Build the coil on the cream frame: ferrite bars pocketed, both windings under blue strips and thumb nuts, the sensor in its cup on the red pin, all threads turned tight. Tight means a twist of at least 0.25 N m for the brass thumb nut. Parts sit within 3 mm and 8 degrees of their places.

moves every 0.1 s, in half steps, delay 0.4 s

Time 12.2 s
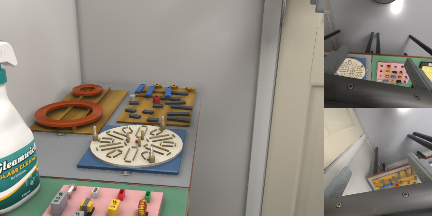C521 R591518504500600500471500404110e654448494 L557517392500600500471500404110e596435332

hold
B505500500
B516500500
B532500500
B546500500
B555500500
B558500500
B557500499
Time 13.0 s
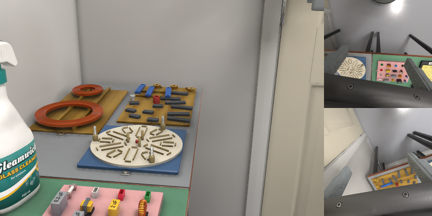C521 R590517505499600500471500404110e651448495 L556517392499600500471500404110e593435333

B549500499
R508496497 B537500500
B522500500
B507500502
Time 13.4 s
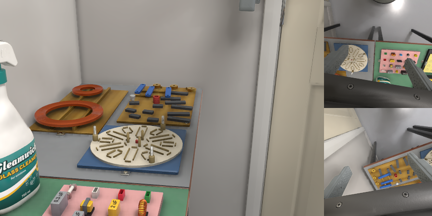C521 R567518512500600500471500404110e631448501 L533517399500600500471500404110e573435339

B501500510
B501500524
R500498496 L502498496 B503500538
B505500549
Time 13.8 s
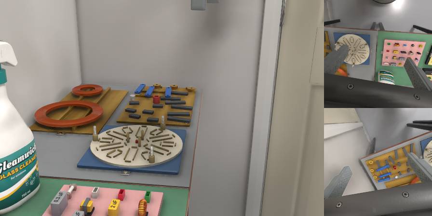C521 R551518517501600500471500404110e615448506 L517518404501600500471500404110e557435344

B507500559
R496500496 L498500496 B507500567
L504498496 B507500574
B508501578
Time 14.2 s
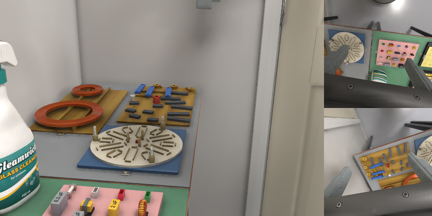C521 R542518510500600500478500402110e607448505 L517517396500600500479500402110e558435340

B508501579
B508501578
R498500500 B508501576
B507500569
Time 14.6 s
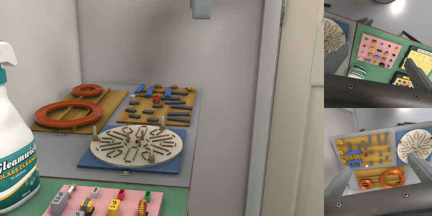C521 R517518493500600500496500400110e580448499 L512517376500600500496500400110e564435328

B506500563
R504498502 B506500554
B505500543
L498500502 B503500529
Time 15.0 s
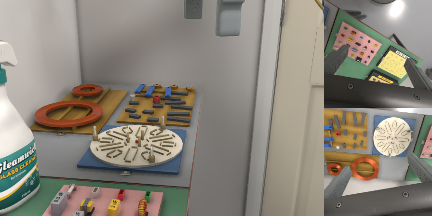C521 R487518461500600500521500402110e551448485 L512517347500600500521500402110e574435315

R500500504 B501500516
R505500507 L501498506
hold
hold
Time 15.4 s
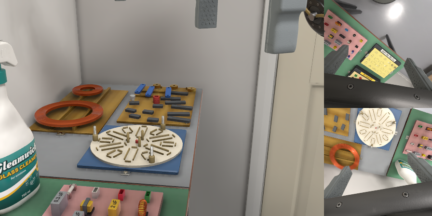C521 R475518440500600500535500406110e532448471 L516517330500600500535500406110e582435307

hold
hold
hold
L502500500
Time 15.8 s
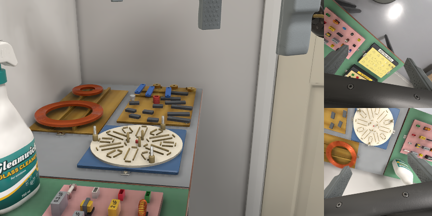C521 R474518438500600500537500407110e530448469 L517517329500600500537500407110e584435306

hold
hold
hold
hold
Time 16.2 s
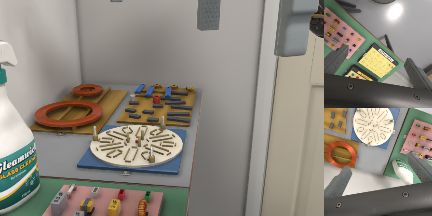C521 R474518438500600500537500407110e530448469 L517517329500600500537500407110e584435306

R500506500e500508500 L500506500e500508500
R500520500e500520500 L500520500e500520500
R500536500e500536500 L500538500e500536500
R500550500e498546502 L500550500e498544498
R500558500e497552506 L500558500e496548496
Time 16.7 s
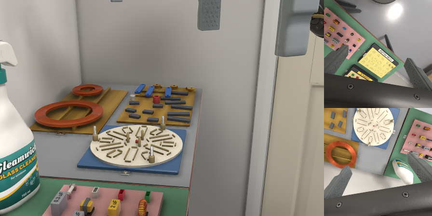C521 R474518438500600500537500407110e530448469 L517517329500600500537500407110e584435306

R500552500e498548504 L500552500e498546498
R500544500e500546500 L500544500e500544500
R502544500e500546500 L502544500e500546500
R502542498e502546500 L502542500e502546500
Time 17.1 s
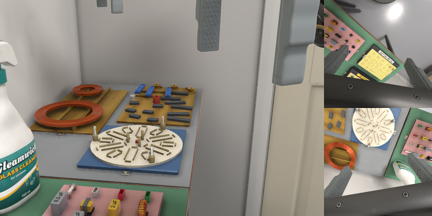C521 R474523438500600500537500407110e529454469 L517522329500600500537500407110e584441306

R500546500e500546500 L500546498e500546500
R500542500e502544498 L500542498e502544502
R500542500e502544498 L500542500e502546502
R500532500e505540493 L500532502e504544504
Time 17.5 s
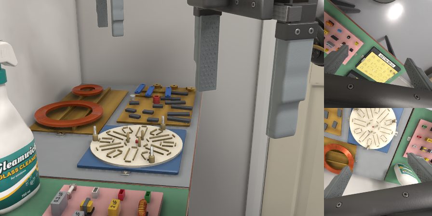C521 R474534438500600500537500407110e529463470 L517533329500600500537500407110e583450306

R500518500e503524494 L500518500e504528502
hold
hold
R502502500 L502502500
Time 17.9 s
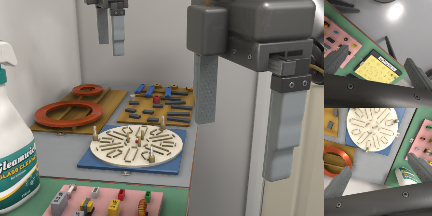C521 R474543438500600500537500407110e529472470 L517542329500600500537500407110e584459306

hold
hold
R512512517500504500460e514498517
R526526535500508500460e525504539
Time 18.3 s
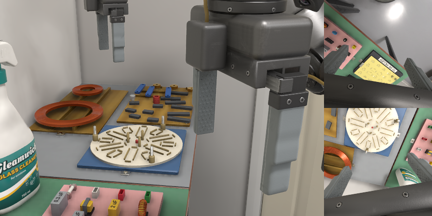C521 R474545438500600500537500407110e530475469 L517544329500600500537500407110e584462306

R541544560500512500460e534518569
R551554577500514500460e543524578
R556562586500516500460e550530585
R558562586500516500465e557528578
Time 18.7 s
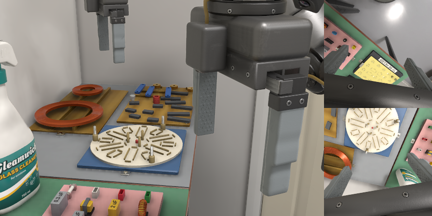C521 R474546439500600500536500407104e530475470 L517545329500600500537500407110e584462306

R558562586500518500500e557532574
R558562584500518500500e560528564
R560562586500518500500e558536566
R560562586500518498500e559534558
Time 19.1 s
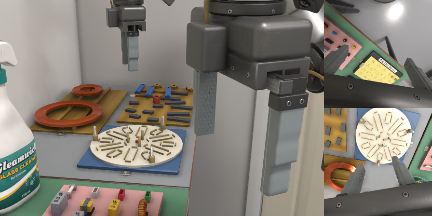C521 R484556453500600500527500404047e539479484 L517545329500600500537500407110e584462306

R558564586502516498500e558532550
R556568584502516500500e558536546
R553572576502516500500
R548576569502514500500
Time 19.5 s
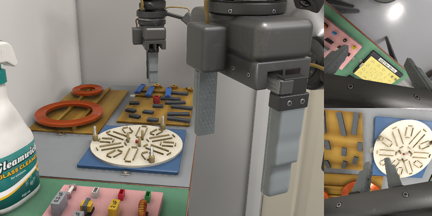C521 R495568469499600500516500401026e550486498 L517545329500600500537500407110e584462306

R534570550502510500500
R517558528
R505532509
R502512502
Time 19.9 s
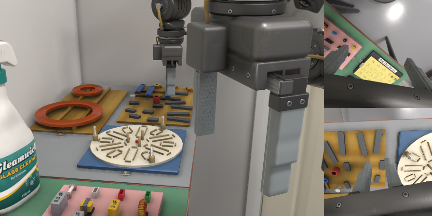C521 R506582486500600499504499400026e561494508 L517545329500600500537500407110e584462306

hold
hold
hold
R500512500500502500500
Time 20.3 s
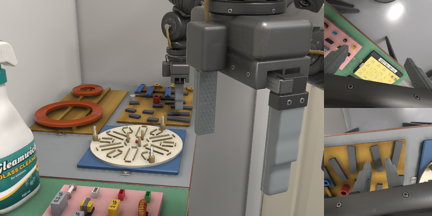C521 R511593493500600500500500400026e564501513 L517545329500600500537500407110e584462306

R500524500500504498500
R500526500
R500518502
R500508500
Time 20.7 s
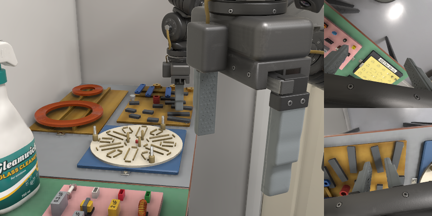C521 R511593493500600500500500400026e564501513 L517545329500600500537500407110e584462306

R502502500
hold
R500500500500500502474
hold
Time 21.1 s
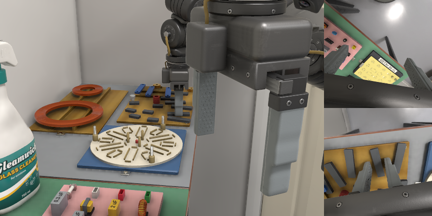C521 R511597493501600500498500400026e562503514 L517545329500600500537500407110e584462306

R500500500500500500500
hold
hold
hold
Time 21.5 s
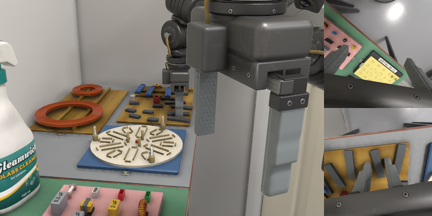C521 R511598493500600500498500400026e563503514 L517545329500600500537500407110e584462306

R500478496
R495454491500498500500
R479436472500494500500
R462434448500488500500
R447450428500484500500e440470465
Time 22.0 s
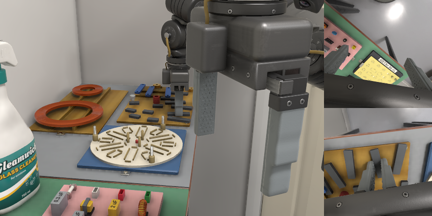C521 R511598493500600500498500400013e563503514 L517545329500600500537500407110e584462306

R438472415500482500500e423474459
R433490407498480500500e412478452
R431496407498480500500
R431498407498480500500
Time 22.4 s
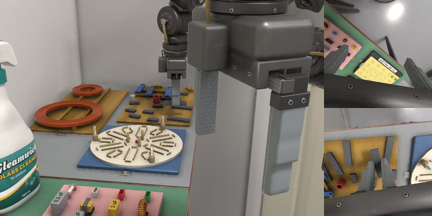C521 R508589489500600500501500400013e561498511 L517544329500600500537500407110e584462306

R431500407498480502500
R431502405498478502500
R431504407498478502500
R433514409498480500500
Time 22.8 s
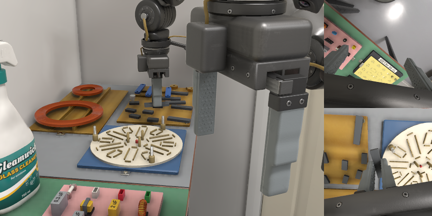C521 R494584471501600500515500401013e544493501 L517545329500600500537500407110e584462306

R438524419500482500500e428516434
R455536445500488502500e443528460
R474540471498494502500
R491528491498498502500
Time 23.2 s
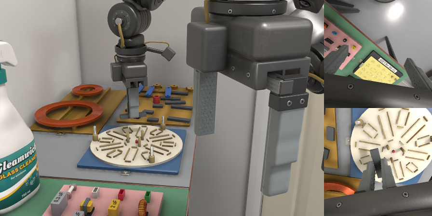C521 R483584455501600500527500404013e528489486 L517545329500600500537500407110e584462306

hold
hold
hold
hold
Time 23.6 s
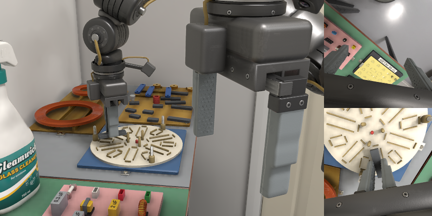C521 R472590441501600501537500407013e516492476 L517545329500600500537500407110e584462306

R500512502
R502522502
R502522500
R500514500500498500510
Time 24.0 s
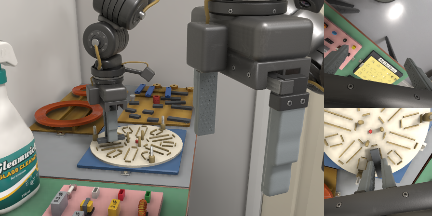C521 R472592440500600500538500407013e515493476 L517545329500600500537500407110e584462306

R500506500500498500506
R500502500
R500500500
hold
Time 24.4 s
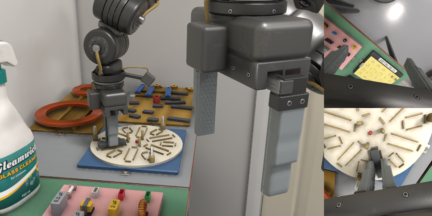C521 R472595440500600500538500407013e514495476 L517545329500600500537500407110e584462306

hold
R503476506500502500504
R510454515
R523442544500506500500
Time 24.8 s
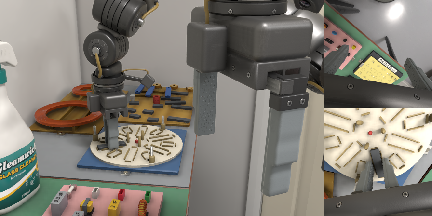C521 R472596440500600500539500408019e514495476 L517545329500600500537500407110e584462306

R539450576500508500500
R550466599500512500500
R553484609500512500500
R553496611502514500500
R553500611502514500500
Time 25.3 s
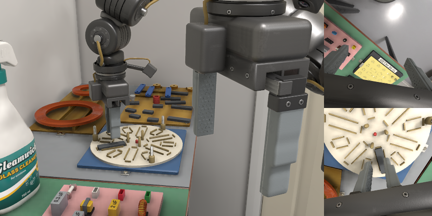C521 R473589444500600500537500407023e518492479 L517545329500600500537500407110e584462306

R557502610502514498500e579512557
R557502610502514498500e584502547
R557498612502514500500e583502539
R555500610502512500500e582496529
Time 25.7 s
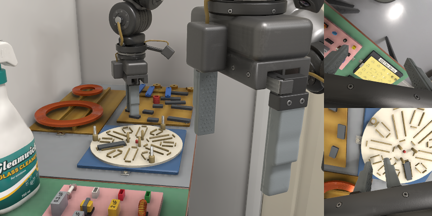C521 R482585461500600499530499405023e534495496 L517545329500600500537500407110e584462306

R555502612502514500500e576482513
R555506612502514500500e570484510
R553516607502514500500
R549534595502512500500
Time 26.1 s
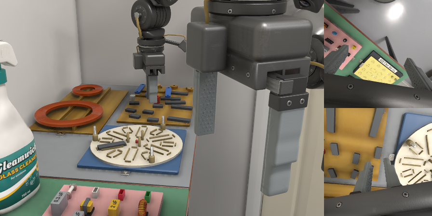C521 R494585485500600499520499402023e550497507 L517545329500600500537500407110e584462306

R534546567
R516550536502504500500
R506534513
hold
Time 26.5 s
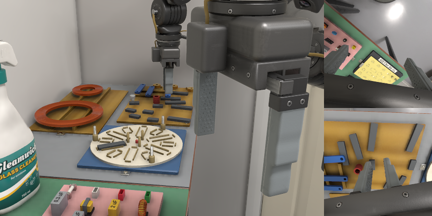C521 R505586507500600499511500401023e564496510 L517545329500600500537500407110e584462306

hold
hold
hold
R500506500
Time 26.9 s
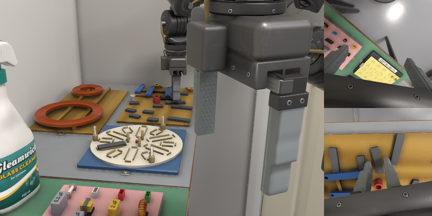C521 R509595516500600500508500400023e567501514 L517545329500600500537500407110e584462306

R498512500
R500516498
R500514500
hold
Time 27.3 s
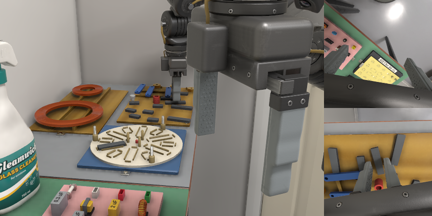C521 R509595516500600500507500400023e567501514 L517545329500600500537500407110e584462306

R500502500
hold
R500500498498498500477
hold
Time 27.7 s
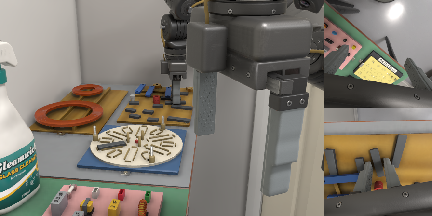C521 R509598516500600500507500400023e566502514 L517545329500600500537500407110e584462306

hold
hold
hold
hold
hold
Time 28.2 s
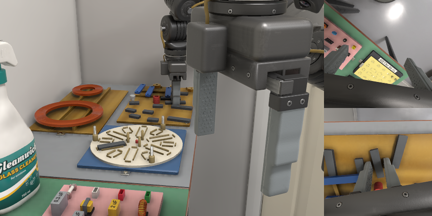C521 R509598516500600500508500400023e566502515 L517545329500600500537500407110e584462306

hold
R500478498
R497458492502494500500
R491438471502480500500
R482436446500464498500
R471448425500448498500
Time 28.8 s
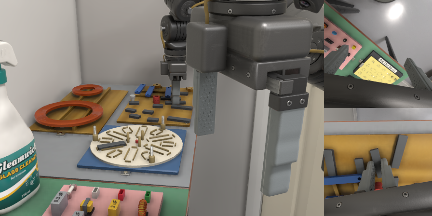C521 R509598516500600499508499400013e566502515 L517545329500600500537500407110e584462306

R463468410498436500500
R460486402498430500500
R460496398498430500500e444484472
R460500396500428500500
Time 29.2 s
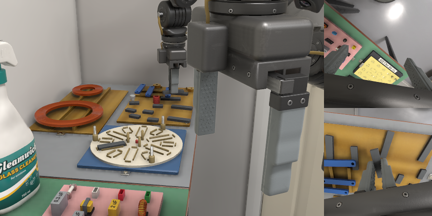C521 R507587509500600500524500403013e566496511 L517545329500600500537500407110e584462306

R460500396500428500500
R460502398498428500500
R462508402498432500500
R463520408498436502500
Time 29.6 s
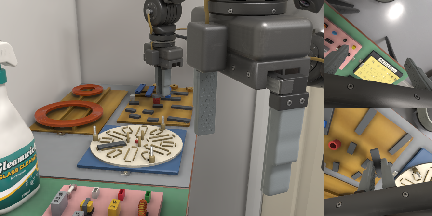C521 R499584490501600500566500425013e557492506 L517545329500600500537500407110e584462306

R469534419498444502500
R477544444498460500500
R489544471498480500500
R495528493
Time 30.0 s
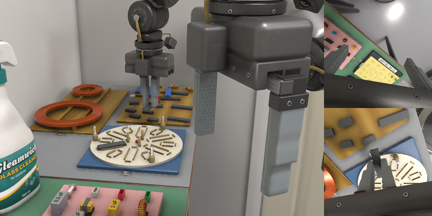C521 R491585470501600501593500464013e543489498 L517545329500600500537500407110e584462306

hold
hold
hold
hold
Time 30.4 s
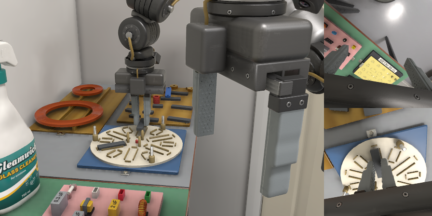C521 R487593460501600500599499487013e532491492 L517545329500600500537500407110e584462306

R500506500502500500500
R500514498
R500516498
R500512498500500500510
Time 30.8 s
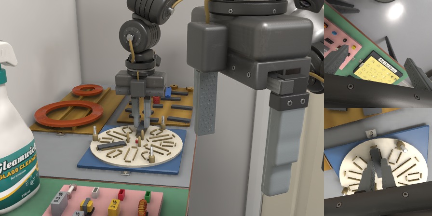C521 R487593460500600500599500487013e531492492 L517545329500600500537500407110e584462306

R500504500500500500506
hold
R500500500
hold
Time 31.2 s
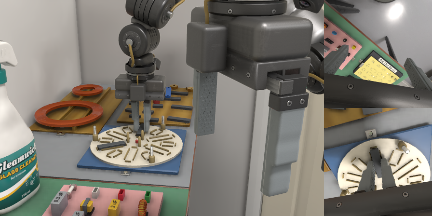C521 R487596460500600500599500487013e530492491 L517545329500600500537500407110e584462306

hold
hold
hold
R503476506500496500507
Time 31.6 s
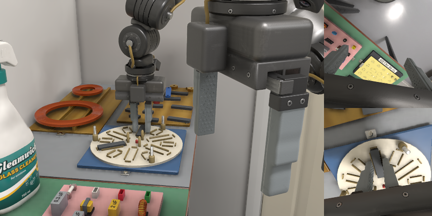C521 R487596460500600500599500487019e530493491 L517545329500600500537500407110e584462306

R510454515500486500500
R523442540500464502500e560468517
R540450564500442500500
R550466583500428500500
R553484589500420498500
R551496591500420498500
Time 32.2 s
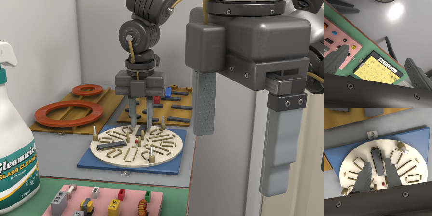C521 R488592461500600500600500490026e533491492 L517545329500600500537500407110e584462306

R551500591500418500500
R553502589502418500500
R553506589502420500500e564494513
R550518587502422500500
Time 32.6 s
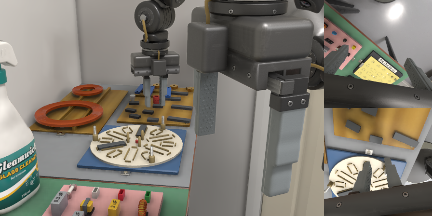C521 R496585476500600500594500534026e548488499 L517545329500600500537500407110e584462306

R546532581500428500500
R535546558500446500500
R518550532502470500500
R507534509502488500500
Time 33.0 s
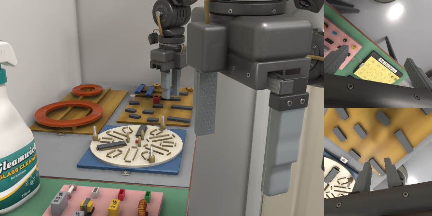C521 R506585494500600500562500578026e562488505 L517545329500600500537500407110e584462306

R502514502
hold
hold
hold
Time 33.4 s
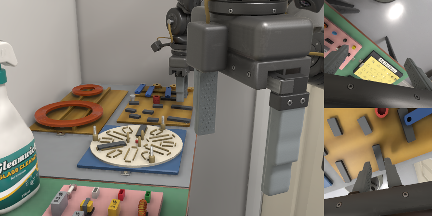C521 R513593506500600500529501596026e568492508 L517544329500600500537500407110e584462306

R498506500
R498512500
R500516498
R500514500
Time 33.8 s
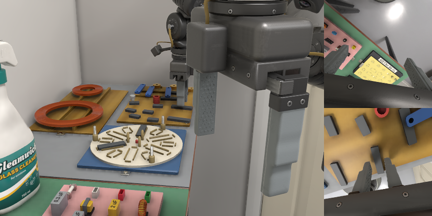C521 R514595506500600500528500596026e567492509 L517545329500600500537500407110e584462306

R500508500
R500502500
hold
R500500500500500500474
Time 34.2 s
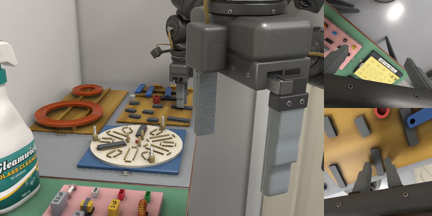C521 R513597506500600500528500596026e567494509 L517545329500600500537500407110e584462306

R500500500
hold
hold
hold
hold
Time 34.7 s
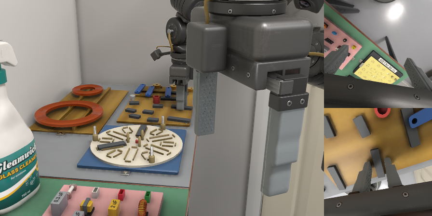C521 R513598506500600500528500596026e566494510 L517545329500600500537500407110e584462306

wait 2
R500474496
R498450486500502500500
R491432459500506500500
R484434427500510498500
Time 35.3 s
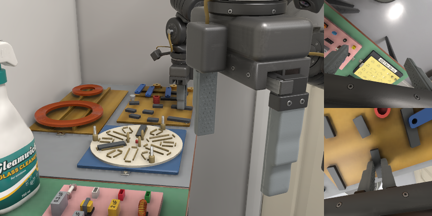C521 R513598506500600500528500596013e566494510 L517545329500600500537500407110e584462306

R476452400500514498500
R473474388500518500500
R472492382498520500500e445486474
R472498380498520500500e434486467
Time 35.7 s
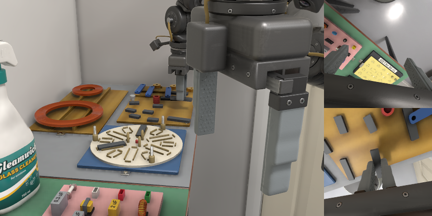C521 R512589501500600500530500595013e568490507 L517544329500600500537500407110e584462306

R472500378498518500500e427486458
R472500376498518500500e424484448
R470502377498518500500e418492449
R470506379498518500500e412504452 L500500500
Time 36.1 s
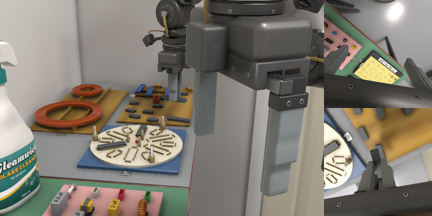C521 R507584479501600501542499591013e560485501 L517545329500600500537500407110e584462306

R472518382498518500500e406518452
R476532394498518500500e409518444
R483546425
R489548459498506502500
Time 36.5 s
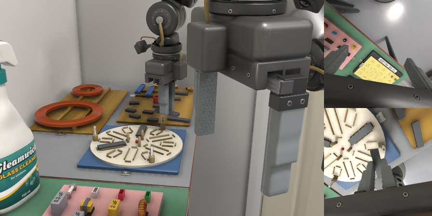C521 R501584455501600501552499585013e545482492 L517545329500600500537500407110e584462306

R496534486
hold
hold
hold
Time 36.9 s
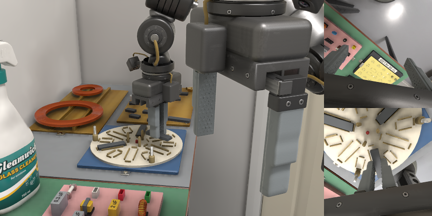C521 R497591438501600501560499580013e528484481 L517545329500600500537500407110e584462306

R500500498
R498504498
R498510500500502500500
R498514500
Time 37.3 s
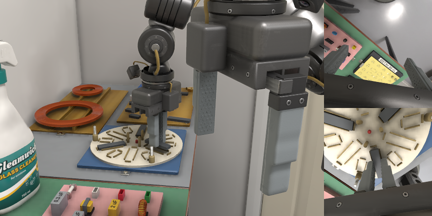C521 R497593437500600500561500579013e524487480 L517545329500600500537500407110e584462306

R500514500
R500508498500500500510
R502504498500500500506
hold
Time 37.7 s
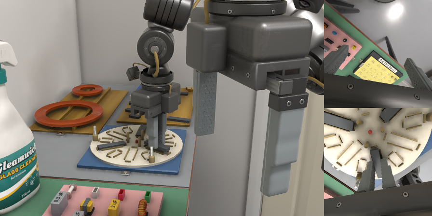C521 R497595437500600500561500579013e523487479 L517545329500600500537500407110e584462306

hold
R498500500
hold
hold
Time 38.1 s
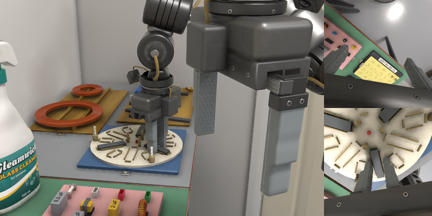C521 R497596437500600500562499579022e522488479 L517545329500600500537500407110e584462306

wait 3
R503478506500498500507e514500517
R506454517500496500500e532502537
R514442549500490500500e558504564
R523448580500484500500
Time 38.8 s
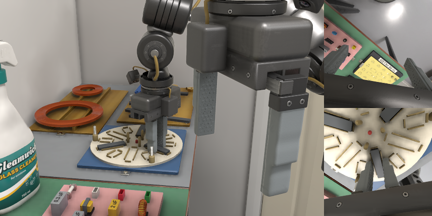C521 R497596436500600500562500579019e522488479 L517545329500600500537500407110e584462306

R532466605500480500500e590516584
R535484615500476500500e592526582
R536496621502476500500
R536504619502476500500
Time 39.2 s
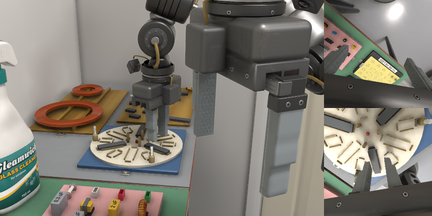C521 R498589440500600500559500581026e528488486 L517545329500600500537500407110e584462306

R535520613502476500500e579536553
R532536603502478500500e567528539
R521548574502486500500
R511550541502492500500
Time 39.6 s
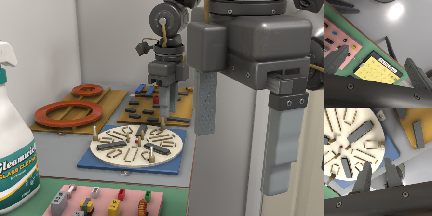C521 R504585462500600499547501589026e546493503 L517545329500600500537500407110e584462306

R504534516
hold
R502502500502500500500
R502500500
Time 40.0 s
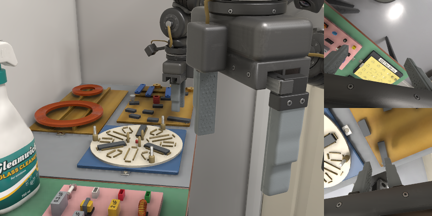C521 R510591481500600499534501594026e559500512 L517545329500600500537500407110e584462306

hold
R500502502
R500508502
R500514502
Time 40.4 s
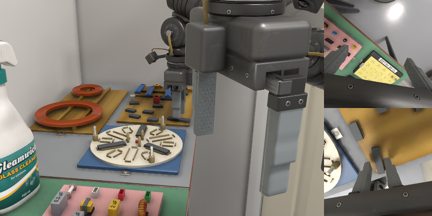C521 R510595483500600500532500595026e559503513 L517545329500600500537500407110e584462306

R500516500
R500512500
hold
hold
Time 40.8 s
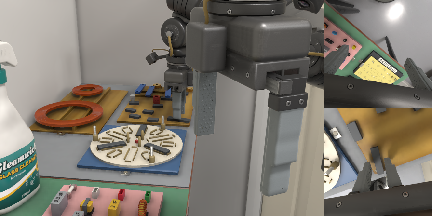C521 R511596483500600500532500595026e559503513 L517545329500600500537500407110e584462306

R500500500500500500474
R500500500
hold
hold
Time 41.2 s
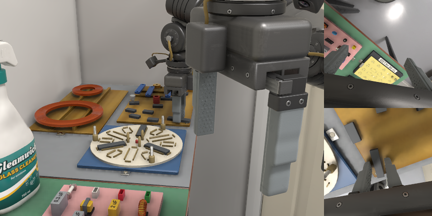C521 R510598483500600500532500595026e558505514 L517545329500600500537500407110e584462306

hold
hold
hold
hold
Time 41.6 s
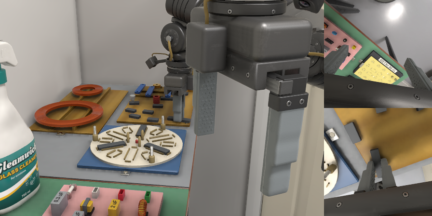C521 R510598483500600500532500595013e558505514 L517545329500600500537500407110e584462306

R498476496
R491450491500502500500
R467432476500508500500
R443434456500516500500
R418452439500520500500e421462447
R407474428500524500500
R402492423500524500500
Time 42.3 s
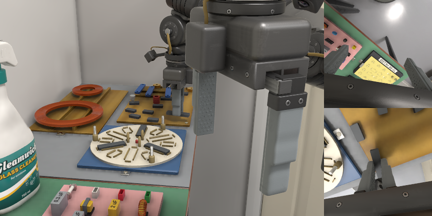C521 R509592482500600500533500594013e559502513 L517545329500600500537500407110e584462306

R403502425498524502500
R407518428498524502500
R416532435498522502500
R440546455500516502500
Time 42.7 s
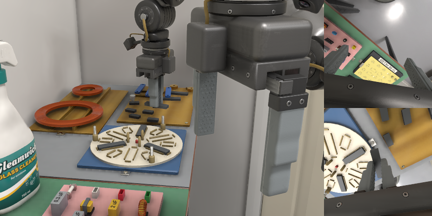C521 R493584470501600501546499589013e545495503 L517545329500600500537500407110e584462306

R467548476
R489534493
R498514500
hold
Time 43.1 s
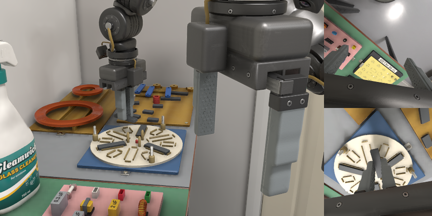C521 R476588457501600500559499581013e527493489 L517545329500600500537500407110e584462306

hold
hold
R500506500498502500500
R500512500
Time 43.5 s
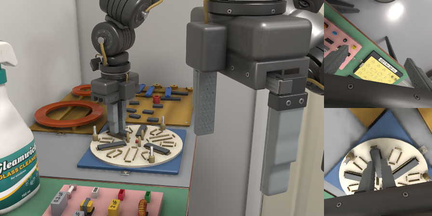C521 R474594455500600500561500579013e521496485 L517545329500600500537500407110e584462306

R500514500
R500510498500500500510
R500504498500500500506
hold
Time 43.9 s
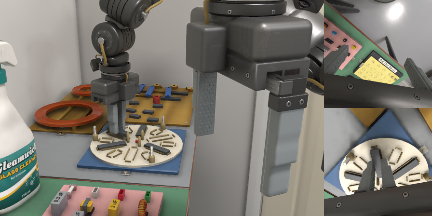C521 R473594455500600500561500579013e521496486 L517545329500600500537500407110e584462306

R500500500
hold
hold
R503476506500502500510
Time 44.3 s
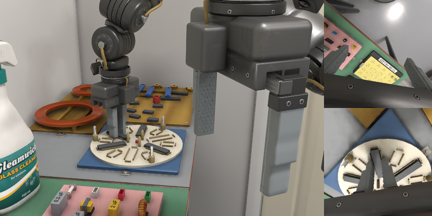C521 R473596454500600499562500579019e520497486 L517545329500600500537500407110e584462306

R508454515500506500500
R517442544500516500500
R531448575500526500500
R540466600500534500500
R543484612502538498500
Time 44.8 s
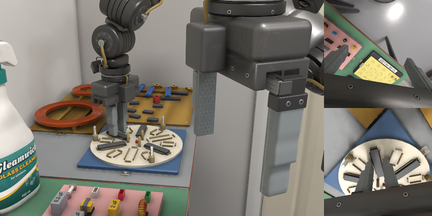C521 R473595455500600499562500579019e520497486 L517545329500600500537500407110e584462306

R545496614502540498500
R545500614502540498500e568506545
R545500614502540500500e569500536
R546498618502540500500e564502531
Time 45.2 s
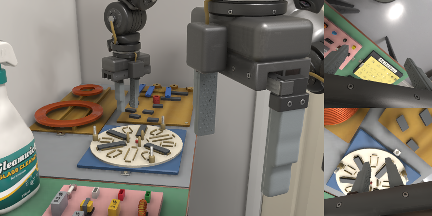C521 R480585470499600499575501566029e532495495 L517545329500600500537500407110e584462306

R545500614502540500500e559498523
R546502616502540500500e552488512
R544502616502540500500e543490509
R543502614502540500500
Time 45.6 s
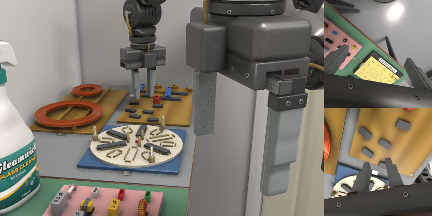C521 R488585492500600499590500543029e545497505 L517545329500600500537500407110e584462306

R543514608502538500500
R540528600502536500500
R526542571502524500500
R515546541502514500500
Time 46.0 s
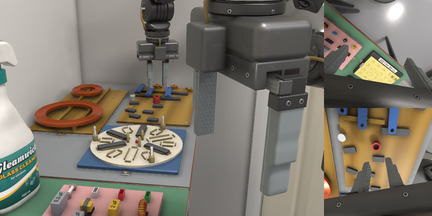C521 R497585515500600499598500517029e556497509 L517545329500600500537500407110e584462306

R506532513
hold
hold
hold
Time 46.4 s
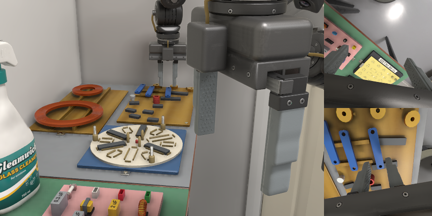C521 R504591532500600500600500497029e561501513 L517545329500600500537500407110e584462306

hold
R500506500
R498510500498500498500
R500514500
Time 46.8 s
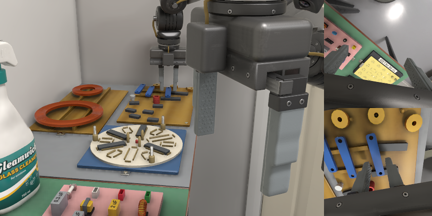C521 R504594533500600500600500495029e561503514 L517545329500600500537500407110e584462306

R500514500
R500510500
hold
R500500500
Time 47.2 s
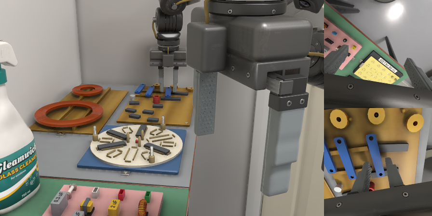C521 R504595533500600500600500495029e560504514 L517545329500600500537500407110e584462306

R500500498500500500471
hold
hold
hold
hold
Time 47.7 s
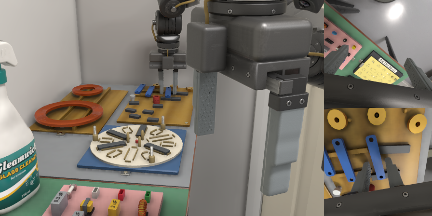C521 R504597533501600499600499495029e559505515 L517545329500600500537500407110e584462306

hold
hold
hold
R500494502
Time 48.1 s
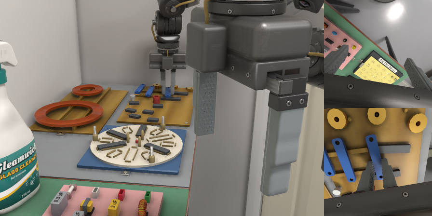C521 R504597533501600499600499495016e559505515 L517545329500600500537500407110e584462306

R496488502500502500500
R485488508500506500500
R475492513500510500500
R470500516502512500500
R471506513502512502500
R483510508
R494508503500502500510
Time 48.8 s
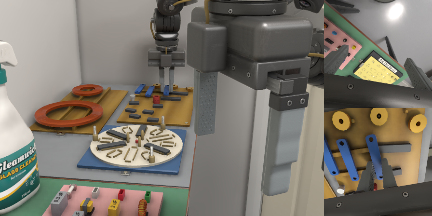C521 R502595534501600499600499493016e558505514 L517545329500600500537500407110e584462306

R502504500500500500507
hold
R500500500
hold
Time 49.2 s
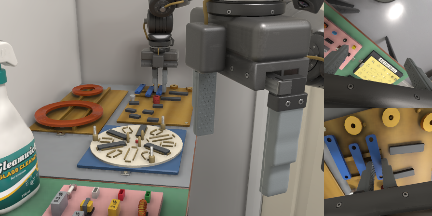C521 R497596536500600500599500487016e553507514 L517545329500600500537500407110e584462306

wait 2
R504480500500490500500
R508462501500478500504
R516454502500458500500
R522464501500440500500
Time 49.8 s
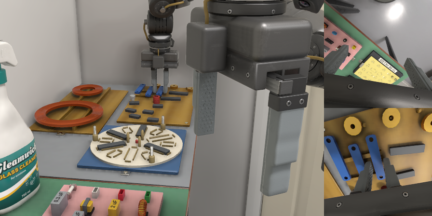C521 R498597536500600500599500487023e553508514 L517545329500600500537500407110e584462306

R526476501500428500500
R527486503500422500500
R527494503500422500500
R527496505500422500500
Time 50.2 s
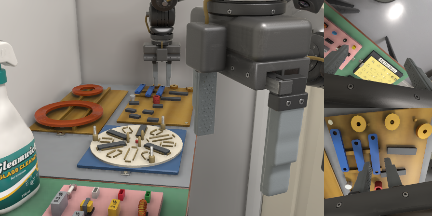C521 R500590537500600500600500506027e554503512 L517545329500600500537500407110e584462306

R529498503500422500500
R529502503500424500500
R527510503500426500500
R525520503498430500500
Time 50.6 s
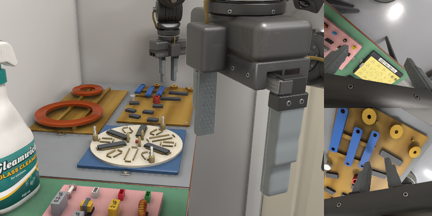C521 R504588537500600500587500549027e558497509 L517545329500600500537500407110e584462306

R518532502500446500500
R512538501500464500500
R506528499500484500500
hold
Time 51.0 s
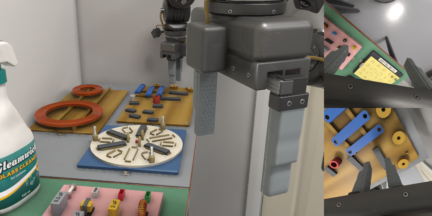C521 R510589538500600500545500589027e561493507 L517545329500600500537500407110e584462306

R500500500
hold
hold
R498506498
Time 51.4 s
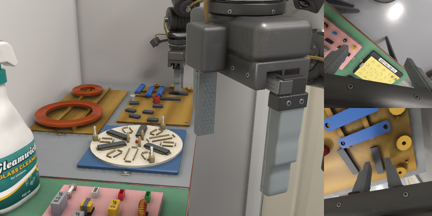C521 R512595538500600500525500597027e561494508 L517545329500600500537500407110e584462306

R498512498
R498516498
R500514500
hold
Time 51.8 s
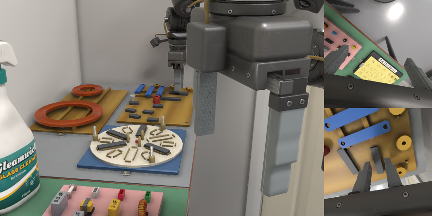C521 R512595538500600500525500597027e561494509 L517545329500600500537500407110e584462306

hold
hold
R500500500500500500474
R500500500
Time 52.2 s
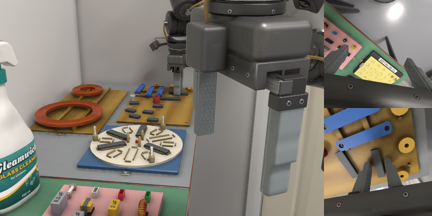C521 R512598538500600500525500597027e561496509 L517545329500600500537500407110e584462306

hold
hold
hold
hold
R500478496500498500500
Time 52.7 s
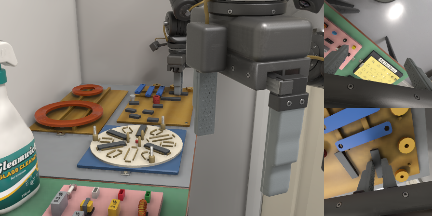C521 R512598538500600500525500597014e560496510 L517545329500600500537500407110e584462306

R499454488
R496434464500492502500
R493432436500486500500
R488450411500482500500
R484472395500478498500
R483490387498476500500
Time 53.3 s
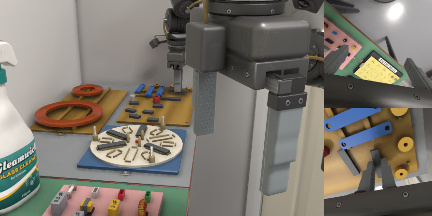C521 R512594538500600500524500597013e561493508 L517545329500600500537500407110e584462306

R483496385498476500500
R482498383498476500500e493496495
R483500385500476500500e484506502
R483500385498476500500e476506499
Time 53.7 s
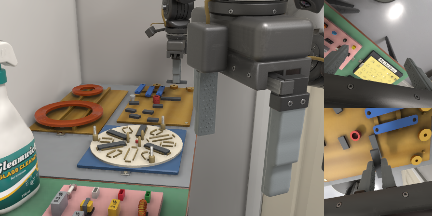C521 R510584522500600501513499599013e564485502 L517545329500600500537500407110e584462306

R483500385498476500500
R483500385498476498500e456502487
R484500383500476500500e448510490
R484502383500476500500
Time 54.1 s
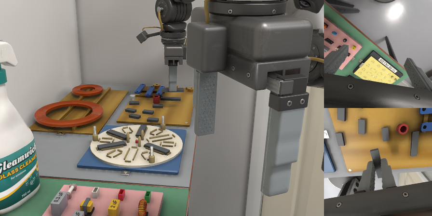C521 R506584499500600501496499600013e562483500 L517545329500600500537500407110e584462306

R483506387498476500500
R484520393498476500500
R485534403498480500500e423510463
R490544433498486500500e432530484
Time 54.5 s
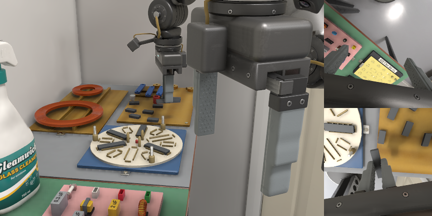C521 R503584477500600501480499598013e554483497 L517545329500600500537500407110e584462306

R494546464e450536500
R499532490498498500500e472526505
hold
hold
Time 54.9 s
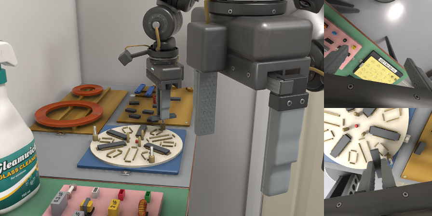C521 R500587456500600501465499594013e540483490 L517545329500600500537500407110e584462306

hold
hold
R498508500
R498514500
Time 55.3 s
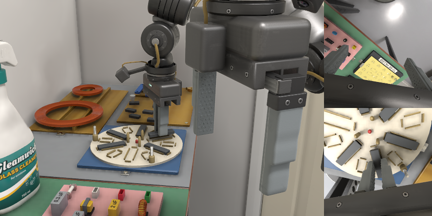C521 R499594451500600500462500593013e533488490 L517545329500600500537500407110e584462306

R500514498
R500510498500500500510
R500506498500500500506
R500502500
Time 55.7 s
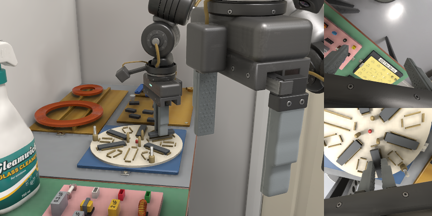C521 R499594451500600500462500593013e533488490 L517545329500600500537500407110e584462306

hold
hold
hold
R500478502500500500507
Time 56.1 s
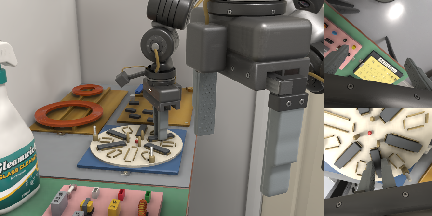C521 R499596451500600500462500593019e531489490 L517545329500600500537500407110e584462306

R501458508
R504444534500506500500
R508448566500512500500
R509464592500518500500
R510482606500518500500
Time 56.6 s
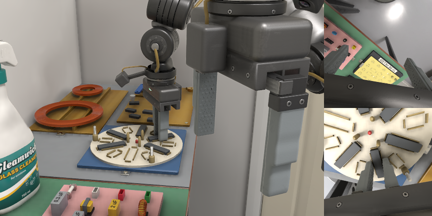C521 R499595451500600500462500593019e532489490 L517545329500600500537500407110e584462306

R511494611502520500500
R511498613502520500500
R511500611502522500500e549510525
R511500611502520500500
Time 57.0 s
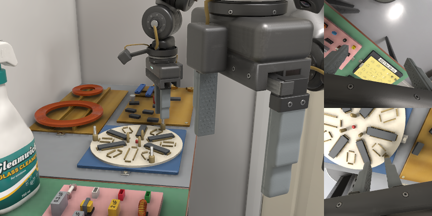C521 R500585462500600500469500595026e544487496 L517545329500600500537500407110e584462306

R511500613502520500500
R511500615502520500500
R511502615502522500500
R511508613502522500500
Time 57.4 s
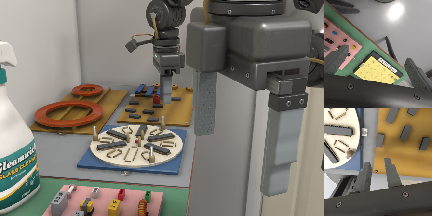C521 R502585484500600499482501598026e556491504 L517545329500600500537500407110e584462306

R510522606502520500500
R509538592502516500500
R505548562502510500500
R502546534502506500500
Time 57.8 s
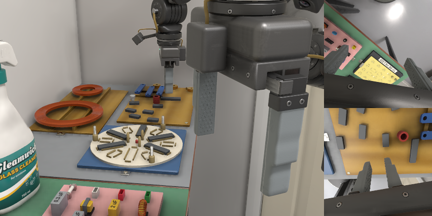C521 R504585506500600499496501600026e563492507 L517545329500600500537500407110e584462306

R499530512
hold
hold
R502498498
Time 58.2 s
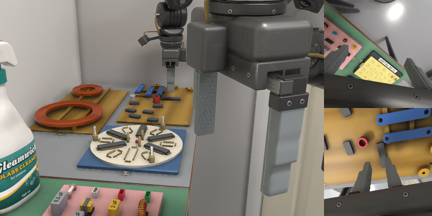C521 R506591523500600499507501600026e563497511 L517545329500600500537500407110e584463306

hold
R500502500
R500508500
R500514498
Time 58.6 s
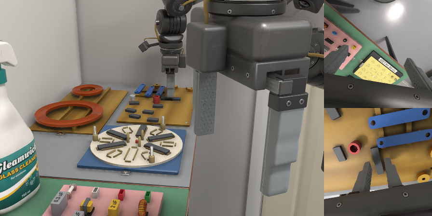C521 R506595525500600500508500600026e562499512 L517545329500600500537500407110e584462306

R500516498
R500512500
hold
R500500500
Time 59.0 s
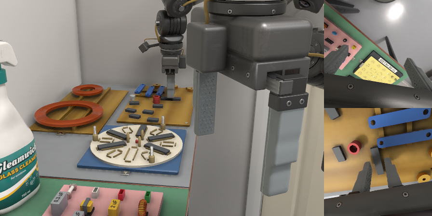C521 R506596525500600500508500600026e562500512 L517545329500600500537500407110e584462306

hold
R500500498500500502474
R500500500
hold
hold
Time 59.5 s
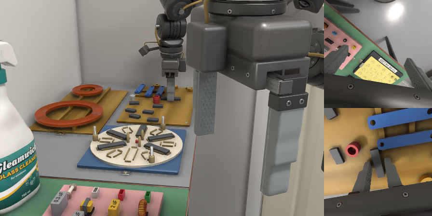C521 R506598525500600500508500600026e561501513 L517545329500600500537500407110e584462306

hold
hold
R499474494500498500500
R496450486500494500500
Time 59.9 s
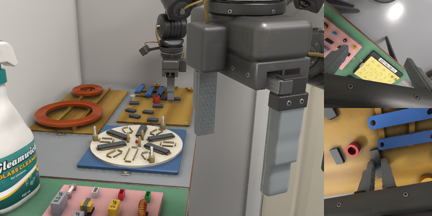C521 R506598525499600500508500600013e562501513 L517545329500600500537500407110e584462306

R491430459500480500500
R485434425500466498500
R476452398500454498500
R473474384500448500500
R470492381498444500500
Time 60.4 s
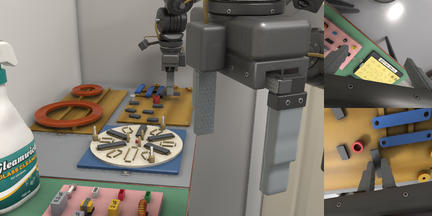C521 R505592523499600500505500600013e563498512 L517545329500600500537500407110e584462306

R472498380498444500500
R472500376498442500500
R472500376498442500500
R470500377498444500500
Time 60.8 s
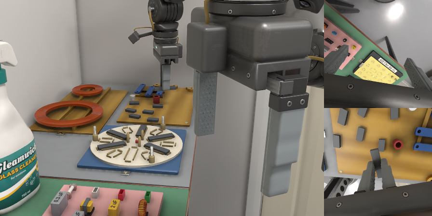C521 R501584506500600501479499598013e560491506 L517545329500600500537500407110e584462306

R470502377498444500500
R470500377498444500500
R472500376498444500500
R472502376498444500500e428492436
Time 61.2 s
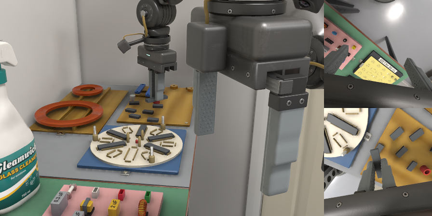C521 R496584483500600501443499582013e551488500 L517545329500600500537500407110e584462306

R470506379498444500500e425508442
R471516385498446500500e418528451
R474530394498450500500e420536451
R481544426498466500500e432542466
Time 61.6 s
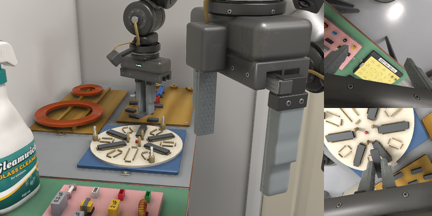C521 R490584456500600501414500551013e537484489 L517545329500600500537500407110e584462306

R489548459498482500500e450544486
R496532486e472532501
R498514498e490514503
Re498504502
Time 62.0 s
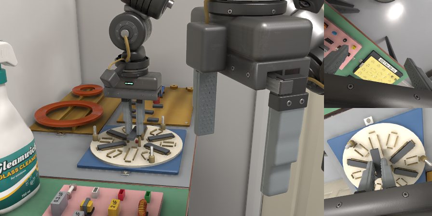C521 R484588434501600501402500518013e522487477 L517545329500600500537500407110e584462306

hold
hold
R500506500
R500512500500500502500
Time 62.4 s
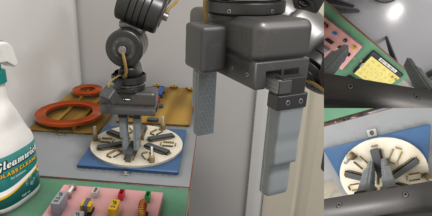C521 R483594431501600500401501513013e515493476 L517545329500600500537500407110e584462306

R500514498
R500510498500500502510
R500506500500500500506
hold
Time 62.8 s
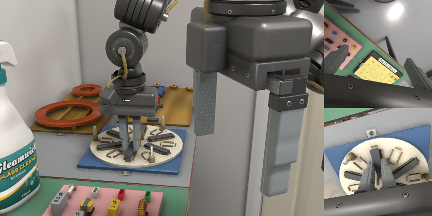C521 R483594431500600500401500513013e515493476 L517545329500600500537500407110e584462306

hold
hold
hold
hold
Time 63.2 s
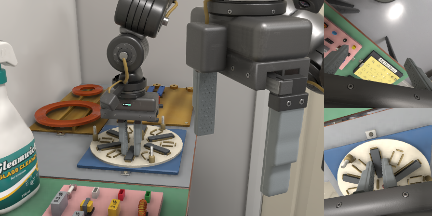C521 R483596431499600500401499513023e514494475 L517545329500600500537500407110e584462306

hold
R501476506500502500504
R500454516500508500500
R498442549500522500500
R497448581500538500500
R494466607500550500500
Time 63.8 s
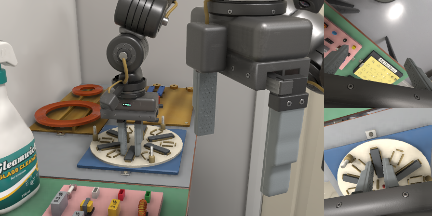C521 R483596431500600500401500513019e514494475 L517545329500600500537500407110e584462306

R493484618500554500500
R492496624502558500500
R494500622502556500500
R494500623502558500500e543518545
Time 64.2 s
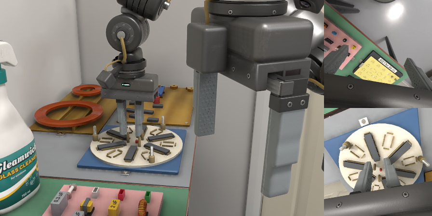C521 R483587439500600500404500527023e522492483 L517545329500600500537500407110e584462306

R494500623502558500500e542504531
R494500623502558500500e535496520
R494500625502558500500
R492502624502556500500e520504514
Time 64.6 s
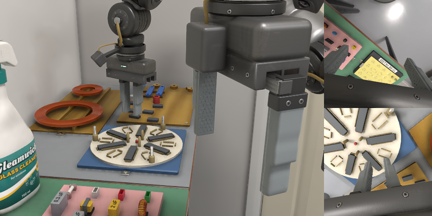C521 R481585463500600499420500560023e531497496 L517545329500600500537500407110e584462306

R492506624502556500500e511504507
R494518620502554500500e501512508
R494534605502548500500e494530517
R496548573502534500500
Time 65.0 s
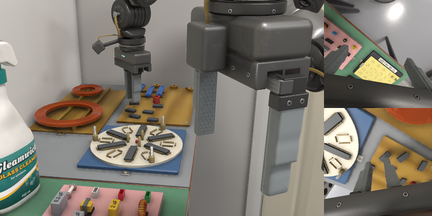C521 R480585487500600499450501586023e539498502 L517545329500600500537500407110e584462306

R497550541502518500500
R498534514
R498512504502502502500
hold
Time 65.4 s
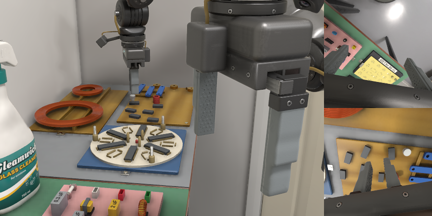C521 R479588509500600499483501599023e539502505 L517545329500600500537500407110e584462306

hold
hold
R500508500
R498512500
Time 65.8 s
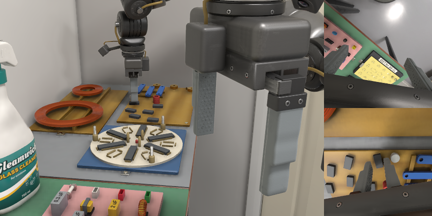C521 R479595515500600499492501600023e538506507 L517545329500600500537500407110e584462306

R500516500
R500514500
hold
R500502500
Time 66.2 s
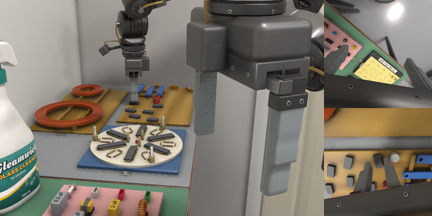C521 R479595515500600500492500600023e538507507 L517545329500600500537500407110e584462306

hold
R500498500502500500477
hold
hold
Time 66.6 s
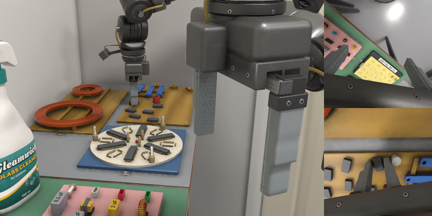C521 R479598515500600500492500600023e538508508 L517545329500600500537500407110e584462306

R500500500
hold
hold
hold
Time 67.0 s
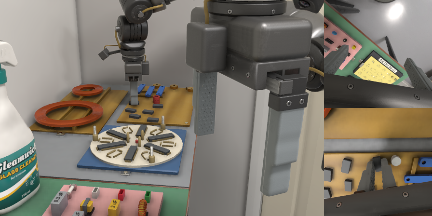C521 R479598515500600501492499600014e538508508 L517545329500600500537500407110e584462306

hold
R502476496500498500500
R505452487500494500500
R512432462500484500500
R522434433498472498500
R528450414500464498500
R532472408500460498500
R531490404498458500500
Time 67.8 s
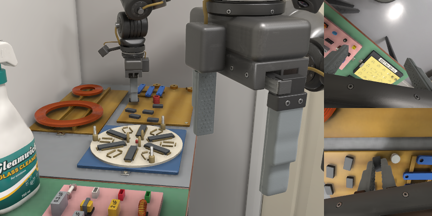C521 R479594514500600501490499600013e538505507 L517545329500600500537500407110e584462306

R531498404498458500500
R531500402498458500500
R531500402498458498500
R531502402498458498500
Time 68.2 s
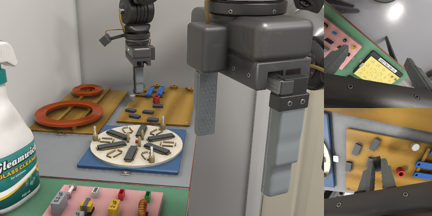C521 R484584499500600501469499595013e543497504 L517545329500600500537500407110e584462306

R531506404498460498500
R530516408498460500500
R527530416498464500500
R518544446498478500500
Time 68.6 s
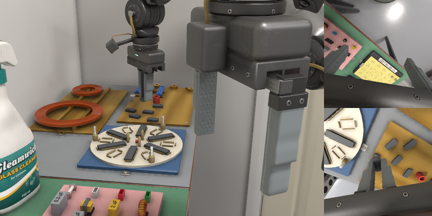C521 R490584480500600501443499582013e545494502 L517545329500600500537500407110e584462306

R507550477
R502536496
R500516502500500500500
R500502500
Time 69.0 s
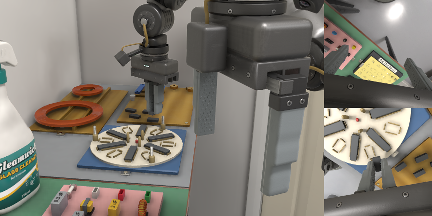C521 R495587463500600500423500564013e540492498 L517545329500600500537500407110e584462306

hold
hold
hold
R498506500
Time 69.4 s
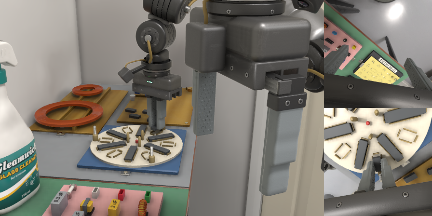C521 R496594460500600500421500561013e536495498 L517545329500600500537500407110e584462306

R498512500
R500514500
R500512500500498500510
R500506500500498500506
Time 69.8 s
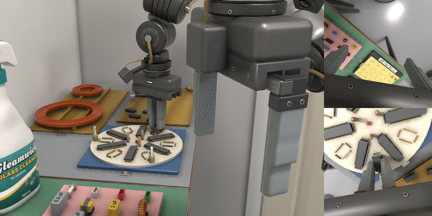C521 R496594460500600500421500561013e536495498 L517545329500600500537500407110e584462306

R500502500
hold
hold
hold
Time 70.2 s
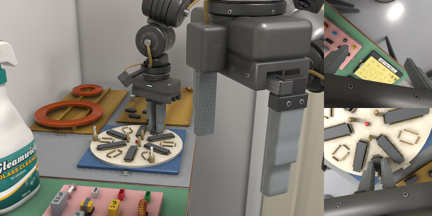C521 R496596460500600500421500561013e535496498 L517545329500600500537500407110e584462306

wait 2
R500480500500500500507
R500460504500504500500
R501444526500516500500
R502446554500532500500
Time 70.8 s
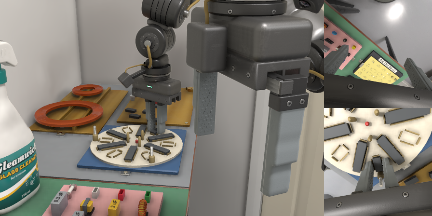C521 R496596460500600500420500561019e534496498 L517545329500600500537500407110e584462306

R501462582500550500500
R500482601500560500500
R500496609500564500500
R501500611502566500500
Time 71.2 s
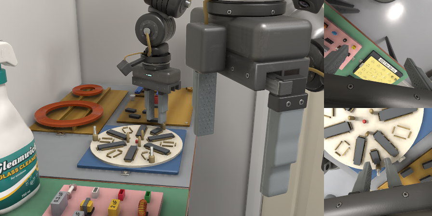C521 R496589463500600500425500566026e538494499 L517545329500600500537500407110e584462306

R501502611502566498500
R500508609502566498500e525500507
R502524600502560500500e515502506
R500538591502552500500e507516511
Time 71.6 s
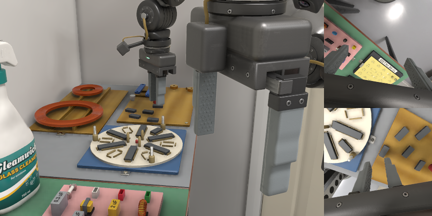C521 R496585479500600499451501587026e549496506 L517545329500600500537500407110e584462306

R501546558502534500500
R499546530502518500500
R499530510
R500512502
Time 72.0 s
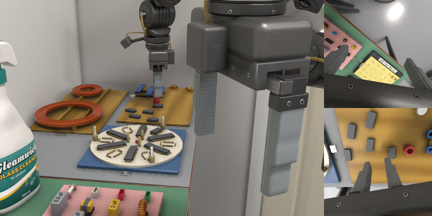C521 R496587500500600499493501600026e555498509 L517545329500600500537500407110e584463306

hold
hold
hold
R500506500500500502500
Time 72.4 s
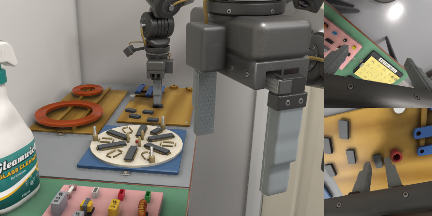C521 R496595509501600500509500600026e554503512 L517545329500600500537500407110e584463306

R500510500
R500514498
R500514500
R500510500
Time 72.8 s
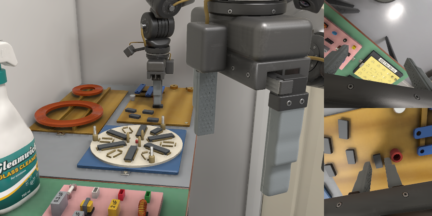C521 R496595509500600500509500600026e554503512 L517545329500600500537500407110e584463306

hold
hold
R500498500500500500474
hold
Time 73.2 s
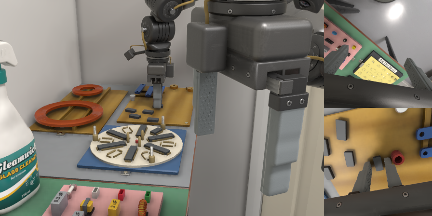C521 R496598509500600500509500600026e554504513 L517545329500600500537500407110e584463306

R500500500
hold
hold
hold
hold
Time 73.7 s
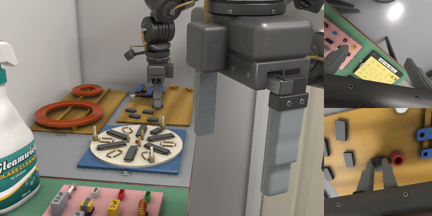C521 R496598509500600500509500600014e554505513 L517545329500600500537500407110e584463306

hold
R500478496
R501454488
R504434463
R509434435
R512450408500502500500
R512472392
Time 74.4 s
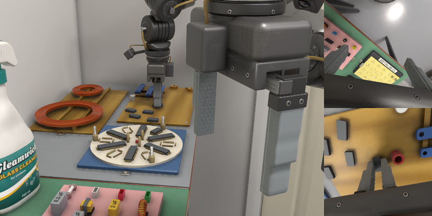C521 R496596508500600500509500600013e554504512 L517545329500600500537500407110e584463306

R513490386
R513496384498502498500
R513500384
R513500382498502500500
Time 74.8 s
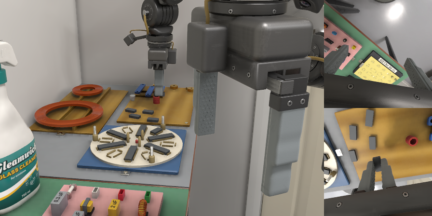C521 R497585497499600500510500600013e556497509 L517545329500600500537500407110e584463306

R512504380498502500500
R513508382
R511520388498502498500
R511532400
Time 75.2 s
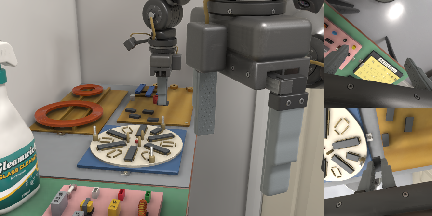C521 R500584472500600501511499599013e551494505 L517545329500600500537500407110e584463306

R508544431498502500500
R504546463498502500500
R501532488
R500516496
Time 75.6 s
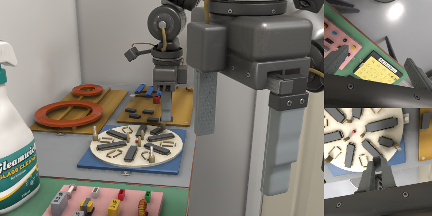C521 R502586450500600501512499599013e539489495 L517545329500600500537500407110e584463306

hold
hold
hold
R500506500
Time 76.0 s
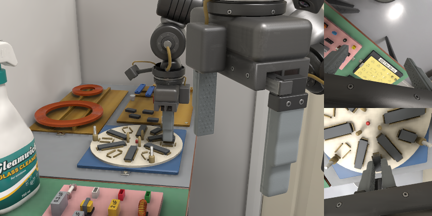C521 R503593443500600500513500599013e530490489 L517545329500600500537500407110e584463306

R500512502
R500514500
R500510500500500500510
R500506500500500500506
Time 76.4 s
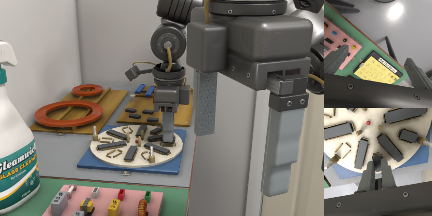C521 R503594443500600500513500599013e529490489 L517545329500600500537500407110e584463306

hold
hold
hold
hold
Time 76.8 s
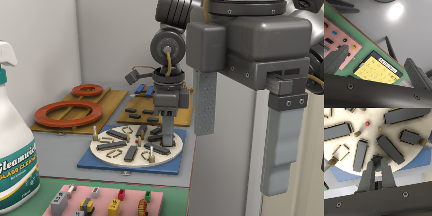C521 R503596443500600500513500599015e528491489 L517545329500600500537500407110e584463306

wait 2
R500480504500500500506
R497460510
R492442535
R485446564500502500500
R480462589
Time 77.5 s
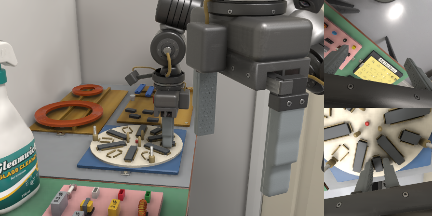C521 R503596443500600500513500599021e528492489 L517545329500600500537500407110e584463306

R473480602e550516547
R472498606502502500500
R474508604
R477524597502502500500
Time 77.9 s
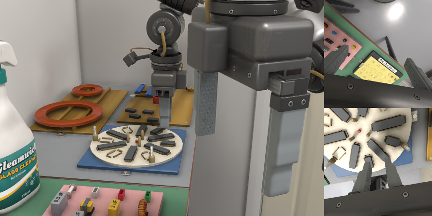C521 R501586452500600500514500599027e536490494 L517545329500600500537500407110e584463306

R480538585
R487548558
R492548531
R497530510
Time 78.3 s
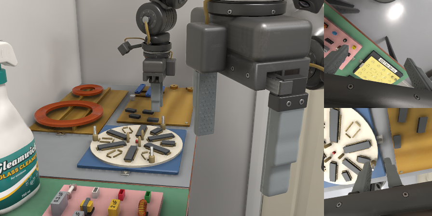C521 R496586472500600499515501599027e545494503 L517545329500600500537500407110e584462306

R500512502
hold
hold
hold
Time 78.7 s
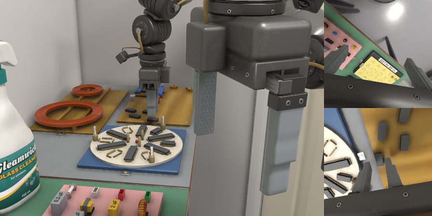C521 R493594482500600499515501599027e545501507 L517545329500600500537500407110e584462306

R498506502500508500500
R498510502500512500500
R500514502500510500500
R500514502
hold
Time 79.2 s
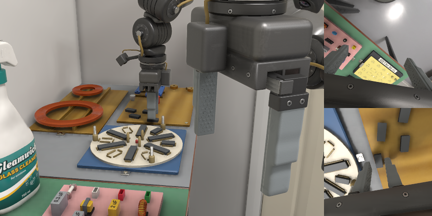C521 R493595482500600500515500599027e544502508 L517545329500600500537500407110e584462306

hold
hold
R500500498500500502473
hold
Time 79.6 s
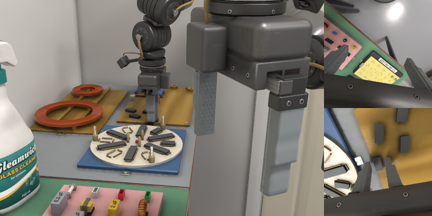C521 R493598482500600500521500598027e544504509 L517545329500600500537500407110e584462306

R500500500500500500500
hold
hold
hold
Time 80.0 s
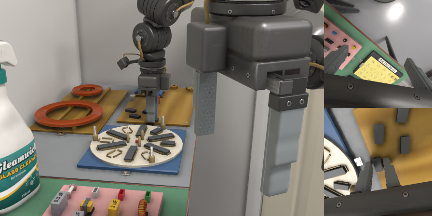C521 R493598482500600500521500598023e544504509 L517545329500600500537500407110e584462306

R500478496
R495454491
R478434470500498500500
R462434446500496500500
R445450426500494500500
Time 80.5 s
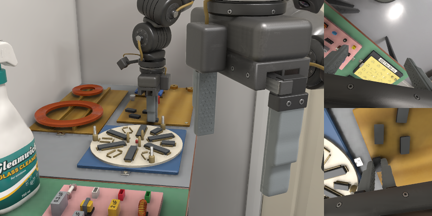C521 R493598482500600500521500598013e544504509 L517545329500600500537500407110e584462306

R434472413500494500500
R431492407500494500500
R431504405500494500500
R435518411498494500500
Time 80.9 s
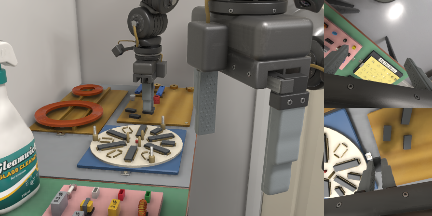C521 R491589479500600500520500598013e542497503 L517544329500600500537500407110e584462306

R440532420
R458544447498498502500
R477548472
R493532493
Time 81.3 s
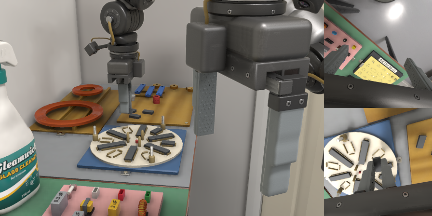C521 R476584460500600501516499599013e527491488 L517545329500600500537500407110e584462306

hold
hold
hold
hold
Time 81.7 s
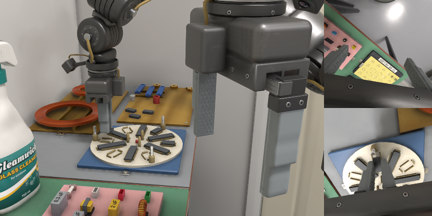C521 R468591448501600501514499599013e516493478 L517545329500600500537500407110e584462306

R500508500500498500500
R500514500
R500516500
R498510500500500500510
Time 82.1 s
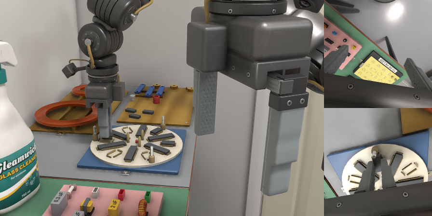C521 R467593448500600500514500599013e515494478 L517545329500600500537500407110e584462306

R500506500500500500506
hold
hold
hold
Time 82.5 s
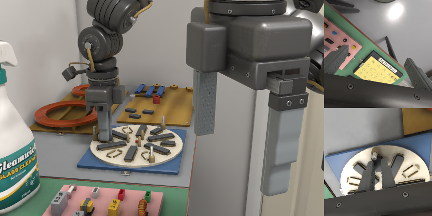C521 R467596448500600500513500599013e515495478 L517545329500600500537500407110e584462306

hold
R500478504500500500506
R503458512500502500500
R509440539500508500500
R516446567500514500500
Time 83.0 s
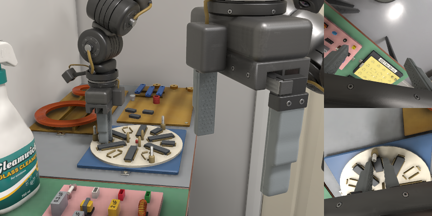C521 R467596448500600500513500599021e514496478 L517545329500600500537500407110e584462306

R519464592500518500500
R518482607500520498500
R521494610500522498500
R521498608502522500500
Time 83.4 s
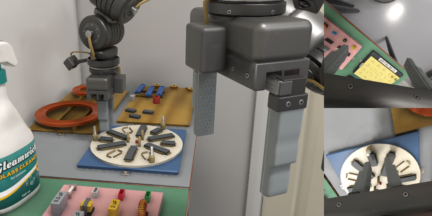C521 R468588453500600500516500599027e518493480 L517545329500600500537500407110e584462306

R523502608502522500500
R521508608502522500500
R520524600502520500500
R517538591502518500500
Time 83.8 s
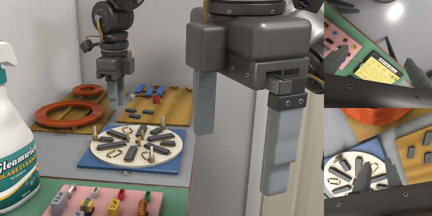C521 R472585473500600499530501595027e528493491 L517545329500600500537500407110e584462306

R511546561502512500500
R506544532
R503530508502502500500
R500512502
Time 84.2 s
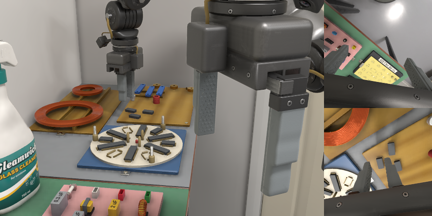C521 R476588493500600500543500590027e535498500 L517545329500600500537500407110e584462306

hold
hold
hold
R500506498498500500500
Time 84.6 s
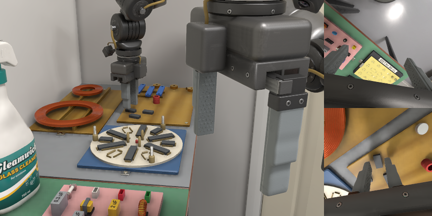C521 R477595500500600500547500588027e536504504 L517545329500600500537500407110e584462306

R502510498
R502514500
R500514500
R500510500
hold
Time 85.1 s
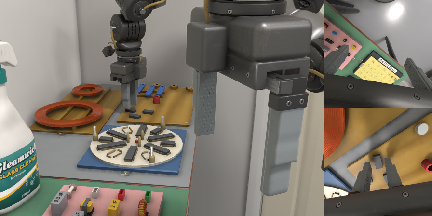C521 R477595500500600500547500588027e536504504 L517545329500600500537500407110e584462306

hold
R502498500500500502473
hold
R500500500500500500500
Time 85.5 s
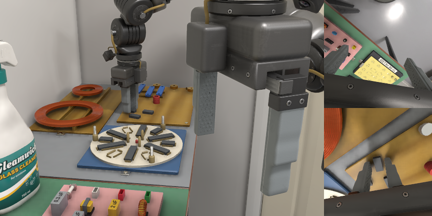C521 R477598499500600500547500588027e535506505 L517545329500600500537500407110e584462306

hold
hold
hold
hold
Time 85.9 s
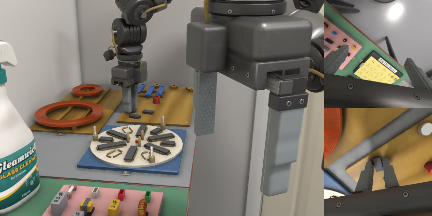C521 R477598500499600500547501588014e536506505 L517545329500600500537500407110e584462306

hold
R502478498
R501456490500504500500
R501436470500516500500
R502436447500528500500
R502450433500536500500
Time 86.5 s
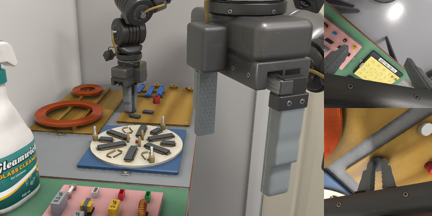C521 R477598499500600500547501588013e536506505 L517545329500600500537500407110e584462306

R501470425500538500500
R503488425500540498500
R503496425500540498500
R503502425498540500500
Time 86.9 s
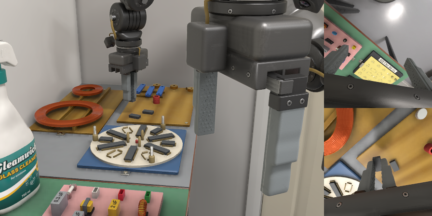C521 R477586493499600500558501582013e537500502 L517545329500600500537500407110e584462306

R501508425498540500500
R502518427498538500500
R502530431500536500500
R502542449500526500500
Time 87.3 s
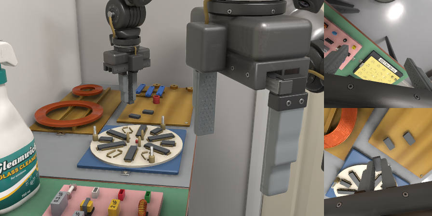C521 R478584480500600500575500566013e535497499 L517545329500600500537500407110e584462306

R501544474500516500500
R501532490
hold
hold
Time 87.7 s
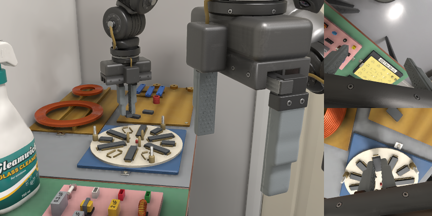C521 R478588464500600501591500542013e529498495 L517545329500600500537500407110e584462306

hold
hold
R500506500
R500512500
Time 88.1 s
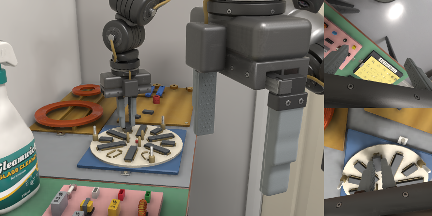C521 R478594462500600500593500538013e526500494 L517545329500600500537500407110e584462306

R500514500
R500512500498498500510
R500506500498498500506
R500502500500500500500
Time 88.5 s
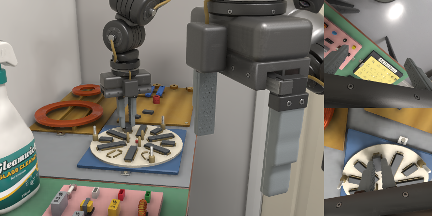C521 R478594462500600500593500538013e526500494 L517545329500600500537500407110e584462306

hold
hold
hold
R502478502500498500507
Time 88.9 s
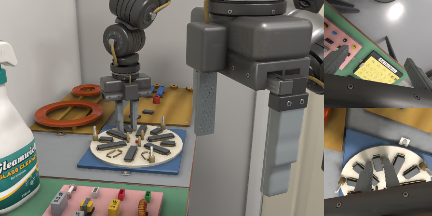C521 R478596462500600500592500539019e525502495 L517545329500600500537500407110e584462306

R503456510500492500500
R504442536500472500500
R507446562500450500500
R507464582500434500500
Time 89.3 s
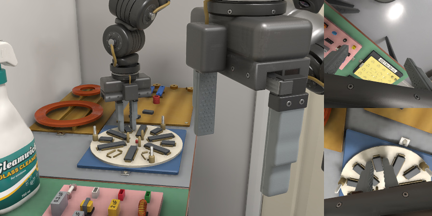C521 R478596462500600500592500538019e525502495 L517545329500600500537500407110e584462306

R508488590500430500500
R508518588500432500500
R507538580502436500500
R506550552502456500500
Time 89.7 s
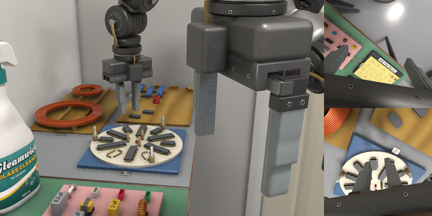C521 R479586470500600500581500559026e531498497 L517545329500600500537500407110e584462306

R503548526502476500500
R501532508
hold
hold
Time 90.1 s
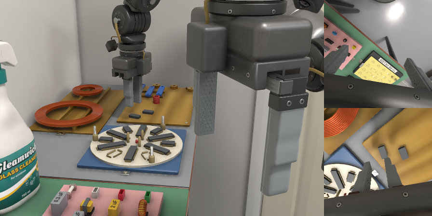C521 R481588485500600499552501585026e538500503 L517545329500600500537500407110e584462306

R502500498
hold
R500504500
R500508500
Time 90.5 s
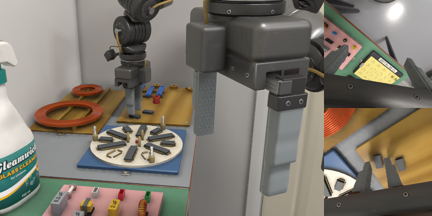C521 R481595489500600500543500590026e537504505 L517545329500600500537500407110e584462306

R500514500500498500500
R500516500
R500512500
hold
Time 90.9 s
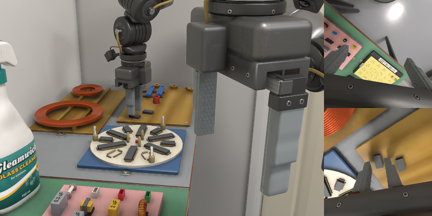C521 R481596488500600500543500590026e537504505 L517545329500600500537500407110e584462306

hold
hold
R500500500500500500474
hold
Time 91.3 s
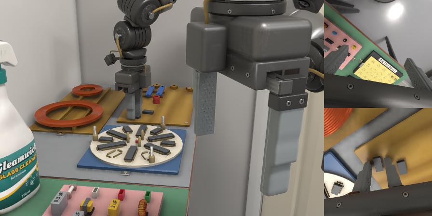C521 R481598489500600500542500591026e536505505 L517545329500600500537500407110e584462306

hold
hold
hold
hold
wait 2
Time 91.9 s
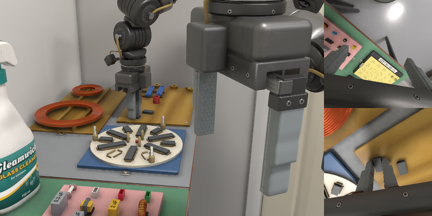C521 R481598489500600500542500591018e536506505 L517545329500600500537500407110e584462306

R502478498500502500500
R503456490500504500500
R506436467500512500500
R511434440500520500500
R517448418500528500500
R519468403500534500500
R520486395500538500500
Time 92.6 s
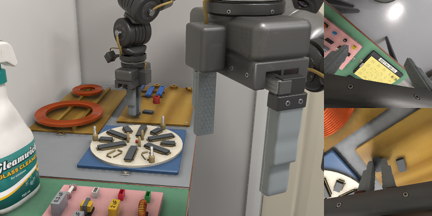C521 R481595488500600500543500590013e537503505 L517545329500600500537500407110e584462306

R520496393498538500500
R520500391498538498500
R522500391498538498500
R520502391498540500500
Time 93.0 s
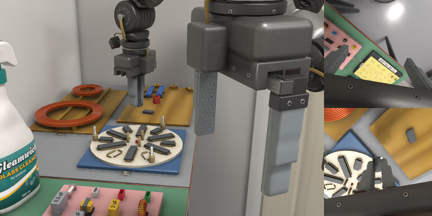C521 R484584473499600501558500581013e537496500 L517545329500600500537500407110e584462306

R520508391498540500500
R519522399498536500500
R518534409498532500500
R511544438498522500500
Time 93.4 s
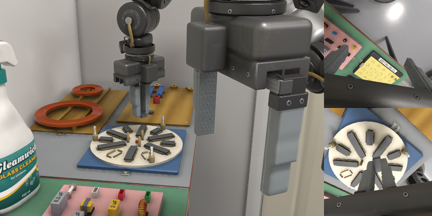C521 R488584453500600501577499564013e531492492 L517545329500600500537500407110e584462306

R506544467
R501532490498504500500
hold
hold
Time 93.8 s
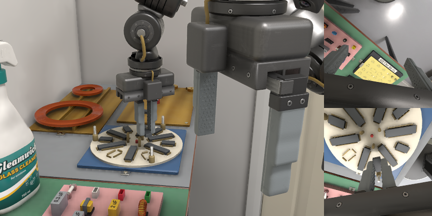C521 R491586435500600501589500545013e522488479 L517545329500600500537500407110e584462306

hold
hold
hold
R500506500500500498500
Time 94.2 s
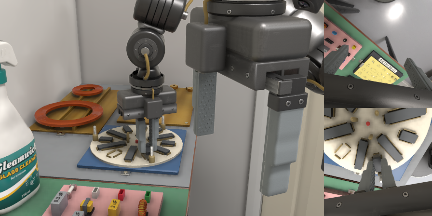C521 R492594429500600500593500538013e517491476 L517545329500600500537500407110e584462306

R500512500
R500516500
R498512500500500500510
R500506500500500500506
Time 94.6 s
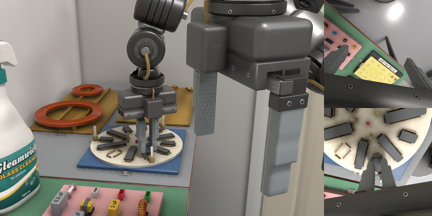C521 R492594429500600500593500538013e517491476 L517545329500600500537500407110e584462306

hold
hold
hold
hold
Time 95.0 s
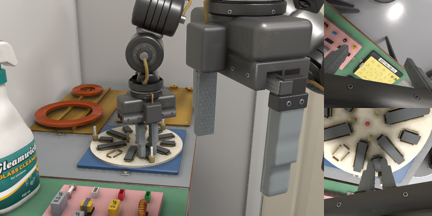C521 R492596429500600500593500538013e516492475 L517545329500600500537500407110e584462306

R499478506500496500507
R500454518500492500500
R498442549500482500500
R499450579500472500500
R496466603500462500500
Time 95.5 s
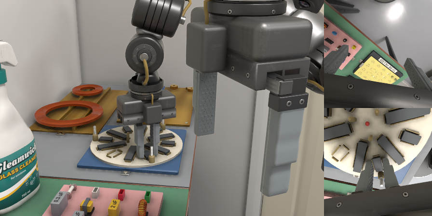C521 R492596429501600500593500538019e516492475 L517545329500600500537500407110e584462306

R497484611500460500500
R495496613500458500500e553538576
R495500613502458500500e550540571
R495500613502456502500e550524551
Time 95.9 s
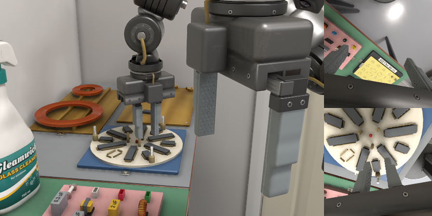C521 R492588435500600500589500546026e524489483 L517545329500600500537500407110e584462306

R497500613502458502500e550504534
R497502615502458502500e548502529
R495506615502458500500
R495520613502458500500
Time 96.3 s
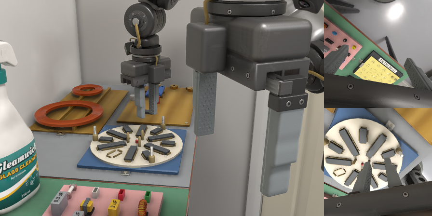C521 R491585459500600499571500570026e535496498 L517545329500600500537500407110e584463306

R496534605502462500500
R498548573502474502500
R499550540502486502500
R500534514
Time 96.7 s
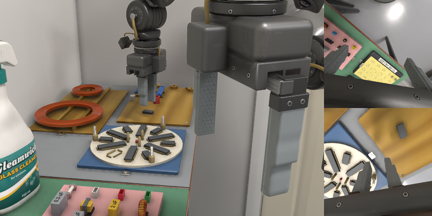C521 R490585481500600499548501588026e545498505 L517545329500600500537500407110e584462306

R498512504502498500500
R500500500
hold
hold
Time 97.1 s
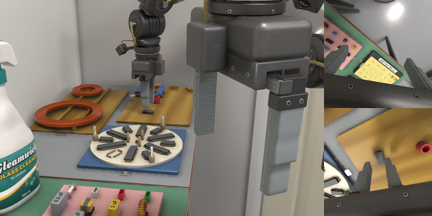C521 R490592495500600499531501595026e547503510 L517545329500600500537500407110e584462306

R500506502502502500500
R500512502502504500500
R502516500
R502514498
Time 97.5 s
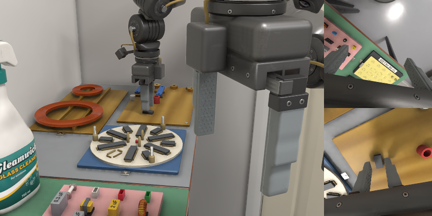C521 R489595496500600500530500595026e546504510 L517545329500600500537500407110e584462306

hold
R500504500
hold
R500500500500500502474
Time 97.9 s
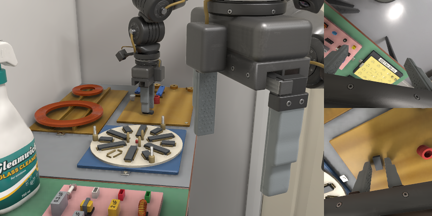C521 R489597497500600501531499595026e546505510 L517545329500600500537500407110e584462306

hold
hold
hold
hold
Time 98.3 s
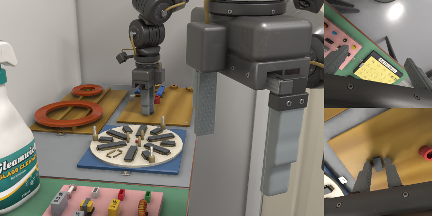C521 R490598497500600501531499595026e545506510 L517545329500600500537500407110e584462306

hold
hold
hold
R500476496
R499454488500494500500
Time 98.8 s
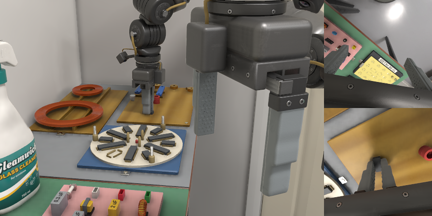C521 R490598497499600501531500595013e546506511 L517545329500600500537500407110e584462306

R492434463500480500500
R486434435500464498500
R479450408500450498500
R475472392500442498500
R473490386498438500500
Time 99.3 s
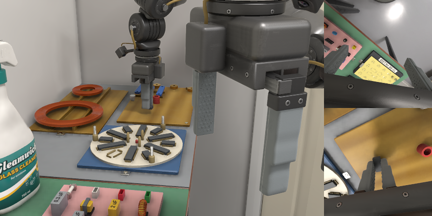C521 R489593495499600501529500596013e546504510 L517545329500600500537500407110e584462306

R473496384498438500500
R473500384498438500500
R474500382498436500500
R472502382498436500500
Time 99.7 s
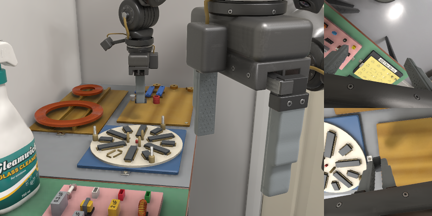C521 R486584480500600501501499600013e541495501 L517545329500600500537500407110e584462306

R473506384498438500500e443488424
R473518388498440500500e438508433
R476532400498446500500e436530449
R482544434498464500500e446536468
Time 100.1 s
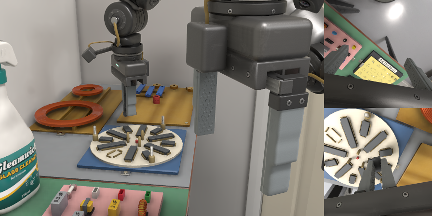C521 R480584457500600501459499591013e529489488 L517545329500600500537500407110e584462306

R490546467498482500500e464530484
R497530490e481518496
R500512498
hold
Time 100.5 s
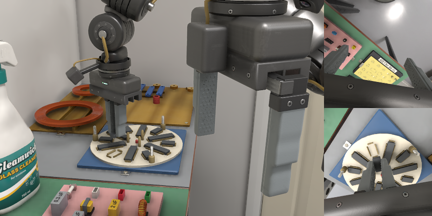C521 R476587436500600501426500568013e517489474 L517545329500600500537500407110e584463306

hold
R500500500
R500504500
R500510500500498502500
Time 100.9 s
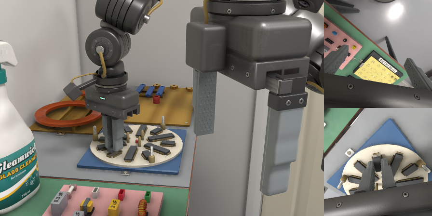C521 R474594431500600500421500561013e512493472 L517545329500600500537500407110e584462306

R500514500
R500514500
R500508500500500500510
R500504500500500500506
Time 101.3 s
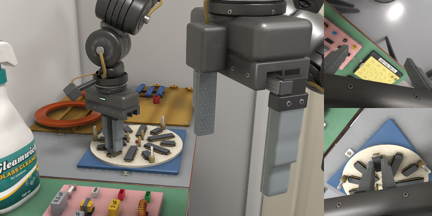C521 R474594431500600500421500561013e512494472 L517545329500600500537500407110e584462306

hold
hold
hold
hold
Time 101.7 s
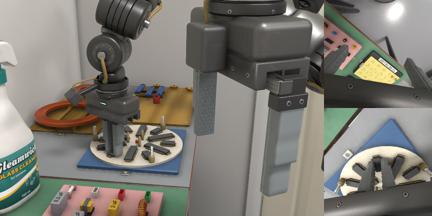C521 R474596431499600500421500561013e511495472 L517545329500600500537500407110e584462306

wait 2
R499478506
R496456517500500500527
R487442544
R480448575
R473464600
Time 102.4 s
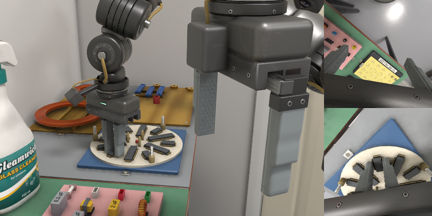C521 R474596431500600500421500561020e511495472 L517545329500600500537500407110e584462306

R470482610
R469496614
R469500614
R469500612
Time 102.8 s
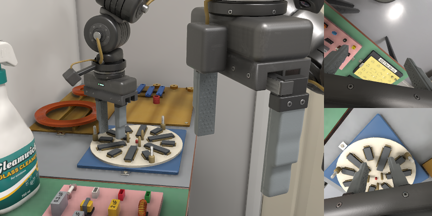C521 R472587439499600500421500561046e517491476 L517545329500600500537500407110e584462306

R469498614
R469498616
R469500616e491522511
R469500614
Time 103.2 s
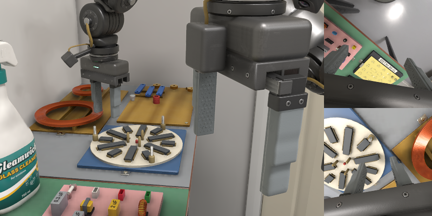C521 R467585458500600499421500561047e522493484 L517545329500600500537500407110e584462306

R469502614
R469500614
R469500614
R467500615
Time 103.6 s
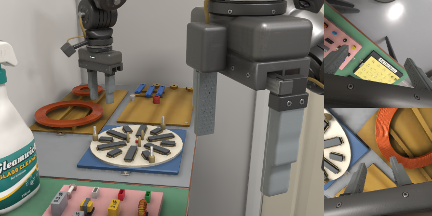C521 R460584484500600499421500561047e522496487 L517545329500600500537500407110e584462306

R469504612
R468514610
R471526600
R480536573
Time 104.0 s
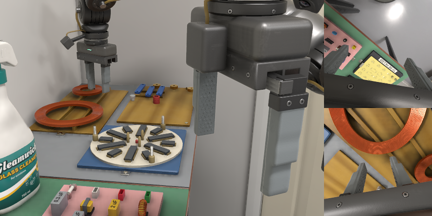C521 R455585504500600499421500561047e516502485 L517545329500600500537500407110e584462306

R491542543e494558517
R496530517e503520512
Re503504506
hold
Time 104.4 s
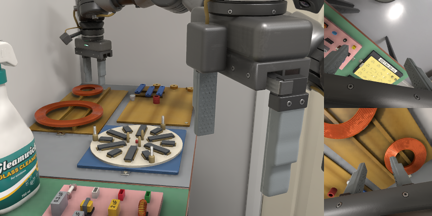C521 R448587528500600500420500561047e505519483 L517545329500600500537500407110e584462306

hold
hold
R500506500500502500500
R500512500
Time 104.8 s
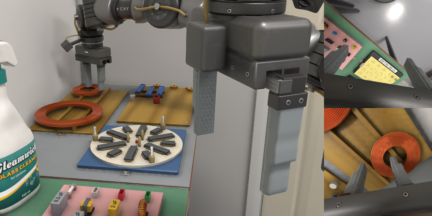C521 R447593533500600500420500561047e504526485 L517545329500600500537500407110e584462306

R500518500e500508504
R500520500e503502506
R500514500e502500504
Re502498502
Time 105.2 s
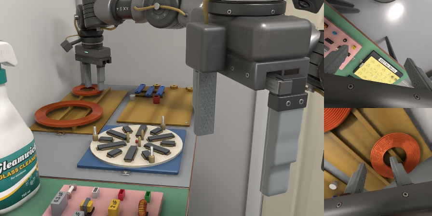C521 R447593533500600500421500561047e504527485 L517545329500600500537500407110e584462306

hold
R500498498500500500460
R500498498500500500460
R500500500500500500460
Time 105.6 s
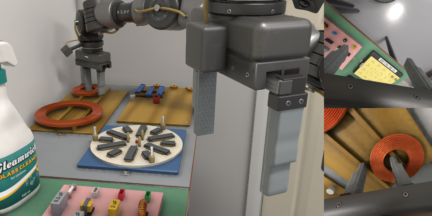C521 R447596533500600500421500561047e504527486 L517545329500600500537500407110e584462306

R500500500500500500468
hold
hold
hold
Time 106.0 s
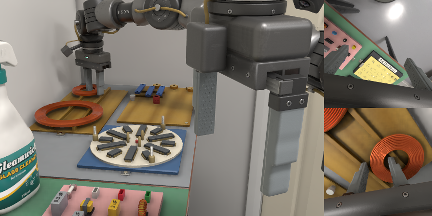C521 R447596533500600500421500561032e504527486 L517545329500600500537500407110e584463306

hold
R503476494
R508452485500498500500
R523438455500492500500
R540442425500488500500
R555458401500484500500
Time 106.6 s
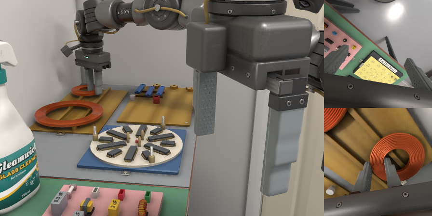C521 R447596533500600500421500561025e504527486 L517545329500600500537500407110e584463306

R560476392500482498500
R562492388500480498500
R560498388500480498500
R560498388500480500500
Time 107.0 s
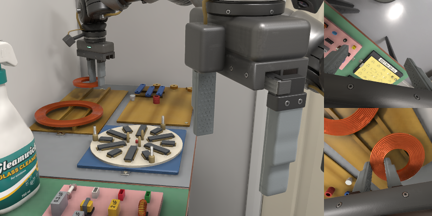C521 R450587526499600500418500558025e509511484 L517545329500600500537500407110e584463306

R559498386500480500500
R560498388498482500500
R560498388498482500500e535472504
R560498388498482498500e529480503
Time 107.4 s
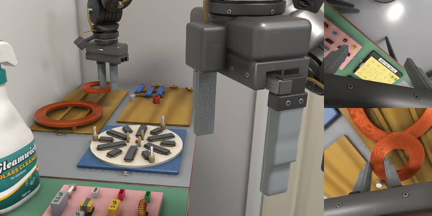C521 R462585505500600500412500547025e523493486 L517545329500600500537500407110e584463306

R560500388500482498500e519492508
R558500389500480500500e510496503
R557500387500480500500e502500502
R558504391498482500500e491502495
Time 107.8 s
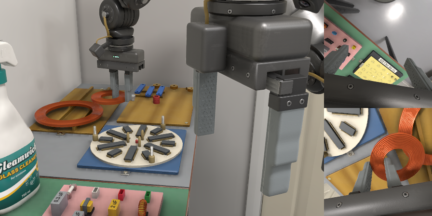C521 R475584480499600500406499534025e532485486 L517545329500600500537500407110e584462306

R555510397498484498500e482500486
R541520421498486498500
R526528449
R513522474498496500500
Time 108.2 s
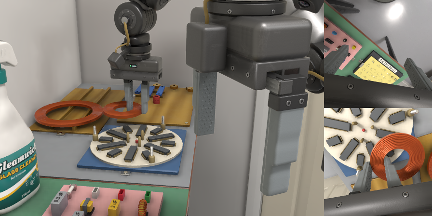C521 R485584461499600501403499523025e535484487 L517545329500600500537500407110e584462306

hold
hold
R500500500
hold
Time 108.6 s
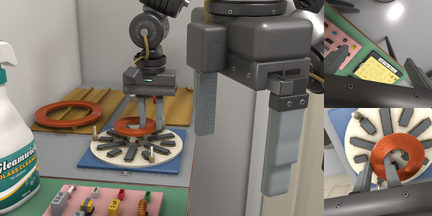C521 R494589445500600500401500514025e531484483 L517545329500600500537500407110e584462306

R500502500
R500506502
R502510502
R502512502
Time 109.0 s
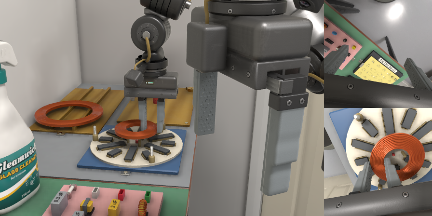C521 R494589444500600500401500513025e530485483 L517545329500600500537500407110e584462306

R502514500
R500514500
R500514500
R500514500
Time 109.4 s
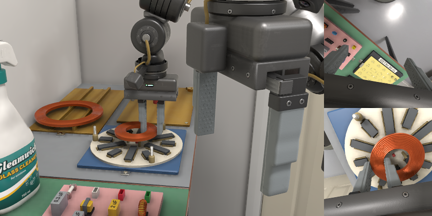C521 R494591445500600500401500513025e529485483 L517545329500600500537500407110e584462306

R500512500
hold
hold
hold
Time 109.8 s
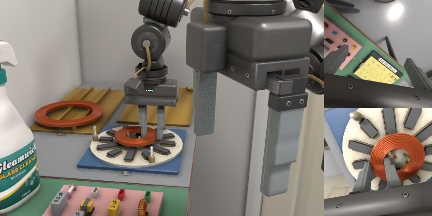C521 R494594445500600500401500513025e528487484 L517545329500600500537500407110e584462306

R500502500500500500510
hold
hold
hold
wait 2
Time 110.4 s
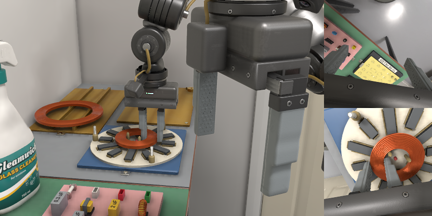C521 R494595445500600500401500513025e527488484 L517545329500600500537500407110e584462306

R498478502
R491458509500500500512
R469446532
R450454556
R432470572
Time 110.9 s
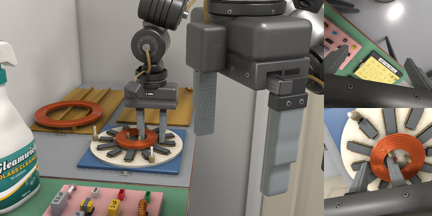C521 R494595445500600500401500513035e526488484 L517545329500600500537500407110e584462306

R425486581
R423496583502500500500
R423500583
R423502583
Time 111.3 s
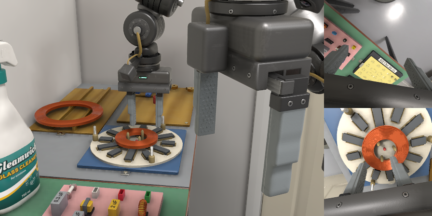C521 R489586450500600500401500513047e531485485 L517545329500600500537500407110e584462306

R421506584
R425516579
R432526572
R452536552
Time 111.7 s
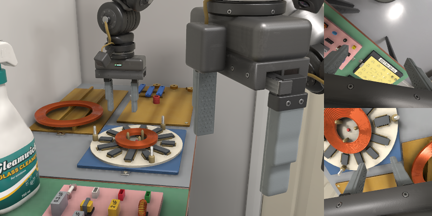C521 R476585464500600500401500513047e529487485 L517545329500600500537500407110e584462306

R473540529
R491528511
R498512502
hold
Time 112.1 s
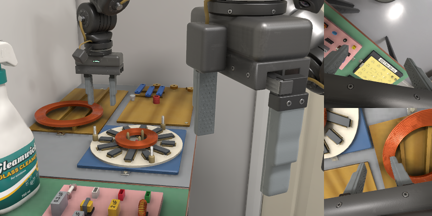C521 R459587482500600500401500513047e520493482 L517545329500600500537500407110e584462306

hold
hold
hold
R500504500
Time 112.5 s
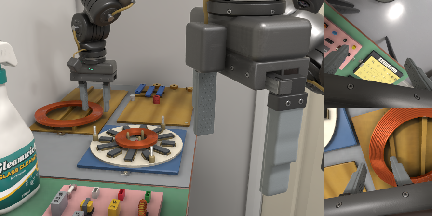C521 R456593486500600500401500513047e516497482 L517545329500600500537500407110e584462306

R500508498
R500514498
R500516498
R500512500
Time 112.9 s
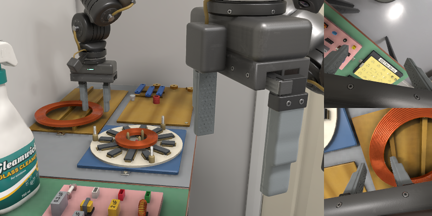C521 R456593486500600500401500513047e516497482 L517545329500600500537500407110e584462306

hold
hold
R500498500500500500460
R500500500500500500460
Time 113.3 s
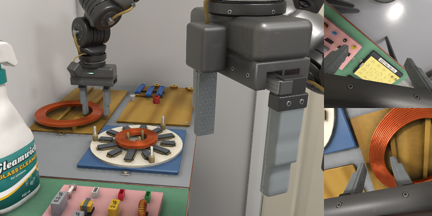C521 R456596486500600500401500513047e516499482 L517545329500600500537500407110e584462306

R500500500500500500460
R500500500500500500460
R502498500500500500470
hold
hold
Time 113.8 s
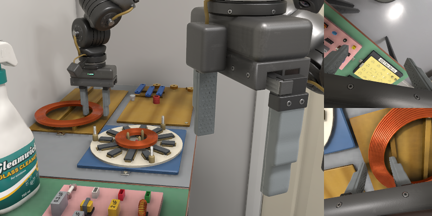C521 R456596486500600500401500513045e515499483 L517545329500600500537500407110e584462306

hold
hold
hold
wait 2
R502478498
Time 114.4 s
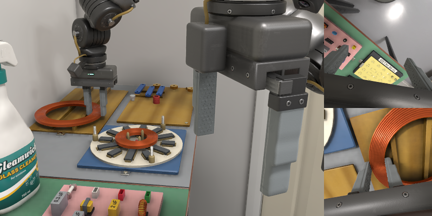C521 R456596486500600500401500513028e516499483 L517545329500600500537500407110e584462306

R509458491
R527442475500498502500
R551440458500494502500
R572454443500492502500
R581472436500492500500
R585490432500492500500
R585496430500490500500e545484525
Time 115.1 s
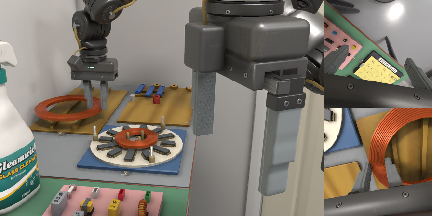C521 R458590484500600500401500513028e518495482 L516545329500600500537500407110e584462306

R585498430498490500500e541490523
R586496428498490500500
R586498430500492500500
R585500430500492500500
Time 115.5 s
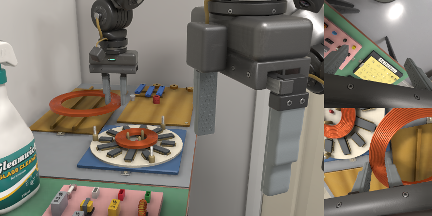C521 R473584472500600500400500508028e530487485 L517545329500600500537500407110e584462306

R581508432500492500500
R575516439498492500500
R551528458498494500500
R524534479
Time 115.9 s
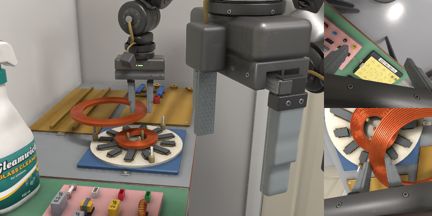C521 R489584458500600500400500501028e537484488 L517545329500600500537500407110e584462306

R505526493
hold
hold
hold
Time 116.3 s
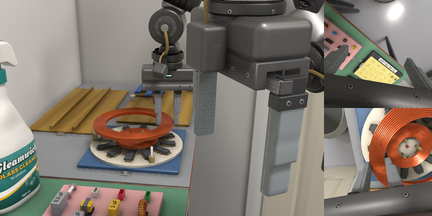C521 R503587447500600500400500496028e537482487 L517545329500600500537500407110e584462306

hold
R500508500500500502500
R500516500502498504500
R502516500
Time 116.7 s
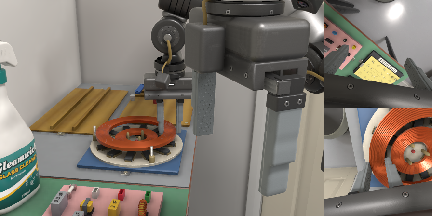C521 R504591446500600500400500496028e535484487 L517545329500600500537500407110e584462306

R502510498
R500506498
R500506500
R500504500
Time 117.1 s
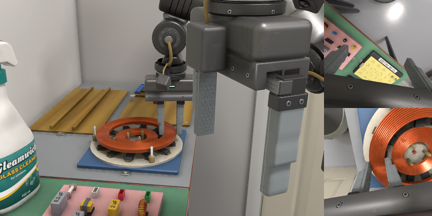C521 R504592446500600500400500496028e534485487 L517545329500600500537500407110e584462306

hold
hold
hold
hold
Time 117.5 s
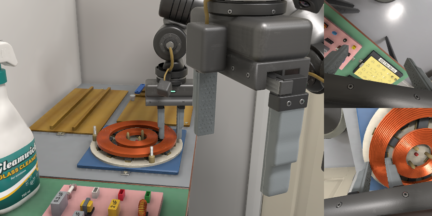C521 R504594446499600501400499495028e532486487 L517545329500600500537500407110e584462306

R500500500500500500510
R500500500500500500505
hold
R500500500
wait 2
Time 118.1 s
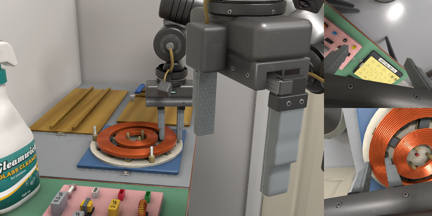C521 R504595446500600501400500495028e532486487 L517545329500600500537500407110e584462306

R498478504500504500500
R498458514500508500540
R491450543500522502540
R484458574498538502540
R477472597498552502540
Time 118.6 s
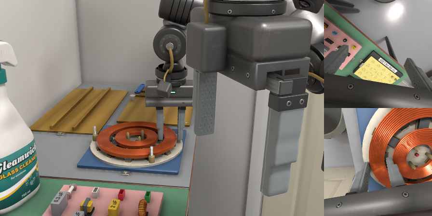C521 R504594446500600501400500495033e532486487 L517545329500600500537500407110e584462306

R474486610498558502540e554518548
R475496612500558502529
R475498612500558502500
R475500612500558502500
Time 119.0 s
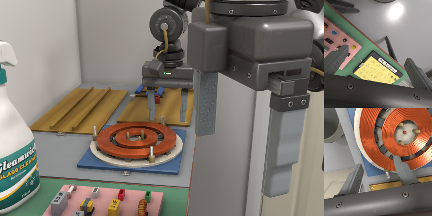C521 R502585456498600500401498514067e541485492 L517545329500600500537500407110e584462306

R473500616498560502500
R473500616498560502500
R473500614498560502500
R475500612500560502500
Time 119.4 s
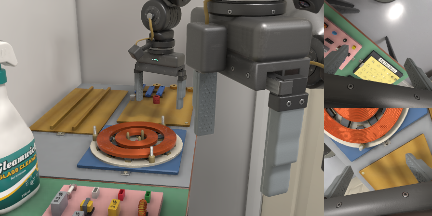C521 R497584478497600499414498550103e551489501 L517545329500600500537500407110e584462306

R473500614500560502500
R473500614498560502500
R473500616498560502500
R475502614498560502500
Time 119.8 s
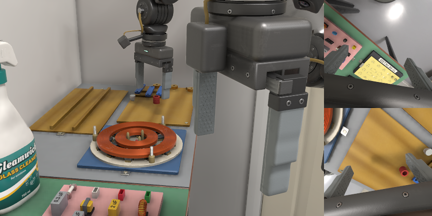C521 R492584500496600498441499580103e554493506 L517545329500600500537500407110e584462306

R475506612498558500500
R474518606498554500500
R477530595498548502500
R484542568500534502500
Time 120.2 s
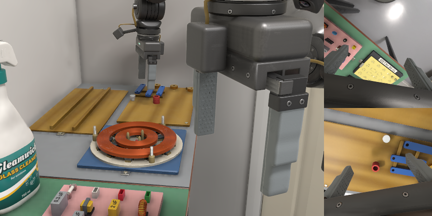C521 R487584519494600498472500596103e551498508 L517545329500600500537500407110e584462306

R492544537500520500500
R496530515502508500500
hold
hold
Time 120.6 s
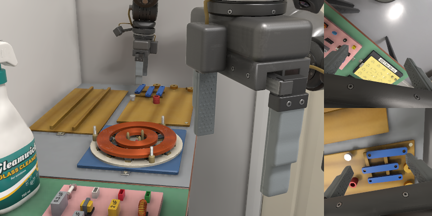C521 R483588540493600498509503600103e541506508 L517545329500600500537500407110e584462306

hold
hold
R500506500501500492500
R500510500502500486500
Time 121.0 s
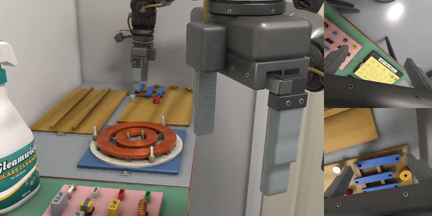C521 R481594545493600499518503598103e538511509 L517545329500600500537500407110e584462306

R498516498503500488500
R498514498
R500510500
hold
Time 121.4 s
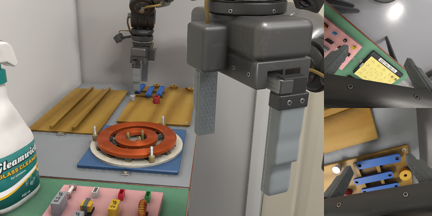C521 R482594545496600499518502598103e537511509 L517544329500600500537500407110e584462306

hold
R500498498500500500460
R500500498500500500460
R500500500500500500460
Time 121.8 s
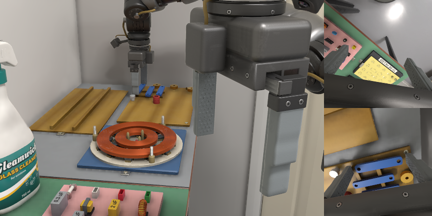C521 R481597545500600500518500598103e532512506 L517545329500600500537500407110e584462306

R500500500500500500490
R500500500500500500490
R500500500500500500490
hold
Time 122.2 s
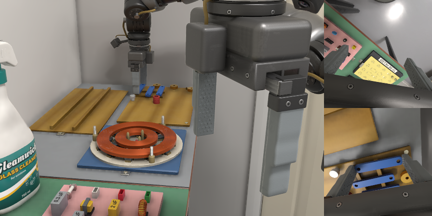C521 R481597545500600500518500598090e532512506 L517545329500600500537500407110e584462306

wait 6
R502502500
hold
hold
hold
R499478494500502500500
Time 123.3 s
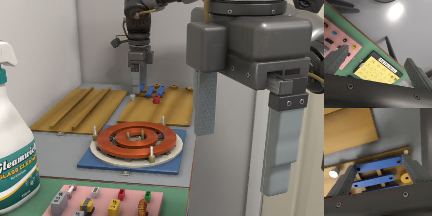C521 R481597545500600500518500598090e532513506 L517545329500600500537500407110e584462306

R498454484500506500500
R495436454500520500500
R493440420500534500500
R490456394500546500500
R489476385500552500500e524468495
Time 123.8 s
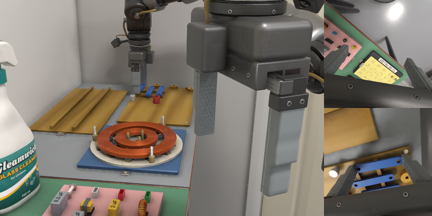C521 R481596544500600500518500598090e532512506 L517545329500600500537500407110e584462306

R486490381498554498500e513470488
R486496379498554498500e503478488
R488496377498554500500e496482486
R488496375498556500500e492482481
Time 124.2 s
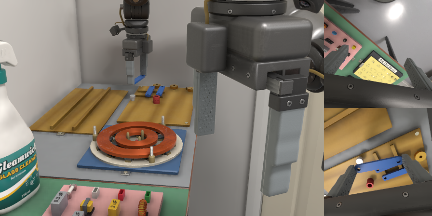C521 R480585531499600501538500593090e537504505 L517545329500600500537500407110e584462306

R488496379498556500500e481486478
R488498377498556500500
R486498379498554500500
R488498377498554500500
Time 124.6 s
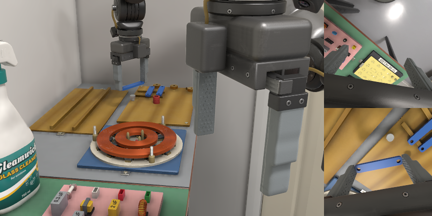C521 R477584508500600501569500573090e538499503 L517545329500600500537500407110e584462306

R488498377498554500500
R488500377498556500500
R486504379498554498500
R487508385498552498500e448498448
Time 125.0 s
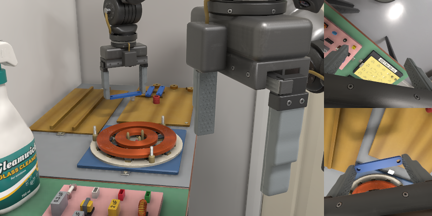C521 R475583487500600501588500547090e534497498 L517545329500600500537500407110e584462306

R490520411498540500500e455508461
R494528444498526500500e467516478
R497522476
R499510492
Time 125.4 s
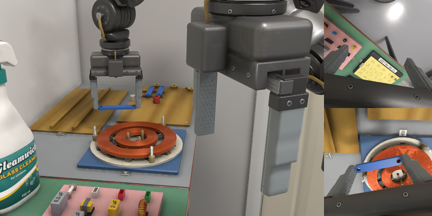C521 R472583460500600501600500507090e525494489 L517545329500600500537500407110e584462306

hold
hold
hold
R500502500
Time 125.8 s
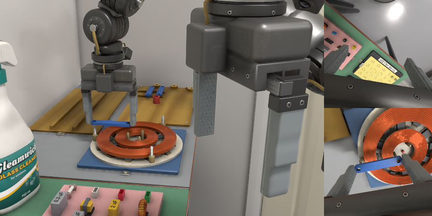C521 R471586448500600501599500487090e518496483 L517545329500600500537500407110e584463306

R500506502500502500500
R500508500
R500510500
R500512500
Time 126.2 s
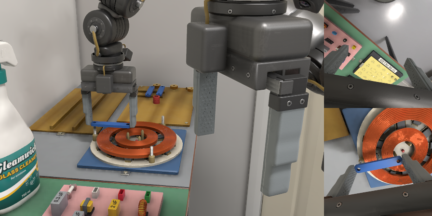C521 R471587447500600500599500487090e518496483 L517545329500600500537500407110e584462306

R500514500
R500514500
R500512500
R500512500
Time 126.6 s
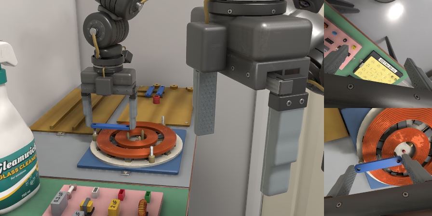C521 R471588447500600500599500486090e518497483 L517545329500600500537500407110e584462306

R502512500
hold
hold
hold
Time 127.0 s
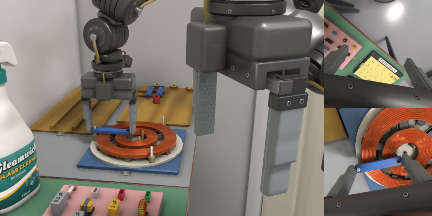C521 R471591447500600500599500486090e517498483 L517545329500600500537500407110e584462306

R500500500500500500510
R500500500500500500506
hold
hold
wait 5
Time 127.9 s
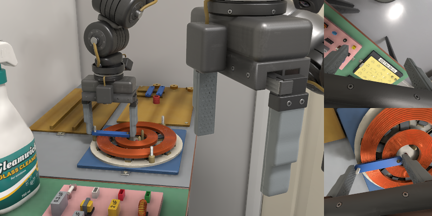C521 R471593448500600500599500486090e516499483 L517545329500600500537500407110e584462306

hold
R501480508
R505462522500500500460
R512456553500500500460
R518466583502500500460
R522482604500500500460e555504556
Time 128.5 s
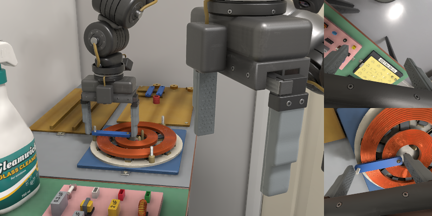C521 R471593448500600500599500486096e516499483 L517545329500600500537500407110e584462306

R521492612500500500460e557502554
R523498614500500500462e554506550
R523498614e553498536
R523500614e550500532
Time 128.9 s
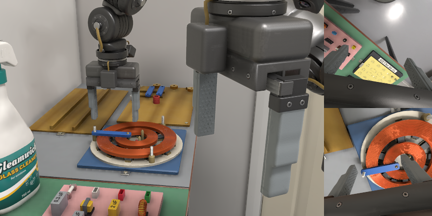C521 R473586457500600500599500486079e523497489 L517545329500600500537500407110e584463306

R523498616
R523500614
R523500614
R523500614e527490507
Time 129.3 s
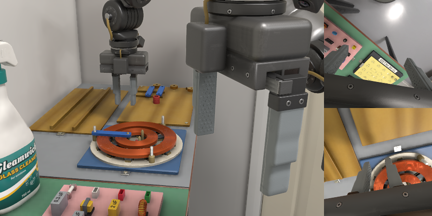C521 R476585476500600499599500486028e534498499 L517545329500600500537500407110e584462306

R523500614e520484500
R523500614
R523504612
R521516608
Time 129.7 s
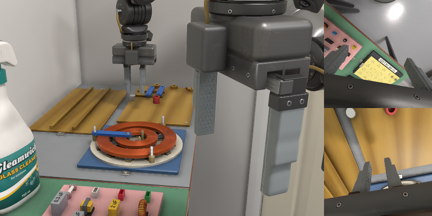C521 R481585498500600499599500486026e542500505 L517545329500600500537500407110e584462306

R519530598502498500500
R514542567
R508544535
R501530512
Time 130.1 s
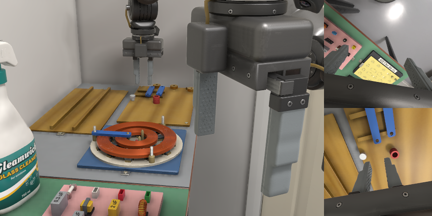C521 R486585523500600499599500486026e545499506 L517545329500600500537500407110e584462306

hold
hold
hold
hold
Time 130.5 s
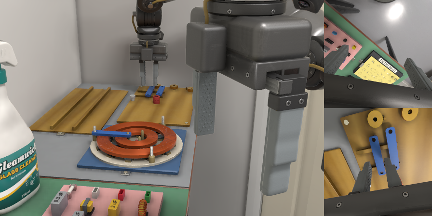C521 R489592538500600500599500487026e544505509 L517545329500600500537500407110e584462306

R500504500500502500500
R500510500
R500516500
R500516500
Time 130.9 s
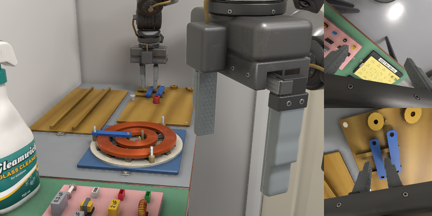C521 R489594538500600500599500487026e544506509 L517545329500600500537500407110e584462306

hold
hold
hold
R502500500500500500474
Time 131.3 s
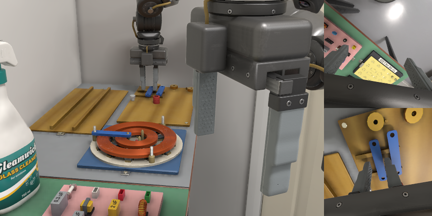C521 R489595538500600500599500486026e543507510 L517545329500600500537500407110e584462306

hold
R500500500
hold
hold
hold
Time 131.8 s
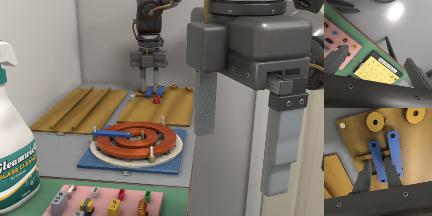C521 R489597538500600500599500486026e543508510 L517545329500600500537500407110e584462306

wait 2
R502478496
R502454486500502500500
R503438457500508500500
R506440427500514500500
R507456403500518500500
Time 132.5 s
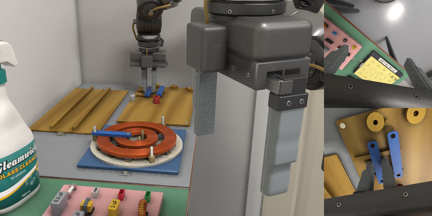C521 R489597538500600500599500486016e543508510 L517545329500600500537500407110e584462306

R507476390500520500500
R507490386498520498500
R507496382498522498500e509484493
R509496382498522500500e502474484
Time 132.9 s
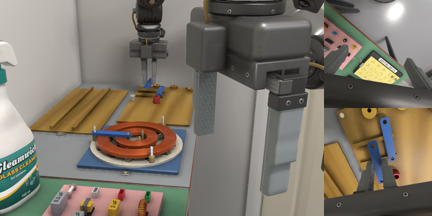C521 R489587531500600500598500482016e547501508 L517545329500600500537500407110e584462306

R510496380498522500500
R508496380498522500500
R508498380498522498500
R507500382498520498500
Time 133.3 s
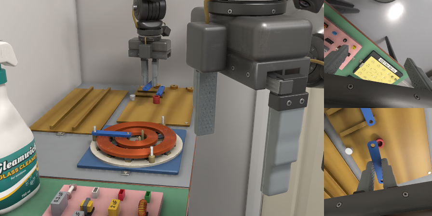C521 R491584512500600501595500470016e551498508 L517545329500600500537500407110e584462306

R507500382498520500500
R507502384498522500500
R507508390498520500500
R507520419498514498500
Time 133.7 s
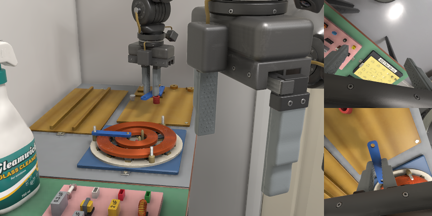C521 R492583486500600501589501454016e549494505 L517545329500600500537500407110e584462306

R504528447498510498500
R501522476
hold
hold
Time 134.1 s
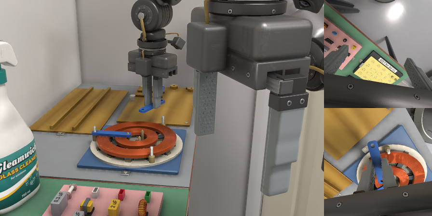C521 R494583466499600501583501444016e541492499 L517545329500600500537500407110e584462306

hold
hold
R500504500
R500508500500500502500
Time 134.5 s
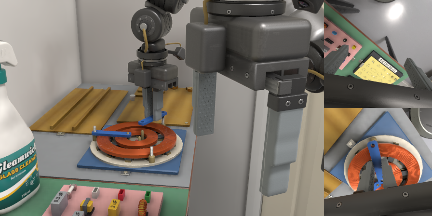C521 R494587457500600500579500439016e536492496 L517545329500600500537500407110e584462306

R500510500
R500512500
R500512500
R500514500
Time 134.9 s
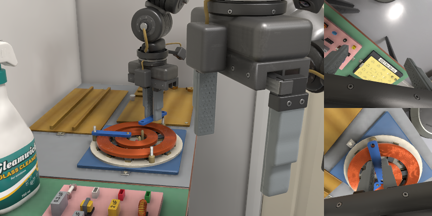C521 R494587457500600500579500439016e536492496 L517545329500600500537500407110e584462306

R500512500
R500512498
R500512498
R500512500
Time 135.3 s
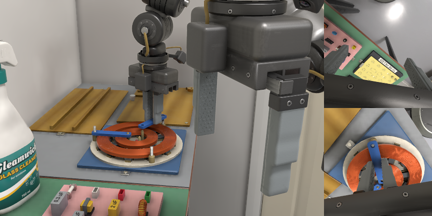C521 R494589457499600500579501439016e535494497 L517545329500600500537500407110e584462306

hold
hold
hold
R502500500500500500510
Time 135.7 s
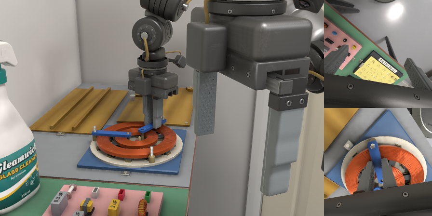C521 R494592457499600500579501439016e534495497 L517545329500600500537500407110e584462306

R502500500500500500507
hold
hold
R500500498
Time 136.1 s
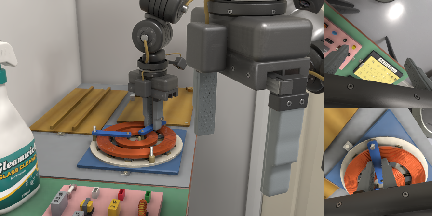C521 R494593457499600500579501439016e534495497 L517545329500600500537500407110e584462306

hold
hold
hold
hold
hold
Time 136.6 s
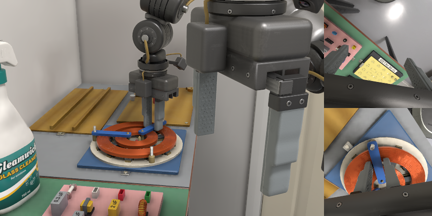C521 R494593457499600500579501439023e534495497 L517545329500600500537500407110e584462306

R501480510500498500500
R501462524500496500507
R502456554500490500500
R506466584500484500500e558500536
R506480606500480500500e563510541
R505492616500480500500e556514536
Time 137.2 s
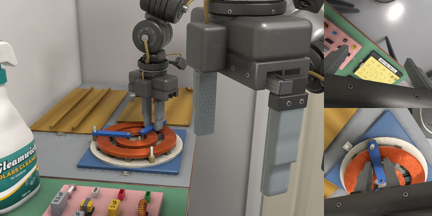C521 R494592458499600500579501439023e534495497 L517545329500600500537500407110e584462306

R505498616500478500500
R505498616502478500500
R506500618502478500500
R506500620502478500500
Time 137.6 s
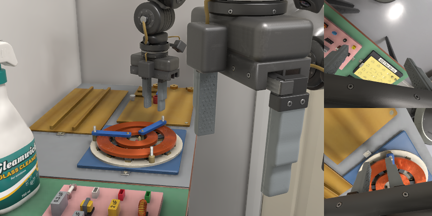C521 R495585472499600500585501447030e545495503 L517545329500600500537500407110e584462306

R506500618502480500500
R506500618504480500500
R504500618504478500500
R504504618502478500500
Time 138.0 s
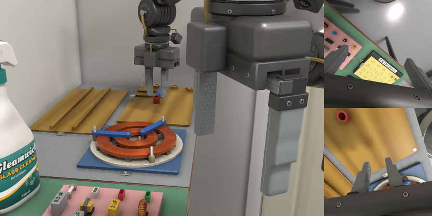C521 R496585495500600499592500460030e554497509 L517545329500600500537500407110e584462306

R505516612502480500500
R506530600502482502500
R504542572502488502500
R501544540502492500500
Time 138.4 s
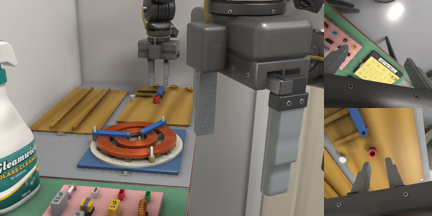C521 R497585518500600499596500474030e557498510 L517545329500600500537500407110e584462306

R500532514
hold
hold
hold
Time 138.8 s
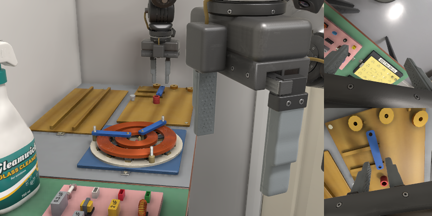C521 R498590537499600499599500485030e554501511 L517545329500600500537500407110e584462306

hold
R500506502
R500510502
R500514502
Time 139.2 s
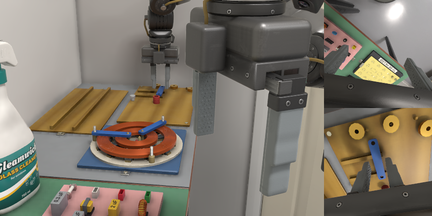C521 R498594539500600500599500487030e552504512 L517545329500600500537500407110e584462306

R500514500
R500510500
hold
hold
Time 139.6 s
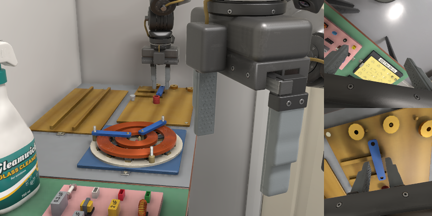C521 R498594539500600500599500487030e552505512 L517545329500600500537500407110e584462306

R502500500500500500471
hold
hold
hold
hold
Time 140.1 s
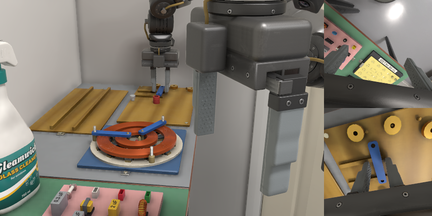C521 R498597539500600500599500487030e552506513 L517545329500600500537500407110e584462306

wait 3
R499476494
R498454484
R497438456500494502500
R497440424500490500500
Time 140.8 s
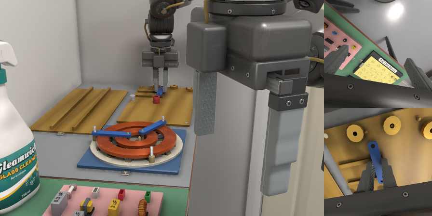C521 R498597539500600500599500487016e552506513 L517545329500600500537500407110e584462306

R494456398500486500500
R493476386500484500500e510468483
R492492382498482500500
R492496380498482500500
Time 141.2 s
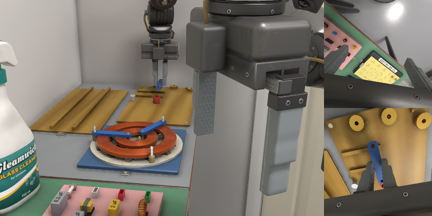C521 R498589534499600500599501489016e554501511 L517545329500600500537500407110e584462306

R494498380498482498500
R492498380498484498500
R492498378498484500500
R492498378498484500500
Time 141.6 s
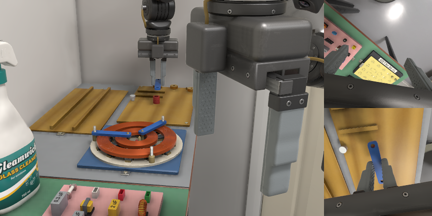C521 R496584515499600501600501498016e556494507 L517545329500600500537500407110e584462306

R492498378498482500500
R492498380498482500500
R492498378498482500500
R492498376498484500500
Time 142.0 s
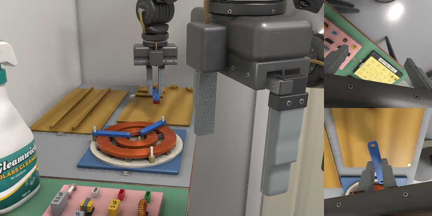C521 R495583488499600501599500511016e553493505 L517545329500600500537500407110e584462306

R492498378498484498500
R492500380498484498500
R492504380498482500500
R493508386498484500500e435502439
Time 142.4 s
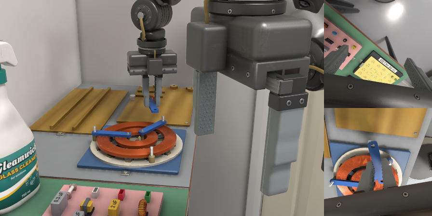C521 R493583465499600501597501523016e543489498 L517545329500600500537500407110e584462306

R494518414498488500500e438524465
R496526446e452528481
R497522476498496500500e473516489
R499510492e491506495
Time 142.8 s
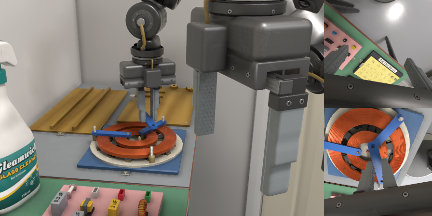C521 R492583445500600501595500532016e532484484 L517545329500600500537500407110e584462306

Re500502500
hold
hold
R498504500
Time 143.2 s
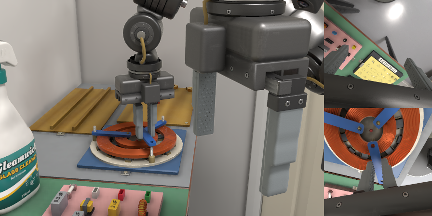C521 R491587432500600500593500538016e522487478 L517545329500600500537500407110e584462306

R498506500500502498500
R500510500
R500512500
R500514500
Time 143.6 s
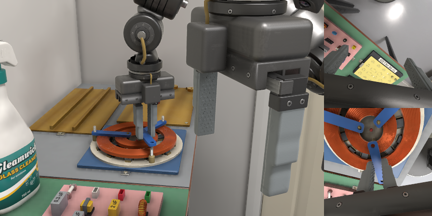C521 R491587432500600500592500538016e522488478 L517545329500600500537500407110e584462306

R500512500
R500512500
R500512500
R500514500
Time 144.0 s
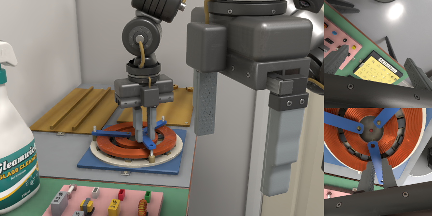C521 R491589432500600500593500538016e521489478 L517545329500600500537500407110e584462306

R500512500
hold
R500502500
hold
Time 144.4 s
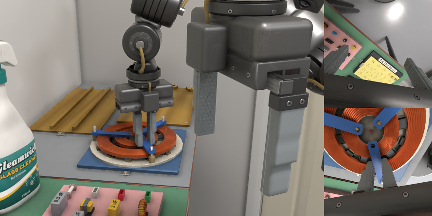C521 R491592432500600500593500538016e520490478 L517545329500600500537500407110e584462306

hold
R500502500500500500510
R500502500500500500507
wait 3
R502498500
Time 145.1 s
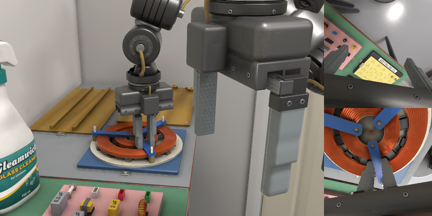C521 R491593432500600500593500537016e519490478 L517545329500600500537500407110e584462306

hold
hold
hold
hold
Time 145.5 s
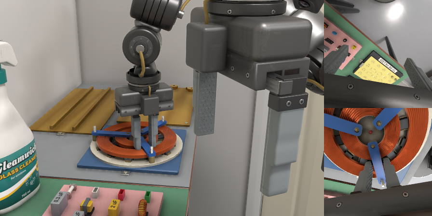C521 R491593432500600500593500537023e519491478 L517545329500600500537500407110e584462306

hold
R503480508500498500500
R506462521500496500516
R516456554500490500500
R524466586500484500500
R531480607500482500500
R531492613500480500500
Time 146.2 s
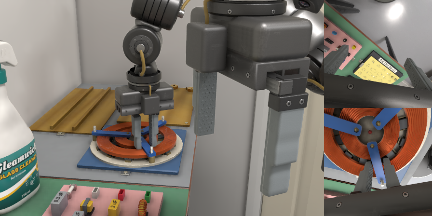C521 R491592433500600500593500538023e520490478 L517545329500600500537500407110e584462306

R533498615502478500500
R533500615502478500500e582526567
R535500615502478500500e589498542
R535500615502480500500e590490532
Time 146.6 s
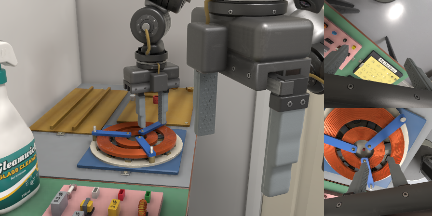C521 R495585447500600500589500546039e532491491 L517545329500600500537500407110e584462306

R534498617502480500500e584498529
R534500617502480500500
R532500617502480500500
R534500619502480500500
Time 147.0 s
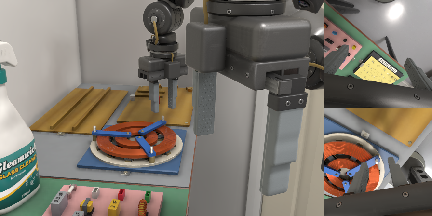C521 R500585466500600499582501557039e548496506 L517545329500600500537500407110e584462306

R534498617502480500500
R534498617502480500500
R532498617502480500500
R532498617502480500500
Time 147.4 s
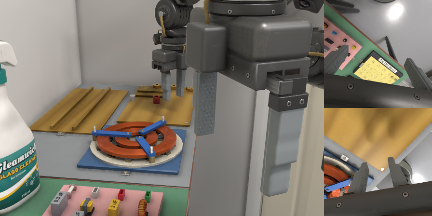C521 R507585488500600499573501568039e564497511 L517545329500600500537500407110e584462306

R534500619504478502500
R533504615502480502500
R533516611502480500500
R528530601502482500500
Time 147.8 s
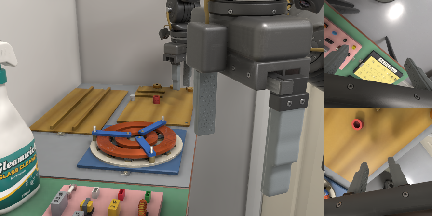C521 R513585511500600499563501577039e573497512 L517545329500600500537500407110e584462306

R518544568502488500500
R510546537502494500500
R504530514
R500512504
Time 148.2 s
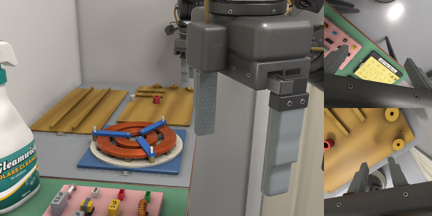C521 R520586536500600499551501586039e575497512 L517545329500600500537500407110e584462306

hold
hold
hold
R500504500
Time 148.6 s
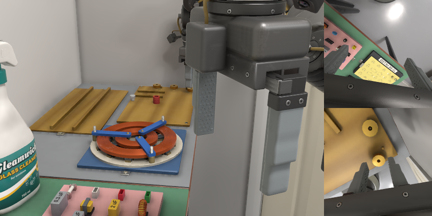C521 R523594546500600499545501589039e573501515 L517545329500600500537500407110e584462306

R500510502
R500516502
R498520500
R500516500
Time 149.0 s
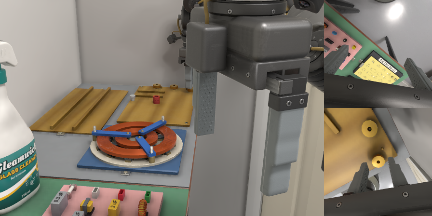C521 R523595546500600500545500589039e573502515 L517545329500600500537500407110e584462306

R500508500
hold
R500498498500500502462
hold
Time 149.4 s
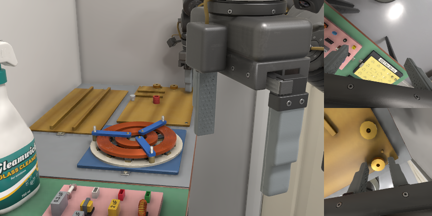C521 R523598546500600500545500589039e573503516 L517545329500600500537500407110e584462306

hold
hold
hold
hold
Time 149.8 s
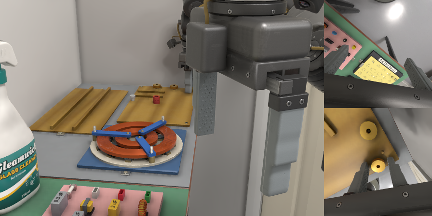C521 R523598546500600500545500589037e573504516 L517545329500600500537500407110e584462306

R500476498500498500500
R497454492500494500500
R483434472502478500500
R468432445500460500500
R451448421500442498500
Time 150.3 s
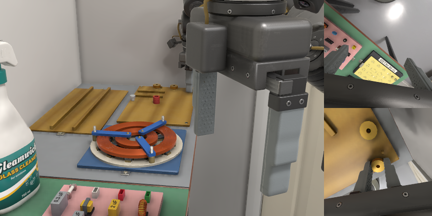C521 R523598546499600500545500589023e574504516 L517545329500600500537500407110e584462306

R443470408500432498500
R436488401500424500500
R436494401498424500500
R438496400498424500500
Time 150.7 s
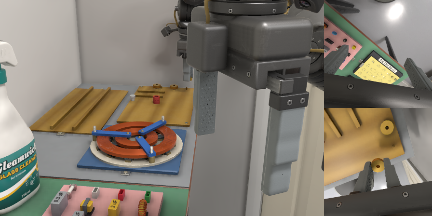C521 R519586539499600501528500596023e573496512 L517545329500600500537500407110e584462306

R438496400498424500500
R438498400500424500500
R436498401500426500500
R436498401500424500500
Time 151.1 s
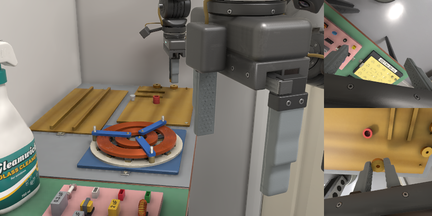C521 R506583520500600501478500598023e566491507 L517545329500600500537500407110e584462306

R436496401498424502500
R438496400498426500500
R438496400498426500500
R436496401498426500500
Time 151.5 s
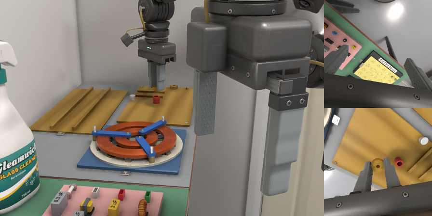C521 R494583500500600501433499574023e554487501 L517545329500600500537500407110e584462306

R436498401498424500500e434502451
R436498401500424502500e434512455
R438498402500424502500e433522459
R439500404498426500500e434518449
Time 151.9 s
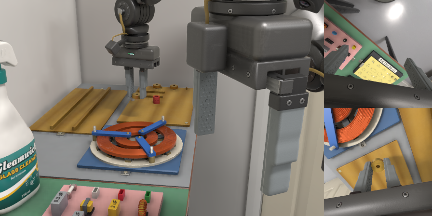C521 R482583481500600501405500530023e540484491 L517545329500600500537500407110e584462306

R443506410498432500500e437518445
R458518430500450500500e449522460
R473526457500468502500
R488520483498484500500
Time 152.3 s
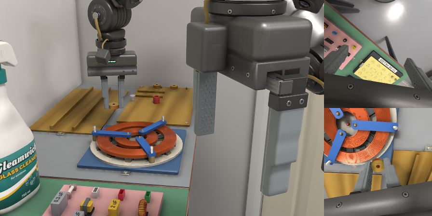C521 R469582461500600501402500479023e527486481 L517545329500600500537500407110e584462306

R498508496498494500500
R500500500
hold
hold
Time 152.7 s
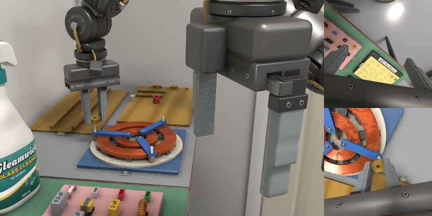C521 R461586449500600501414500449023e516490473 L517545329500600500537500407110e584462306

R500504500
R500508502500502500500
R502510502
R500508500500498500500
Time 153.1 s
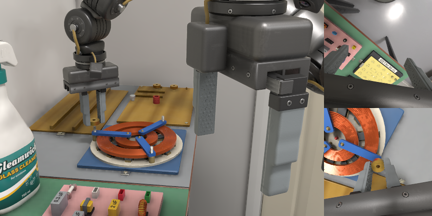C521 R461586449500600500414500448023e515490472 L517545329500600500537500407110e584462306

R500508500500484500500
R500508500502470500500
R500510500502462500500
R500508500500462500500
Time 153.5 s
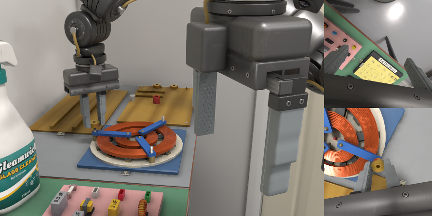C521 R461588449500600500414500449023e515491473 L517545329500600500537500407110e584462306

R500506500500474500500
R500502500
hold
hold
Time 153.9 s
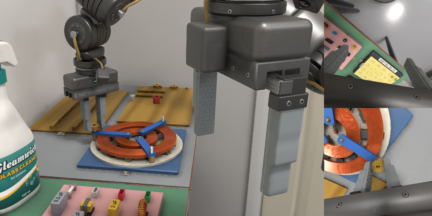C521 R461590449500600501423501436023e514491471 L517545329500600500537500407110e584462306

R500502500500542500500
R500502500500588500500
R500502500500620500500e495524525
R500502500500624502500
R500502500500624502500
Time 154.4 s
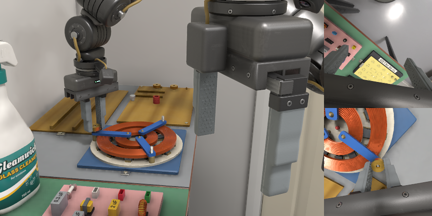C521 R461590449500600501430500429023e514491471 L517545329500600500537500407110e584462306

R500502500500624502500
R500502500498626500500
R500502500498626502500
R500502500500626502500e496524519
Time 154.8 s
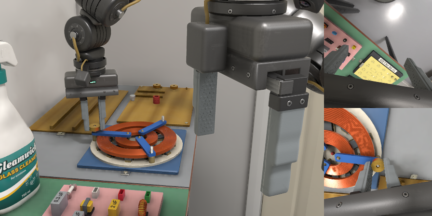C521 R461590449500600501402500478023e513494474 L517545329500600500537500407110e584462306

R500502500500626500500
R500502500500624500500
R502502500500624502500
R502502500500626502500
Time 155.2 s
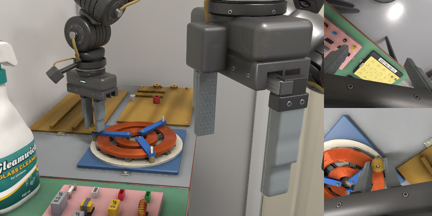C521 R461590449500600500425500566023e513497477 L517545329500600500537500407110e584462306

R502502500500626500500
R502502500500626500500
R502502500500626500500e498506502
R500502498500626500500
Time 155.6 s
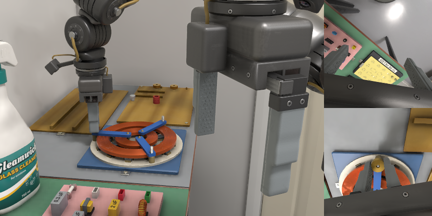C521 R461590449500600500498500600023e512501480 L517545329500600500537500407110e584462306

R500502498500624500500e500498498
R500502498498626500500
R500502498498624500500
R500502500500626500500e502500502
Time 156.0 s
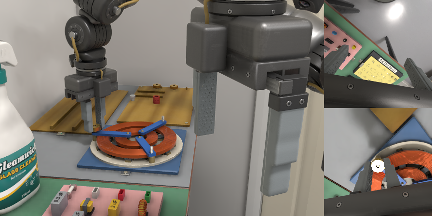C521 R461590449500600501573500568023e511503481 L517545329500600500537500407110e584462306

R500502500500624502500
R500504500500624502500e502496500
R500504500500624502500
R500504500500624502500
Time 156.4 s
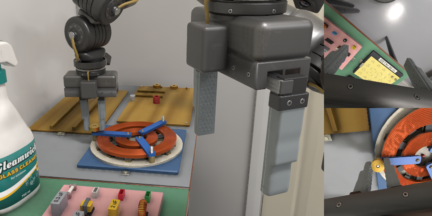C521 R461590449500600501600500491023e511504481 L517545329500600500537500407110e584462306

R500504500500622500500
R500504500500622500500e502500502
R500504500500618502500
R500504500500578502500
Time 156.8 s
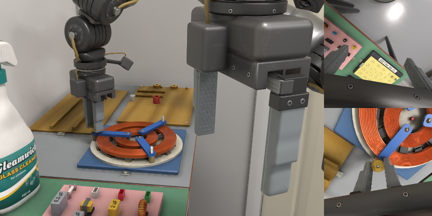C521 R461590449500600501559500420023e511503481 L517545329500600500537500407110e584462306

hold
R500502500500506500500
hold
hold
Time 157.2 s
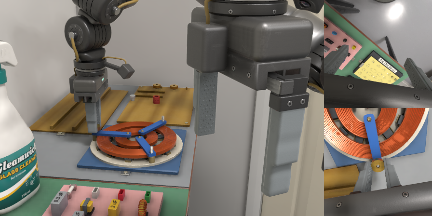C521 R461590449500600501482501402023e511504481 L517545329500600500537500407110e584462306

R500504500500500500510
hold
hold
hold
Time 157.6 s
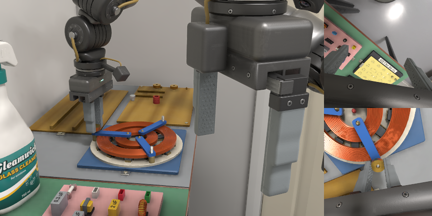C521 R461590449500600501467500406023e511504481 L517545329500600500537500407110e584462306

R500498498500474500500
R500498498500432500500
R500498500500396500500
R500498500500382500500
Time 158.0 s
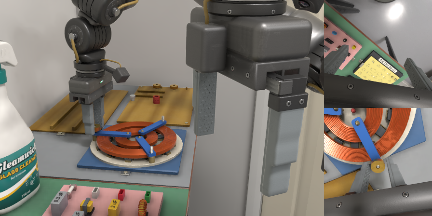C521 R461591449500600501467501406033e511505481 L517545329500600500537500407110e584462306

R502498500500382500500
R502498500500380500500
R500500500500382500500
R500500500500382500500
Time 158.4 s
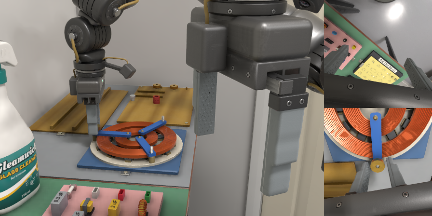C521 R461591449500600501515501401033e511503480 L517545329500600500537500407110e584462306

R500500500500382500500
R500498500502382500500
R500498500502380500500
R500498500500380500500
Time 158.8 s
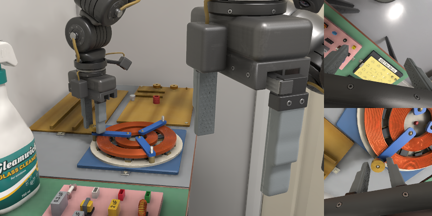C521 R461591449500600500582500443033e512499479 L517545329500600500537500407110e584462306

R502500500500380500500
R500500500500382500500e502496496
R500500500500380500500
R500500500500380500500e498504502
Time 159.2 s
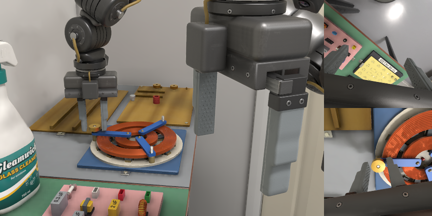C521 R461590449500600501598500520033e513495475 L517545329500600500537500407110e584462306

R500498500500380500500e500500500
R500498500500382500500e498502500
R500500500500382500500e498500500
R500500500500380500500
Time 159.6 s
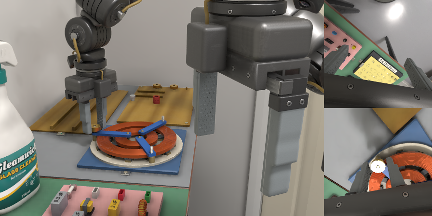C521 R461591449500600500554500584033e514494474 L517545329500600500537500407110e584463306

R502500500500380500500e500500500
R500498500500380500500e500502500
R500498498500380500500e499508506
R500500500500382500500
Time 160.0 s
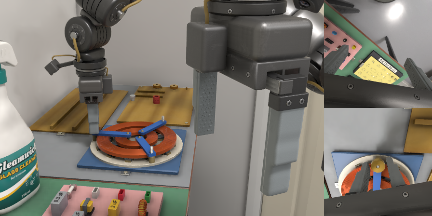C521 R461590449500600500486500599033e514493474 L517545329500600500537500407110e584462306

R502500500500382500500e500502502
R500500500500380500500e500498498
R500498500500380500500
R500500500500382500500
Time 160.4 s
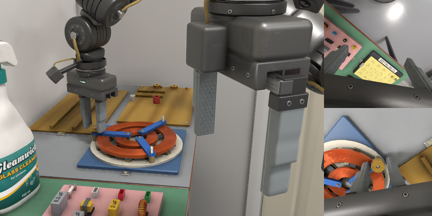C521 R461590449500600500419500558033e514493474 L517545329500600500537500407110e584462306

R502498498500380500500e504484481
R502498498500380500500
R500498500500404500500e503478473
R500500502500448500500
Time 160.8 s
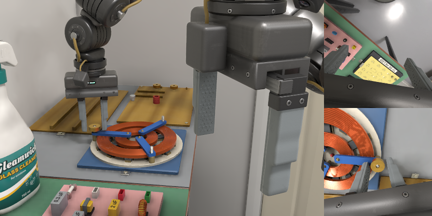C521 R461590449500600500404500472033e514493473 L517545329500600500537500407110e584462306

R500500500500484500500
hold
hold
R500500500500500500467
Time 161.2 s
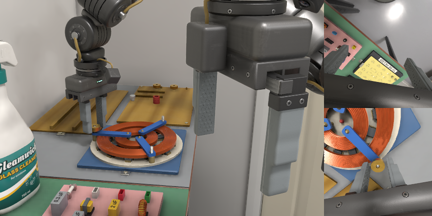C521 R461590449500600500446500416033e515489469 L517545329500600500537500407110e584463306

hold
hold
R500498500
R500498500500508500500
R500500500500546500500
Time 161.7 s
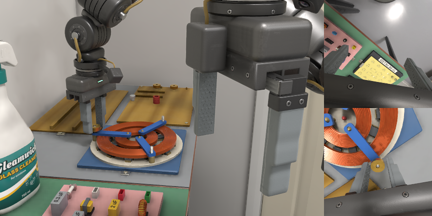C521 R461590449500600500448500415033e515488468 L517545329500600500537500407110e584462306

R500500500500588500500e495522525
R500500500500616500500e494532535
R500500500500620500500
R500500500500620500500
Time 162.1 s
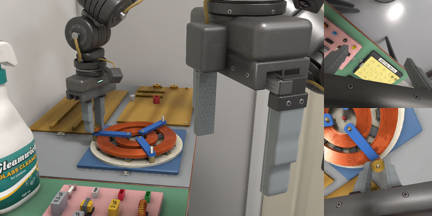C521 R461590449500600500448500415025e515488468 L517545329500600500537500407110e584462306

R500500498500622500500
R500500498500622500500e494524519
R500500498500622500500
R500500500500620500500
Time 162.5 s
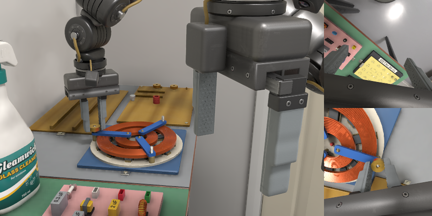C521 R461590449500600500409500458025e514493473 L517545329500600500537500407110e584462306

R500500500500622500500
R500500500500622500500
R500500500500622502500
R500500500500622502500
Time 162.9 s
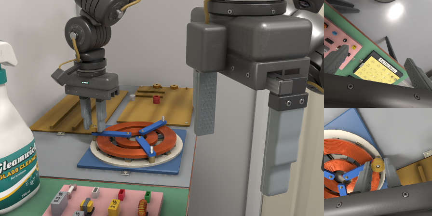C521 R461590449500600500412500547025e513497476 L517545329500600500537500407110e584463306

R500500500500622500500
R500500500500622500500
R500500500500622500500
R500500500500622500500
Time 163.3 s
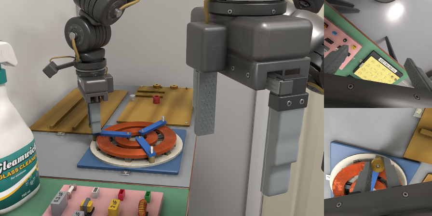C521 R461590449500600500475500597025e512500479 L517545329500600500537500407110e584463306

R500500500500620500500
R500500500500620500500e500500500
R500500500500622502500
R500500500500622502500
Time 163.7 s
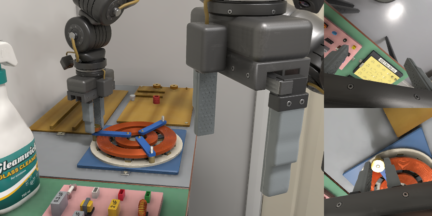C521 R461591449500600500555500584024e512502480 L517545329500600500537500407110e584463306

R500500500500622500500e500498500
R500500500500620500500
R500500500500620500500
R500500500500620500500e502496496
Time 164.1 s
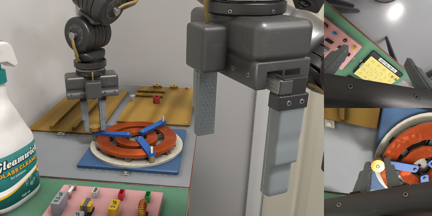C521 R461591449500600500598500517024e511503481 L517545329500600500537500407110e584462306

R500500500500622500500
R500500500500622500500
R500500500500622500500
R500500500500622500500e498502502
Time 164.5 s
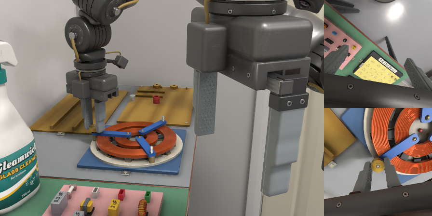C521 R461591449500600500580500440024e511504481 L517545329500600500537500407110e584462306

R500500500500614500500
R500500500500576500500
R500500500500534500500
hold
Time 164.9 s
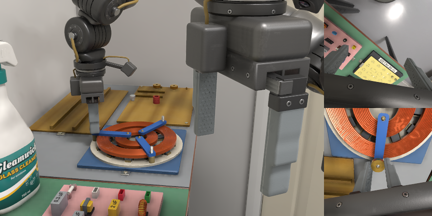C521 R461591449500600500509500400024e511505481 L517545329500600500537500407110e584463306

hold
R500500500500500500510
R500500500500500500509
hold
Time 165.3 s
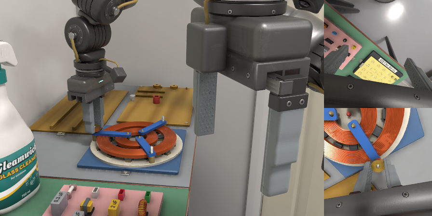C521 R461591449500600500458500409024e511505482 L517545329500600500537500407110e584462306

hold
R500500500500492500500
R500500498500454500500
R500500498500412500500
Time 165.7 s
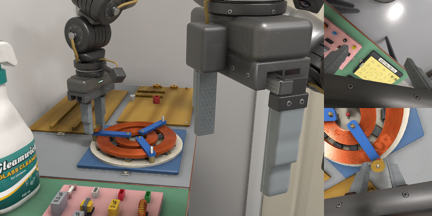C521 R461591449500600500456500410034e511505482 L517545329500600500537500407110e584462306

R502498500500386500500
R502498500500380500500
R502498500500376500500
R500500500500378500500
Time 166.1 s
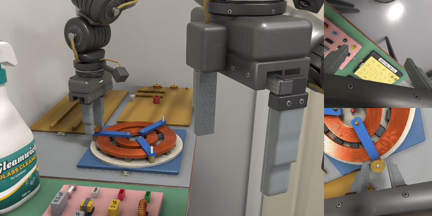C521 R461591449500600500474500403033e511505482 L517545329500600500537500407110e584462306

R500500500500378500500
R500500500500378500500
R500498500500378500500
R500500500500378500500
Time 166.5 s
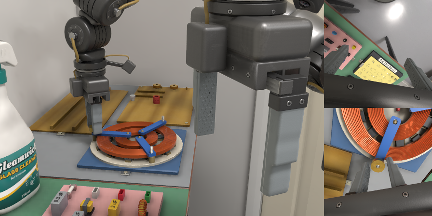C521 R461591449500600500552500415033e512501480 L517545329500600500537500407110e584462306

R500500500500380500500
R500500500500378500500
R500498500500378500500
R502498500500378500500e504496498
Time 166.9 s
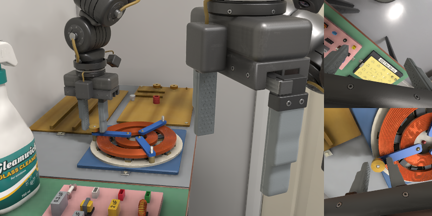C521 R461591449500600500598500481033e513497477 L517545329500600500537500407110e584462306

R502500500500378500500
R500500500500378500500e501506508
R500500500500378500500
R500500500500378500500e500502504
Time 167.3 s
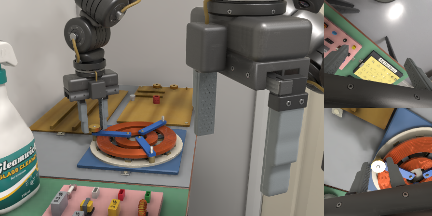C521 R461591449500600500586500550033e513493473 L517545329500600500537500407110e584462306

R500500500500378500500e500500502
R500498500500378500500
R500500500500378500500e500500500
R500500500500378500500e500502502
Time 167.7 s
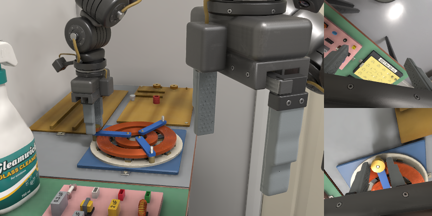C521 R461591449500600500511500599033e513493474 L517545329500600500537500407110e584462306

R500500498500378500500e499508506
R500498500500378500500
R502500500500380500500e500502500
R500498500500378500500e500498498
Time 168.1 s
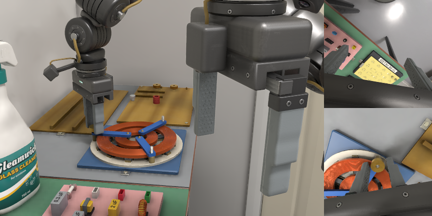C521 R461591449500600500435500576033e514493473 L517545329500600500537500407110e584462306

R500500500500380500500
R500500500500380500500
R502500498500380500500
R500498498502386500500
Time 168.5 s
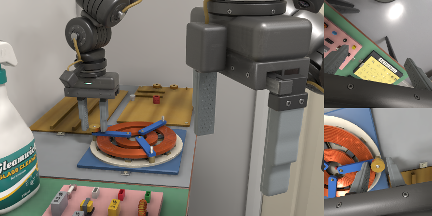C521 R461591449500600500401500514033e514493473 L517545329500600500537500407110e584463306

R500498500502424500500
Re502490486
hold
hold
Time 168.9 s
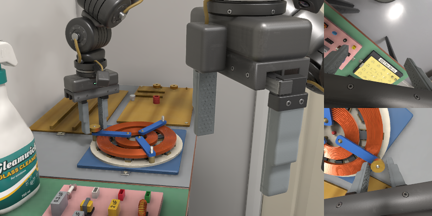C521 R461591449500600500429500429033e514491471 L517545329500600500537500407110e584462306

hold
R502500500500500500467
hold
hold
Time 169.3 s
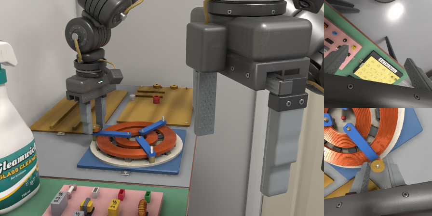C521 R461591449500600501448500415033e515488468 L517545329500600500537500407110e584463306

hold
hold
hold
R500500500500524500500
R500500500500568500500
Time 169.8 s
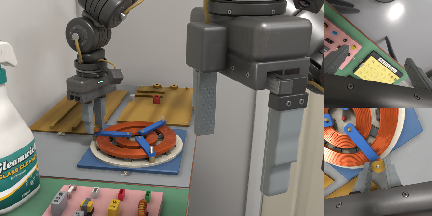C521 R461591449500600501448500415025e515488468 L517545329500600500537500407110e584463306

R500500500500606500500e494528533
R500500500498620500500
R500500500498620500500
R500500500500622500500
R500500500500622500500e494524521
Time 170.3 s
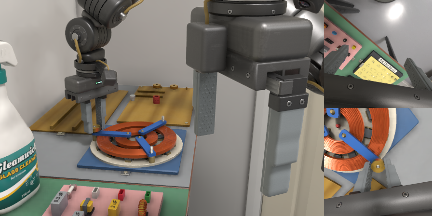C521 R461591449500600501426500433025e514489469 L517545329500600500537500407110e584463306

R500500500500622502500
R500498500500620502500
R500498500500620502500
R500498500500622502500
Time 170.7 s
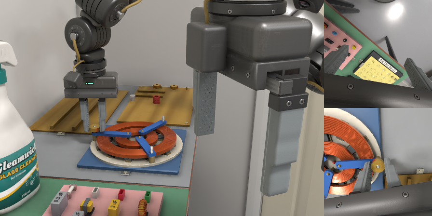C521 R461591449500600500400500498025e513494474 L517545329500600500537500407110e584462306

R500498500500622502500e496522515
R500498500500622500500
R500498500500622500500
R500498500500622500500
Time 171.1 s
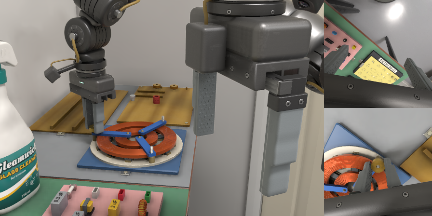C521 R461591449500600500438500579025e512498477 L517545329500600500537500407110e584462306

R500498500500620500500
R500498500500620500500
R500498500500620500500
R500498500500622500500e498502500
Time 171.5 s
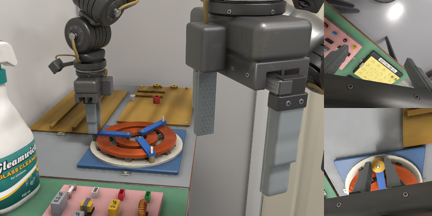C521 R461591449500600500506500600025e512502480 L517545329500600500537500407110e584463306

R500498500500624500500e501490494
R500498500500622500500
R500498498500620500500
R500498498500620500500e500496498
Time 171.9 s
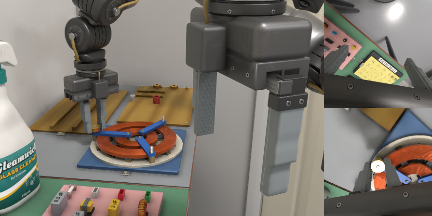C521 R461591449500600500583500556025e511504481 L517545329500600500537500407110e584463306

R500498498500622500500
R500498498500622500500e500496496
R500498500500622500500e502496496
R500498500500622500500
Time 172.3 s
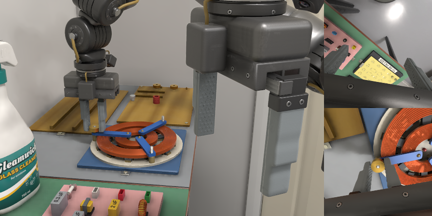C521 R461591449500600500597500477025e511504481 L517545329500600500537500407110e584462306

R500498500500620500500
R500498500500622500500
R500498500500622500500e498500498
R500498500500598500500
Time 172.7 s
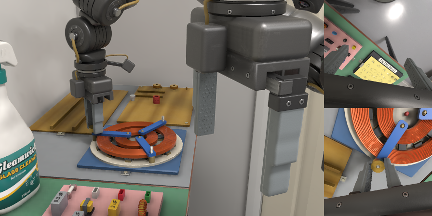C521 R461591449500600500548500412025e511503481 L517545329500600500537500407110e584462306

R500498500500554500500
hold
hold
hold
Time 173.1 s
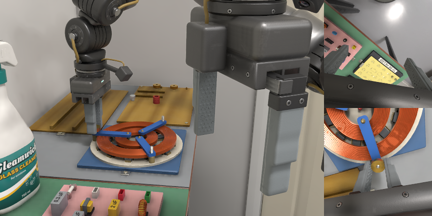C521 R461591449500600500479500402025e511505482 L517545329500600500537500407110e584463306

R500498500500500500510
R500498500500500500508
hold
hold
R500500500502474500500
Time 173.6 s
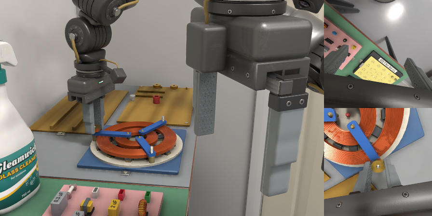C521 R461591449500600500456500410025e511505482 L517545329500600500537500407110e584462306

R500500500502432500500
R500498498500394500500
R500498498500380500500
R502500500500378500500
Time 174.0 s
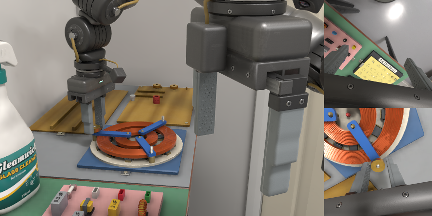C521 R461591449500600500456500410033e511504482 L517545329500600500537500407110e584462306

R502500500500380500500
R500500500500380500500
R498498500500380500500
R500498500500378500500e503486490
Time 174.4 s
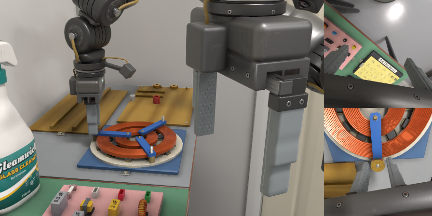C521 R461591449500600500515500401033e512502480 L517545329500600500537500407110e584462306

R502498500500376500500
R502500500500380500500
R500500500500378500500
R500500500502380500500
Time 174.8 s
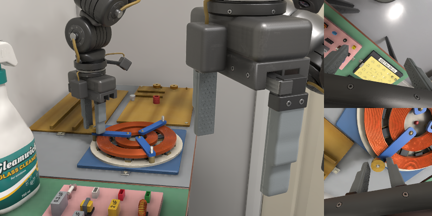C521 R461591449500600500582500442033e513498478 L517545329500600500537500407110e584462306

R500500500502378500500e501488488
R500498500500378500500e500498498
R500500500500380500500e500502504
R500500500500380500500e500502502
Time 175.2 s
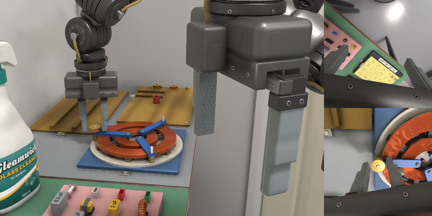C521 R461591449500600500599500512033e513495475 L517545329500600500537500407110e584462306

R500500500500378500500
R500498500500378500500e500502500
R502498500500378500500
R500500500500380500500e498504502
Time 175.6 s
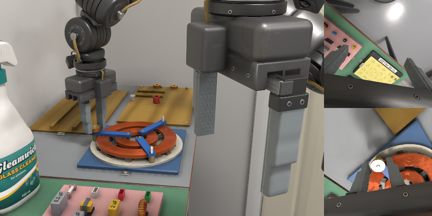C521 R461591449500600500551500586033e513494474 L517545329500600500537500407110e584462306

R500500500500378500500e498500498
R500500498500378500500e498506504
R502500500500378500500e500500500
R502500500500380500500e500500500
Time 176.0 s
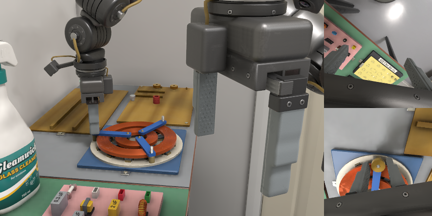C521 R461591449500600500480500598033e514493474 L517545329500600500537500407110e584463306

R500498500500378500500e500498498
R500500500500378500500
R500500500500380500500
R500500500502378500500e502484482
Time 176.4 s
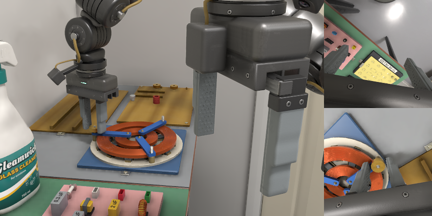C521 R461591449500600500410500544033e514494474 L517545329500600500537500407110e584463306

R500498500502378500500
R500498500500404500500e503478473
R500498500500446500500
hold
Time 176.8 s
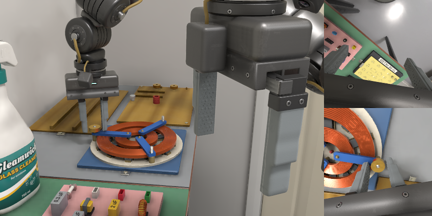C521 R461591449500600500404500473033e514492472 L517545329500600500537500407110e584463306

hold
hold
R500500500500500500467
hold
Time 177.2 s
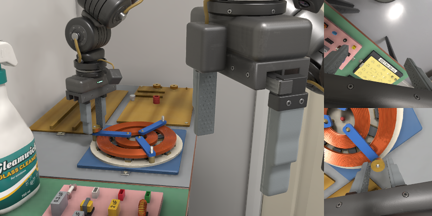C521 R461591449500600500447500415033e515488468 L517545329500600500537500407110e584462306

hold
hold
hold
hold
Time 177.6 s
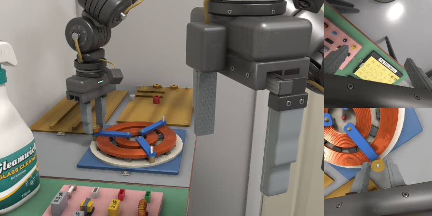C521 R461591449500600500448500415033e515488468 L517545329500600500537500407110e584462306

R500500500500524500500
R500500500500568500500
R500500498500604500500e494530533
R500500498498618500500
R500500498498620500500
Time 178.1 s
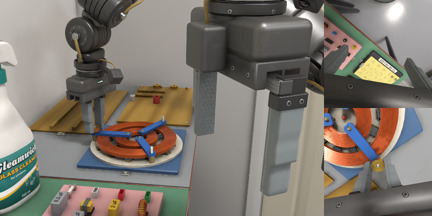C521 R461591449500600501448500414025e515488468 L517545329500600500537500407110e584462306

R500500498498620500500
R500500498500618502500
R500500498500620502500e496524521
R500500498500620502500
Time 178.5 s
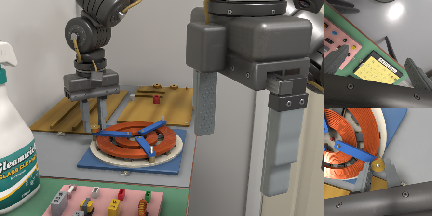C521 R461591449500600501410500457025e514492472 L517545329500600500537500407110e584462306

R500500498500620502500
R500500498500620502500
R500500498500620502500
R500500500500618502500
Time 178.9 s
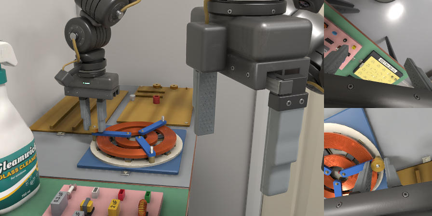C521 R461591449500600501407500537025e513496476 L517545329500600500537500407110e584463306

R500500500500620502500
R500500500500622502500
R500500500500620500500
R500500500500620500500
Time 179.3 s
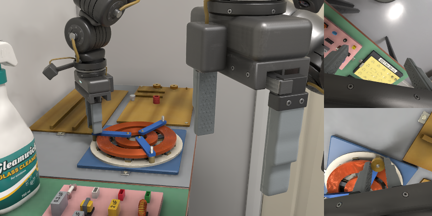C521 R461591449500600500462500593025e512500478 L517545329500600500537500407110e584463306

R500500500500620500500
R500500500500620500500
R500502500500620500500e498498498
R500502500500620500500
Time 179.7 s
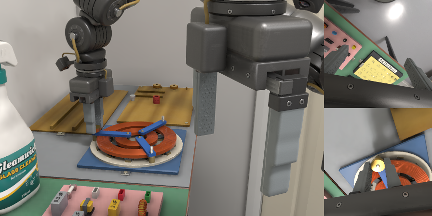C521 R461591449500600500541500591025e512502480 L517545329500600500537500407110e584463306

R500502500500620500500
R500502500500620500500e500500498
R500502500500620500500
R500502500500620500500
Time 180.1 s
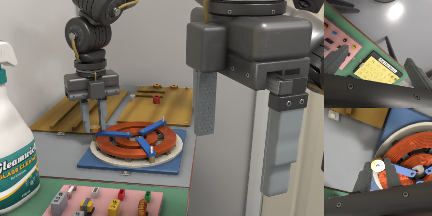C521 R461591449500600500594500533025e511504481 L517545329500600500537500407110e584463306

R500502500500620500500e502496498
R500502500500596500500
R500502500500554500500
hold
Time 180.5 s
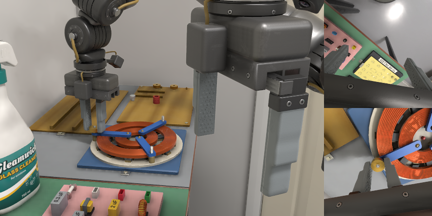C521 R461591449500600500589500454025e511504481 L517545329500600500537500407110e584462306

hold
hold
R502502500500538500500
R502502500500574500500
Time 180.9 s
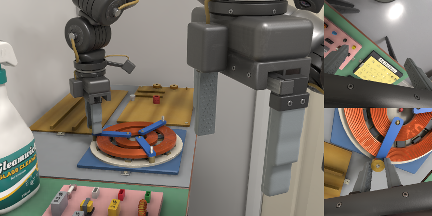C521 R461591449500600500545500411025e511503481 L517545329500600500537500407110e584463306

R502500500500596500500
R500500500500592500500
R500500500500564500500
R500500500500532500500e500496498
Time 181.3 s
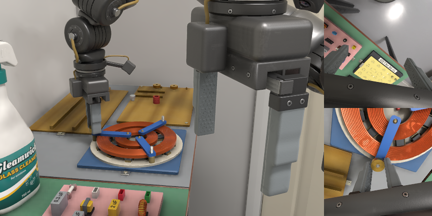C521 R461591449500600500537500407025e511504481 L517545329500600500537500407110e584463306

hold
hold
hold
R500500500500504500510
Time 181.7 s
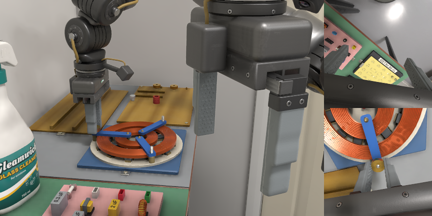C521 R461591449500600500482500402023e511505482 L517545329500600500537500407110e584463306

hold
hold
hold
hold
hold
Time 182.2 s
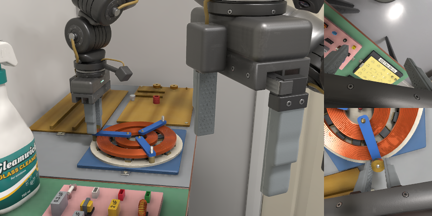C521 R461591449500600500479500402023e511504481 L517545329500600500537500407110e584462306

hold
hold
R500482500500500500505
R502468504500494500500
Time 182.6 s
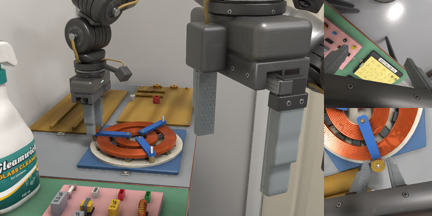C521 R461591449500600500478500402033e511505481 L517545329500600500537500407110e584462306

R510466533500460500500e529468509
R521476564500424500500e544472529
R525486580500410500500
R525494576500414500500
R522498572500418500500
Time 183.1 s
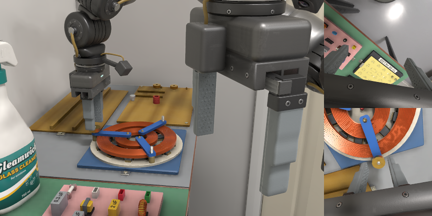C521 R461588449500600500479500402038e512503481 L517545329500600500537500407110e584462306

R522498568502418500500
R522498568502418500500e535490526
R522500570502418500500e536480518
R522500570500418500500
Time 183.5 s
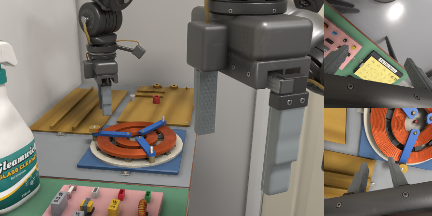C521 R466585463500600500532500405038e520499488 L517544329500600500537500407110e584463306

R522500570500418500500
R522498568502418500500
R522500570502418500500
R522498570502418500500
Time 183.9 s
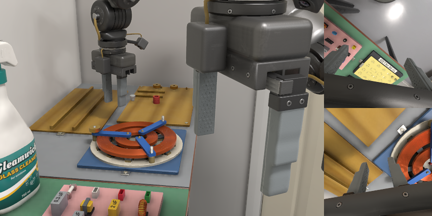C521 R470585478500600500581500442038e527498494 L517545329500600500537500407110e584462306

R522500570500420500500
R522498568500418500500
R522500570502418500500
R522498570502418500500
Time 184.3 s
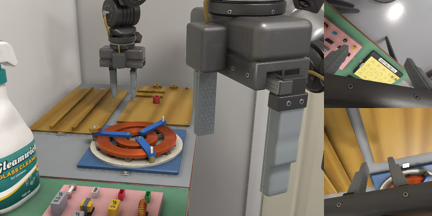C521 R475585492500600500600500493038e534496498 L517545329500600500537500407110e584462306

R522498568502420500500
R522498568500418500500
R522500570500418500500
R522500570500420500500
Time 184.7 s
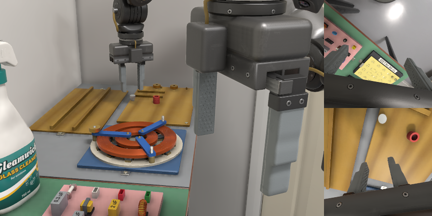C521 R478585504500600500591500541038e539495500 L517545329500600500537500407110e584462306

R522500570502420500500
R522500568502420500500
R522498570500418500500
R522498568500418500500
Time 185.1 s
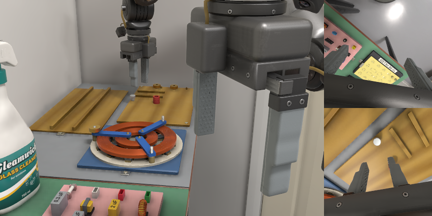C521 R483585519500600500551500586038e541493500 L517545329500600500537500407110e584462306

R522500570500418500500
R522504570500418502500
R522510568500420500500
R522518568502420500500
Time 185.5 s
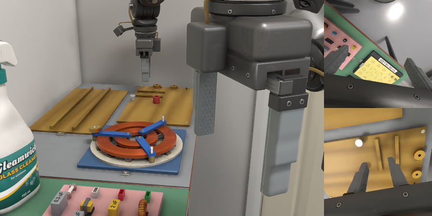C521 R488584533500600500499500600038e541492499 L517545329500600500537500407110e584462306

R519528564502424500500
R514540549500444502500
R509546529500466500500
R506532513500484500500
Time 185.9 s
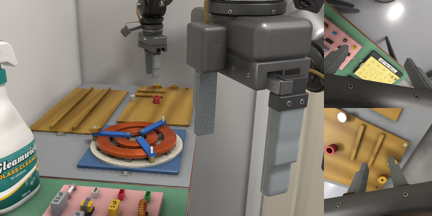C521 R492586546500600500446500584038e539494499 L517545329500600500537500407110e584462306

R502514504
R500500498
hold
hold
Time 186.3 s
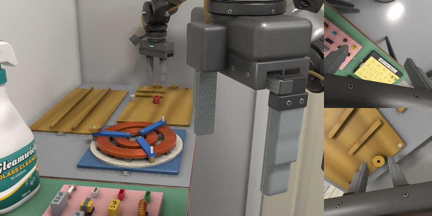C521 R494593555500600500421500561038e537500503 L517545329500600500537500407110e584462306

hold
R500506500
R500512500
R500520500
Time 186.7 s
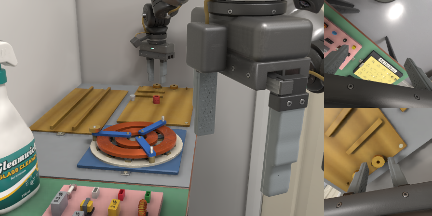C521 R495594555500600500420500560038e537501503 L517545329500600500537500407110e584462306

R500522500
R500516500
hold
hold
R500498500500500500462
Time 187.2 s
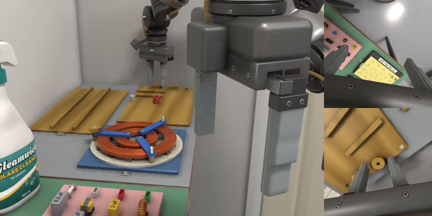C521 R495596555500600500420500560038e536502504 L517545329500600500537500407110e584462306

R500500500
hold
hold
R494500505502500502500
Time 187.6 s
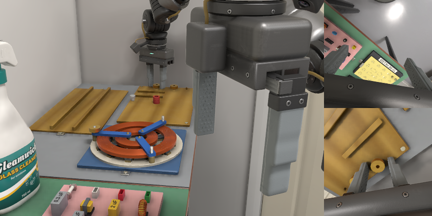C521 R494598555500600500420500560038e536504504 L517545329500600500537500407110e584462306

hold
hold
hold
hold
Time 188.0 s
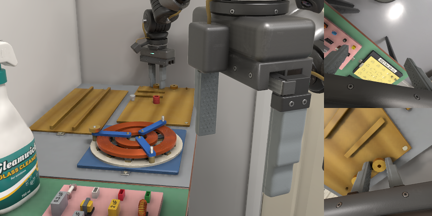C521 R495598555501600499420501560029e536504504 L517545329500600500537500407110e584462306

hold
hold
hold
hold
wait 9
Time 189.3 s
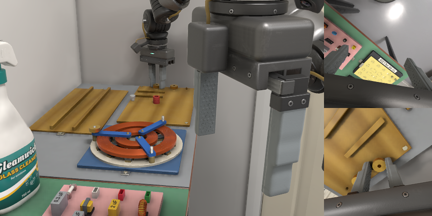C521 R495598555501600499420501560029e536504504 L517545329500600500537500407110e584462306

hold
hold
hold
hold
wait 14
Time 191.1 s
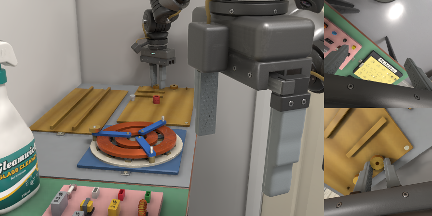C521 R496598554501600499420502561023e536503504 L517545329500600500537500407110e584462306

R491476505
R490452499502496504500
R493430473502486504500
R503432437500474500500
R508444411500464500500e525424453
R509466402500462500500e525434455
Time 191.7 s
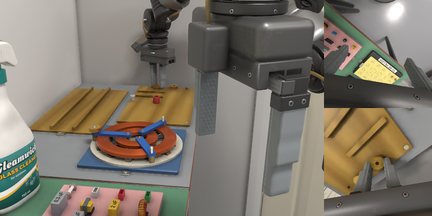C521 R495596555500600500420500560023e536503504 L517545329500600500537500407110e584462306

R506486399500460500500e521444457
R505496401500460498500
R506498399498458498500
R508496396498458498500e523464473
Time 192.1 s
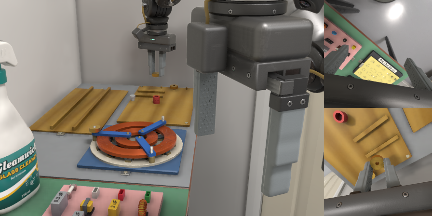C521 R495584542499600501410499544023e540490496 L517545329500600500537500407110e584462306

R508496396498458500500e536476494
R507496401500460500500e541488509
R507498401500460500500e536496518
R507498401500460500500e531506525
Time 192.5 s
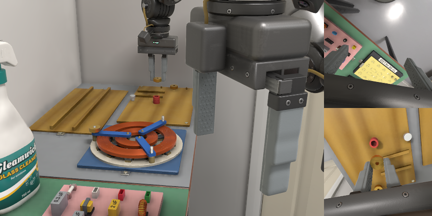C521 R496584525500600501402500522023e543480488 L517545329500600500537500407110e584463306

R506498399500458498500e524514529
R506496399500458498500e514524533
R506496399498460498500e502530534
R506498399498460500500e492532531
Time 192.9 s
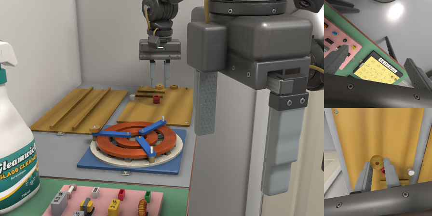C521 R498583503499600501400500490023e550476488 L517545329500600500537500407110e584462306

R505504401498460500500e477520511
R505508407500462500500e469504490
R506518427500470500500
R504524451500482500500
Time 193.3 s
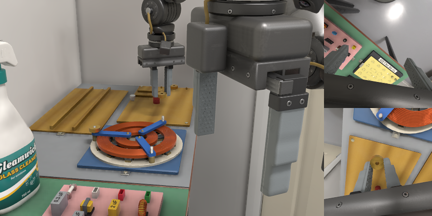C521 R499582483500600501407500463023e554480494 L517545329500600500537500407110e584462306

R501520478498492500500
hold
hold
hold
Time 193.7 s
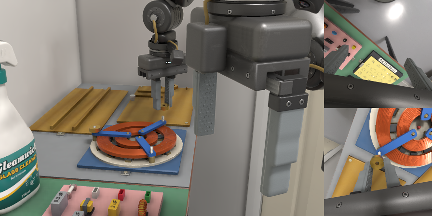C521 R500584467500600501417500444023e548482493 L517545329500600500537500407110e584462306

hold
R496502504500500498500
R495504511500498498500
R495506509
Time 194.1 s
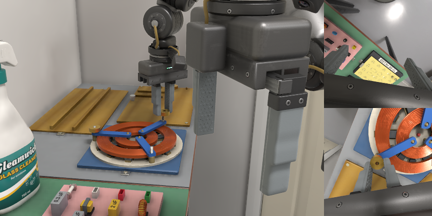C521 R500587465499600500419500441023e546483493 L517545329500600500537500407110e584462306

R498506504
R500506500
R500508500500498500500
R500508498500486500500
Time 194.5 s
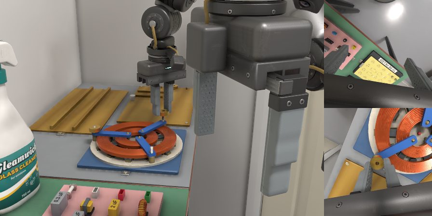C521 R499587466500600500420500440023e545483493 L517545329500600500537500407110e584462306

R498510498500470500500
R498508498500462500500
R498508498500462500500
R500504498500474500500
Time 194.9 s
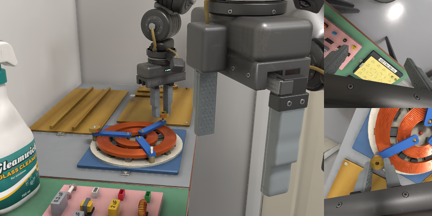C521 R499588466500600500420500440023e544484494 L517545329500600500537500407110e584462306

hold
R500502500
hold
hold
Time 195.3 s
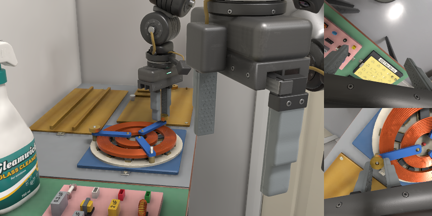C521 R499590466500600500438500422023e543485494 L517545329500600500537500407110e584462306

R502502502500544500500
R504502504500592500500
R506502503500620500500
R506502503500624500500e504502504
R508502501500626500500
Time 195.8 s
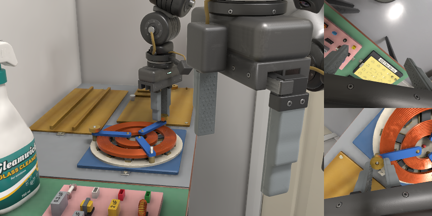C521 R499590466500600500439500421023e543485494 L517545329500600500537500407110e584462306

R508502499502626500500
R508502497500626500500
R508502497500624500500
R506502495500622500500
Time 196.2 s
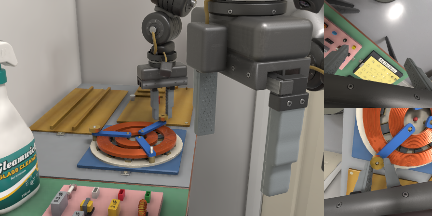C521 R500590466500600500403500477023e544486495 L517545329500600500537500407110e584462306

R505502493500624500500e498498496
R503502494500624500500
R503504494500624498500
R501504492500624498500
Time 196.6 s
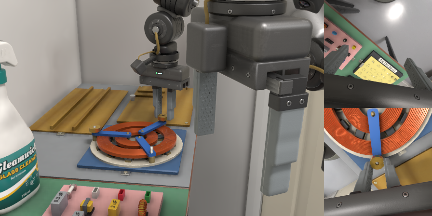C521 R501590466500600500418500558023e545486496 L517545329500600500537500407110e584462306

R499504492500624500500
R499504492500624500500
R497504494500622498500e491498493
R495504494500622498500
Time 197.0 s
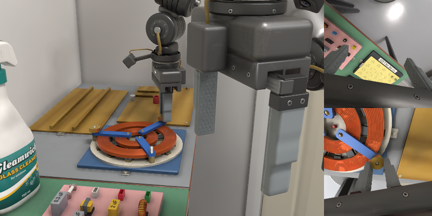C521 R502590465500600500478500598023e545486496 L517545329500600500537500407110e584462306

R495504494500624500500
R494504497500624500500
R494504497500624498500
R494504499500624498500
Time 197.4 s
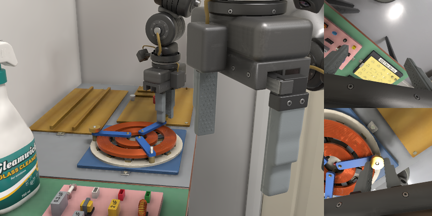C521 R501590464500600500558500582023e544486495 L517545329500600500537500407110e584462306

R494504501500624500500
R494504503500624500500e496502498
R494504503500624500500
R494504505500624500500
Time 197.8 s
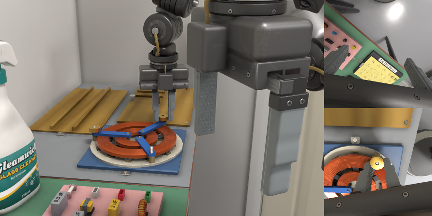C521 R500590463500600500600500502023e542486495 L517545329500600500537500407110e584462306

R496504504500624500500
R497504506500622500500
R499504506500614500500
R498504504500578500500
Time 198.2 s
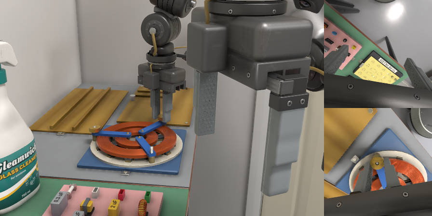C521 R499590464500600500568500427023e542487495 L517545329500600500537500407110e584462306

hold
R498504500500506500500
hold
hold
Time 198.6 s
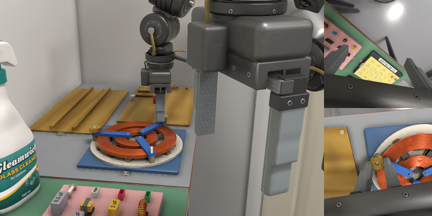C521 R498590465500600500492500400023e542488496 L517545329500600500537500407110e584462306

R498504500500500500510
hold
hold
hold
hold
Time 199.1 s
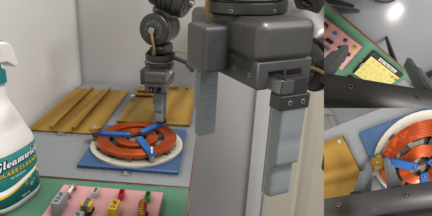C521 R498590465500600500478500403023e542489497 L517545329500600500537500407110e584462306

hold
R502498500500474500500
R502498500500430500500e501492494
R502500500500394500500
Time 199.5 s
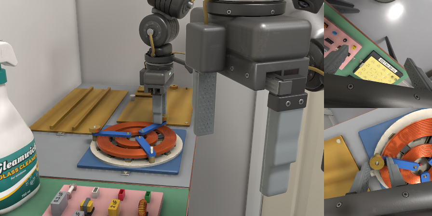C521 R498591465500600500478500403033e542489497 L517545329500600500537500407110e584462306

R502500500500378500500
R502500498500376500500
R502498500500376500500
R502500500500376500500e501494494
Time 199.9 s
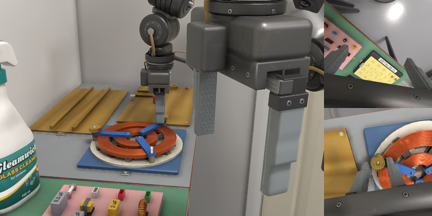C521 R498591465500600500506500400033e542488496 L517545329500600500537500407110e584462306

R502500502500376500500
R502500500500376500500
R500498500500376500500
R500500500500378500500
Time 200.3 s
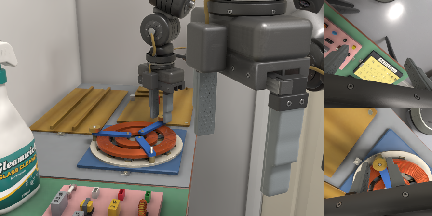C521 R499591465500600500578500438033e542488496 L517545329500600500537500407110e584462306

R500500500500378500500e499492494
R502500500500378500500
R502498500500378500500
R502498498500376500500
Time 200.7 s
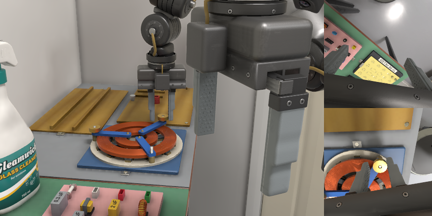C521 R499591465500600500599500517033e542487495 L517545329500600500537500407110e584462306

R502500500500376500500
R502500500500374500500
R502500500498376500500e504496496
R502498498498376500500
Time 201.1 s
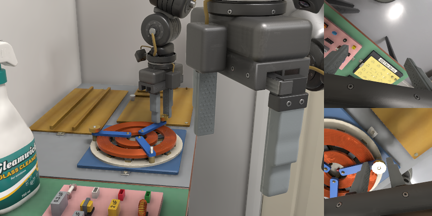C521 R499591465500600500563500578033e542486494 L517545329500600500537500407110e584462306

R502498500500378500500
R502500500500378500500
R502500500500376500500
R502500500500376500500
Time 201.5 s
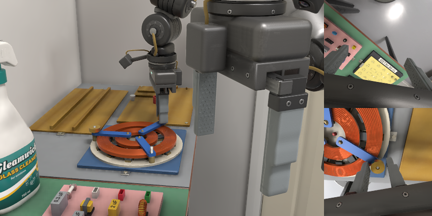C521 R499591465500600500473500596033e543485494 L517545329500600500537500407110e584462306

R502500500500376500500
R502500500500402500500e499494494
R500500500500446500500
R500498500
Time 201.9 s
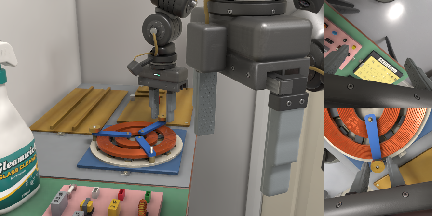C521 R500591465500600500411500545033e543485494 L517545329500600500537500407110e584462306

R500498500500498500500
hold
R500500500
R500500498500500500467
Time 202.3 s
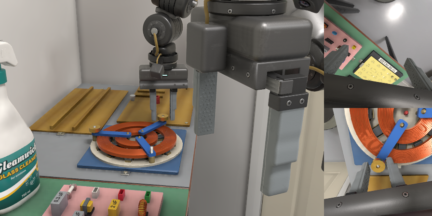C521 R500591465500600500400500492033e543484493 L517545329500600500537500407110e584462306

hold
hold
hold
hold
hold
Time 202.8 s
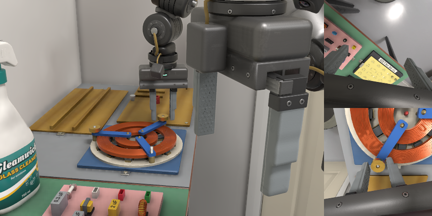C521 R500590465500600500400500491033e543484493 L517545329500600500537500407110e584462306

R500500500500508500500
R500500500500548500500
R500500500500590500500
R500500500500616500500
R500500500500622500500
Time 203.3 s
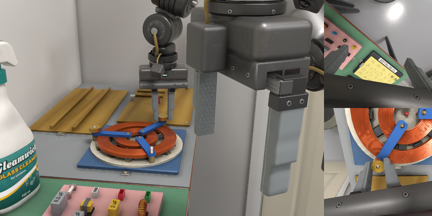C521 R500590465500600500400500491023e543484493 L517545329500600500537500407110e584462306

R500500500500624500500
R500500500500624500500e500500500
R500500500500622500500
R500500500502622500500
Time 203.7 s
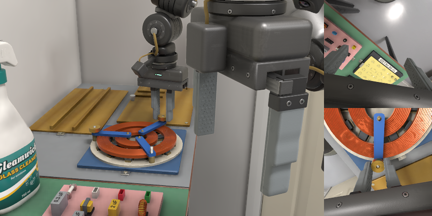C521 R500591465500600500408500540023e543485493 L517545329500600500537500407110e584462306

R500500500502624500500
R500500500500624500500
R500500500500624500500e500500498
R500500500502624500500
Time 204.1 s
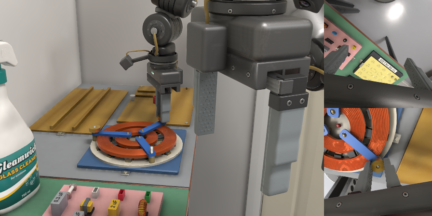C521 R500591465500600500478500598023e543485494 L517545329500600500537500407110e584462306

R500500500502624500500
R500500500502624500500
R500500500500624500500
R500500500500624500500
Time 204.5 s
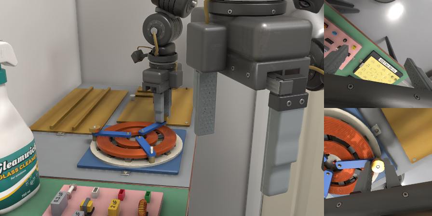C521 R500591465500600500557500582023e543486495 L517545329500600500537500407110e584462306

R500500500500624500500
R500500500500624500500e498498496
R500500500500624500500
R500500500500624498500
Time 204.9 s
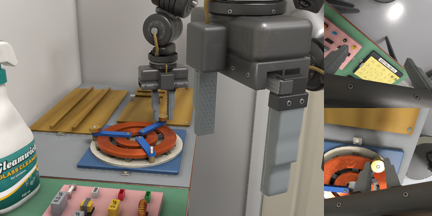C521 R500591465500600500597500522023e543486495 L517545329500600500537500407110e584462306

R500500500500624498500
R500500500500624500500
R500500500500624500500
R500500500500614500500
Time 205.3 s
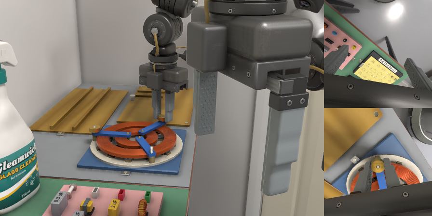C521 R500591465500600500575500434023e543486495 L517545329500600500537500407110e584462306

R500500500500576500500
R500500500500534500500
hold
hold
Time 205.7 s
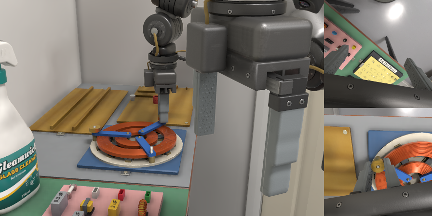C521 R500591465500600500502500400023e543487496 L517545329500600500537500407110e584462306

hold
R500500500500500500510
Re499494492
hold
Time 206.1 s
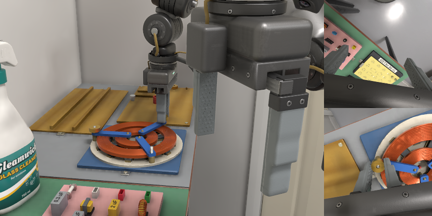C521 R500591465500600500478500403023e543488496 L517545329500600500537500407110e584462306

hold
R500500500500474500500
R500500500500430500500
R500500500500394500500
R500500500500378500500
R500500500500376500500
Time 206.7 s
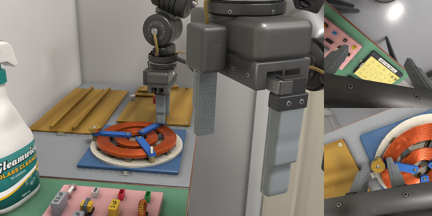C521 R500591465500600500477500403033e543487496 L517545329500600500537500407110e584462306

R500500500500376500500
R502500498500376500500e499494494
R502500498500376500500
R500498500500378500500
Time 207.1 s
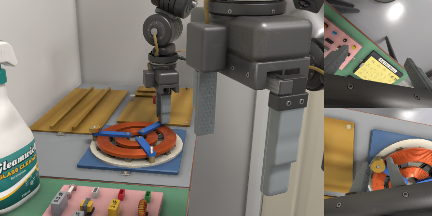C521 R500591465500600500536500407033e543487496 L517545329500600500537500407110e584462306

R500498500500378500500
R500500500500378500500
R500500500500378500500e499496494
R500500500500378500500
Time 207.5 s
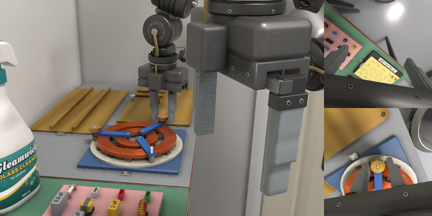C521 R500591465500600500590500456033e543486495 L517545329500600500537500407110e584462306

R500498500500376500500
R502500500500376500500
R500500500498376500500e502496496
R500500500498376500500
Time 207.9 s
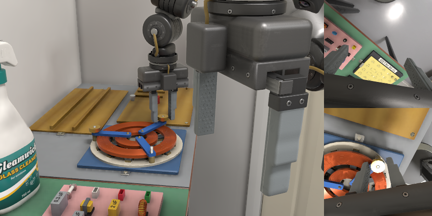C521 R500591465500600500589500545033e543486495 L517545329500600500537500407110e584462306

R500498500500378500500
R502498500500378500500
R500500500500376500500
R500500500500376500500
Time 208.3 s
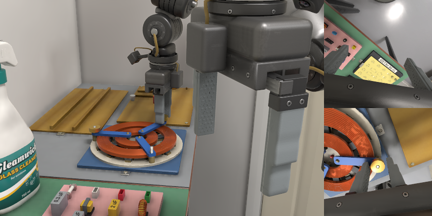C521 R500591465500600500535500594033e543486494 L517545329500600500537500407110e584462306

R500500500500376500500
R500500500500376500500e500494496
R500500500500378500500
R500500500500402500500
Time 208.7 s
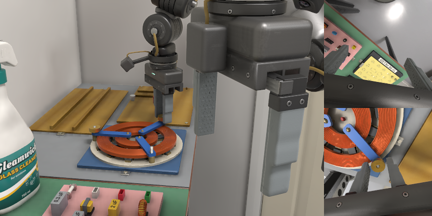C521 R500591465500600500455500589033e543485494 L517545329500600500537500407110e584463306

R500500498498446500500
hold
R500498500500498500500
hold
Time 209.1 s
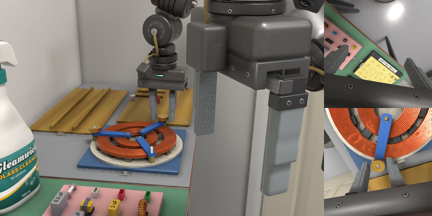C521 R500591465500600500401500516033e543484493 L517545329500600500537500407110e584462306

R502500500500500500467
hold
R500500500
hold
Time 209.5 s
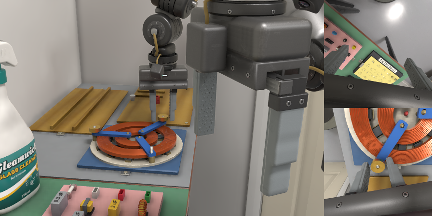C521 R500591465500600500400500492033e543485494 L517545329500600500537500407110e584462306

R500500500500508500500
R500500500500546500500
R500500500502590500500
R500498500502616500500
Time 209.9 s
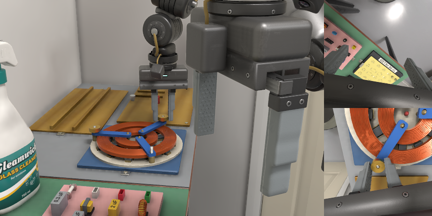C521 R500591465500600500400500491026e543485494 L517545329500600500537500407110e584462306

R500498500500624500500e500498496
R500498500500624500500
R500498500500624500500
R500498500500622500500
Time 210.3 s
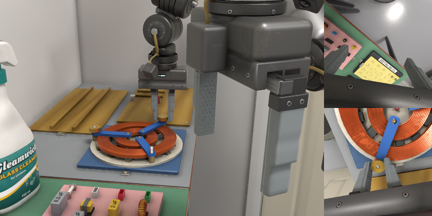C521 R500591465500600500401500510025e543485494 L517545329500600500537500407110e584462306

R500498500500622500500
R500498500500624500500
R500498500500624500500e500498498
R500498500500624500500
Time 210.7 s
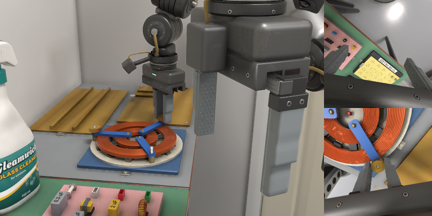C521 R500591465500600500449500586025e543485494 L517545329500600500537500407110e584462306

R500498500500622500500
R500498500500622500500
R500498500500624500500
R500498500500624500500
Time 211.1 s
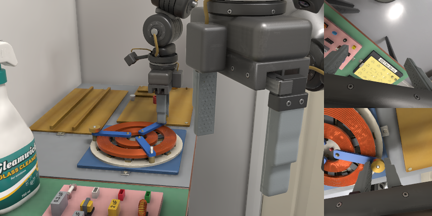C521 R500591465500600500520500598025e543486495 L517545329500600500537500407110e584462306

R500498500500622500500e500498498
R500498500500624500500
R500498500500624500500
R500498500500624500500
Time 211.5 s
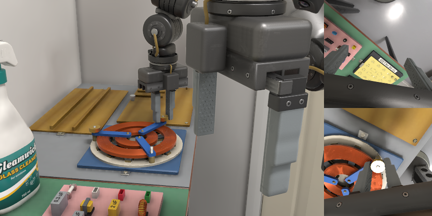C521 R500591465500600500586500551025e543486495 L517545329500600500537500407110e584462306

R500498500500622500500
R500498500500622500500
R500498500500624500500e502498498
R500498500500624500500
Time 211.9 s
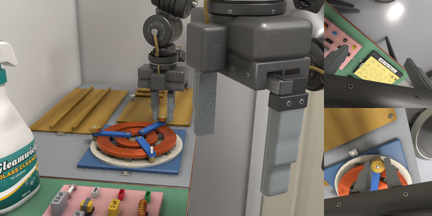C521 R500591465500600500595500470025e543487495 L517545329500600500537500407110e584462306

R500498500500616500500
R500498500500576500500
R500498500500534500500
hold
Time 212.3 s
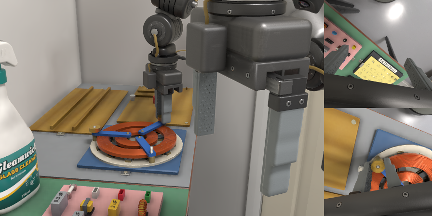C521 R500591465500600500532500405025e543487496 L517545329500600500537500407110e584462306

hold
R500498500500500500510
R500498500500500500508
hold
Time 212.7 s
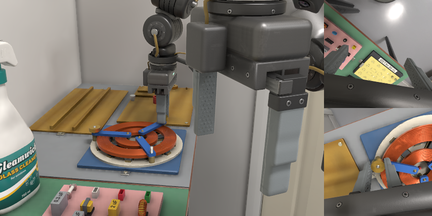C521 R500591465500600500478500402025e543487496 L517545329500600500537500407110e584462306

hold
R502500500500492498500
R502500500500454498500
R500500500500410500500
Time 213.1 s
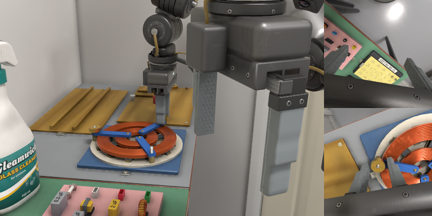C521 R500591465500600500478500402034e543487496 L517545329500600500537500407110e584462306

R500500500500384500500
R500500500500378500500e502494496
R502498500500378500500
R502498498500376500500
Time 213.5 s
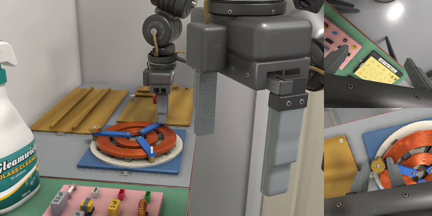C521 R500591465501600500497500400033e543487496 L517545329500600500537500407110e584462306

R500498498500376500500
R500500500500378500500
R500500500500378500500e500496496
R500500500500376500500
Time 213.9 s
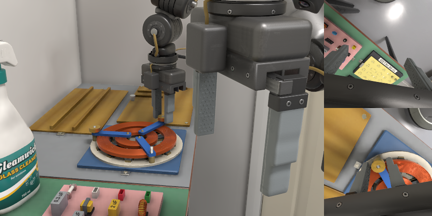C521 R500591465500600500571500430033e543487495 L517545329500600500537500407110e584463306

R500500500500376500500
R500500500500378500500
R500500500500376500500e500496496
R500500500500378500500
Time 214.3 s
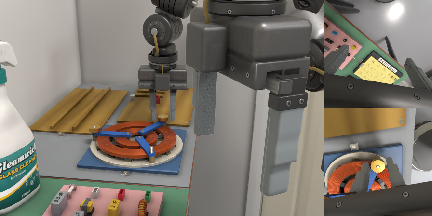C521 R500591465500600500600500506033e543486495 L517545329500600500537500407110e584463306

R500500500500376500500
R500498500498376500500
R500498500498376500500e502496496
R502500500500376500500
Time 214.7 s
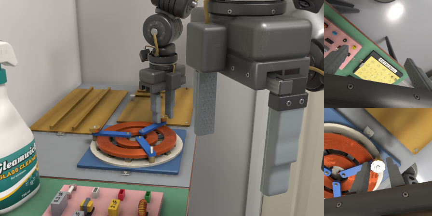C521 R500591465500600500563500578033e543486495 L517545329500600500537500407110e584462306

R502500500500378500500
R500500498500376500500
R500498500500378500500
R500500500500376500500
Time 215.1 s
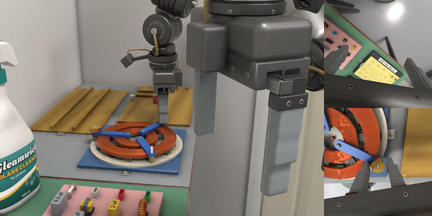C521 R500591465500600500484500599033e543486494 L517545329500600500537500407110e584462306

R500500500500376500500
R500500500500376500500e499494494
R500500500500376500500
R500498500500384500500
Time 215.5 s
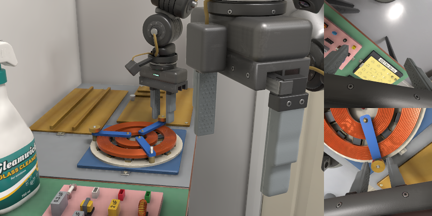C521 R500591465500600500416500554033e543485494 L517545329500600500537500407110e584462306

R500498500500422500500
R500500500
hold
hold
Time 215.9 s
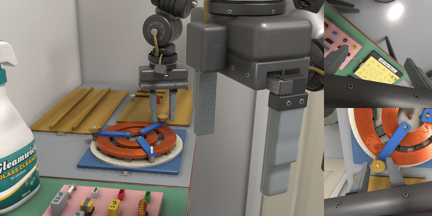C521 R500591465500600500401500484033e543484493 L517545329500600500537500407110e584462306

R500498500500500500500
hold
hold
R502500500500500500467
hold
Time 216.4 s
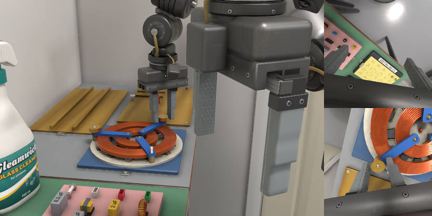C521 R500591465500600500412500452033e543484493 L517545329500600500537500407110e584462306

hold
hold
R500500500500526500500
R500500500500570500500
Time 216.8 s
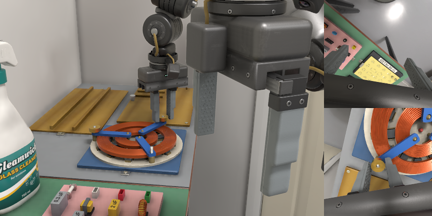C521 R500591465500600500412500452026e543484493 L517545329500600500537500407110e584462306

R500500500500606500500
R500500500500620500500e500500498
R500500500500622500500
R500500500500622500500
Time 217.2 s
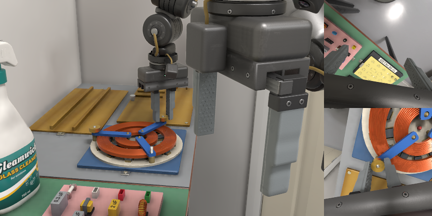C521 R500591465500600500410500456025e543484493 L517545329500600500537500407110e584462306

R500500500500624500500
R500500500500624500500
R500500500500624500500e498500498
R500500500500624500500
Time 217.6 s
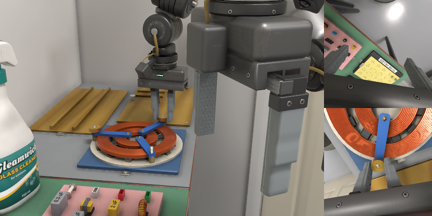C521 R500591465500600500405500530025e543485493 L517545329500600500537500407110e584463306

R500500500500624500500
R500500500500622500500
R500500500500624500500
R500500500500622500500
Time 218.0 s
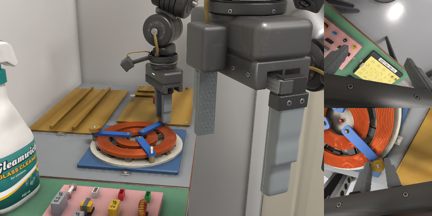C521 R500591465500600500468500595025e543485494 L517545329500600500537500407110e584462306

R500500500500624500500e500498498
R500500500500624500500
R500500500500624500500
R500500500500624500500
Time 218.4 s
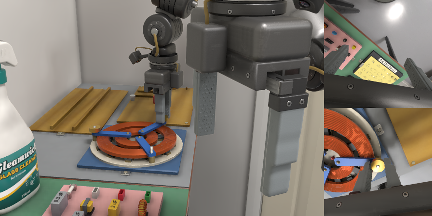C521 R500591465500600500539500592025e543486495 L517545329500600500537500407110e584462306

R500500500500624500500
R500500500500624500500
R500498500500622500500
R500498500500624500500e500498496
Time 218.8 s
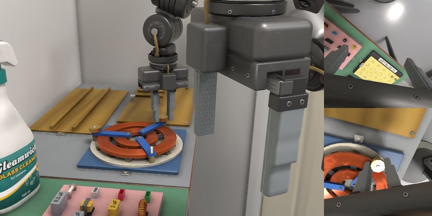C521 R500591465500600500597500522025e543486495 L517545329500600500537500407110e584462306

R500498500500624498500
R500498500500626498500
R502498500500624500500
R502498500500624500500
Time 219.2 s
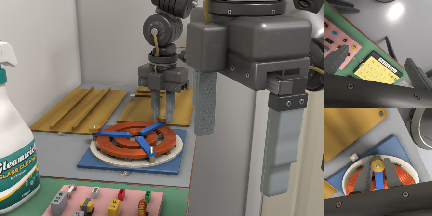C521 R500591465500600500582500443025e543487496 L517545329500600500537500407110e584462306

R502498500500598500500
R502498500500554500500
hold
hold
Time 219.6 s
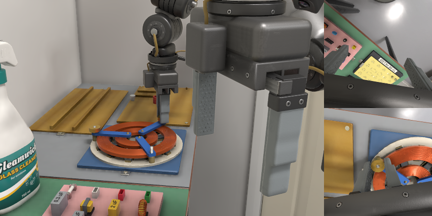C521 R500591465500600500512500401025e543487496 L517545329500600500537500407110e584462306

hold
R502498500500500500510
R502498500500500500508
hold
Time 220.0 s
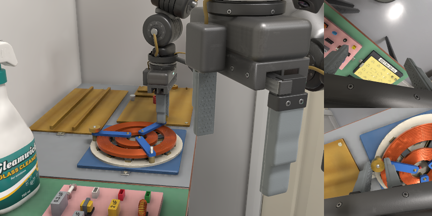C521 R500591465500600500478500402025e543488496 L517545329500600500537500407110e584462306

hold
R500500500500476500500
R498500500500430500500e497494492
R500500500500394500500
R500500500500378500500
R502500498500376500500
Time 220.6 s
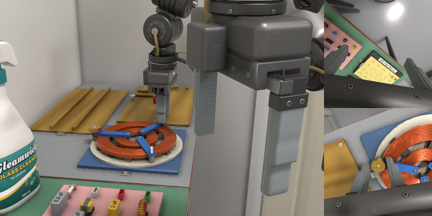C521 R500591465500600500478500402033e543488496 L517545329500600500537500407110e584462306

R500500500500376500500
R500500500500376500500
R500498500500378500500e499494494
R500498500500378500500
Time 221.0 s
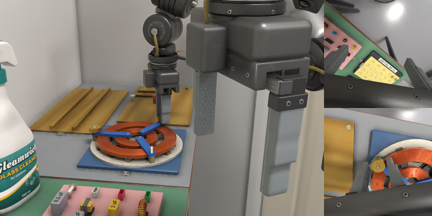C521 R500591465500600500536500407033e543487496 L517545329500600500537500407110e584462306

R500498500500376500500
R500500500500376500500
R500500500500378500500
R500500500500376500500e501496494
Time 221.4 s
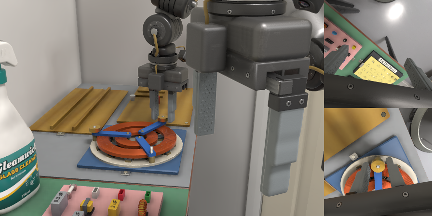C521 R500591465500600500590500456033e543487495 L517545329500600500537500407110e584462306

R500500498500376500500
R502500498500376500500
R502500498498376500500
R500500500498376500500e502496498
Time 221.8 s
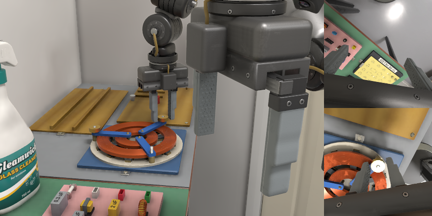C521 R500591465500600500589500546033e543486495 L517545329500600500537500407110e584462306

R500500502500378500500
R500498500500378500500
R500498500500376500500
R500498500500376500500
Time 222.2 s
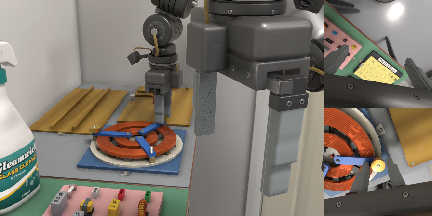C521 R500591465500600500525500597033e543486494 L517545329500600500537500407110e584463306

R500500500500378500500
R500500500500378500500e500496496
R500500500498376500500
R500500500500400500500
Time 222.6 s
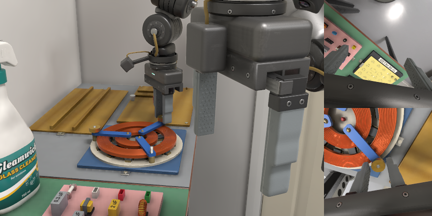C521 R500591465500600500445500584033e543485494 L517545329500600500537500407110e584463306

R500500500500446500500
hold
hold
hold
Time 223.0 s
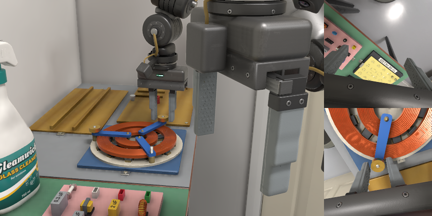C521 R500591465500600500401500515033e543485493 L517545329500600500537500407110e584463306

R502500498500500500467
hold
R500500500
hold
hold
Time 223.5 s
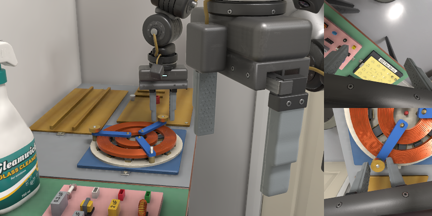C521 R500591465500600500400500492033e543485493 L517545329500600500537500407110e584463306

hold
R500498500500524500500
R500498500500564500500
R500498500500598500500e500498498
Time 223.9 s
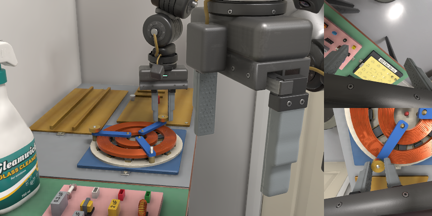C521 R500591465500600500400500491025e543485493 L517545329500600500537500407110e584463306

R500498500500612500500
R500500500500614500500
R500500500500614500500
R500500500500614500500
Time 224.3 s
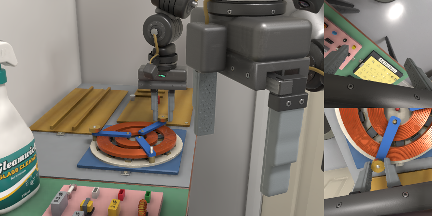C521 R500591465500600500402500518025e543485494 L517545329500600500537500407110e584463306

R502500500500614500500e500498500
R502500500500614500500
R502500500500614500500
R502500500500614500500
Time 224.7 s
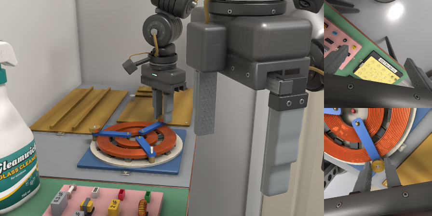C521 R500591465500600500442500581025e543485494 L517545329500600500537500407110e584462306

R502500500500614500500
R502500500500616500500
R502500500500614500500
R502500500500612500500e500498496
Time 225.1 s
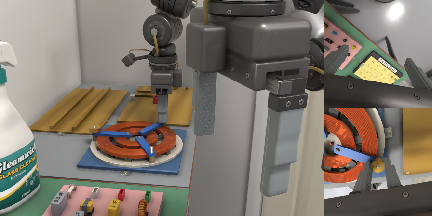C521 R500591465500600500515500599025e543485494 L517545329500600500537500407110e584462306

R502500500500612500500
R500500500500614500500
R500500498500616498500
R500500498500616498500
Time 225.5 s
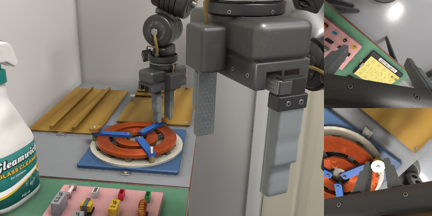C521 R500591465500600500580500560025e543486495 L517545329500600500537500407110e584462306

R500500498500618500500
R500500500500594500500
R500500500500554500500
hold
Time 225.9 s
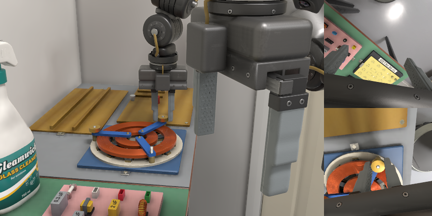C521 R500591465500600500599500488025e543486495 L517545329500600500537500407110e584462306

hold
hold
R500500500500536500500
R500500500500574500500e500496496
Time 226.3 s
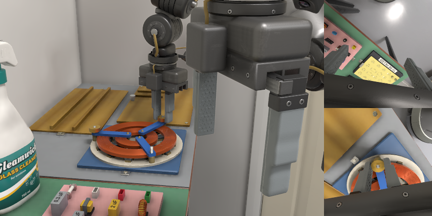C521 R500591465500600500580500440024e543487496 L517545329500600500537500407110e584462306

R500500500502600500500
R502500500502598500500
R502500500500566500500
hold
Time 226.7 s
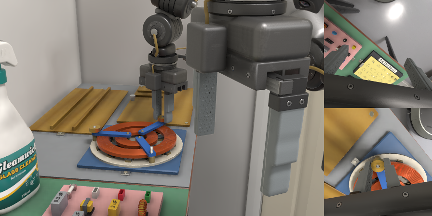C521 R500591465500600500571500430023e543487496 L517545329500600500537500407110e584462306

hold
R500500500500504500500
hold
hold
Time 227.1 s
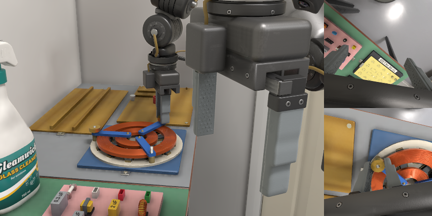C521 R500591465500600500527500404025e543487495 L517545329500600500537500407110e584462306

R500500500500502500510
R500500500500502500509
hold
hold
hold
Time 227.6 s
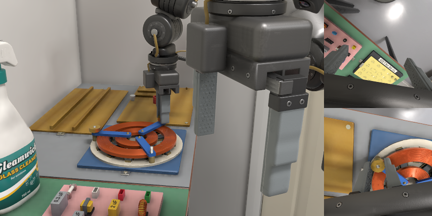C521 R500591465500600500526500403025e543487496 L517545329500600500537500407110e584462306

hold
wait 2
R501482508500492500504
R502468518500478500500
R504466536500456500500
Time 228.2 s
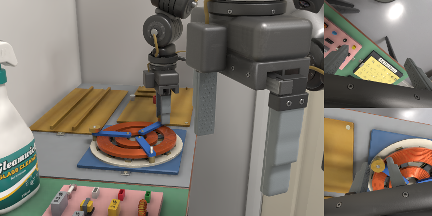C521 R500591465500600500525500403034e543487496 L517545329500600500537500407110e584462306

R508476553500438500500
R507488564500426500500
R508494566500422500500
R506496566500420500500e531496508
R508496566502420500500
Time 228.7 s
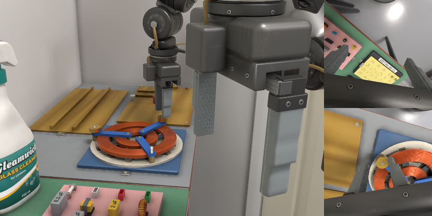C521 R500587468500600500539500408038e547485496 L517545329500600500537500407110e584462306

R508498566502420500500
R508498566502420500500
R506500568500420500500
R506500568500420500500
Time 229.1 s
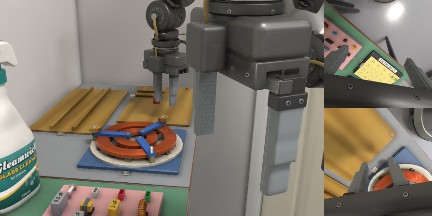C521 R502585481500600499579500439038e555485500 L517545329500600500537500407110e584462306

R508500566500420500500
R507500564502420500500
R506500566502420500500e501490492
R506500566500420500500e499490490
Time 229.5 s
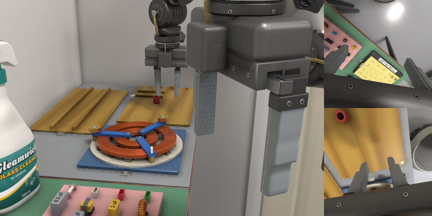C521 R503585492500600500598500482038e559485501 L517545329500600500537500407110e584462306

R506498568500420500500
R508498566500420500500
R508498566502420502500
R508500566500420502500
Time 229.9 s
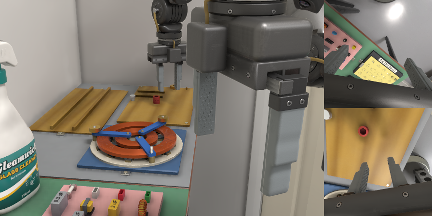C521 R504585505500600500594500535038e560484501 L517545329500600500537500407110e584462306

R508500566500420500500
R508500566500420500500
R506500566502422500500
R506502566502420500500
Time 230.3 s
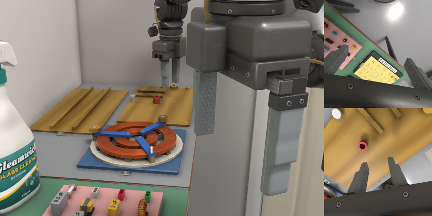C521 R505585520500600500557500582038e559483499 L517545329500600500537500407110e584462306

R506504566500420500500
R508510566500420500500
R508518566500422502500
R507528560500428502500
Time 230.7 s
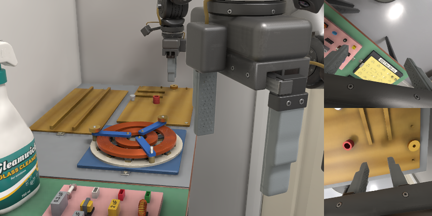C521 R507585533500600500507500600038e556484499 L517545329500600500537500407110e584462306

R505540544500446500500
R503544528502466500500
R501532512502484500500
R500512504
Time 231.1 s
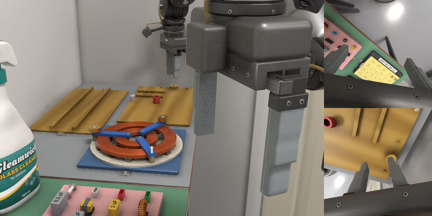C521 R508586546500600500454500589038e550487500 L517545329500600500537500407110e584462306

hold
hold
hold
R500506500
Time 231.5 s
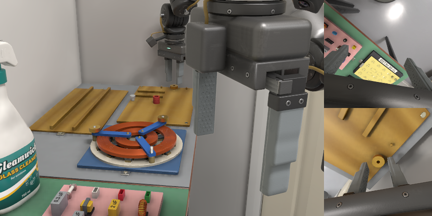C521 R509594553500600500432500573038e546494503 L517545329500600500537500407110e584462306

R500512500498500500500
R500520498
R500522498
R500516498
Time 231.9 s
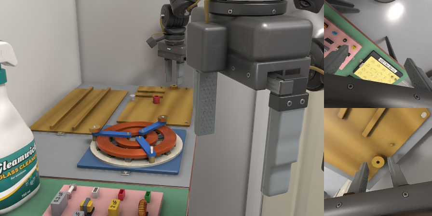C521 R509594553500600501432500573038e546494503 L517545329500600500537500407110e584462306

R500506500
hold
R502498500500500500462
hold
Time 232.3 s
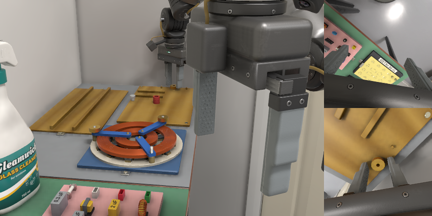C521 R509598553500600500432500573038e546496504 L517545329500600500537500407110e584462306

R500500500
hold
hold
hold
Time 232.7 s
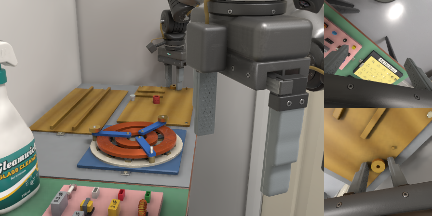C521 R509598553500600500432500573034e546496504 L517545329500600500537500407110e584462306

R500476500
R499452494500498500500
R496432466500486502500
R494432428500470500500
R491446400500458500500
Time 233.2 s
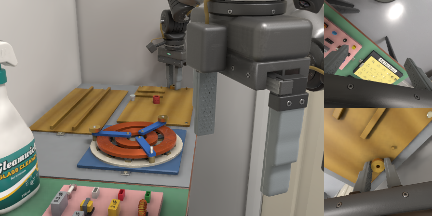C521 R509598553500600499432500573025e546496504 L517545329500600500537500407110e584462306

R489468387500452500500
R486488381500450500500
R486496381500450500500e504458451
R486498379498448500500e517470472
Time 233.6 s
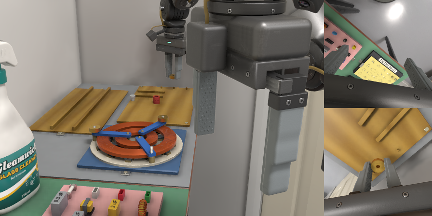C521 R508586544500600500423500563025e548487498 L517545329500600500537500407110e584462306

R488498379498448500500e529482493
R488498381498448500500e531492505
R486498381500448500500e524500513
R486498379500448498500e514510520
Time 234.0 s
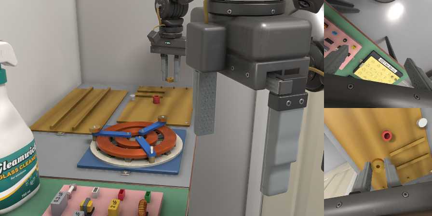C521 R505584521500600501406499534025e548476486 L517545329500600500537500407110e584462306

R486496381500450498500e503518524
R486498381500450500500e491524525
R488498381498448500500e477530525
R488498379498448500500e460534521
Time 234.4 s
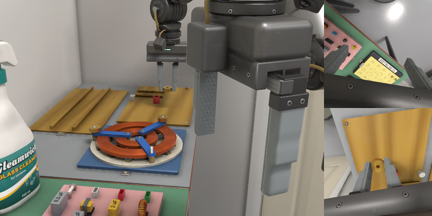C521 R503583497499600500400499499025e554473486 L517545329500600500537500407110e584462306

R486498379498448500500e445536512
R486496379500448500500e435526491
R486496379500448500500e429518474
R486496377500448500500e424512456
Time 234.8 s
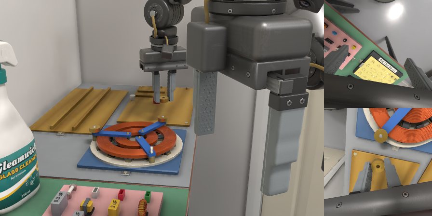C521 R500583474500600500407500464025e552477490 L517545329500600500537500407110e584462306

R486498377498448500500e425508446
R488502379498450498500e423512440
R489508389498454498500e423520444
R490520415498464500500e431530458
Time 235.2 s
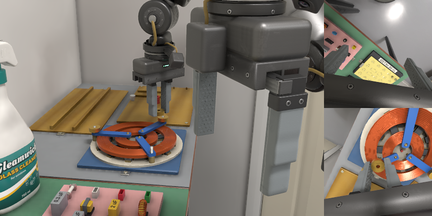C521 R497582451500600501425501434025e540482489 L517545329500600500537500407110e584462306

R492526445498476500500e445532474
R495520474498488500500e469524490
R499508492
hold
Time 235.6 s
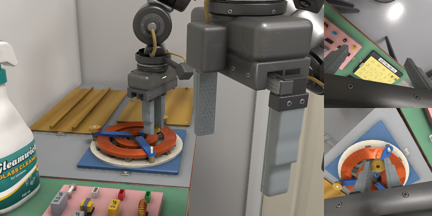C521 R495583430500600501447501415025e525485478 L517545329500600500537500407110e584462306

hold
hold
R500504498
R500508500
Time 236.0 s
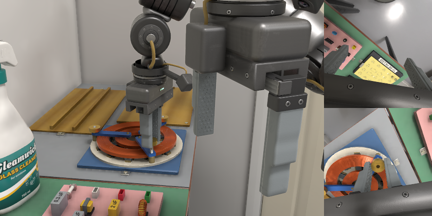C521 R494587423500600500457500410025e518489474 L517545329500600500537500407110e584462306

R502510500
R502508500
R500508500500486500500
R500510500500470500500
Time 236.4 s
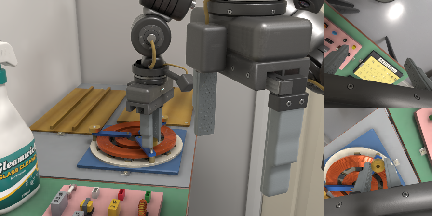C521 R494587423500600500457500410025e518489474 L517545329500600500537500407110e584462306

R500510500500460500500
R500508500500462500500
R500504500500474500500
R500502500
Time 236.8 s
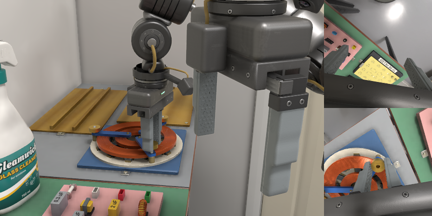C521 R494589423500600500462500408025e517490474 L517545329500600500537500407110e584462306

hold
hold
R500502500500546500500
R500502500500592500500
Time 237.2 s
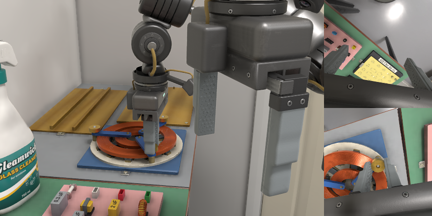C521 R494590423500600500482500402025e516490474 L517545329500600500537500407110e584462306

R500502500500622500500e498506502
R500502500500624500500
R500502500500626500500
R500502500500626500500
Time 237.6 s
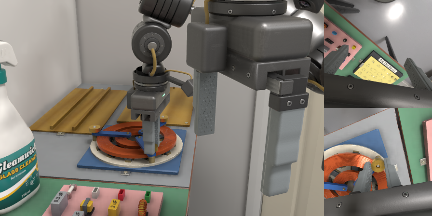C521 R494590423500600500466500406025e516490474 L517545329500600500537500407110e584462306

R500502500500624500500
R500502500500624500500e496504502
R500502500500626500500
R500502500500624500500
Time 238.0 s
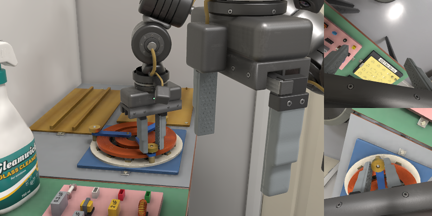C521 R494590423500600500408500462025e516491474 L517545329500600500537500407110e584463306

R500502500500626500500
R500502500500626500500e498504500
R500502500500626500500
R500502500500626500500
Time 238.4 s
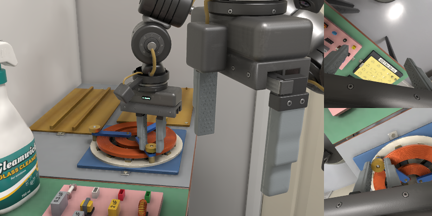C521 R494590423500600500410500543025e516491474 L517545329500600500537500407110e584462306

R500502500500624500500
R502502500500624500500e496506500
R502502500500624500500
R502502500500626500500
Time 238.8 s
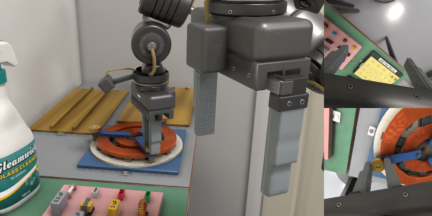C521 R494590423500600500461500592025e516491474 L517545329500600500537500407110e584462306

R502502500500626500500
R500502500500624500500
R500504500500622500500e498506500
R500504500500624500500
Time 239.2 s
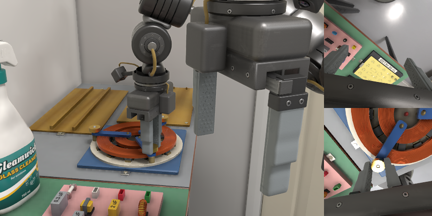C521 R494590423500600500551500586025e515491474 L517545329500600500537500407110e584462306

R500504500500626500500
R500504500500624500500
R500504500500626500500e496506502
R500504500500624500500
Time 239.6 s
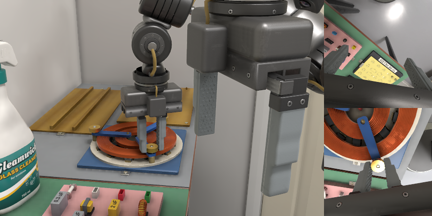C521 R494590423500600500598500520025e516491474 L517545329500600500537500407110e584462306

R500504500500626500500
R500504500500616500500
R500504500500578500500
R500504500500536500500
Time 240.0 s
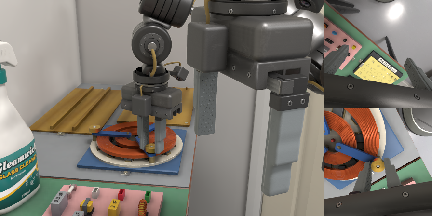C521 R494590423500600500586500450025e516492474 L517545329500600500537500407110e584463306

hold
hold
R500504500500500500510
R500504500500500500508
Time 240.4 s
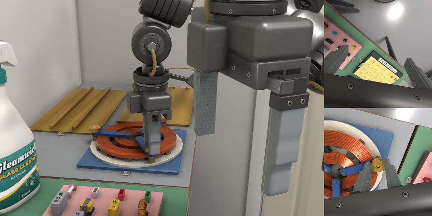C521 R494590423500600500528500404025e515492474 L517545329500600500537500407110e584463306

hold
hold
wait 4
R500498500500492500500
R502498500500454500500
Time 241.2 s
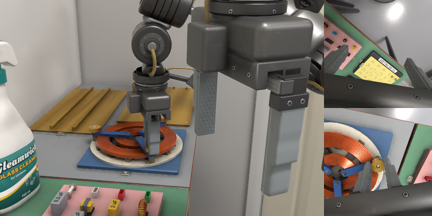C521 R494590423500600500527500404027e515492474 L517545329500600500537500407110e584463306

R500498500500410500500e498502502
R500500500500384500500
R500500500500378500500
R500500500500376500500
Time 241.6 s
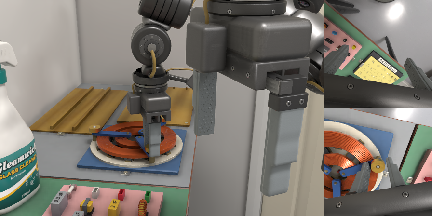C521 R494591423500600500531500405033e515492474 L517545329500600500537500407110e584463306

R500500500500376500500e500502500
R500500500500376500500
R500500500500378500500
R500498500500376500500
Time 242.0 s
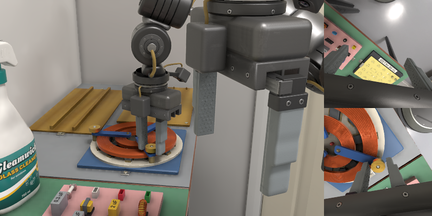C521 R494591423500600500588500453033e515492474 L517545329500600500537500407110e584462306

R502498498500376500500e498500500
R502498498500376500500
R500500500500376500500
R500502502500378500500
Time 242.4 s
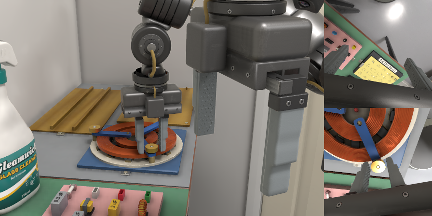C521 R494591423500600500594500534033e515492474 L517545329500600500537500407110e584463306

R500500500500376500500
R500498498500376500500e500502502
R500498498500378500500
R500500500500376500500
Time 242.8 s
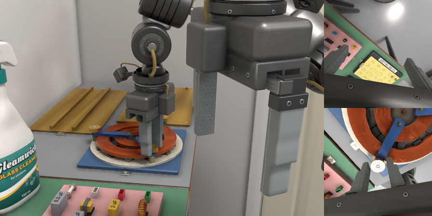C521 R494591423500600500538500593033e515491474 L517545329500600500537500407110e584462306

R500500502500376500500
R500500500500376500500
R502500500500378500500e498502502
R500500500500376500500
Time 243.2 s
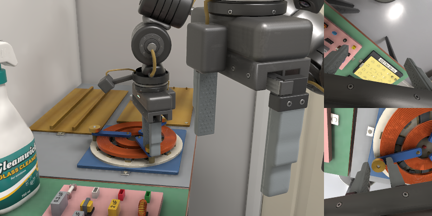C521 R494590423500600500467500594033e515491474 L517545329500600500537500407110e584463306

R500500500500376500500
R500500500500376500500
R500498498500384500500
R500498498500424500500
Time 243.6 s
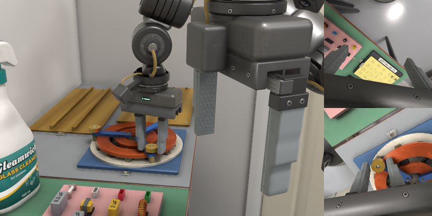C521 R494591423500600501408500538033e516491474 L517545329500600500537500407110e584462306

R500498500500468500500
hold
hold
R500500500500500500500
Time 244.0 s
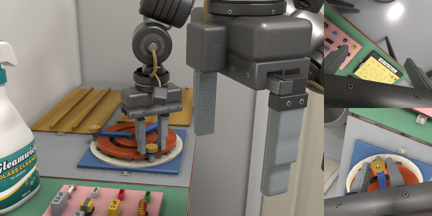C521 R494590423499600500413500451033e516490474 L517545329500600500537500407110e584462306

hold
hold
R500500500500500500467
hold
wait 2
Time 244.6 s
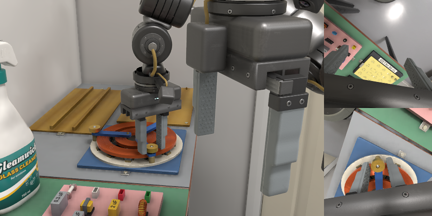C521 R494590423500600500416500445033e516490474 L517545329500600500537500407110e584462306

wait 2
R500500500500526500500
R500500500500570500500e498506502
R500500500500606500500
R500500500500620500500
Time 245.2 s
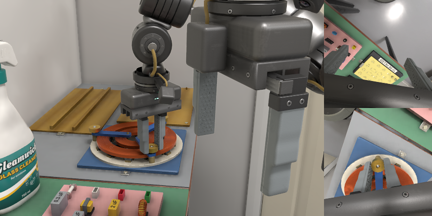C521 R494590423500600500416500445023e516490474 L517545329500600500537500407110e584462306

R500500500500622500500
R500500500500624500500
R500500500500624500500e496504502
R500500500500622500500
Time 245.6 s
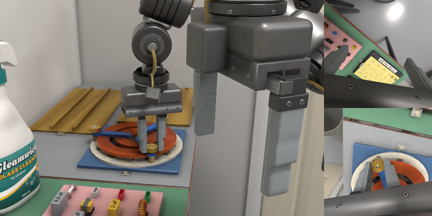C521 R494590423500600500402500481023e516491474 L517545329500600500537500407110e584463306

R500500500500622500500
R500500500500624500500
R500500500500624500500
R500500500500624502500e498506504
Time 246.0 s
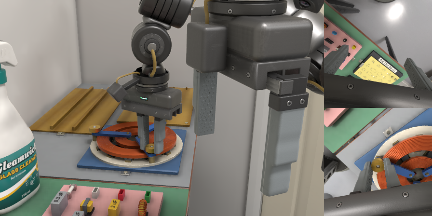C521 R494590423500600500420500560023e516491474 L517545329500600500537500407110e584462306

R500500500500622502500
R500500500500622500500
R500500500500624500500
R500500500500624500500
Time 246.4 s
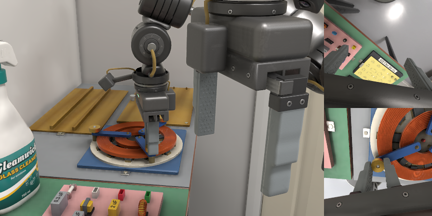C521 R494590423500600500491500600023e516491474 L517545329500600500537500407110e584462306

R500500500500622500500
R500500500500622502500e498504502
R500500500500622502500
R500500500500624500500
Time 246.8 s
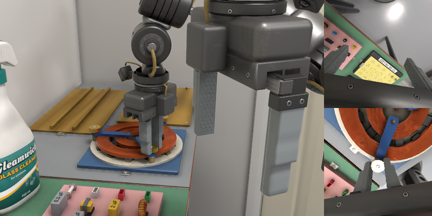C521 R494591423500600500568500574023e515492474 L517545329500600500537500407110e584462306

R500500500500624500500
R500500500500624500500
R500500500500624500500
R500502500500622502500e496506502
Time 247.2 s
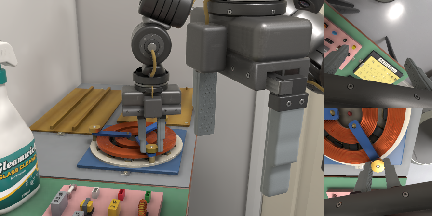C521 R494591423500600500600500500023e515492474 L517545329500600500537500407110e584462306

R500502500500598502500
R500500500500556500500
R500500500500518500500
hold
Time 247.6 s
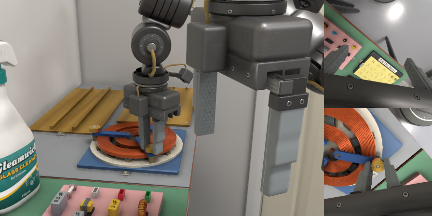C521 R494591423500600500567500426023e515492474 L517545329500600500537500407110e584462306

hold
R500500500500500500510
hold
hold
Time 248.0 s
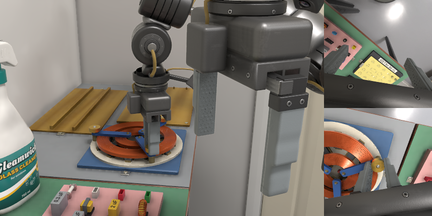C521 R494591423500600500528500404023e515492475 L517545329500600500537500407110e584462306

hold
R502500500500474500500
R502500500500430500500
R500500500500394500500
R500500500500378500500
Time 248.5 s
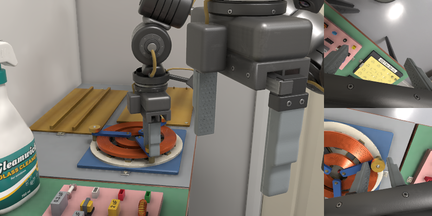C521 R494591423500600500528500404033e515492475 L517545329500600500537500407110e584462306

R500500500500376500500e498502500
R500500500500376500500
R500500500500376500500
R500500500500376500500
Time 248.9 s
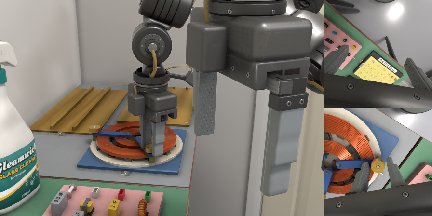C521 R494591423500600500562500422033e515492475 L517545329500600500537500407110e584462306

R500500500500376500500
R500500500500376500500e500502500
R500498498500376502500
R500498498500376502500
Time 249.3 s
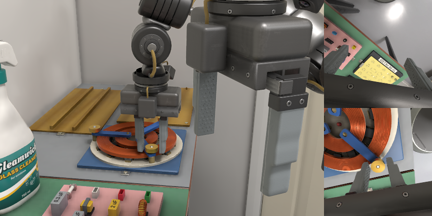C521 R494591423500600500600500494033e515492475 L517545329500600500537500407110e584462306

R502500500500378500500
R502500500502376500500e498502500
R500500500500376500500
R500500500500378500500
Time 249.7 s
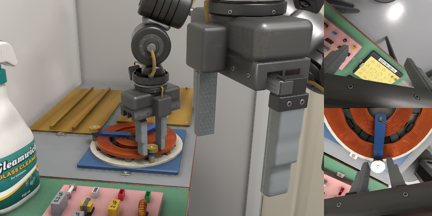C521 R494591423500600500571500570033e515492474 L517545329500600500537500407110e584462306

R500500500500376500500
R500500500500376500500
R500498500500376500500
R500498500500376500500e498502502
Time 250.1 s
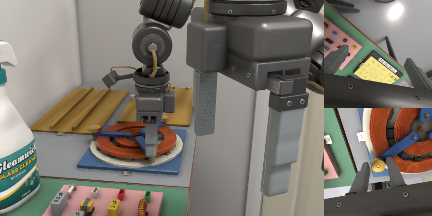C521 R495591423500600500506500600033e515492474 L517545329500600500537500407110e584462306

R500500500500378500500
R500500500500376500500
R500500500500376500500
R500500498500376500500
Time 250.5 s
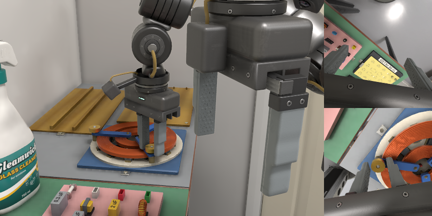C521 R494591423500600500423500564033e516491474 L517545329500600500537500407110e584462306

R502500500500402500500e500502500
R500500500500446500500
hold
R500500500500498500500
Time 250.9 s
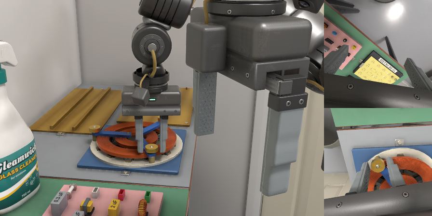C521 R494591423500600500401500485033e516491474 L517545329500600500537500407110e584462306

hold
hold
R500498500500500500467
hold
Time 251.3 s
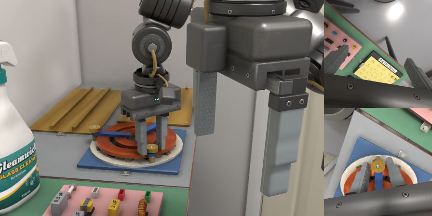C521 R494591423500600500417500444033e516491474 L517545329500600500537500407110e584462306

hold
hold
R500500500500508500500
R500500500500548500500
R500500500500590500500
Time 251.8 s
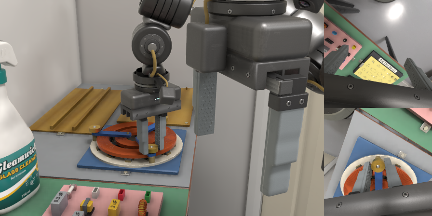C521 R494591423500600500417500444026e516491474 L517545329500600500537500407110e584462306

R500500500500618500500e498504500
R500500500500622500500
R500500500500622500500
R500500500500624500500
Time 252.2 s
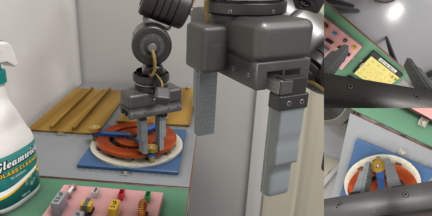C521 R494591423500600500408500461025e516491474 L517545329500600500537500407110e584462306

R500500500500624500500
R500500500500624500500e498504502
R500500500500622500500
R500500500500624500500
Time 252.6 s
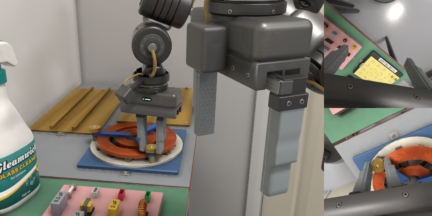C521 R494591423500600500409500541025e516491474 L517545329500600500537500407110e584462306

R500500500500624500500
R500500500500624500500e498504502
R500500500500624500500
R500500500500624500500
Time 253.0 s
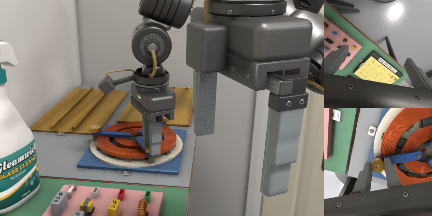C521 R494591423500600500459500591025e515491474 L517545329500600500537500407110e584462306

R500500500500622500500
R500500500500624500500
R500500500500624500500e498504502
R500500500500624502500
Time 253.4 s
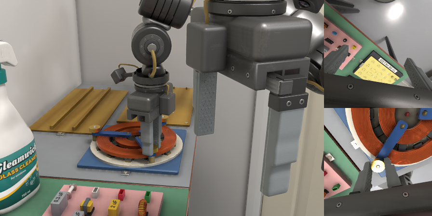C521 R494591423500600500550500587025e515492474 L517545329500600500537500407110e584462306

R500500500500624502500
R500500500500624500500
R500500500500626500500e498504502
R500498500500624500500
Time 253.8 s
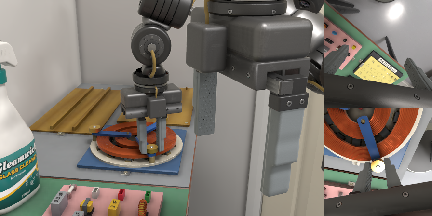C521 R494591423500600500598500521025e515492474 L517545329500600500537500407110e584462306

R500498500500624502500
R500498500500616502500
R500498500500576500500
R500498500500534500500
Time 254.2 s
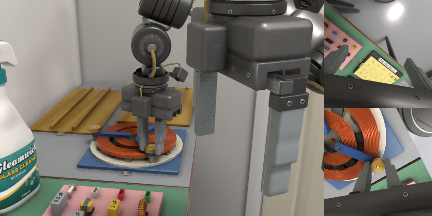C521 R494591423500600500581500442025e515492474 L517545329500600500537500407110e584462306

hold
hold
R500498500500500500510
R500498500500500500508
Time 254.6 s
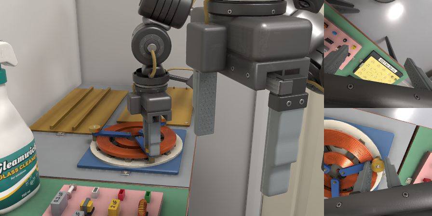C521 R494591423500600500530500404025e515492474 L517545329500600500537500407110e584462306

hold
hold
R502500500500492500500
R502500500500454500500e498504500
R500500500500410500500
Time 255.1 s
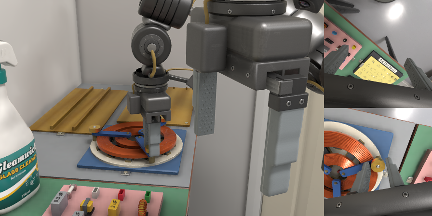C521 R494591423500600500528500404031e515492474 L517545329500600500537500407110e584462306

R500500500500384500500
R500500500500378500500
R500500500500376500500e498502500
R500500500500376500500
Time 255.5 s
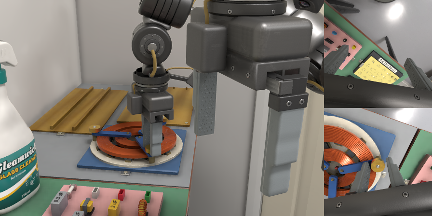C521 R494591423500600500546500411033e515492474 L517545329500600500537500407110e584462306

R500500500500376500500
R500500500500378502500
R502500500500378502500e500502498
R502500498500376500500
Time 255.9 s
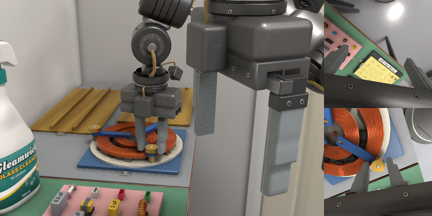C521 R494591423500600500597500474033e515492474 L517545329500600500537500407110e584462306

R500500500502376500500
R500500500500376500500
R500498500500376500500e500502502
R500498500500376500500
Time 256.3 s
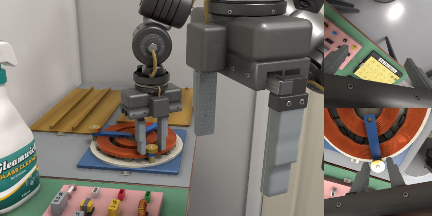C521 R495591423500600500585500553033e515492474 L517545329500600500537500407110e584462306

R500500500500374500500
R500500500500376500500
R500500498500378500500
R500498498500378500500e500502500
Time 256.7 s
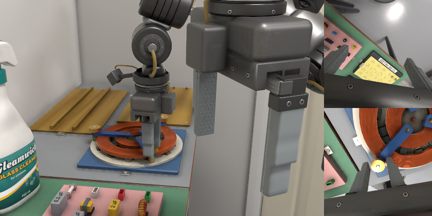C521 R494591423500600500517500599033e515491474 L517545329500600500537500407110e584462306

R500500500500376500500
R500500500500376500500
R500500500500378500500
R502498500500376500500
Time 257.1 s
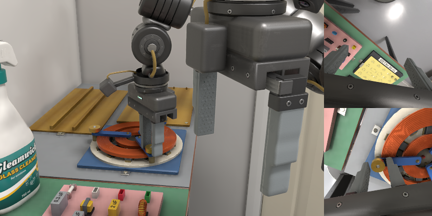C521 R494591423500600500438500579033e515491474 L517545329500600500537500407110e584462306

R502498500500376500500e498502502
R500500500500384500500
R500502500500424500500
R500500500500468500500
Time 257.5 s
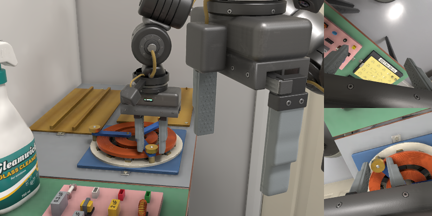C521 R494591423500600500401500517033e516491474 L517545329500600500537500407110e584463306

hold
hold
R500500500
R500500500500500500467
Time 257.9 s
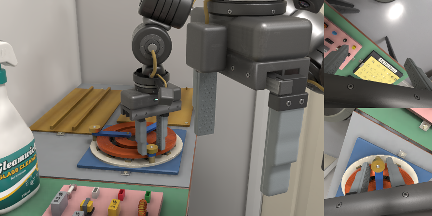C521 R494591423500600500417500445033e515491474 L517545329500600500537500407110e584462306

hold
hold
hold
R500500500500526500500
R500500500500570500500
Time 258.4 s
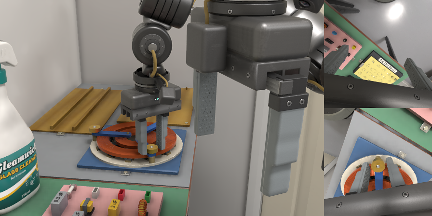C521 R494591423500600500417500444033e515491474 L517545329500600500537500407110e584462306

R500500500500606500500
R500500500500620500500
R500500500500624500500e498506502
R500500500500624500500
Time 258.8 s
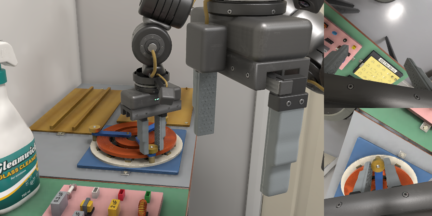C521 R494591423500600500414500448024e515491474 L517545329500600500537500407110e584462306

R500500500500624500500
R500500500500622500500
R500500500500622500500
R500500500500624500500e498504502
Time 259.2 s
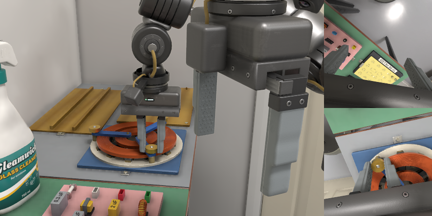C521 R494591423500600500401500510024e515491474 L517545329500600500537500407110e584462306

R500500500500624500500
R500500500500624500500
R500500500500622500500
R500500500500624502500
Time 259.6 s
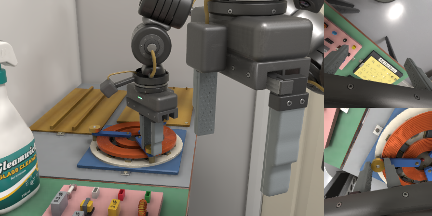C521 R494591423500600500450500586024e515491474 L517545329500600500537500407110e584462306

R500500500500624502500e498504502
R500500500500624500500
R500500500500624500500
R500500500500622500500
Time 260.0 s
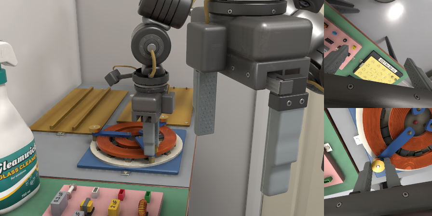C521 R494591423500600500531500595024e515491474 L517545329500600500537500407110e584462306

R500500498500624500500
R500500498500622500500e498504502
R500500498500624500500
R500500500500624500500
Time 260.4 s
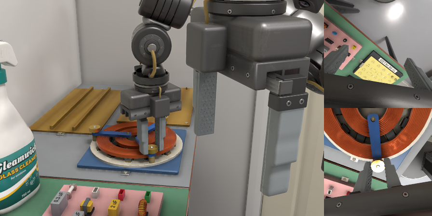C521 R494591423500600500586500550024e515492474 L517545329500600500537500407110e584462306

R500500500500624500500
R500500500500624502500
R500500500500598502500e496504502
R500500500500554500500
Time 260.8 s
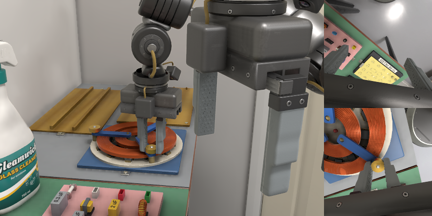C521 R494591423500600500595500469023e515492474 L517545329500600500537500407110e584463306

hold
hold
hold
R500500500500500500510
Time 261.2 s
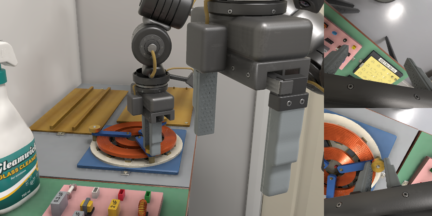C521 R494591423500600500542500409023e515492474 L517545329500600500537500407110e584462306

hold
hold
hold
hold
hold
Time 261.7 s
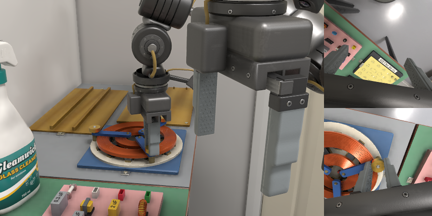C521 R494591423500600500528500404023e515492475 L517545329500600500537500407110e584462306

R500500498500474500500
R500500498500430500500
R500500500500394500500
R500500500500378500500
R500500500500376500500
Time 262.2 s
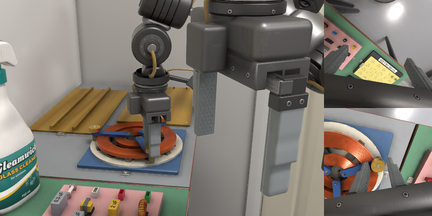C521 R494591423500600500529500404033e515493475 L517545329500600500537500407110e584462306

R500500500500376500500e500502502
R500500500500376500500
R502500500500376500500
R500500500500376500500
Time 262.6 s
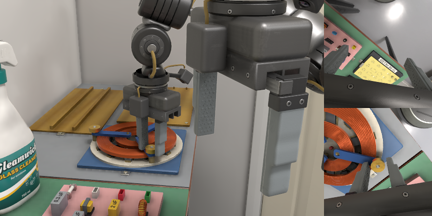C521 R494591423500600500583500445033e515492474 L517545329500600500537500407110e584462306

R500498500500378500500e500502500
R500498500500378500500
R502500500500376500500
R502500500500376500500
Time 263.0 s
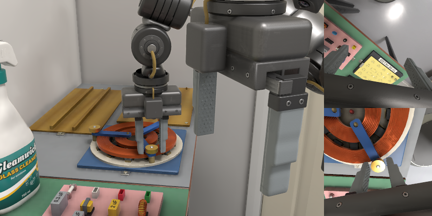C521 R494591423500600500597500526033e515492474 L517545329500600500537500407110e584462306

R500500500500378500500
R500500500500376500500e498502502
R500500500500376500500
R500500500500376500500
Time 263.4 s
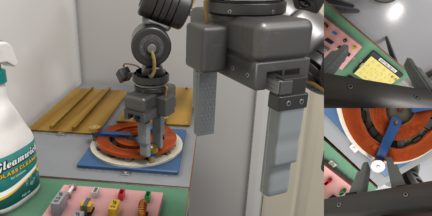C521 R494591423500600500546500589033e515492474 L517545329500600500537500407110e584463306

R500500500500376500500
R500498500500378500500e500502502
R500498500500378500500
R500500500500378500500
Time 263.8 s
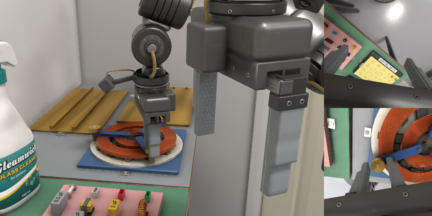C521 R494591423500600500465500594033e515492474 L517545329500600500537500407110e584462306

R500500500500376500500
R502500498500376500500
R502500498500376500500e498502502
R500500500500400500500
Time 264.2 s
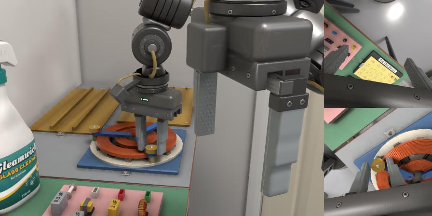C521 R494591423500600500411500546033e515491474 L517545329500600500537500407110e584462306

R500500502500448500500
R500500500500484500500
hold
hold
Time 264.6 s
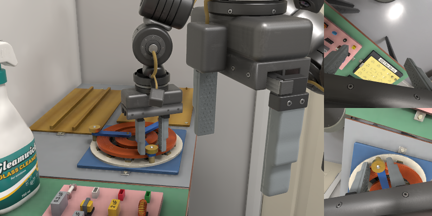C521 R495591423500600500410500456033e515491473 L517545329500600500537500407110e584462306

R500500500500500500467
hold
hold
hold
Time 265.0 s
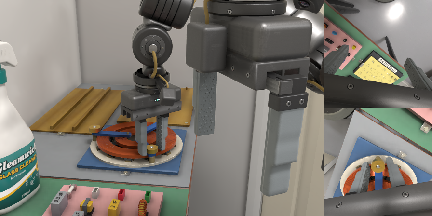C521 R494591423499600500417500444033e515491474 L517545329500600500537500407110e584462306

hold
hold
R500500500500508500500
R500500500500544500500
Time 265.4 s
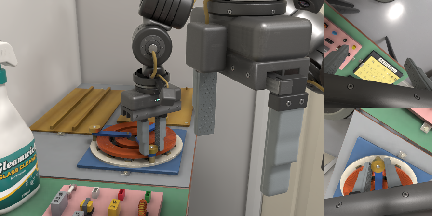C521 R494591423500600500417500444025e515491474 L517545329500600500537500407110e584462306

R500500500500584500500
R500500500500610500500
R500498500500614500500
R500498500500616500500e498506504
R500498500500616500500
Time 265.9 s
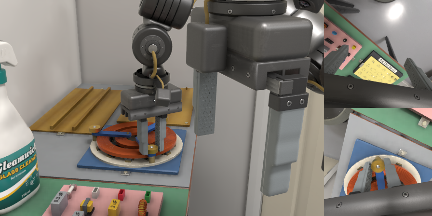C521 R494591423500600500412500452025e515491474 L517545329500600500537500407110e584462306

R500498500500616500500
R500498500500618500500
R500498500500616500500
R500498500500616500500
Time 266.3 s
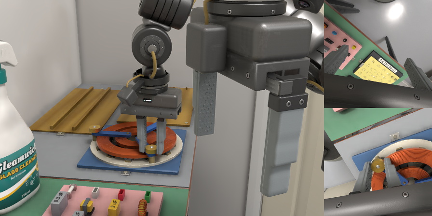C521 R494591423500600500406500535025e515491474 L517545329500600500537500407110e584462306

R502498500500614502500
R502498500500614502500e498504504
R502498500500616500500
R502498500500616500500
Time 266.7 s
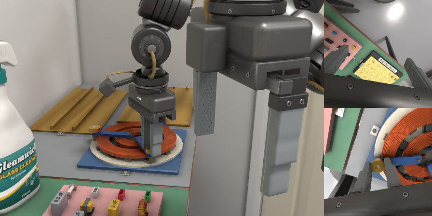C521 R494591423500600500459500591025e515491474 L517545329500600500537500407110e584462306

R500498500500616500500
R500498500500616500500
R500498500500618500500
R500498500500618500500e498504502
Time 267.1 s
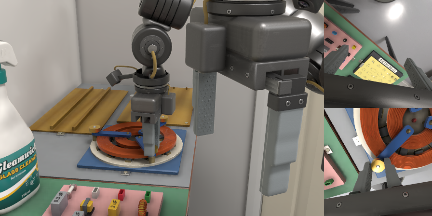C521 R494591423500600500535500594024e515492474 L517545329500600500537500407110e584462306

R500498500500618500500
R500500500500614500500
R500500500500576500500
R500500500500536500500
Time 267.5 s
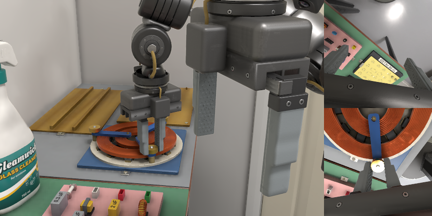C521 R494591423500600500586500551023e515492474 L517545329500600500537500407110e584462306

hold
hold
R500500500500534500500
R500500500500572500500
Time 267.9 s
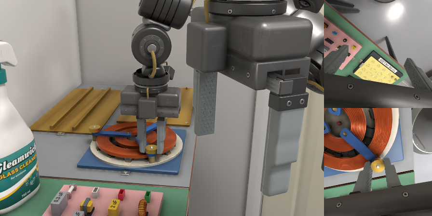C521 R494591423500600500598500483024e515492474 L517545329500600500537500407110e584462306

R500500500500596500500
R500500500500598500500e498504502
R500500500500566500500
R500500500500530500500
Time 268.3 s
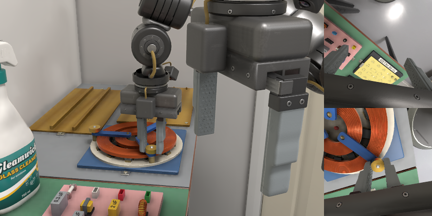C521 R494591423500600500595500469024e515492474 L517545329500600500537500407110e584462306

hold
hold
R500500500500500500510
hold
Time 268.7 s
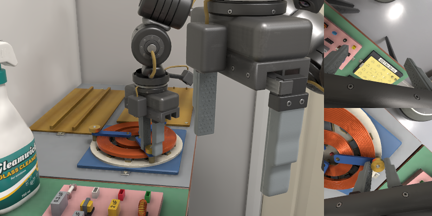C521 R494591423500600500566500425025e515492474 L517545329500600500537500407110e584462306

hold
hold
hold
hold
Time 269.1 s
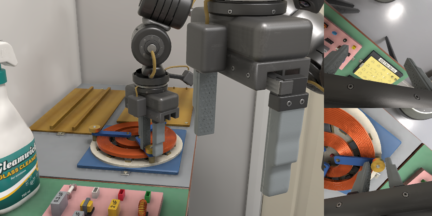C521 R494591423500600500565500424029e515492474 L517545329500600500537500407110e584462306

R502488500
R500476502500500500494
R498470514
R496474533
R489482562
R484486588
R480492607
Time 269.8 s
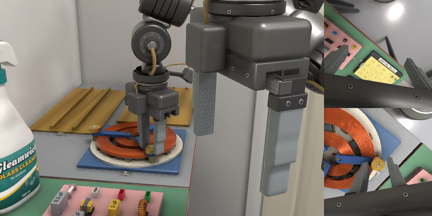C521 R494589423500600500565500424035e516491475 L517545329500600500537500407110e584462306

R479496617502498500500
R478500621e552522563
R476500624502498502500e554506546
R476500624502498502500e551500536
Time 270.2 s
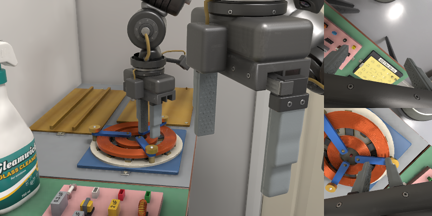C521 R493585431500600500565500424029e522492484 L517545329500600500537500407110e584462306

R478498621e543494525
R478500623e535498520
R476498626502498500500e526502517
R476500626e518510516
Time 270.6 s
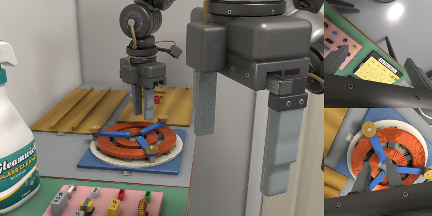C521 R488585457500600499566499425029e532497497 L517545329500600500537500407110e584463306

R476500624e507508509
R476500624
R476502624502498502500
R476512622
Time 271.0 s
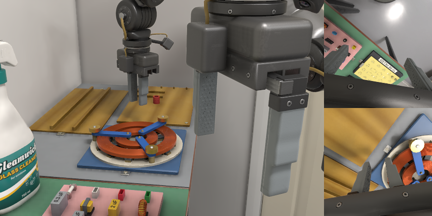C521 R484585478500600500567500426029e540498502 L517545329500600500537500407110e584462306

R479522611
R485536580
R489542548
R496530521
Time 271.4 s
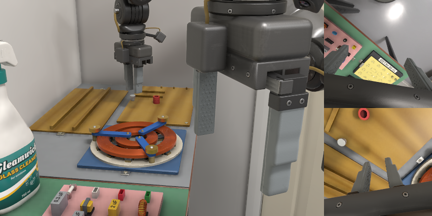C521 R480585502500600499568499426029e540500504 L517545329500600500537500407110e584462306

hold
R500500500
hold
hold
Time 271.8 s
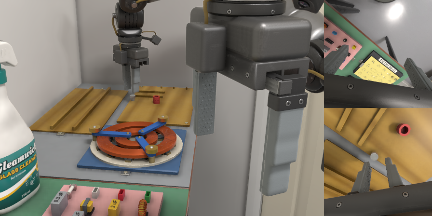C521 R476591521500600499568499427029e535505504 L517545329500600500537500407110e584462306

hold
R500504500
R500510500500498500500
R502514500
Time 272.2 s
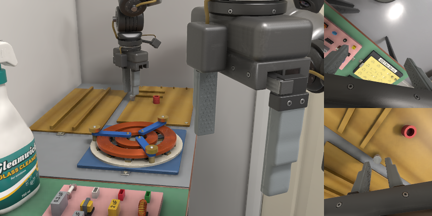C521 R476593522500600500568500427029e535506505 L517545329500600500537500407110e584462306

R500514502
R500510500
hold
hold
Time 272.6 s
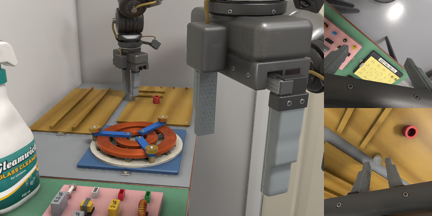C521 R476594522500600500569500427029e535507505 L517545329500600500537500407110e584462306

R500498500500500500472
hold
hold
hold
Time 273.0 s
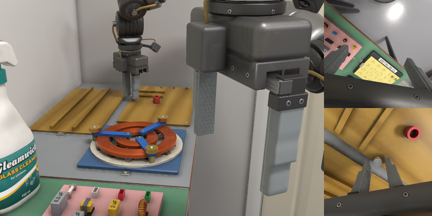C521 R476596522500600500569500427029e534508505 L517545329500600500537500407110e584462306

hold
hold
R504480500
R510458497500498500500
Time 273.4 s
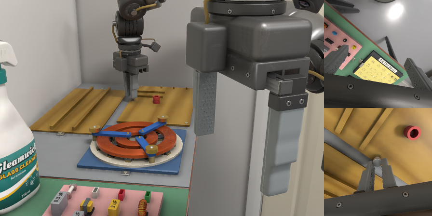C521 R476596522500600500569500427014e534508505 L517545329500600500537500407110e584462306

R531438490500492500500
R556438481500484500500
R578460475500480500500
R586488474500478498500
R564518482500482498500
R535534490
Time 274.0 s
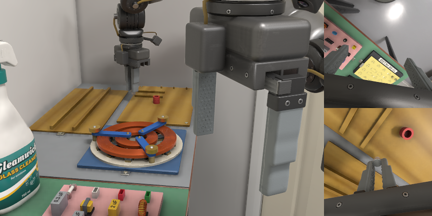C521 R478589522500600500570500429014e538504505 L517545329500600500537500407110e584462306

R511530495
hold
hold
hold
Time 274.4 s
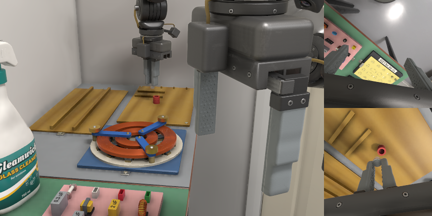C521 R493585517499600500579501439014e553500510 L517545329500600500537500407110e584462306

hold
R500506500
R502512502500498500500
R502514500
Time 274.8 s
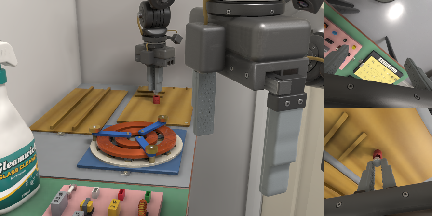C521 R494589517500600500580500440014e554502511 L517545329500600500537500407110e584462306

R502510500
R500508498
R500512500
R500514500
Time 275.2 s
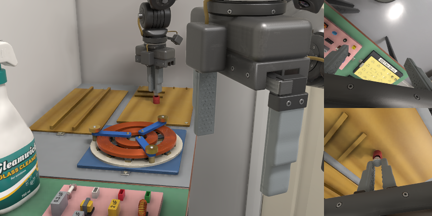C521 R494590517500600500580500440014e554502512 L517545329500600500537500407110e584462306

R500516500
R500516500
R500518500
hold
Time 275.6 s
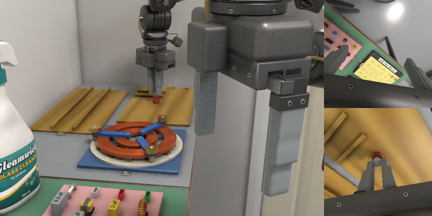C521 R494591517500600500580500440014e554503512 L517545329500600500537500407110e584462306

hold
hold
R500488498e501484492
R499462492500496500500
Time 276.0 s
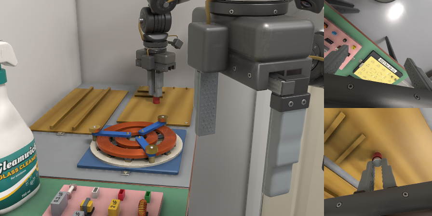C521 R494593517500600500580501440015e553504512 L517545329500600500537500407110e584462306

R496434466500486500500
R494424434500474500500
R492440410500466500500
R489466403500460500500
R488490399498458498500
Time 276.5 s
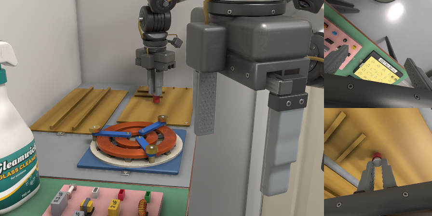C521 R494591516500600500581500441015e554502511 L517545329500600500537500407110e584462306

R488498397498458498500
R488500397498458500500
R488498395500458500500
R488500395500456500500
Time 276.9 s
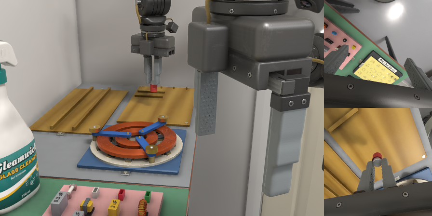C521 R493579501499600501591501459015e553494506 L517545329500600500537500407110e584462306

R488500395498458500500
R488502397498458500500
R488502397498458500500
R488506397498458500500
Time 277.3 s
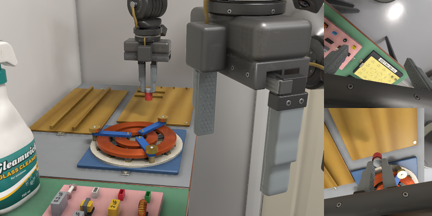C521 R490579481500600501599500487015e547490500 L517545329500600500537500407110e584462306

R489510401498460500500
R491520425498470500500
R494528450498480500500
R495522478
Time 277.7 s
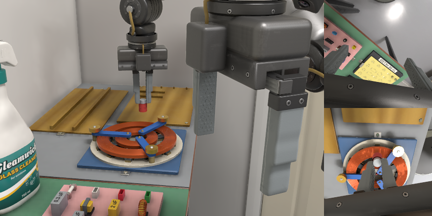C521 R488579461500600501599500516015e538486491 L517545329500600500537500407110e584462306

hold
hold
hold
hold
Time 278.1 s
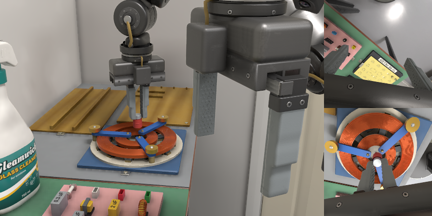C521 R486582446500600501593500536015e529485482 L517545329500600500537500407110e584462306

hold
R500504500500498500500
R500510498
R500516498
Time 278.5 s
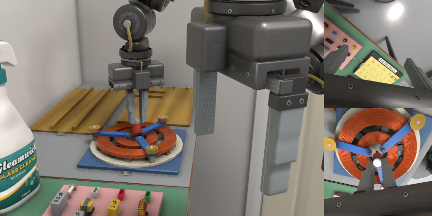C521 R486584444500600500593500538015e528485482 L517545329500600500537500407110e584462306

R500520498
R500522500
R500522502
R500518502
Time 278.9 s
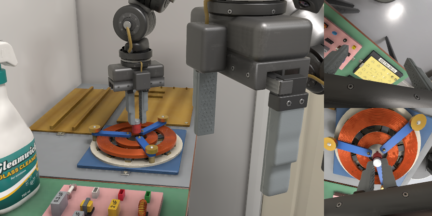C521 R486584444500600500592500538015e528485482 L517545329500600500537500407110e584462306

R500514500
R500510498
R500510498
R500512500
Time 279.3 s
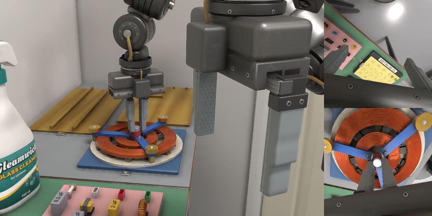C521 R486589444500600500592500539015e525488482 L517545329500600500537500407110e584462306

R500512500
R500514500
hold
hold
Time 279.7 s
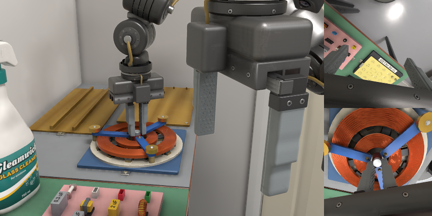C521 R486591444500600500592500539015e524489482 L517545329500600500537500407110e584462306

R500516500
R500518500
R500520500
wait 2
R500510500
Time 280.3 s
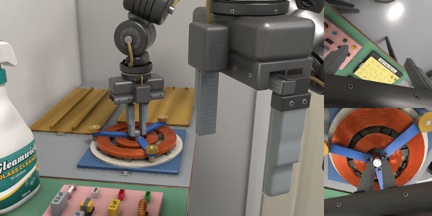C521 R486591444499600500592500538015e524489482 L517545329500600500537500407110e584462306

R500504500500500498510
R500502500500500498507
hold
hold
hold
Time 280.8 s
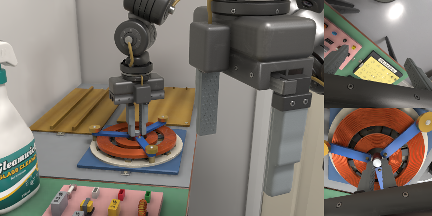C521 R486591444499600501592501538015e524489482 L517545329500600500537500407110e584462306

hold
hold
hold
R500476500
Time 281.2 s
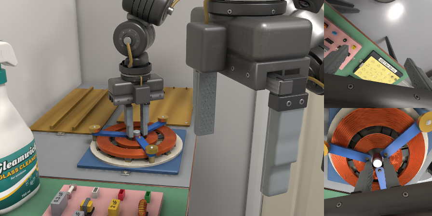C521 R486592444500600501592500538022e524489482 L517545329500600500537500407110e584462306

R500450502500500500540
R497422508500500500540e538478512
R496406517500500500540e542476513
R493408523500500500540
R490422521500500500540e532476502
R493454513500500500540e516492502
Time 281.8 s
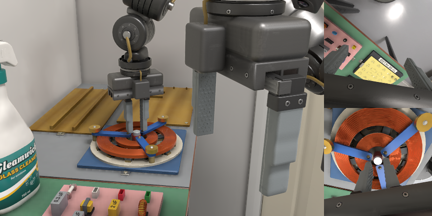C521 R485587444500600500592500538022e526486482 L517545329500600500537500407110e584462306

R496482504500500500539
R500498502
hold
hold
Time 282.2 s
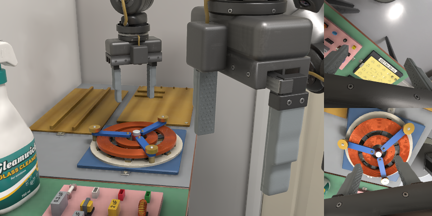C521 R484572448500600500592500538064e534482484 L517545329500600500537500407110e584462306

hold
hold
hold
hold
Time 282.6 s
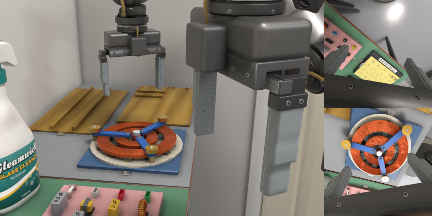C521 R484568449500600500592500538110e535482484 L517545329500600500537500407110e584463306

hold
hold
hold
hold
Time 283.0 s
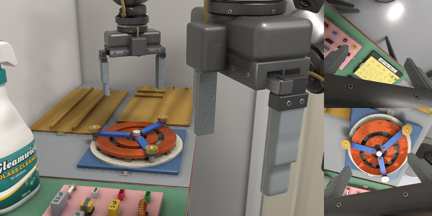C521 R484568449500600500592500538110e535482484 L517545329500600500537500407110e584463306

hold
hold
hold
hold
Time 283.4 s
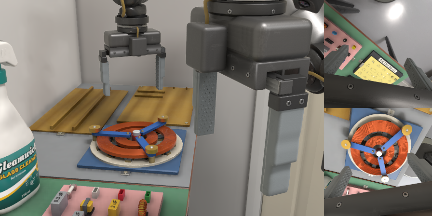C521 R484568449500600500592500538110e535482484 L517545329500600500537500407110e584463306

done
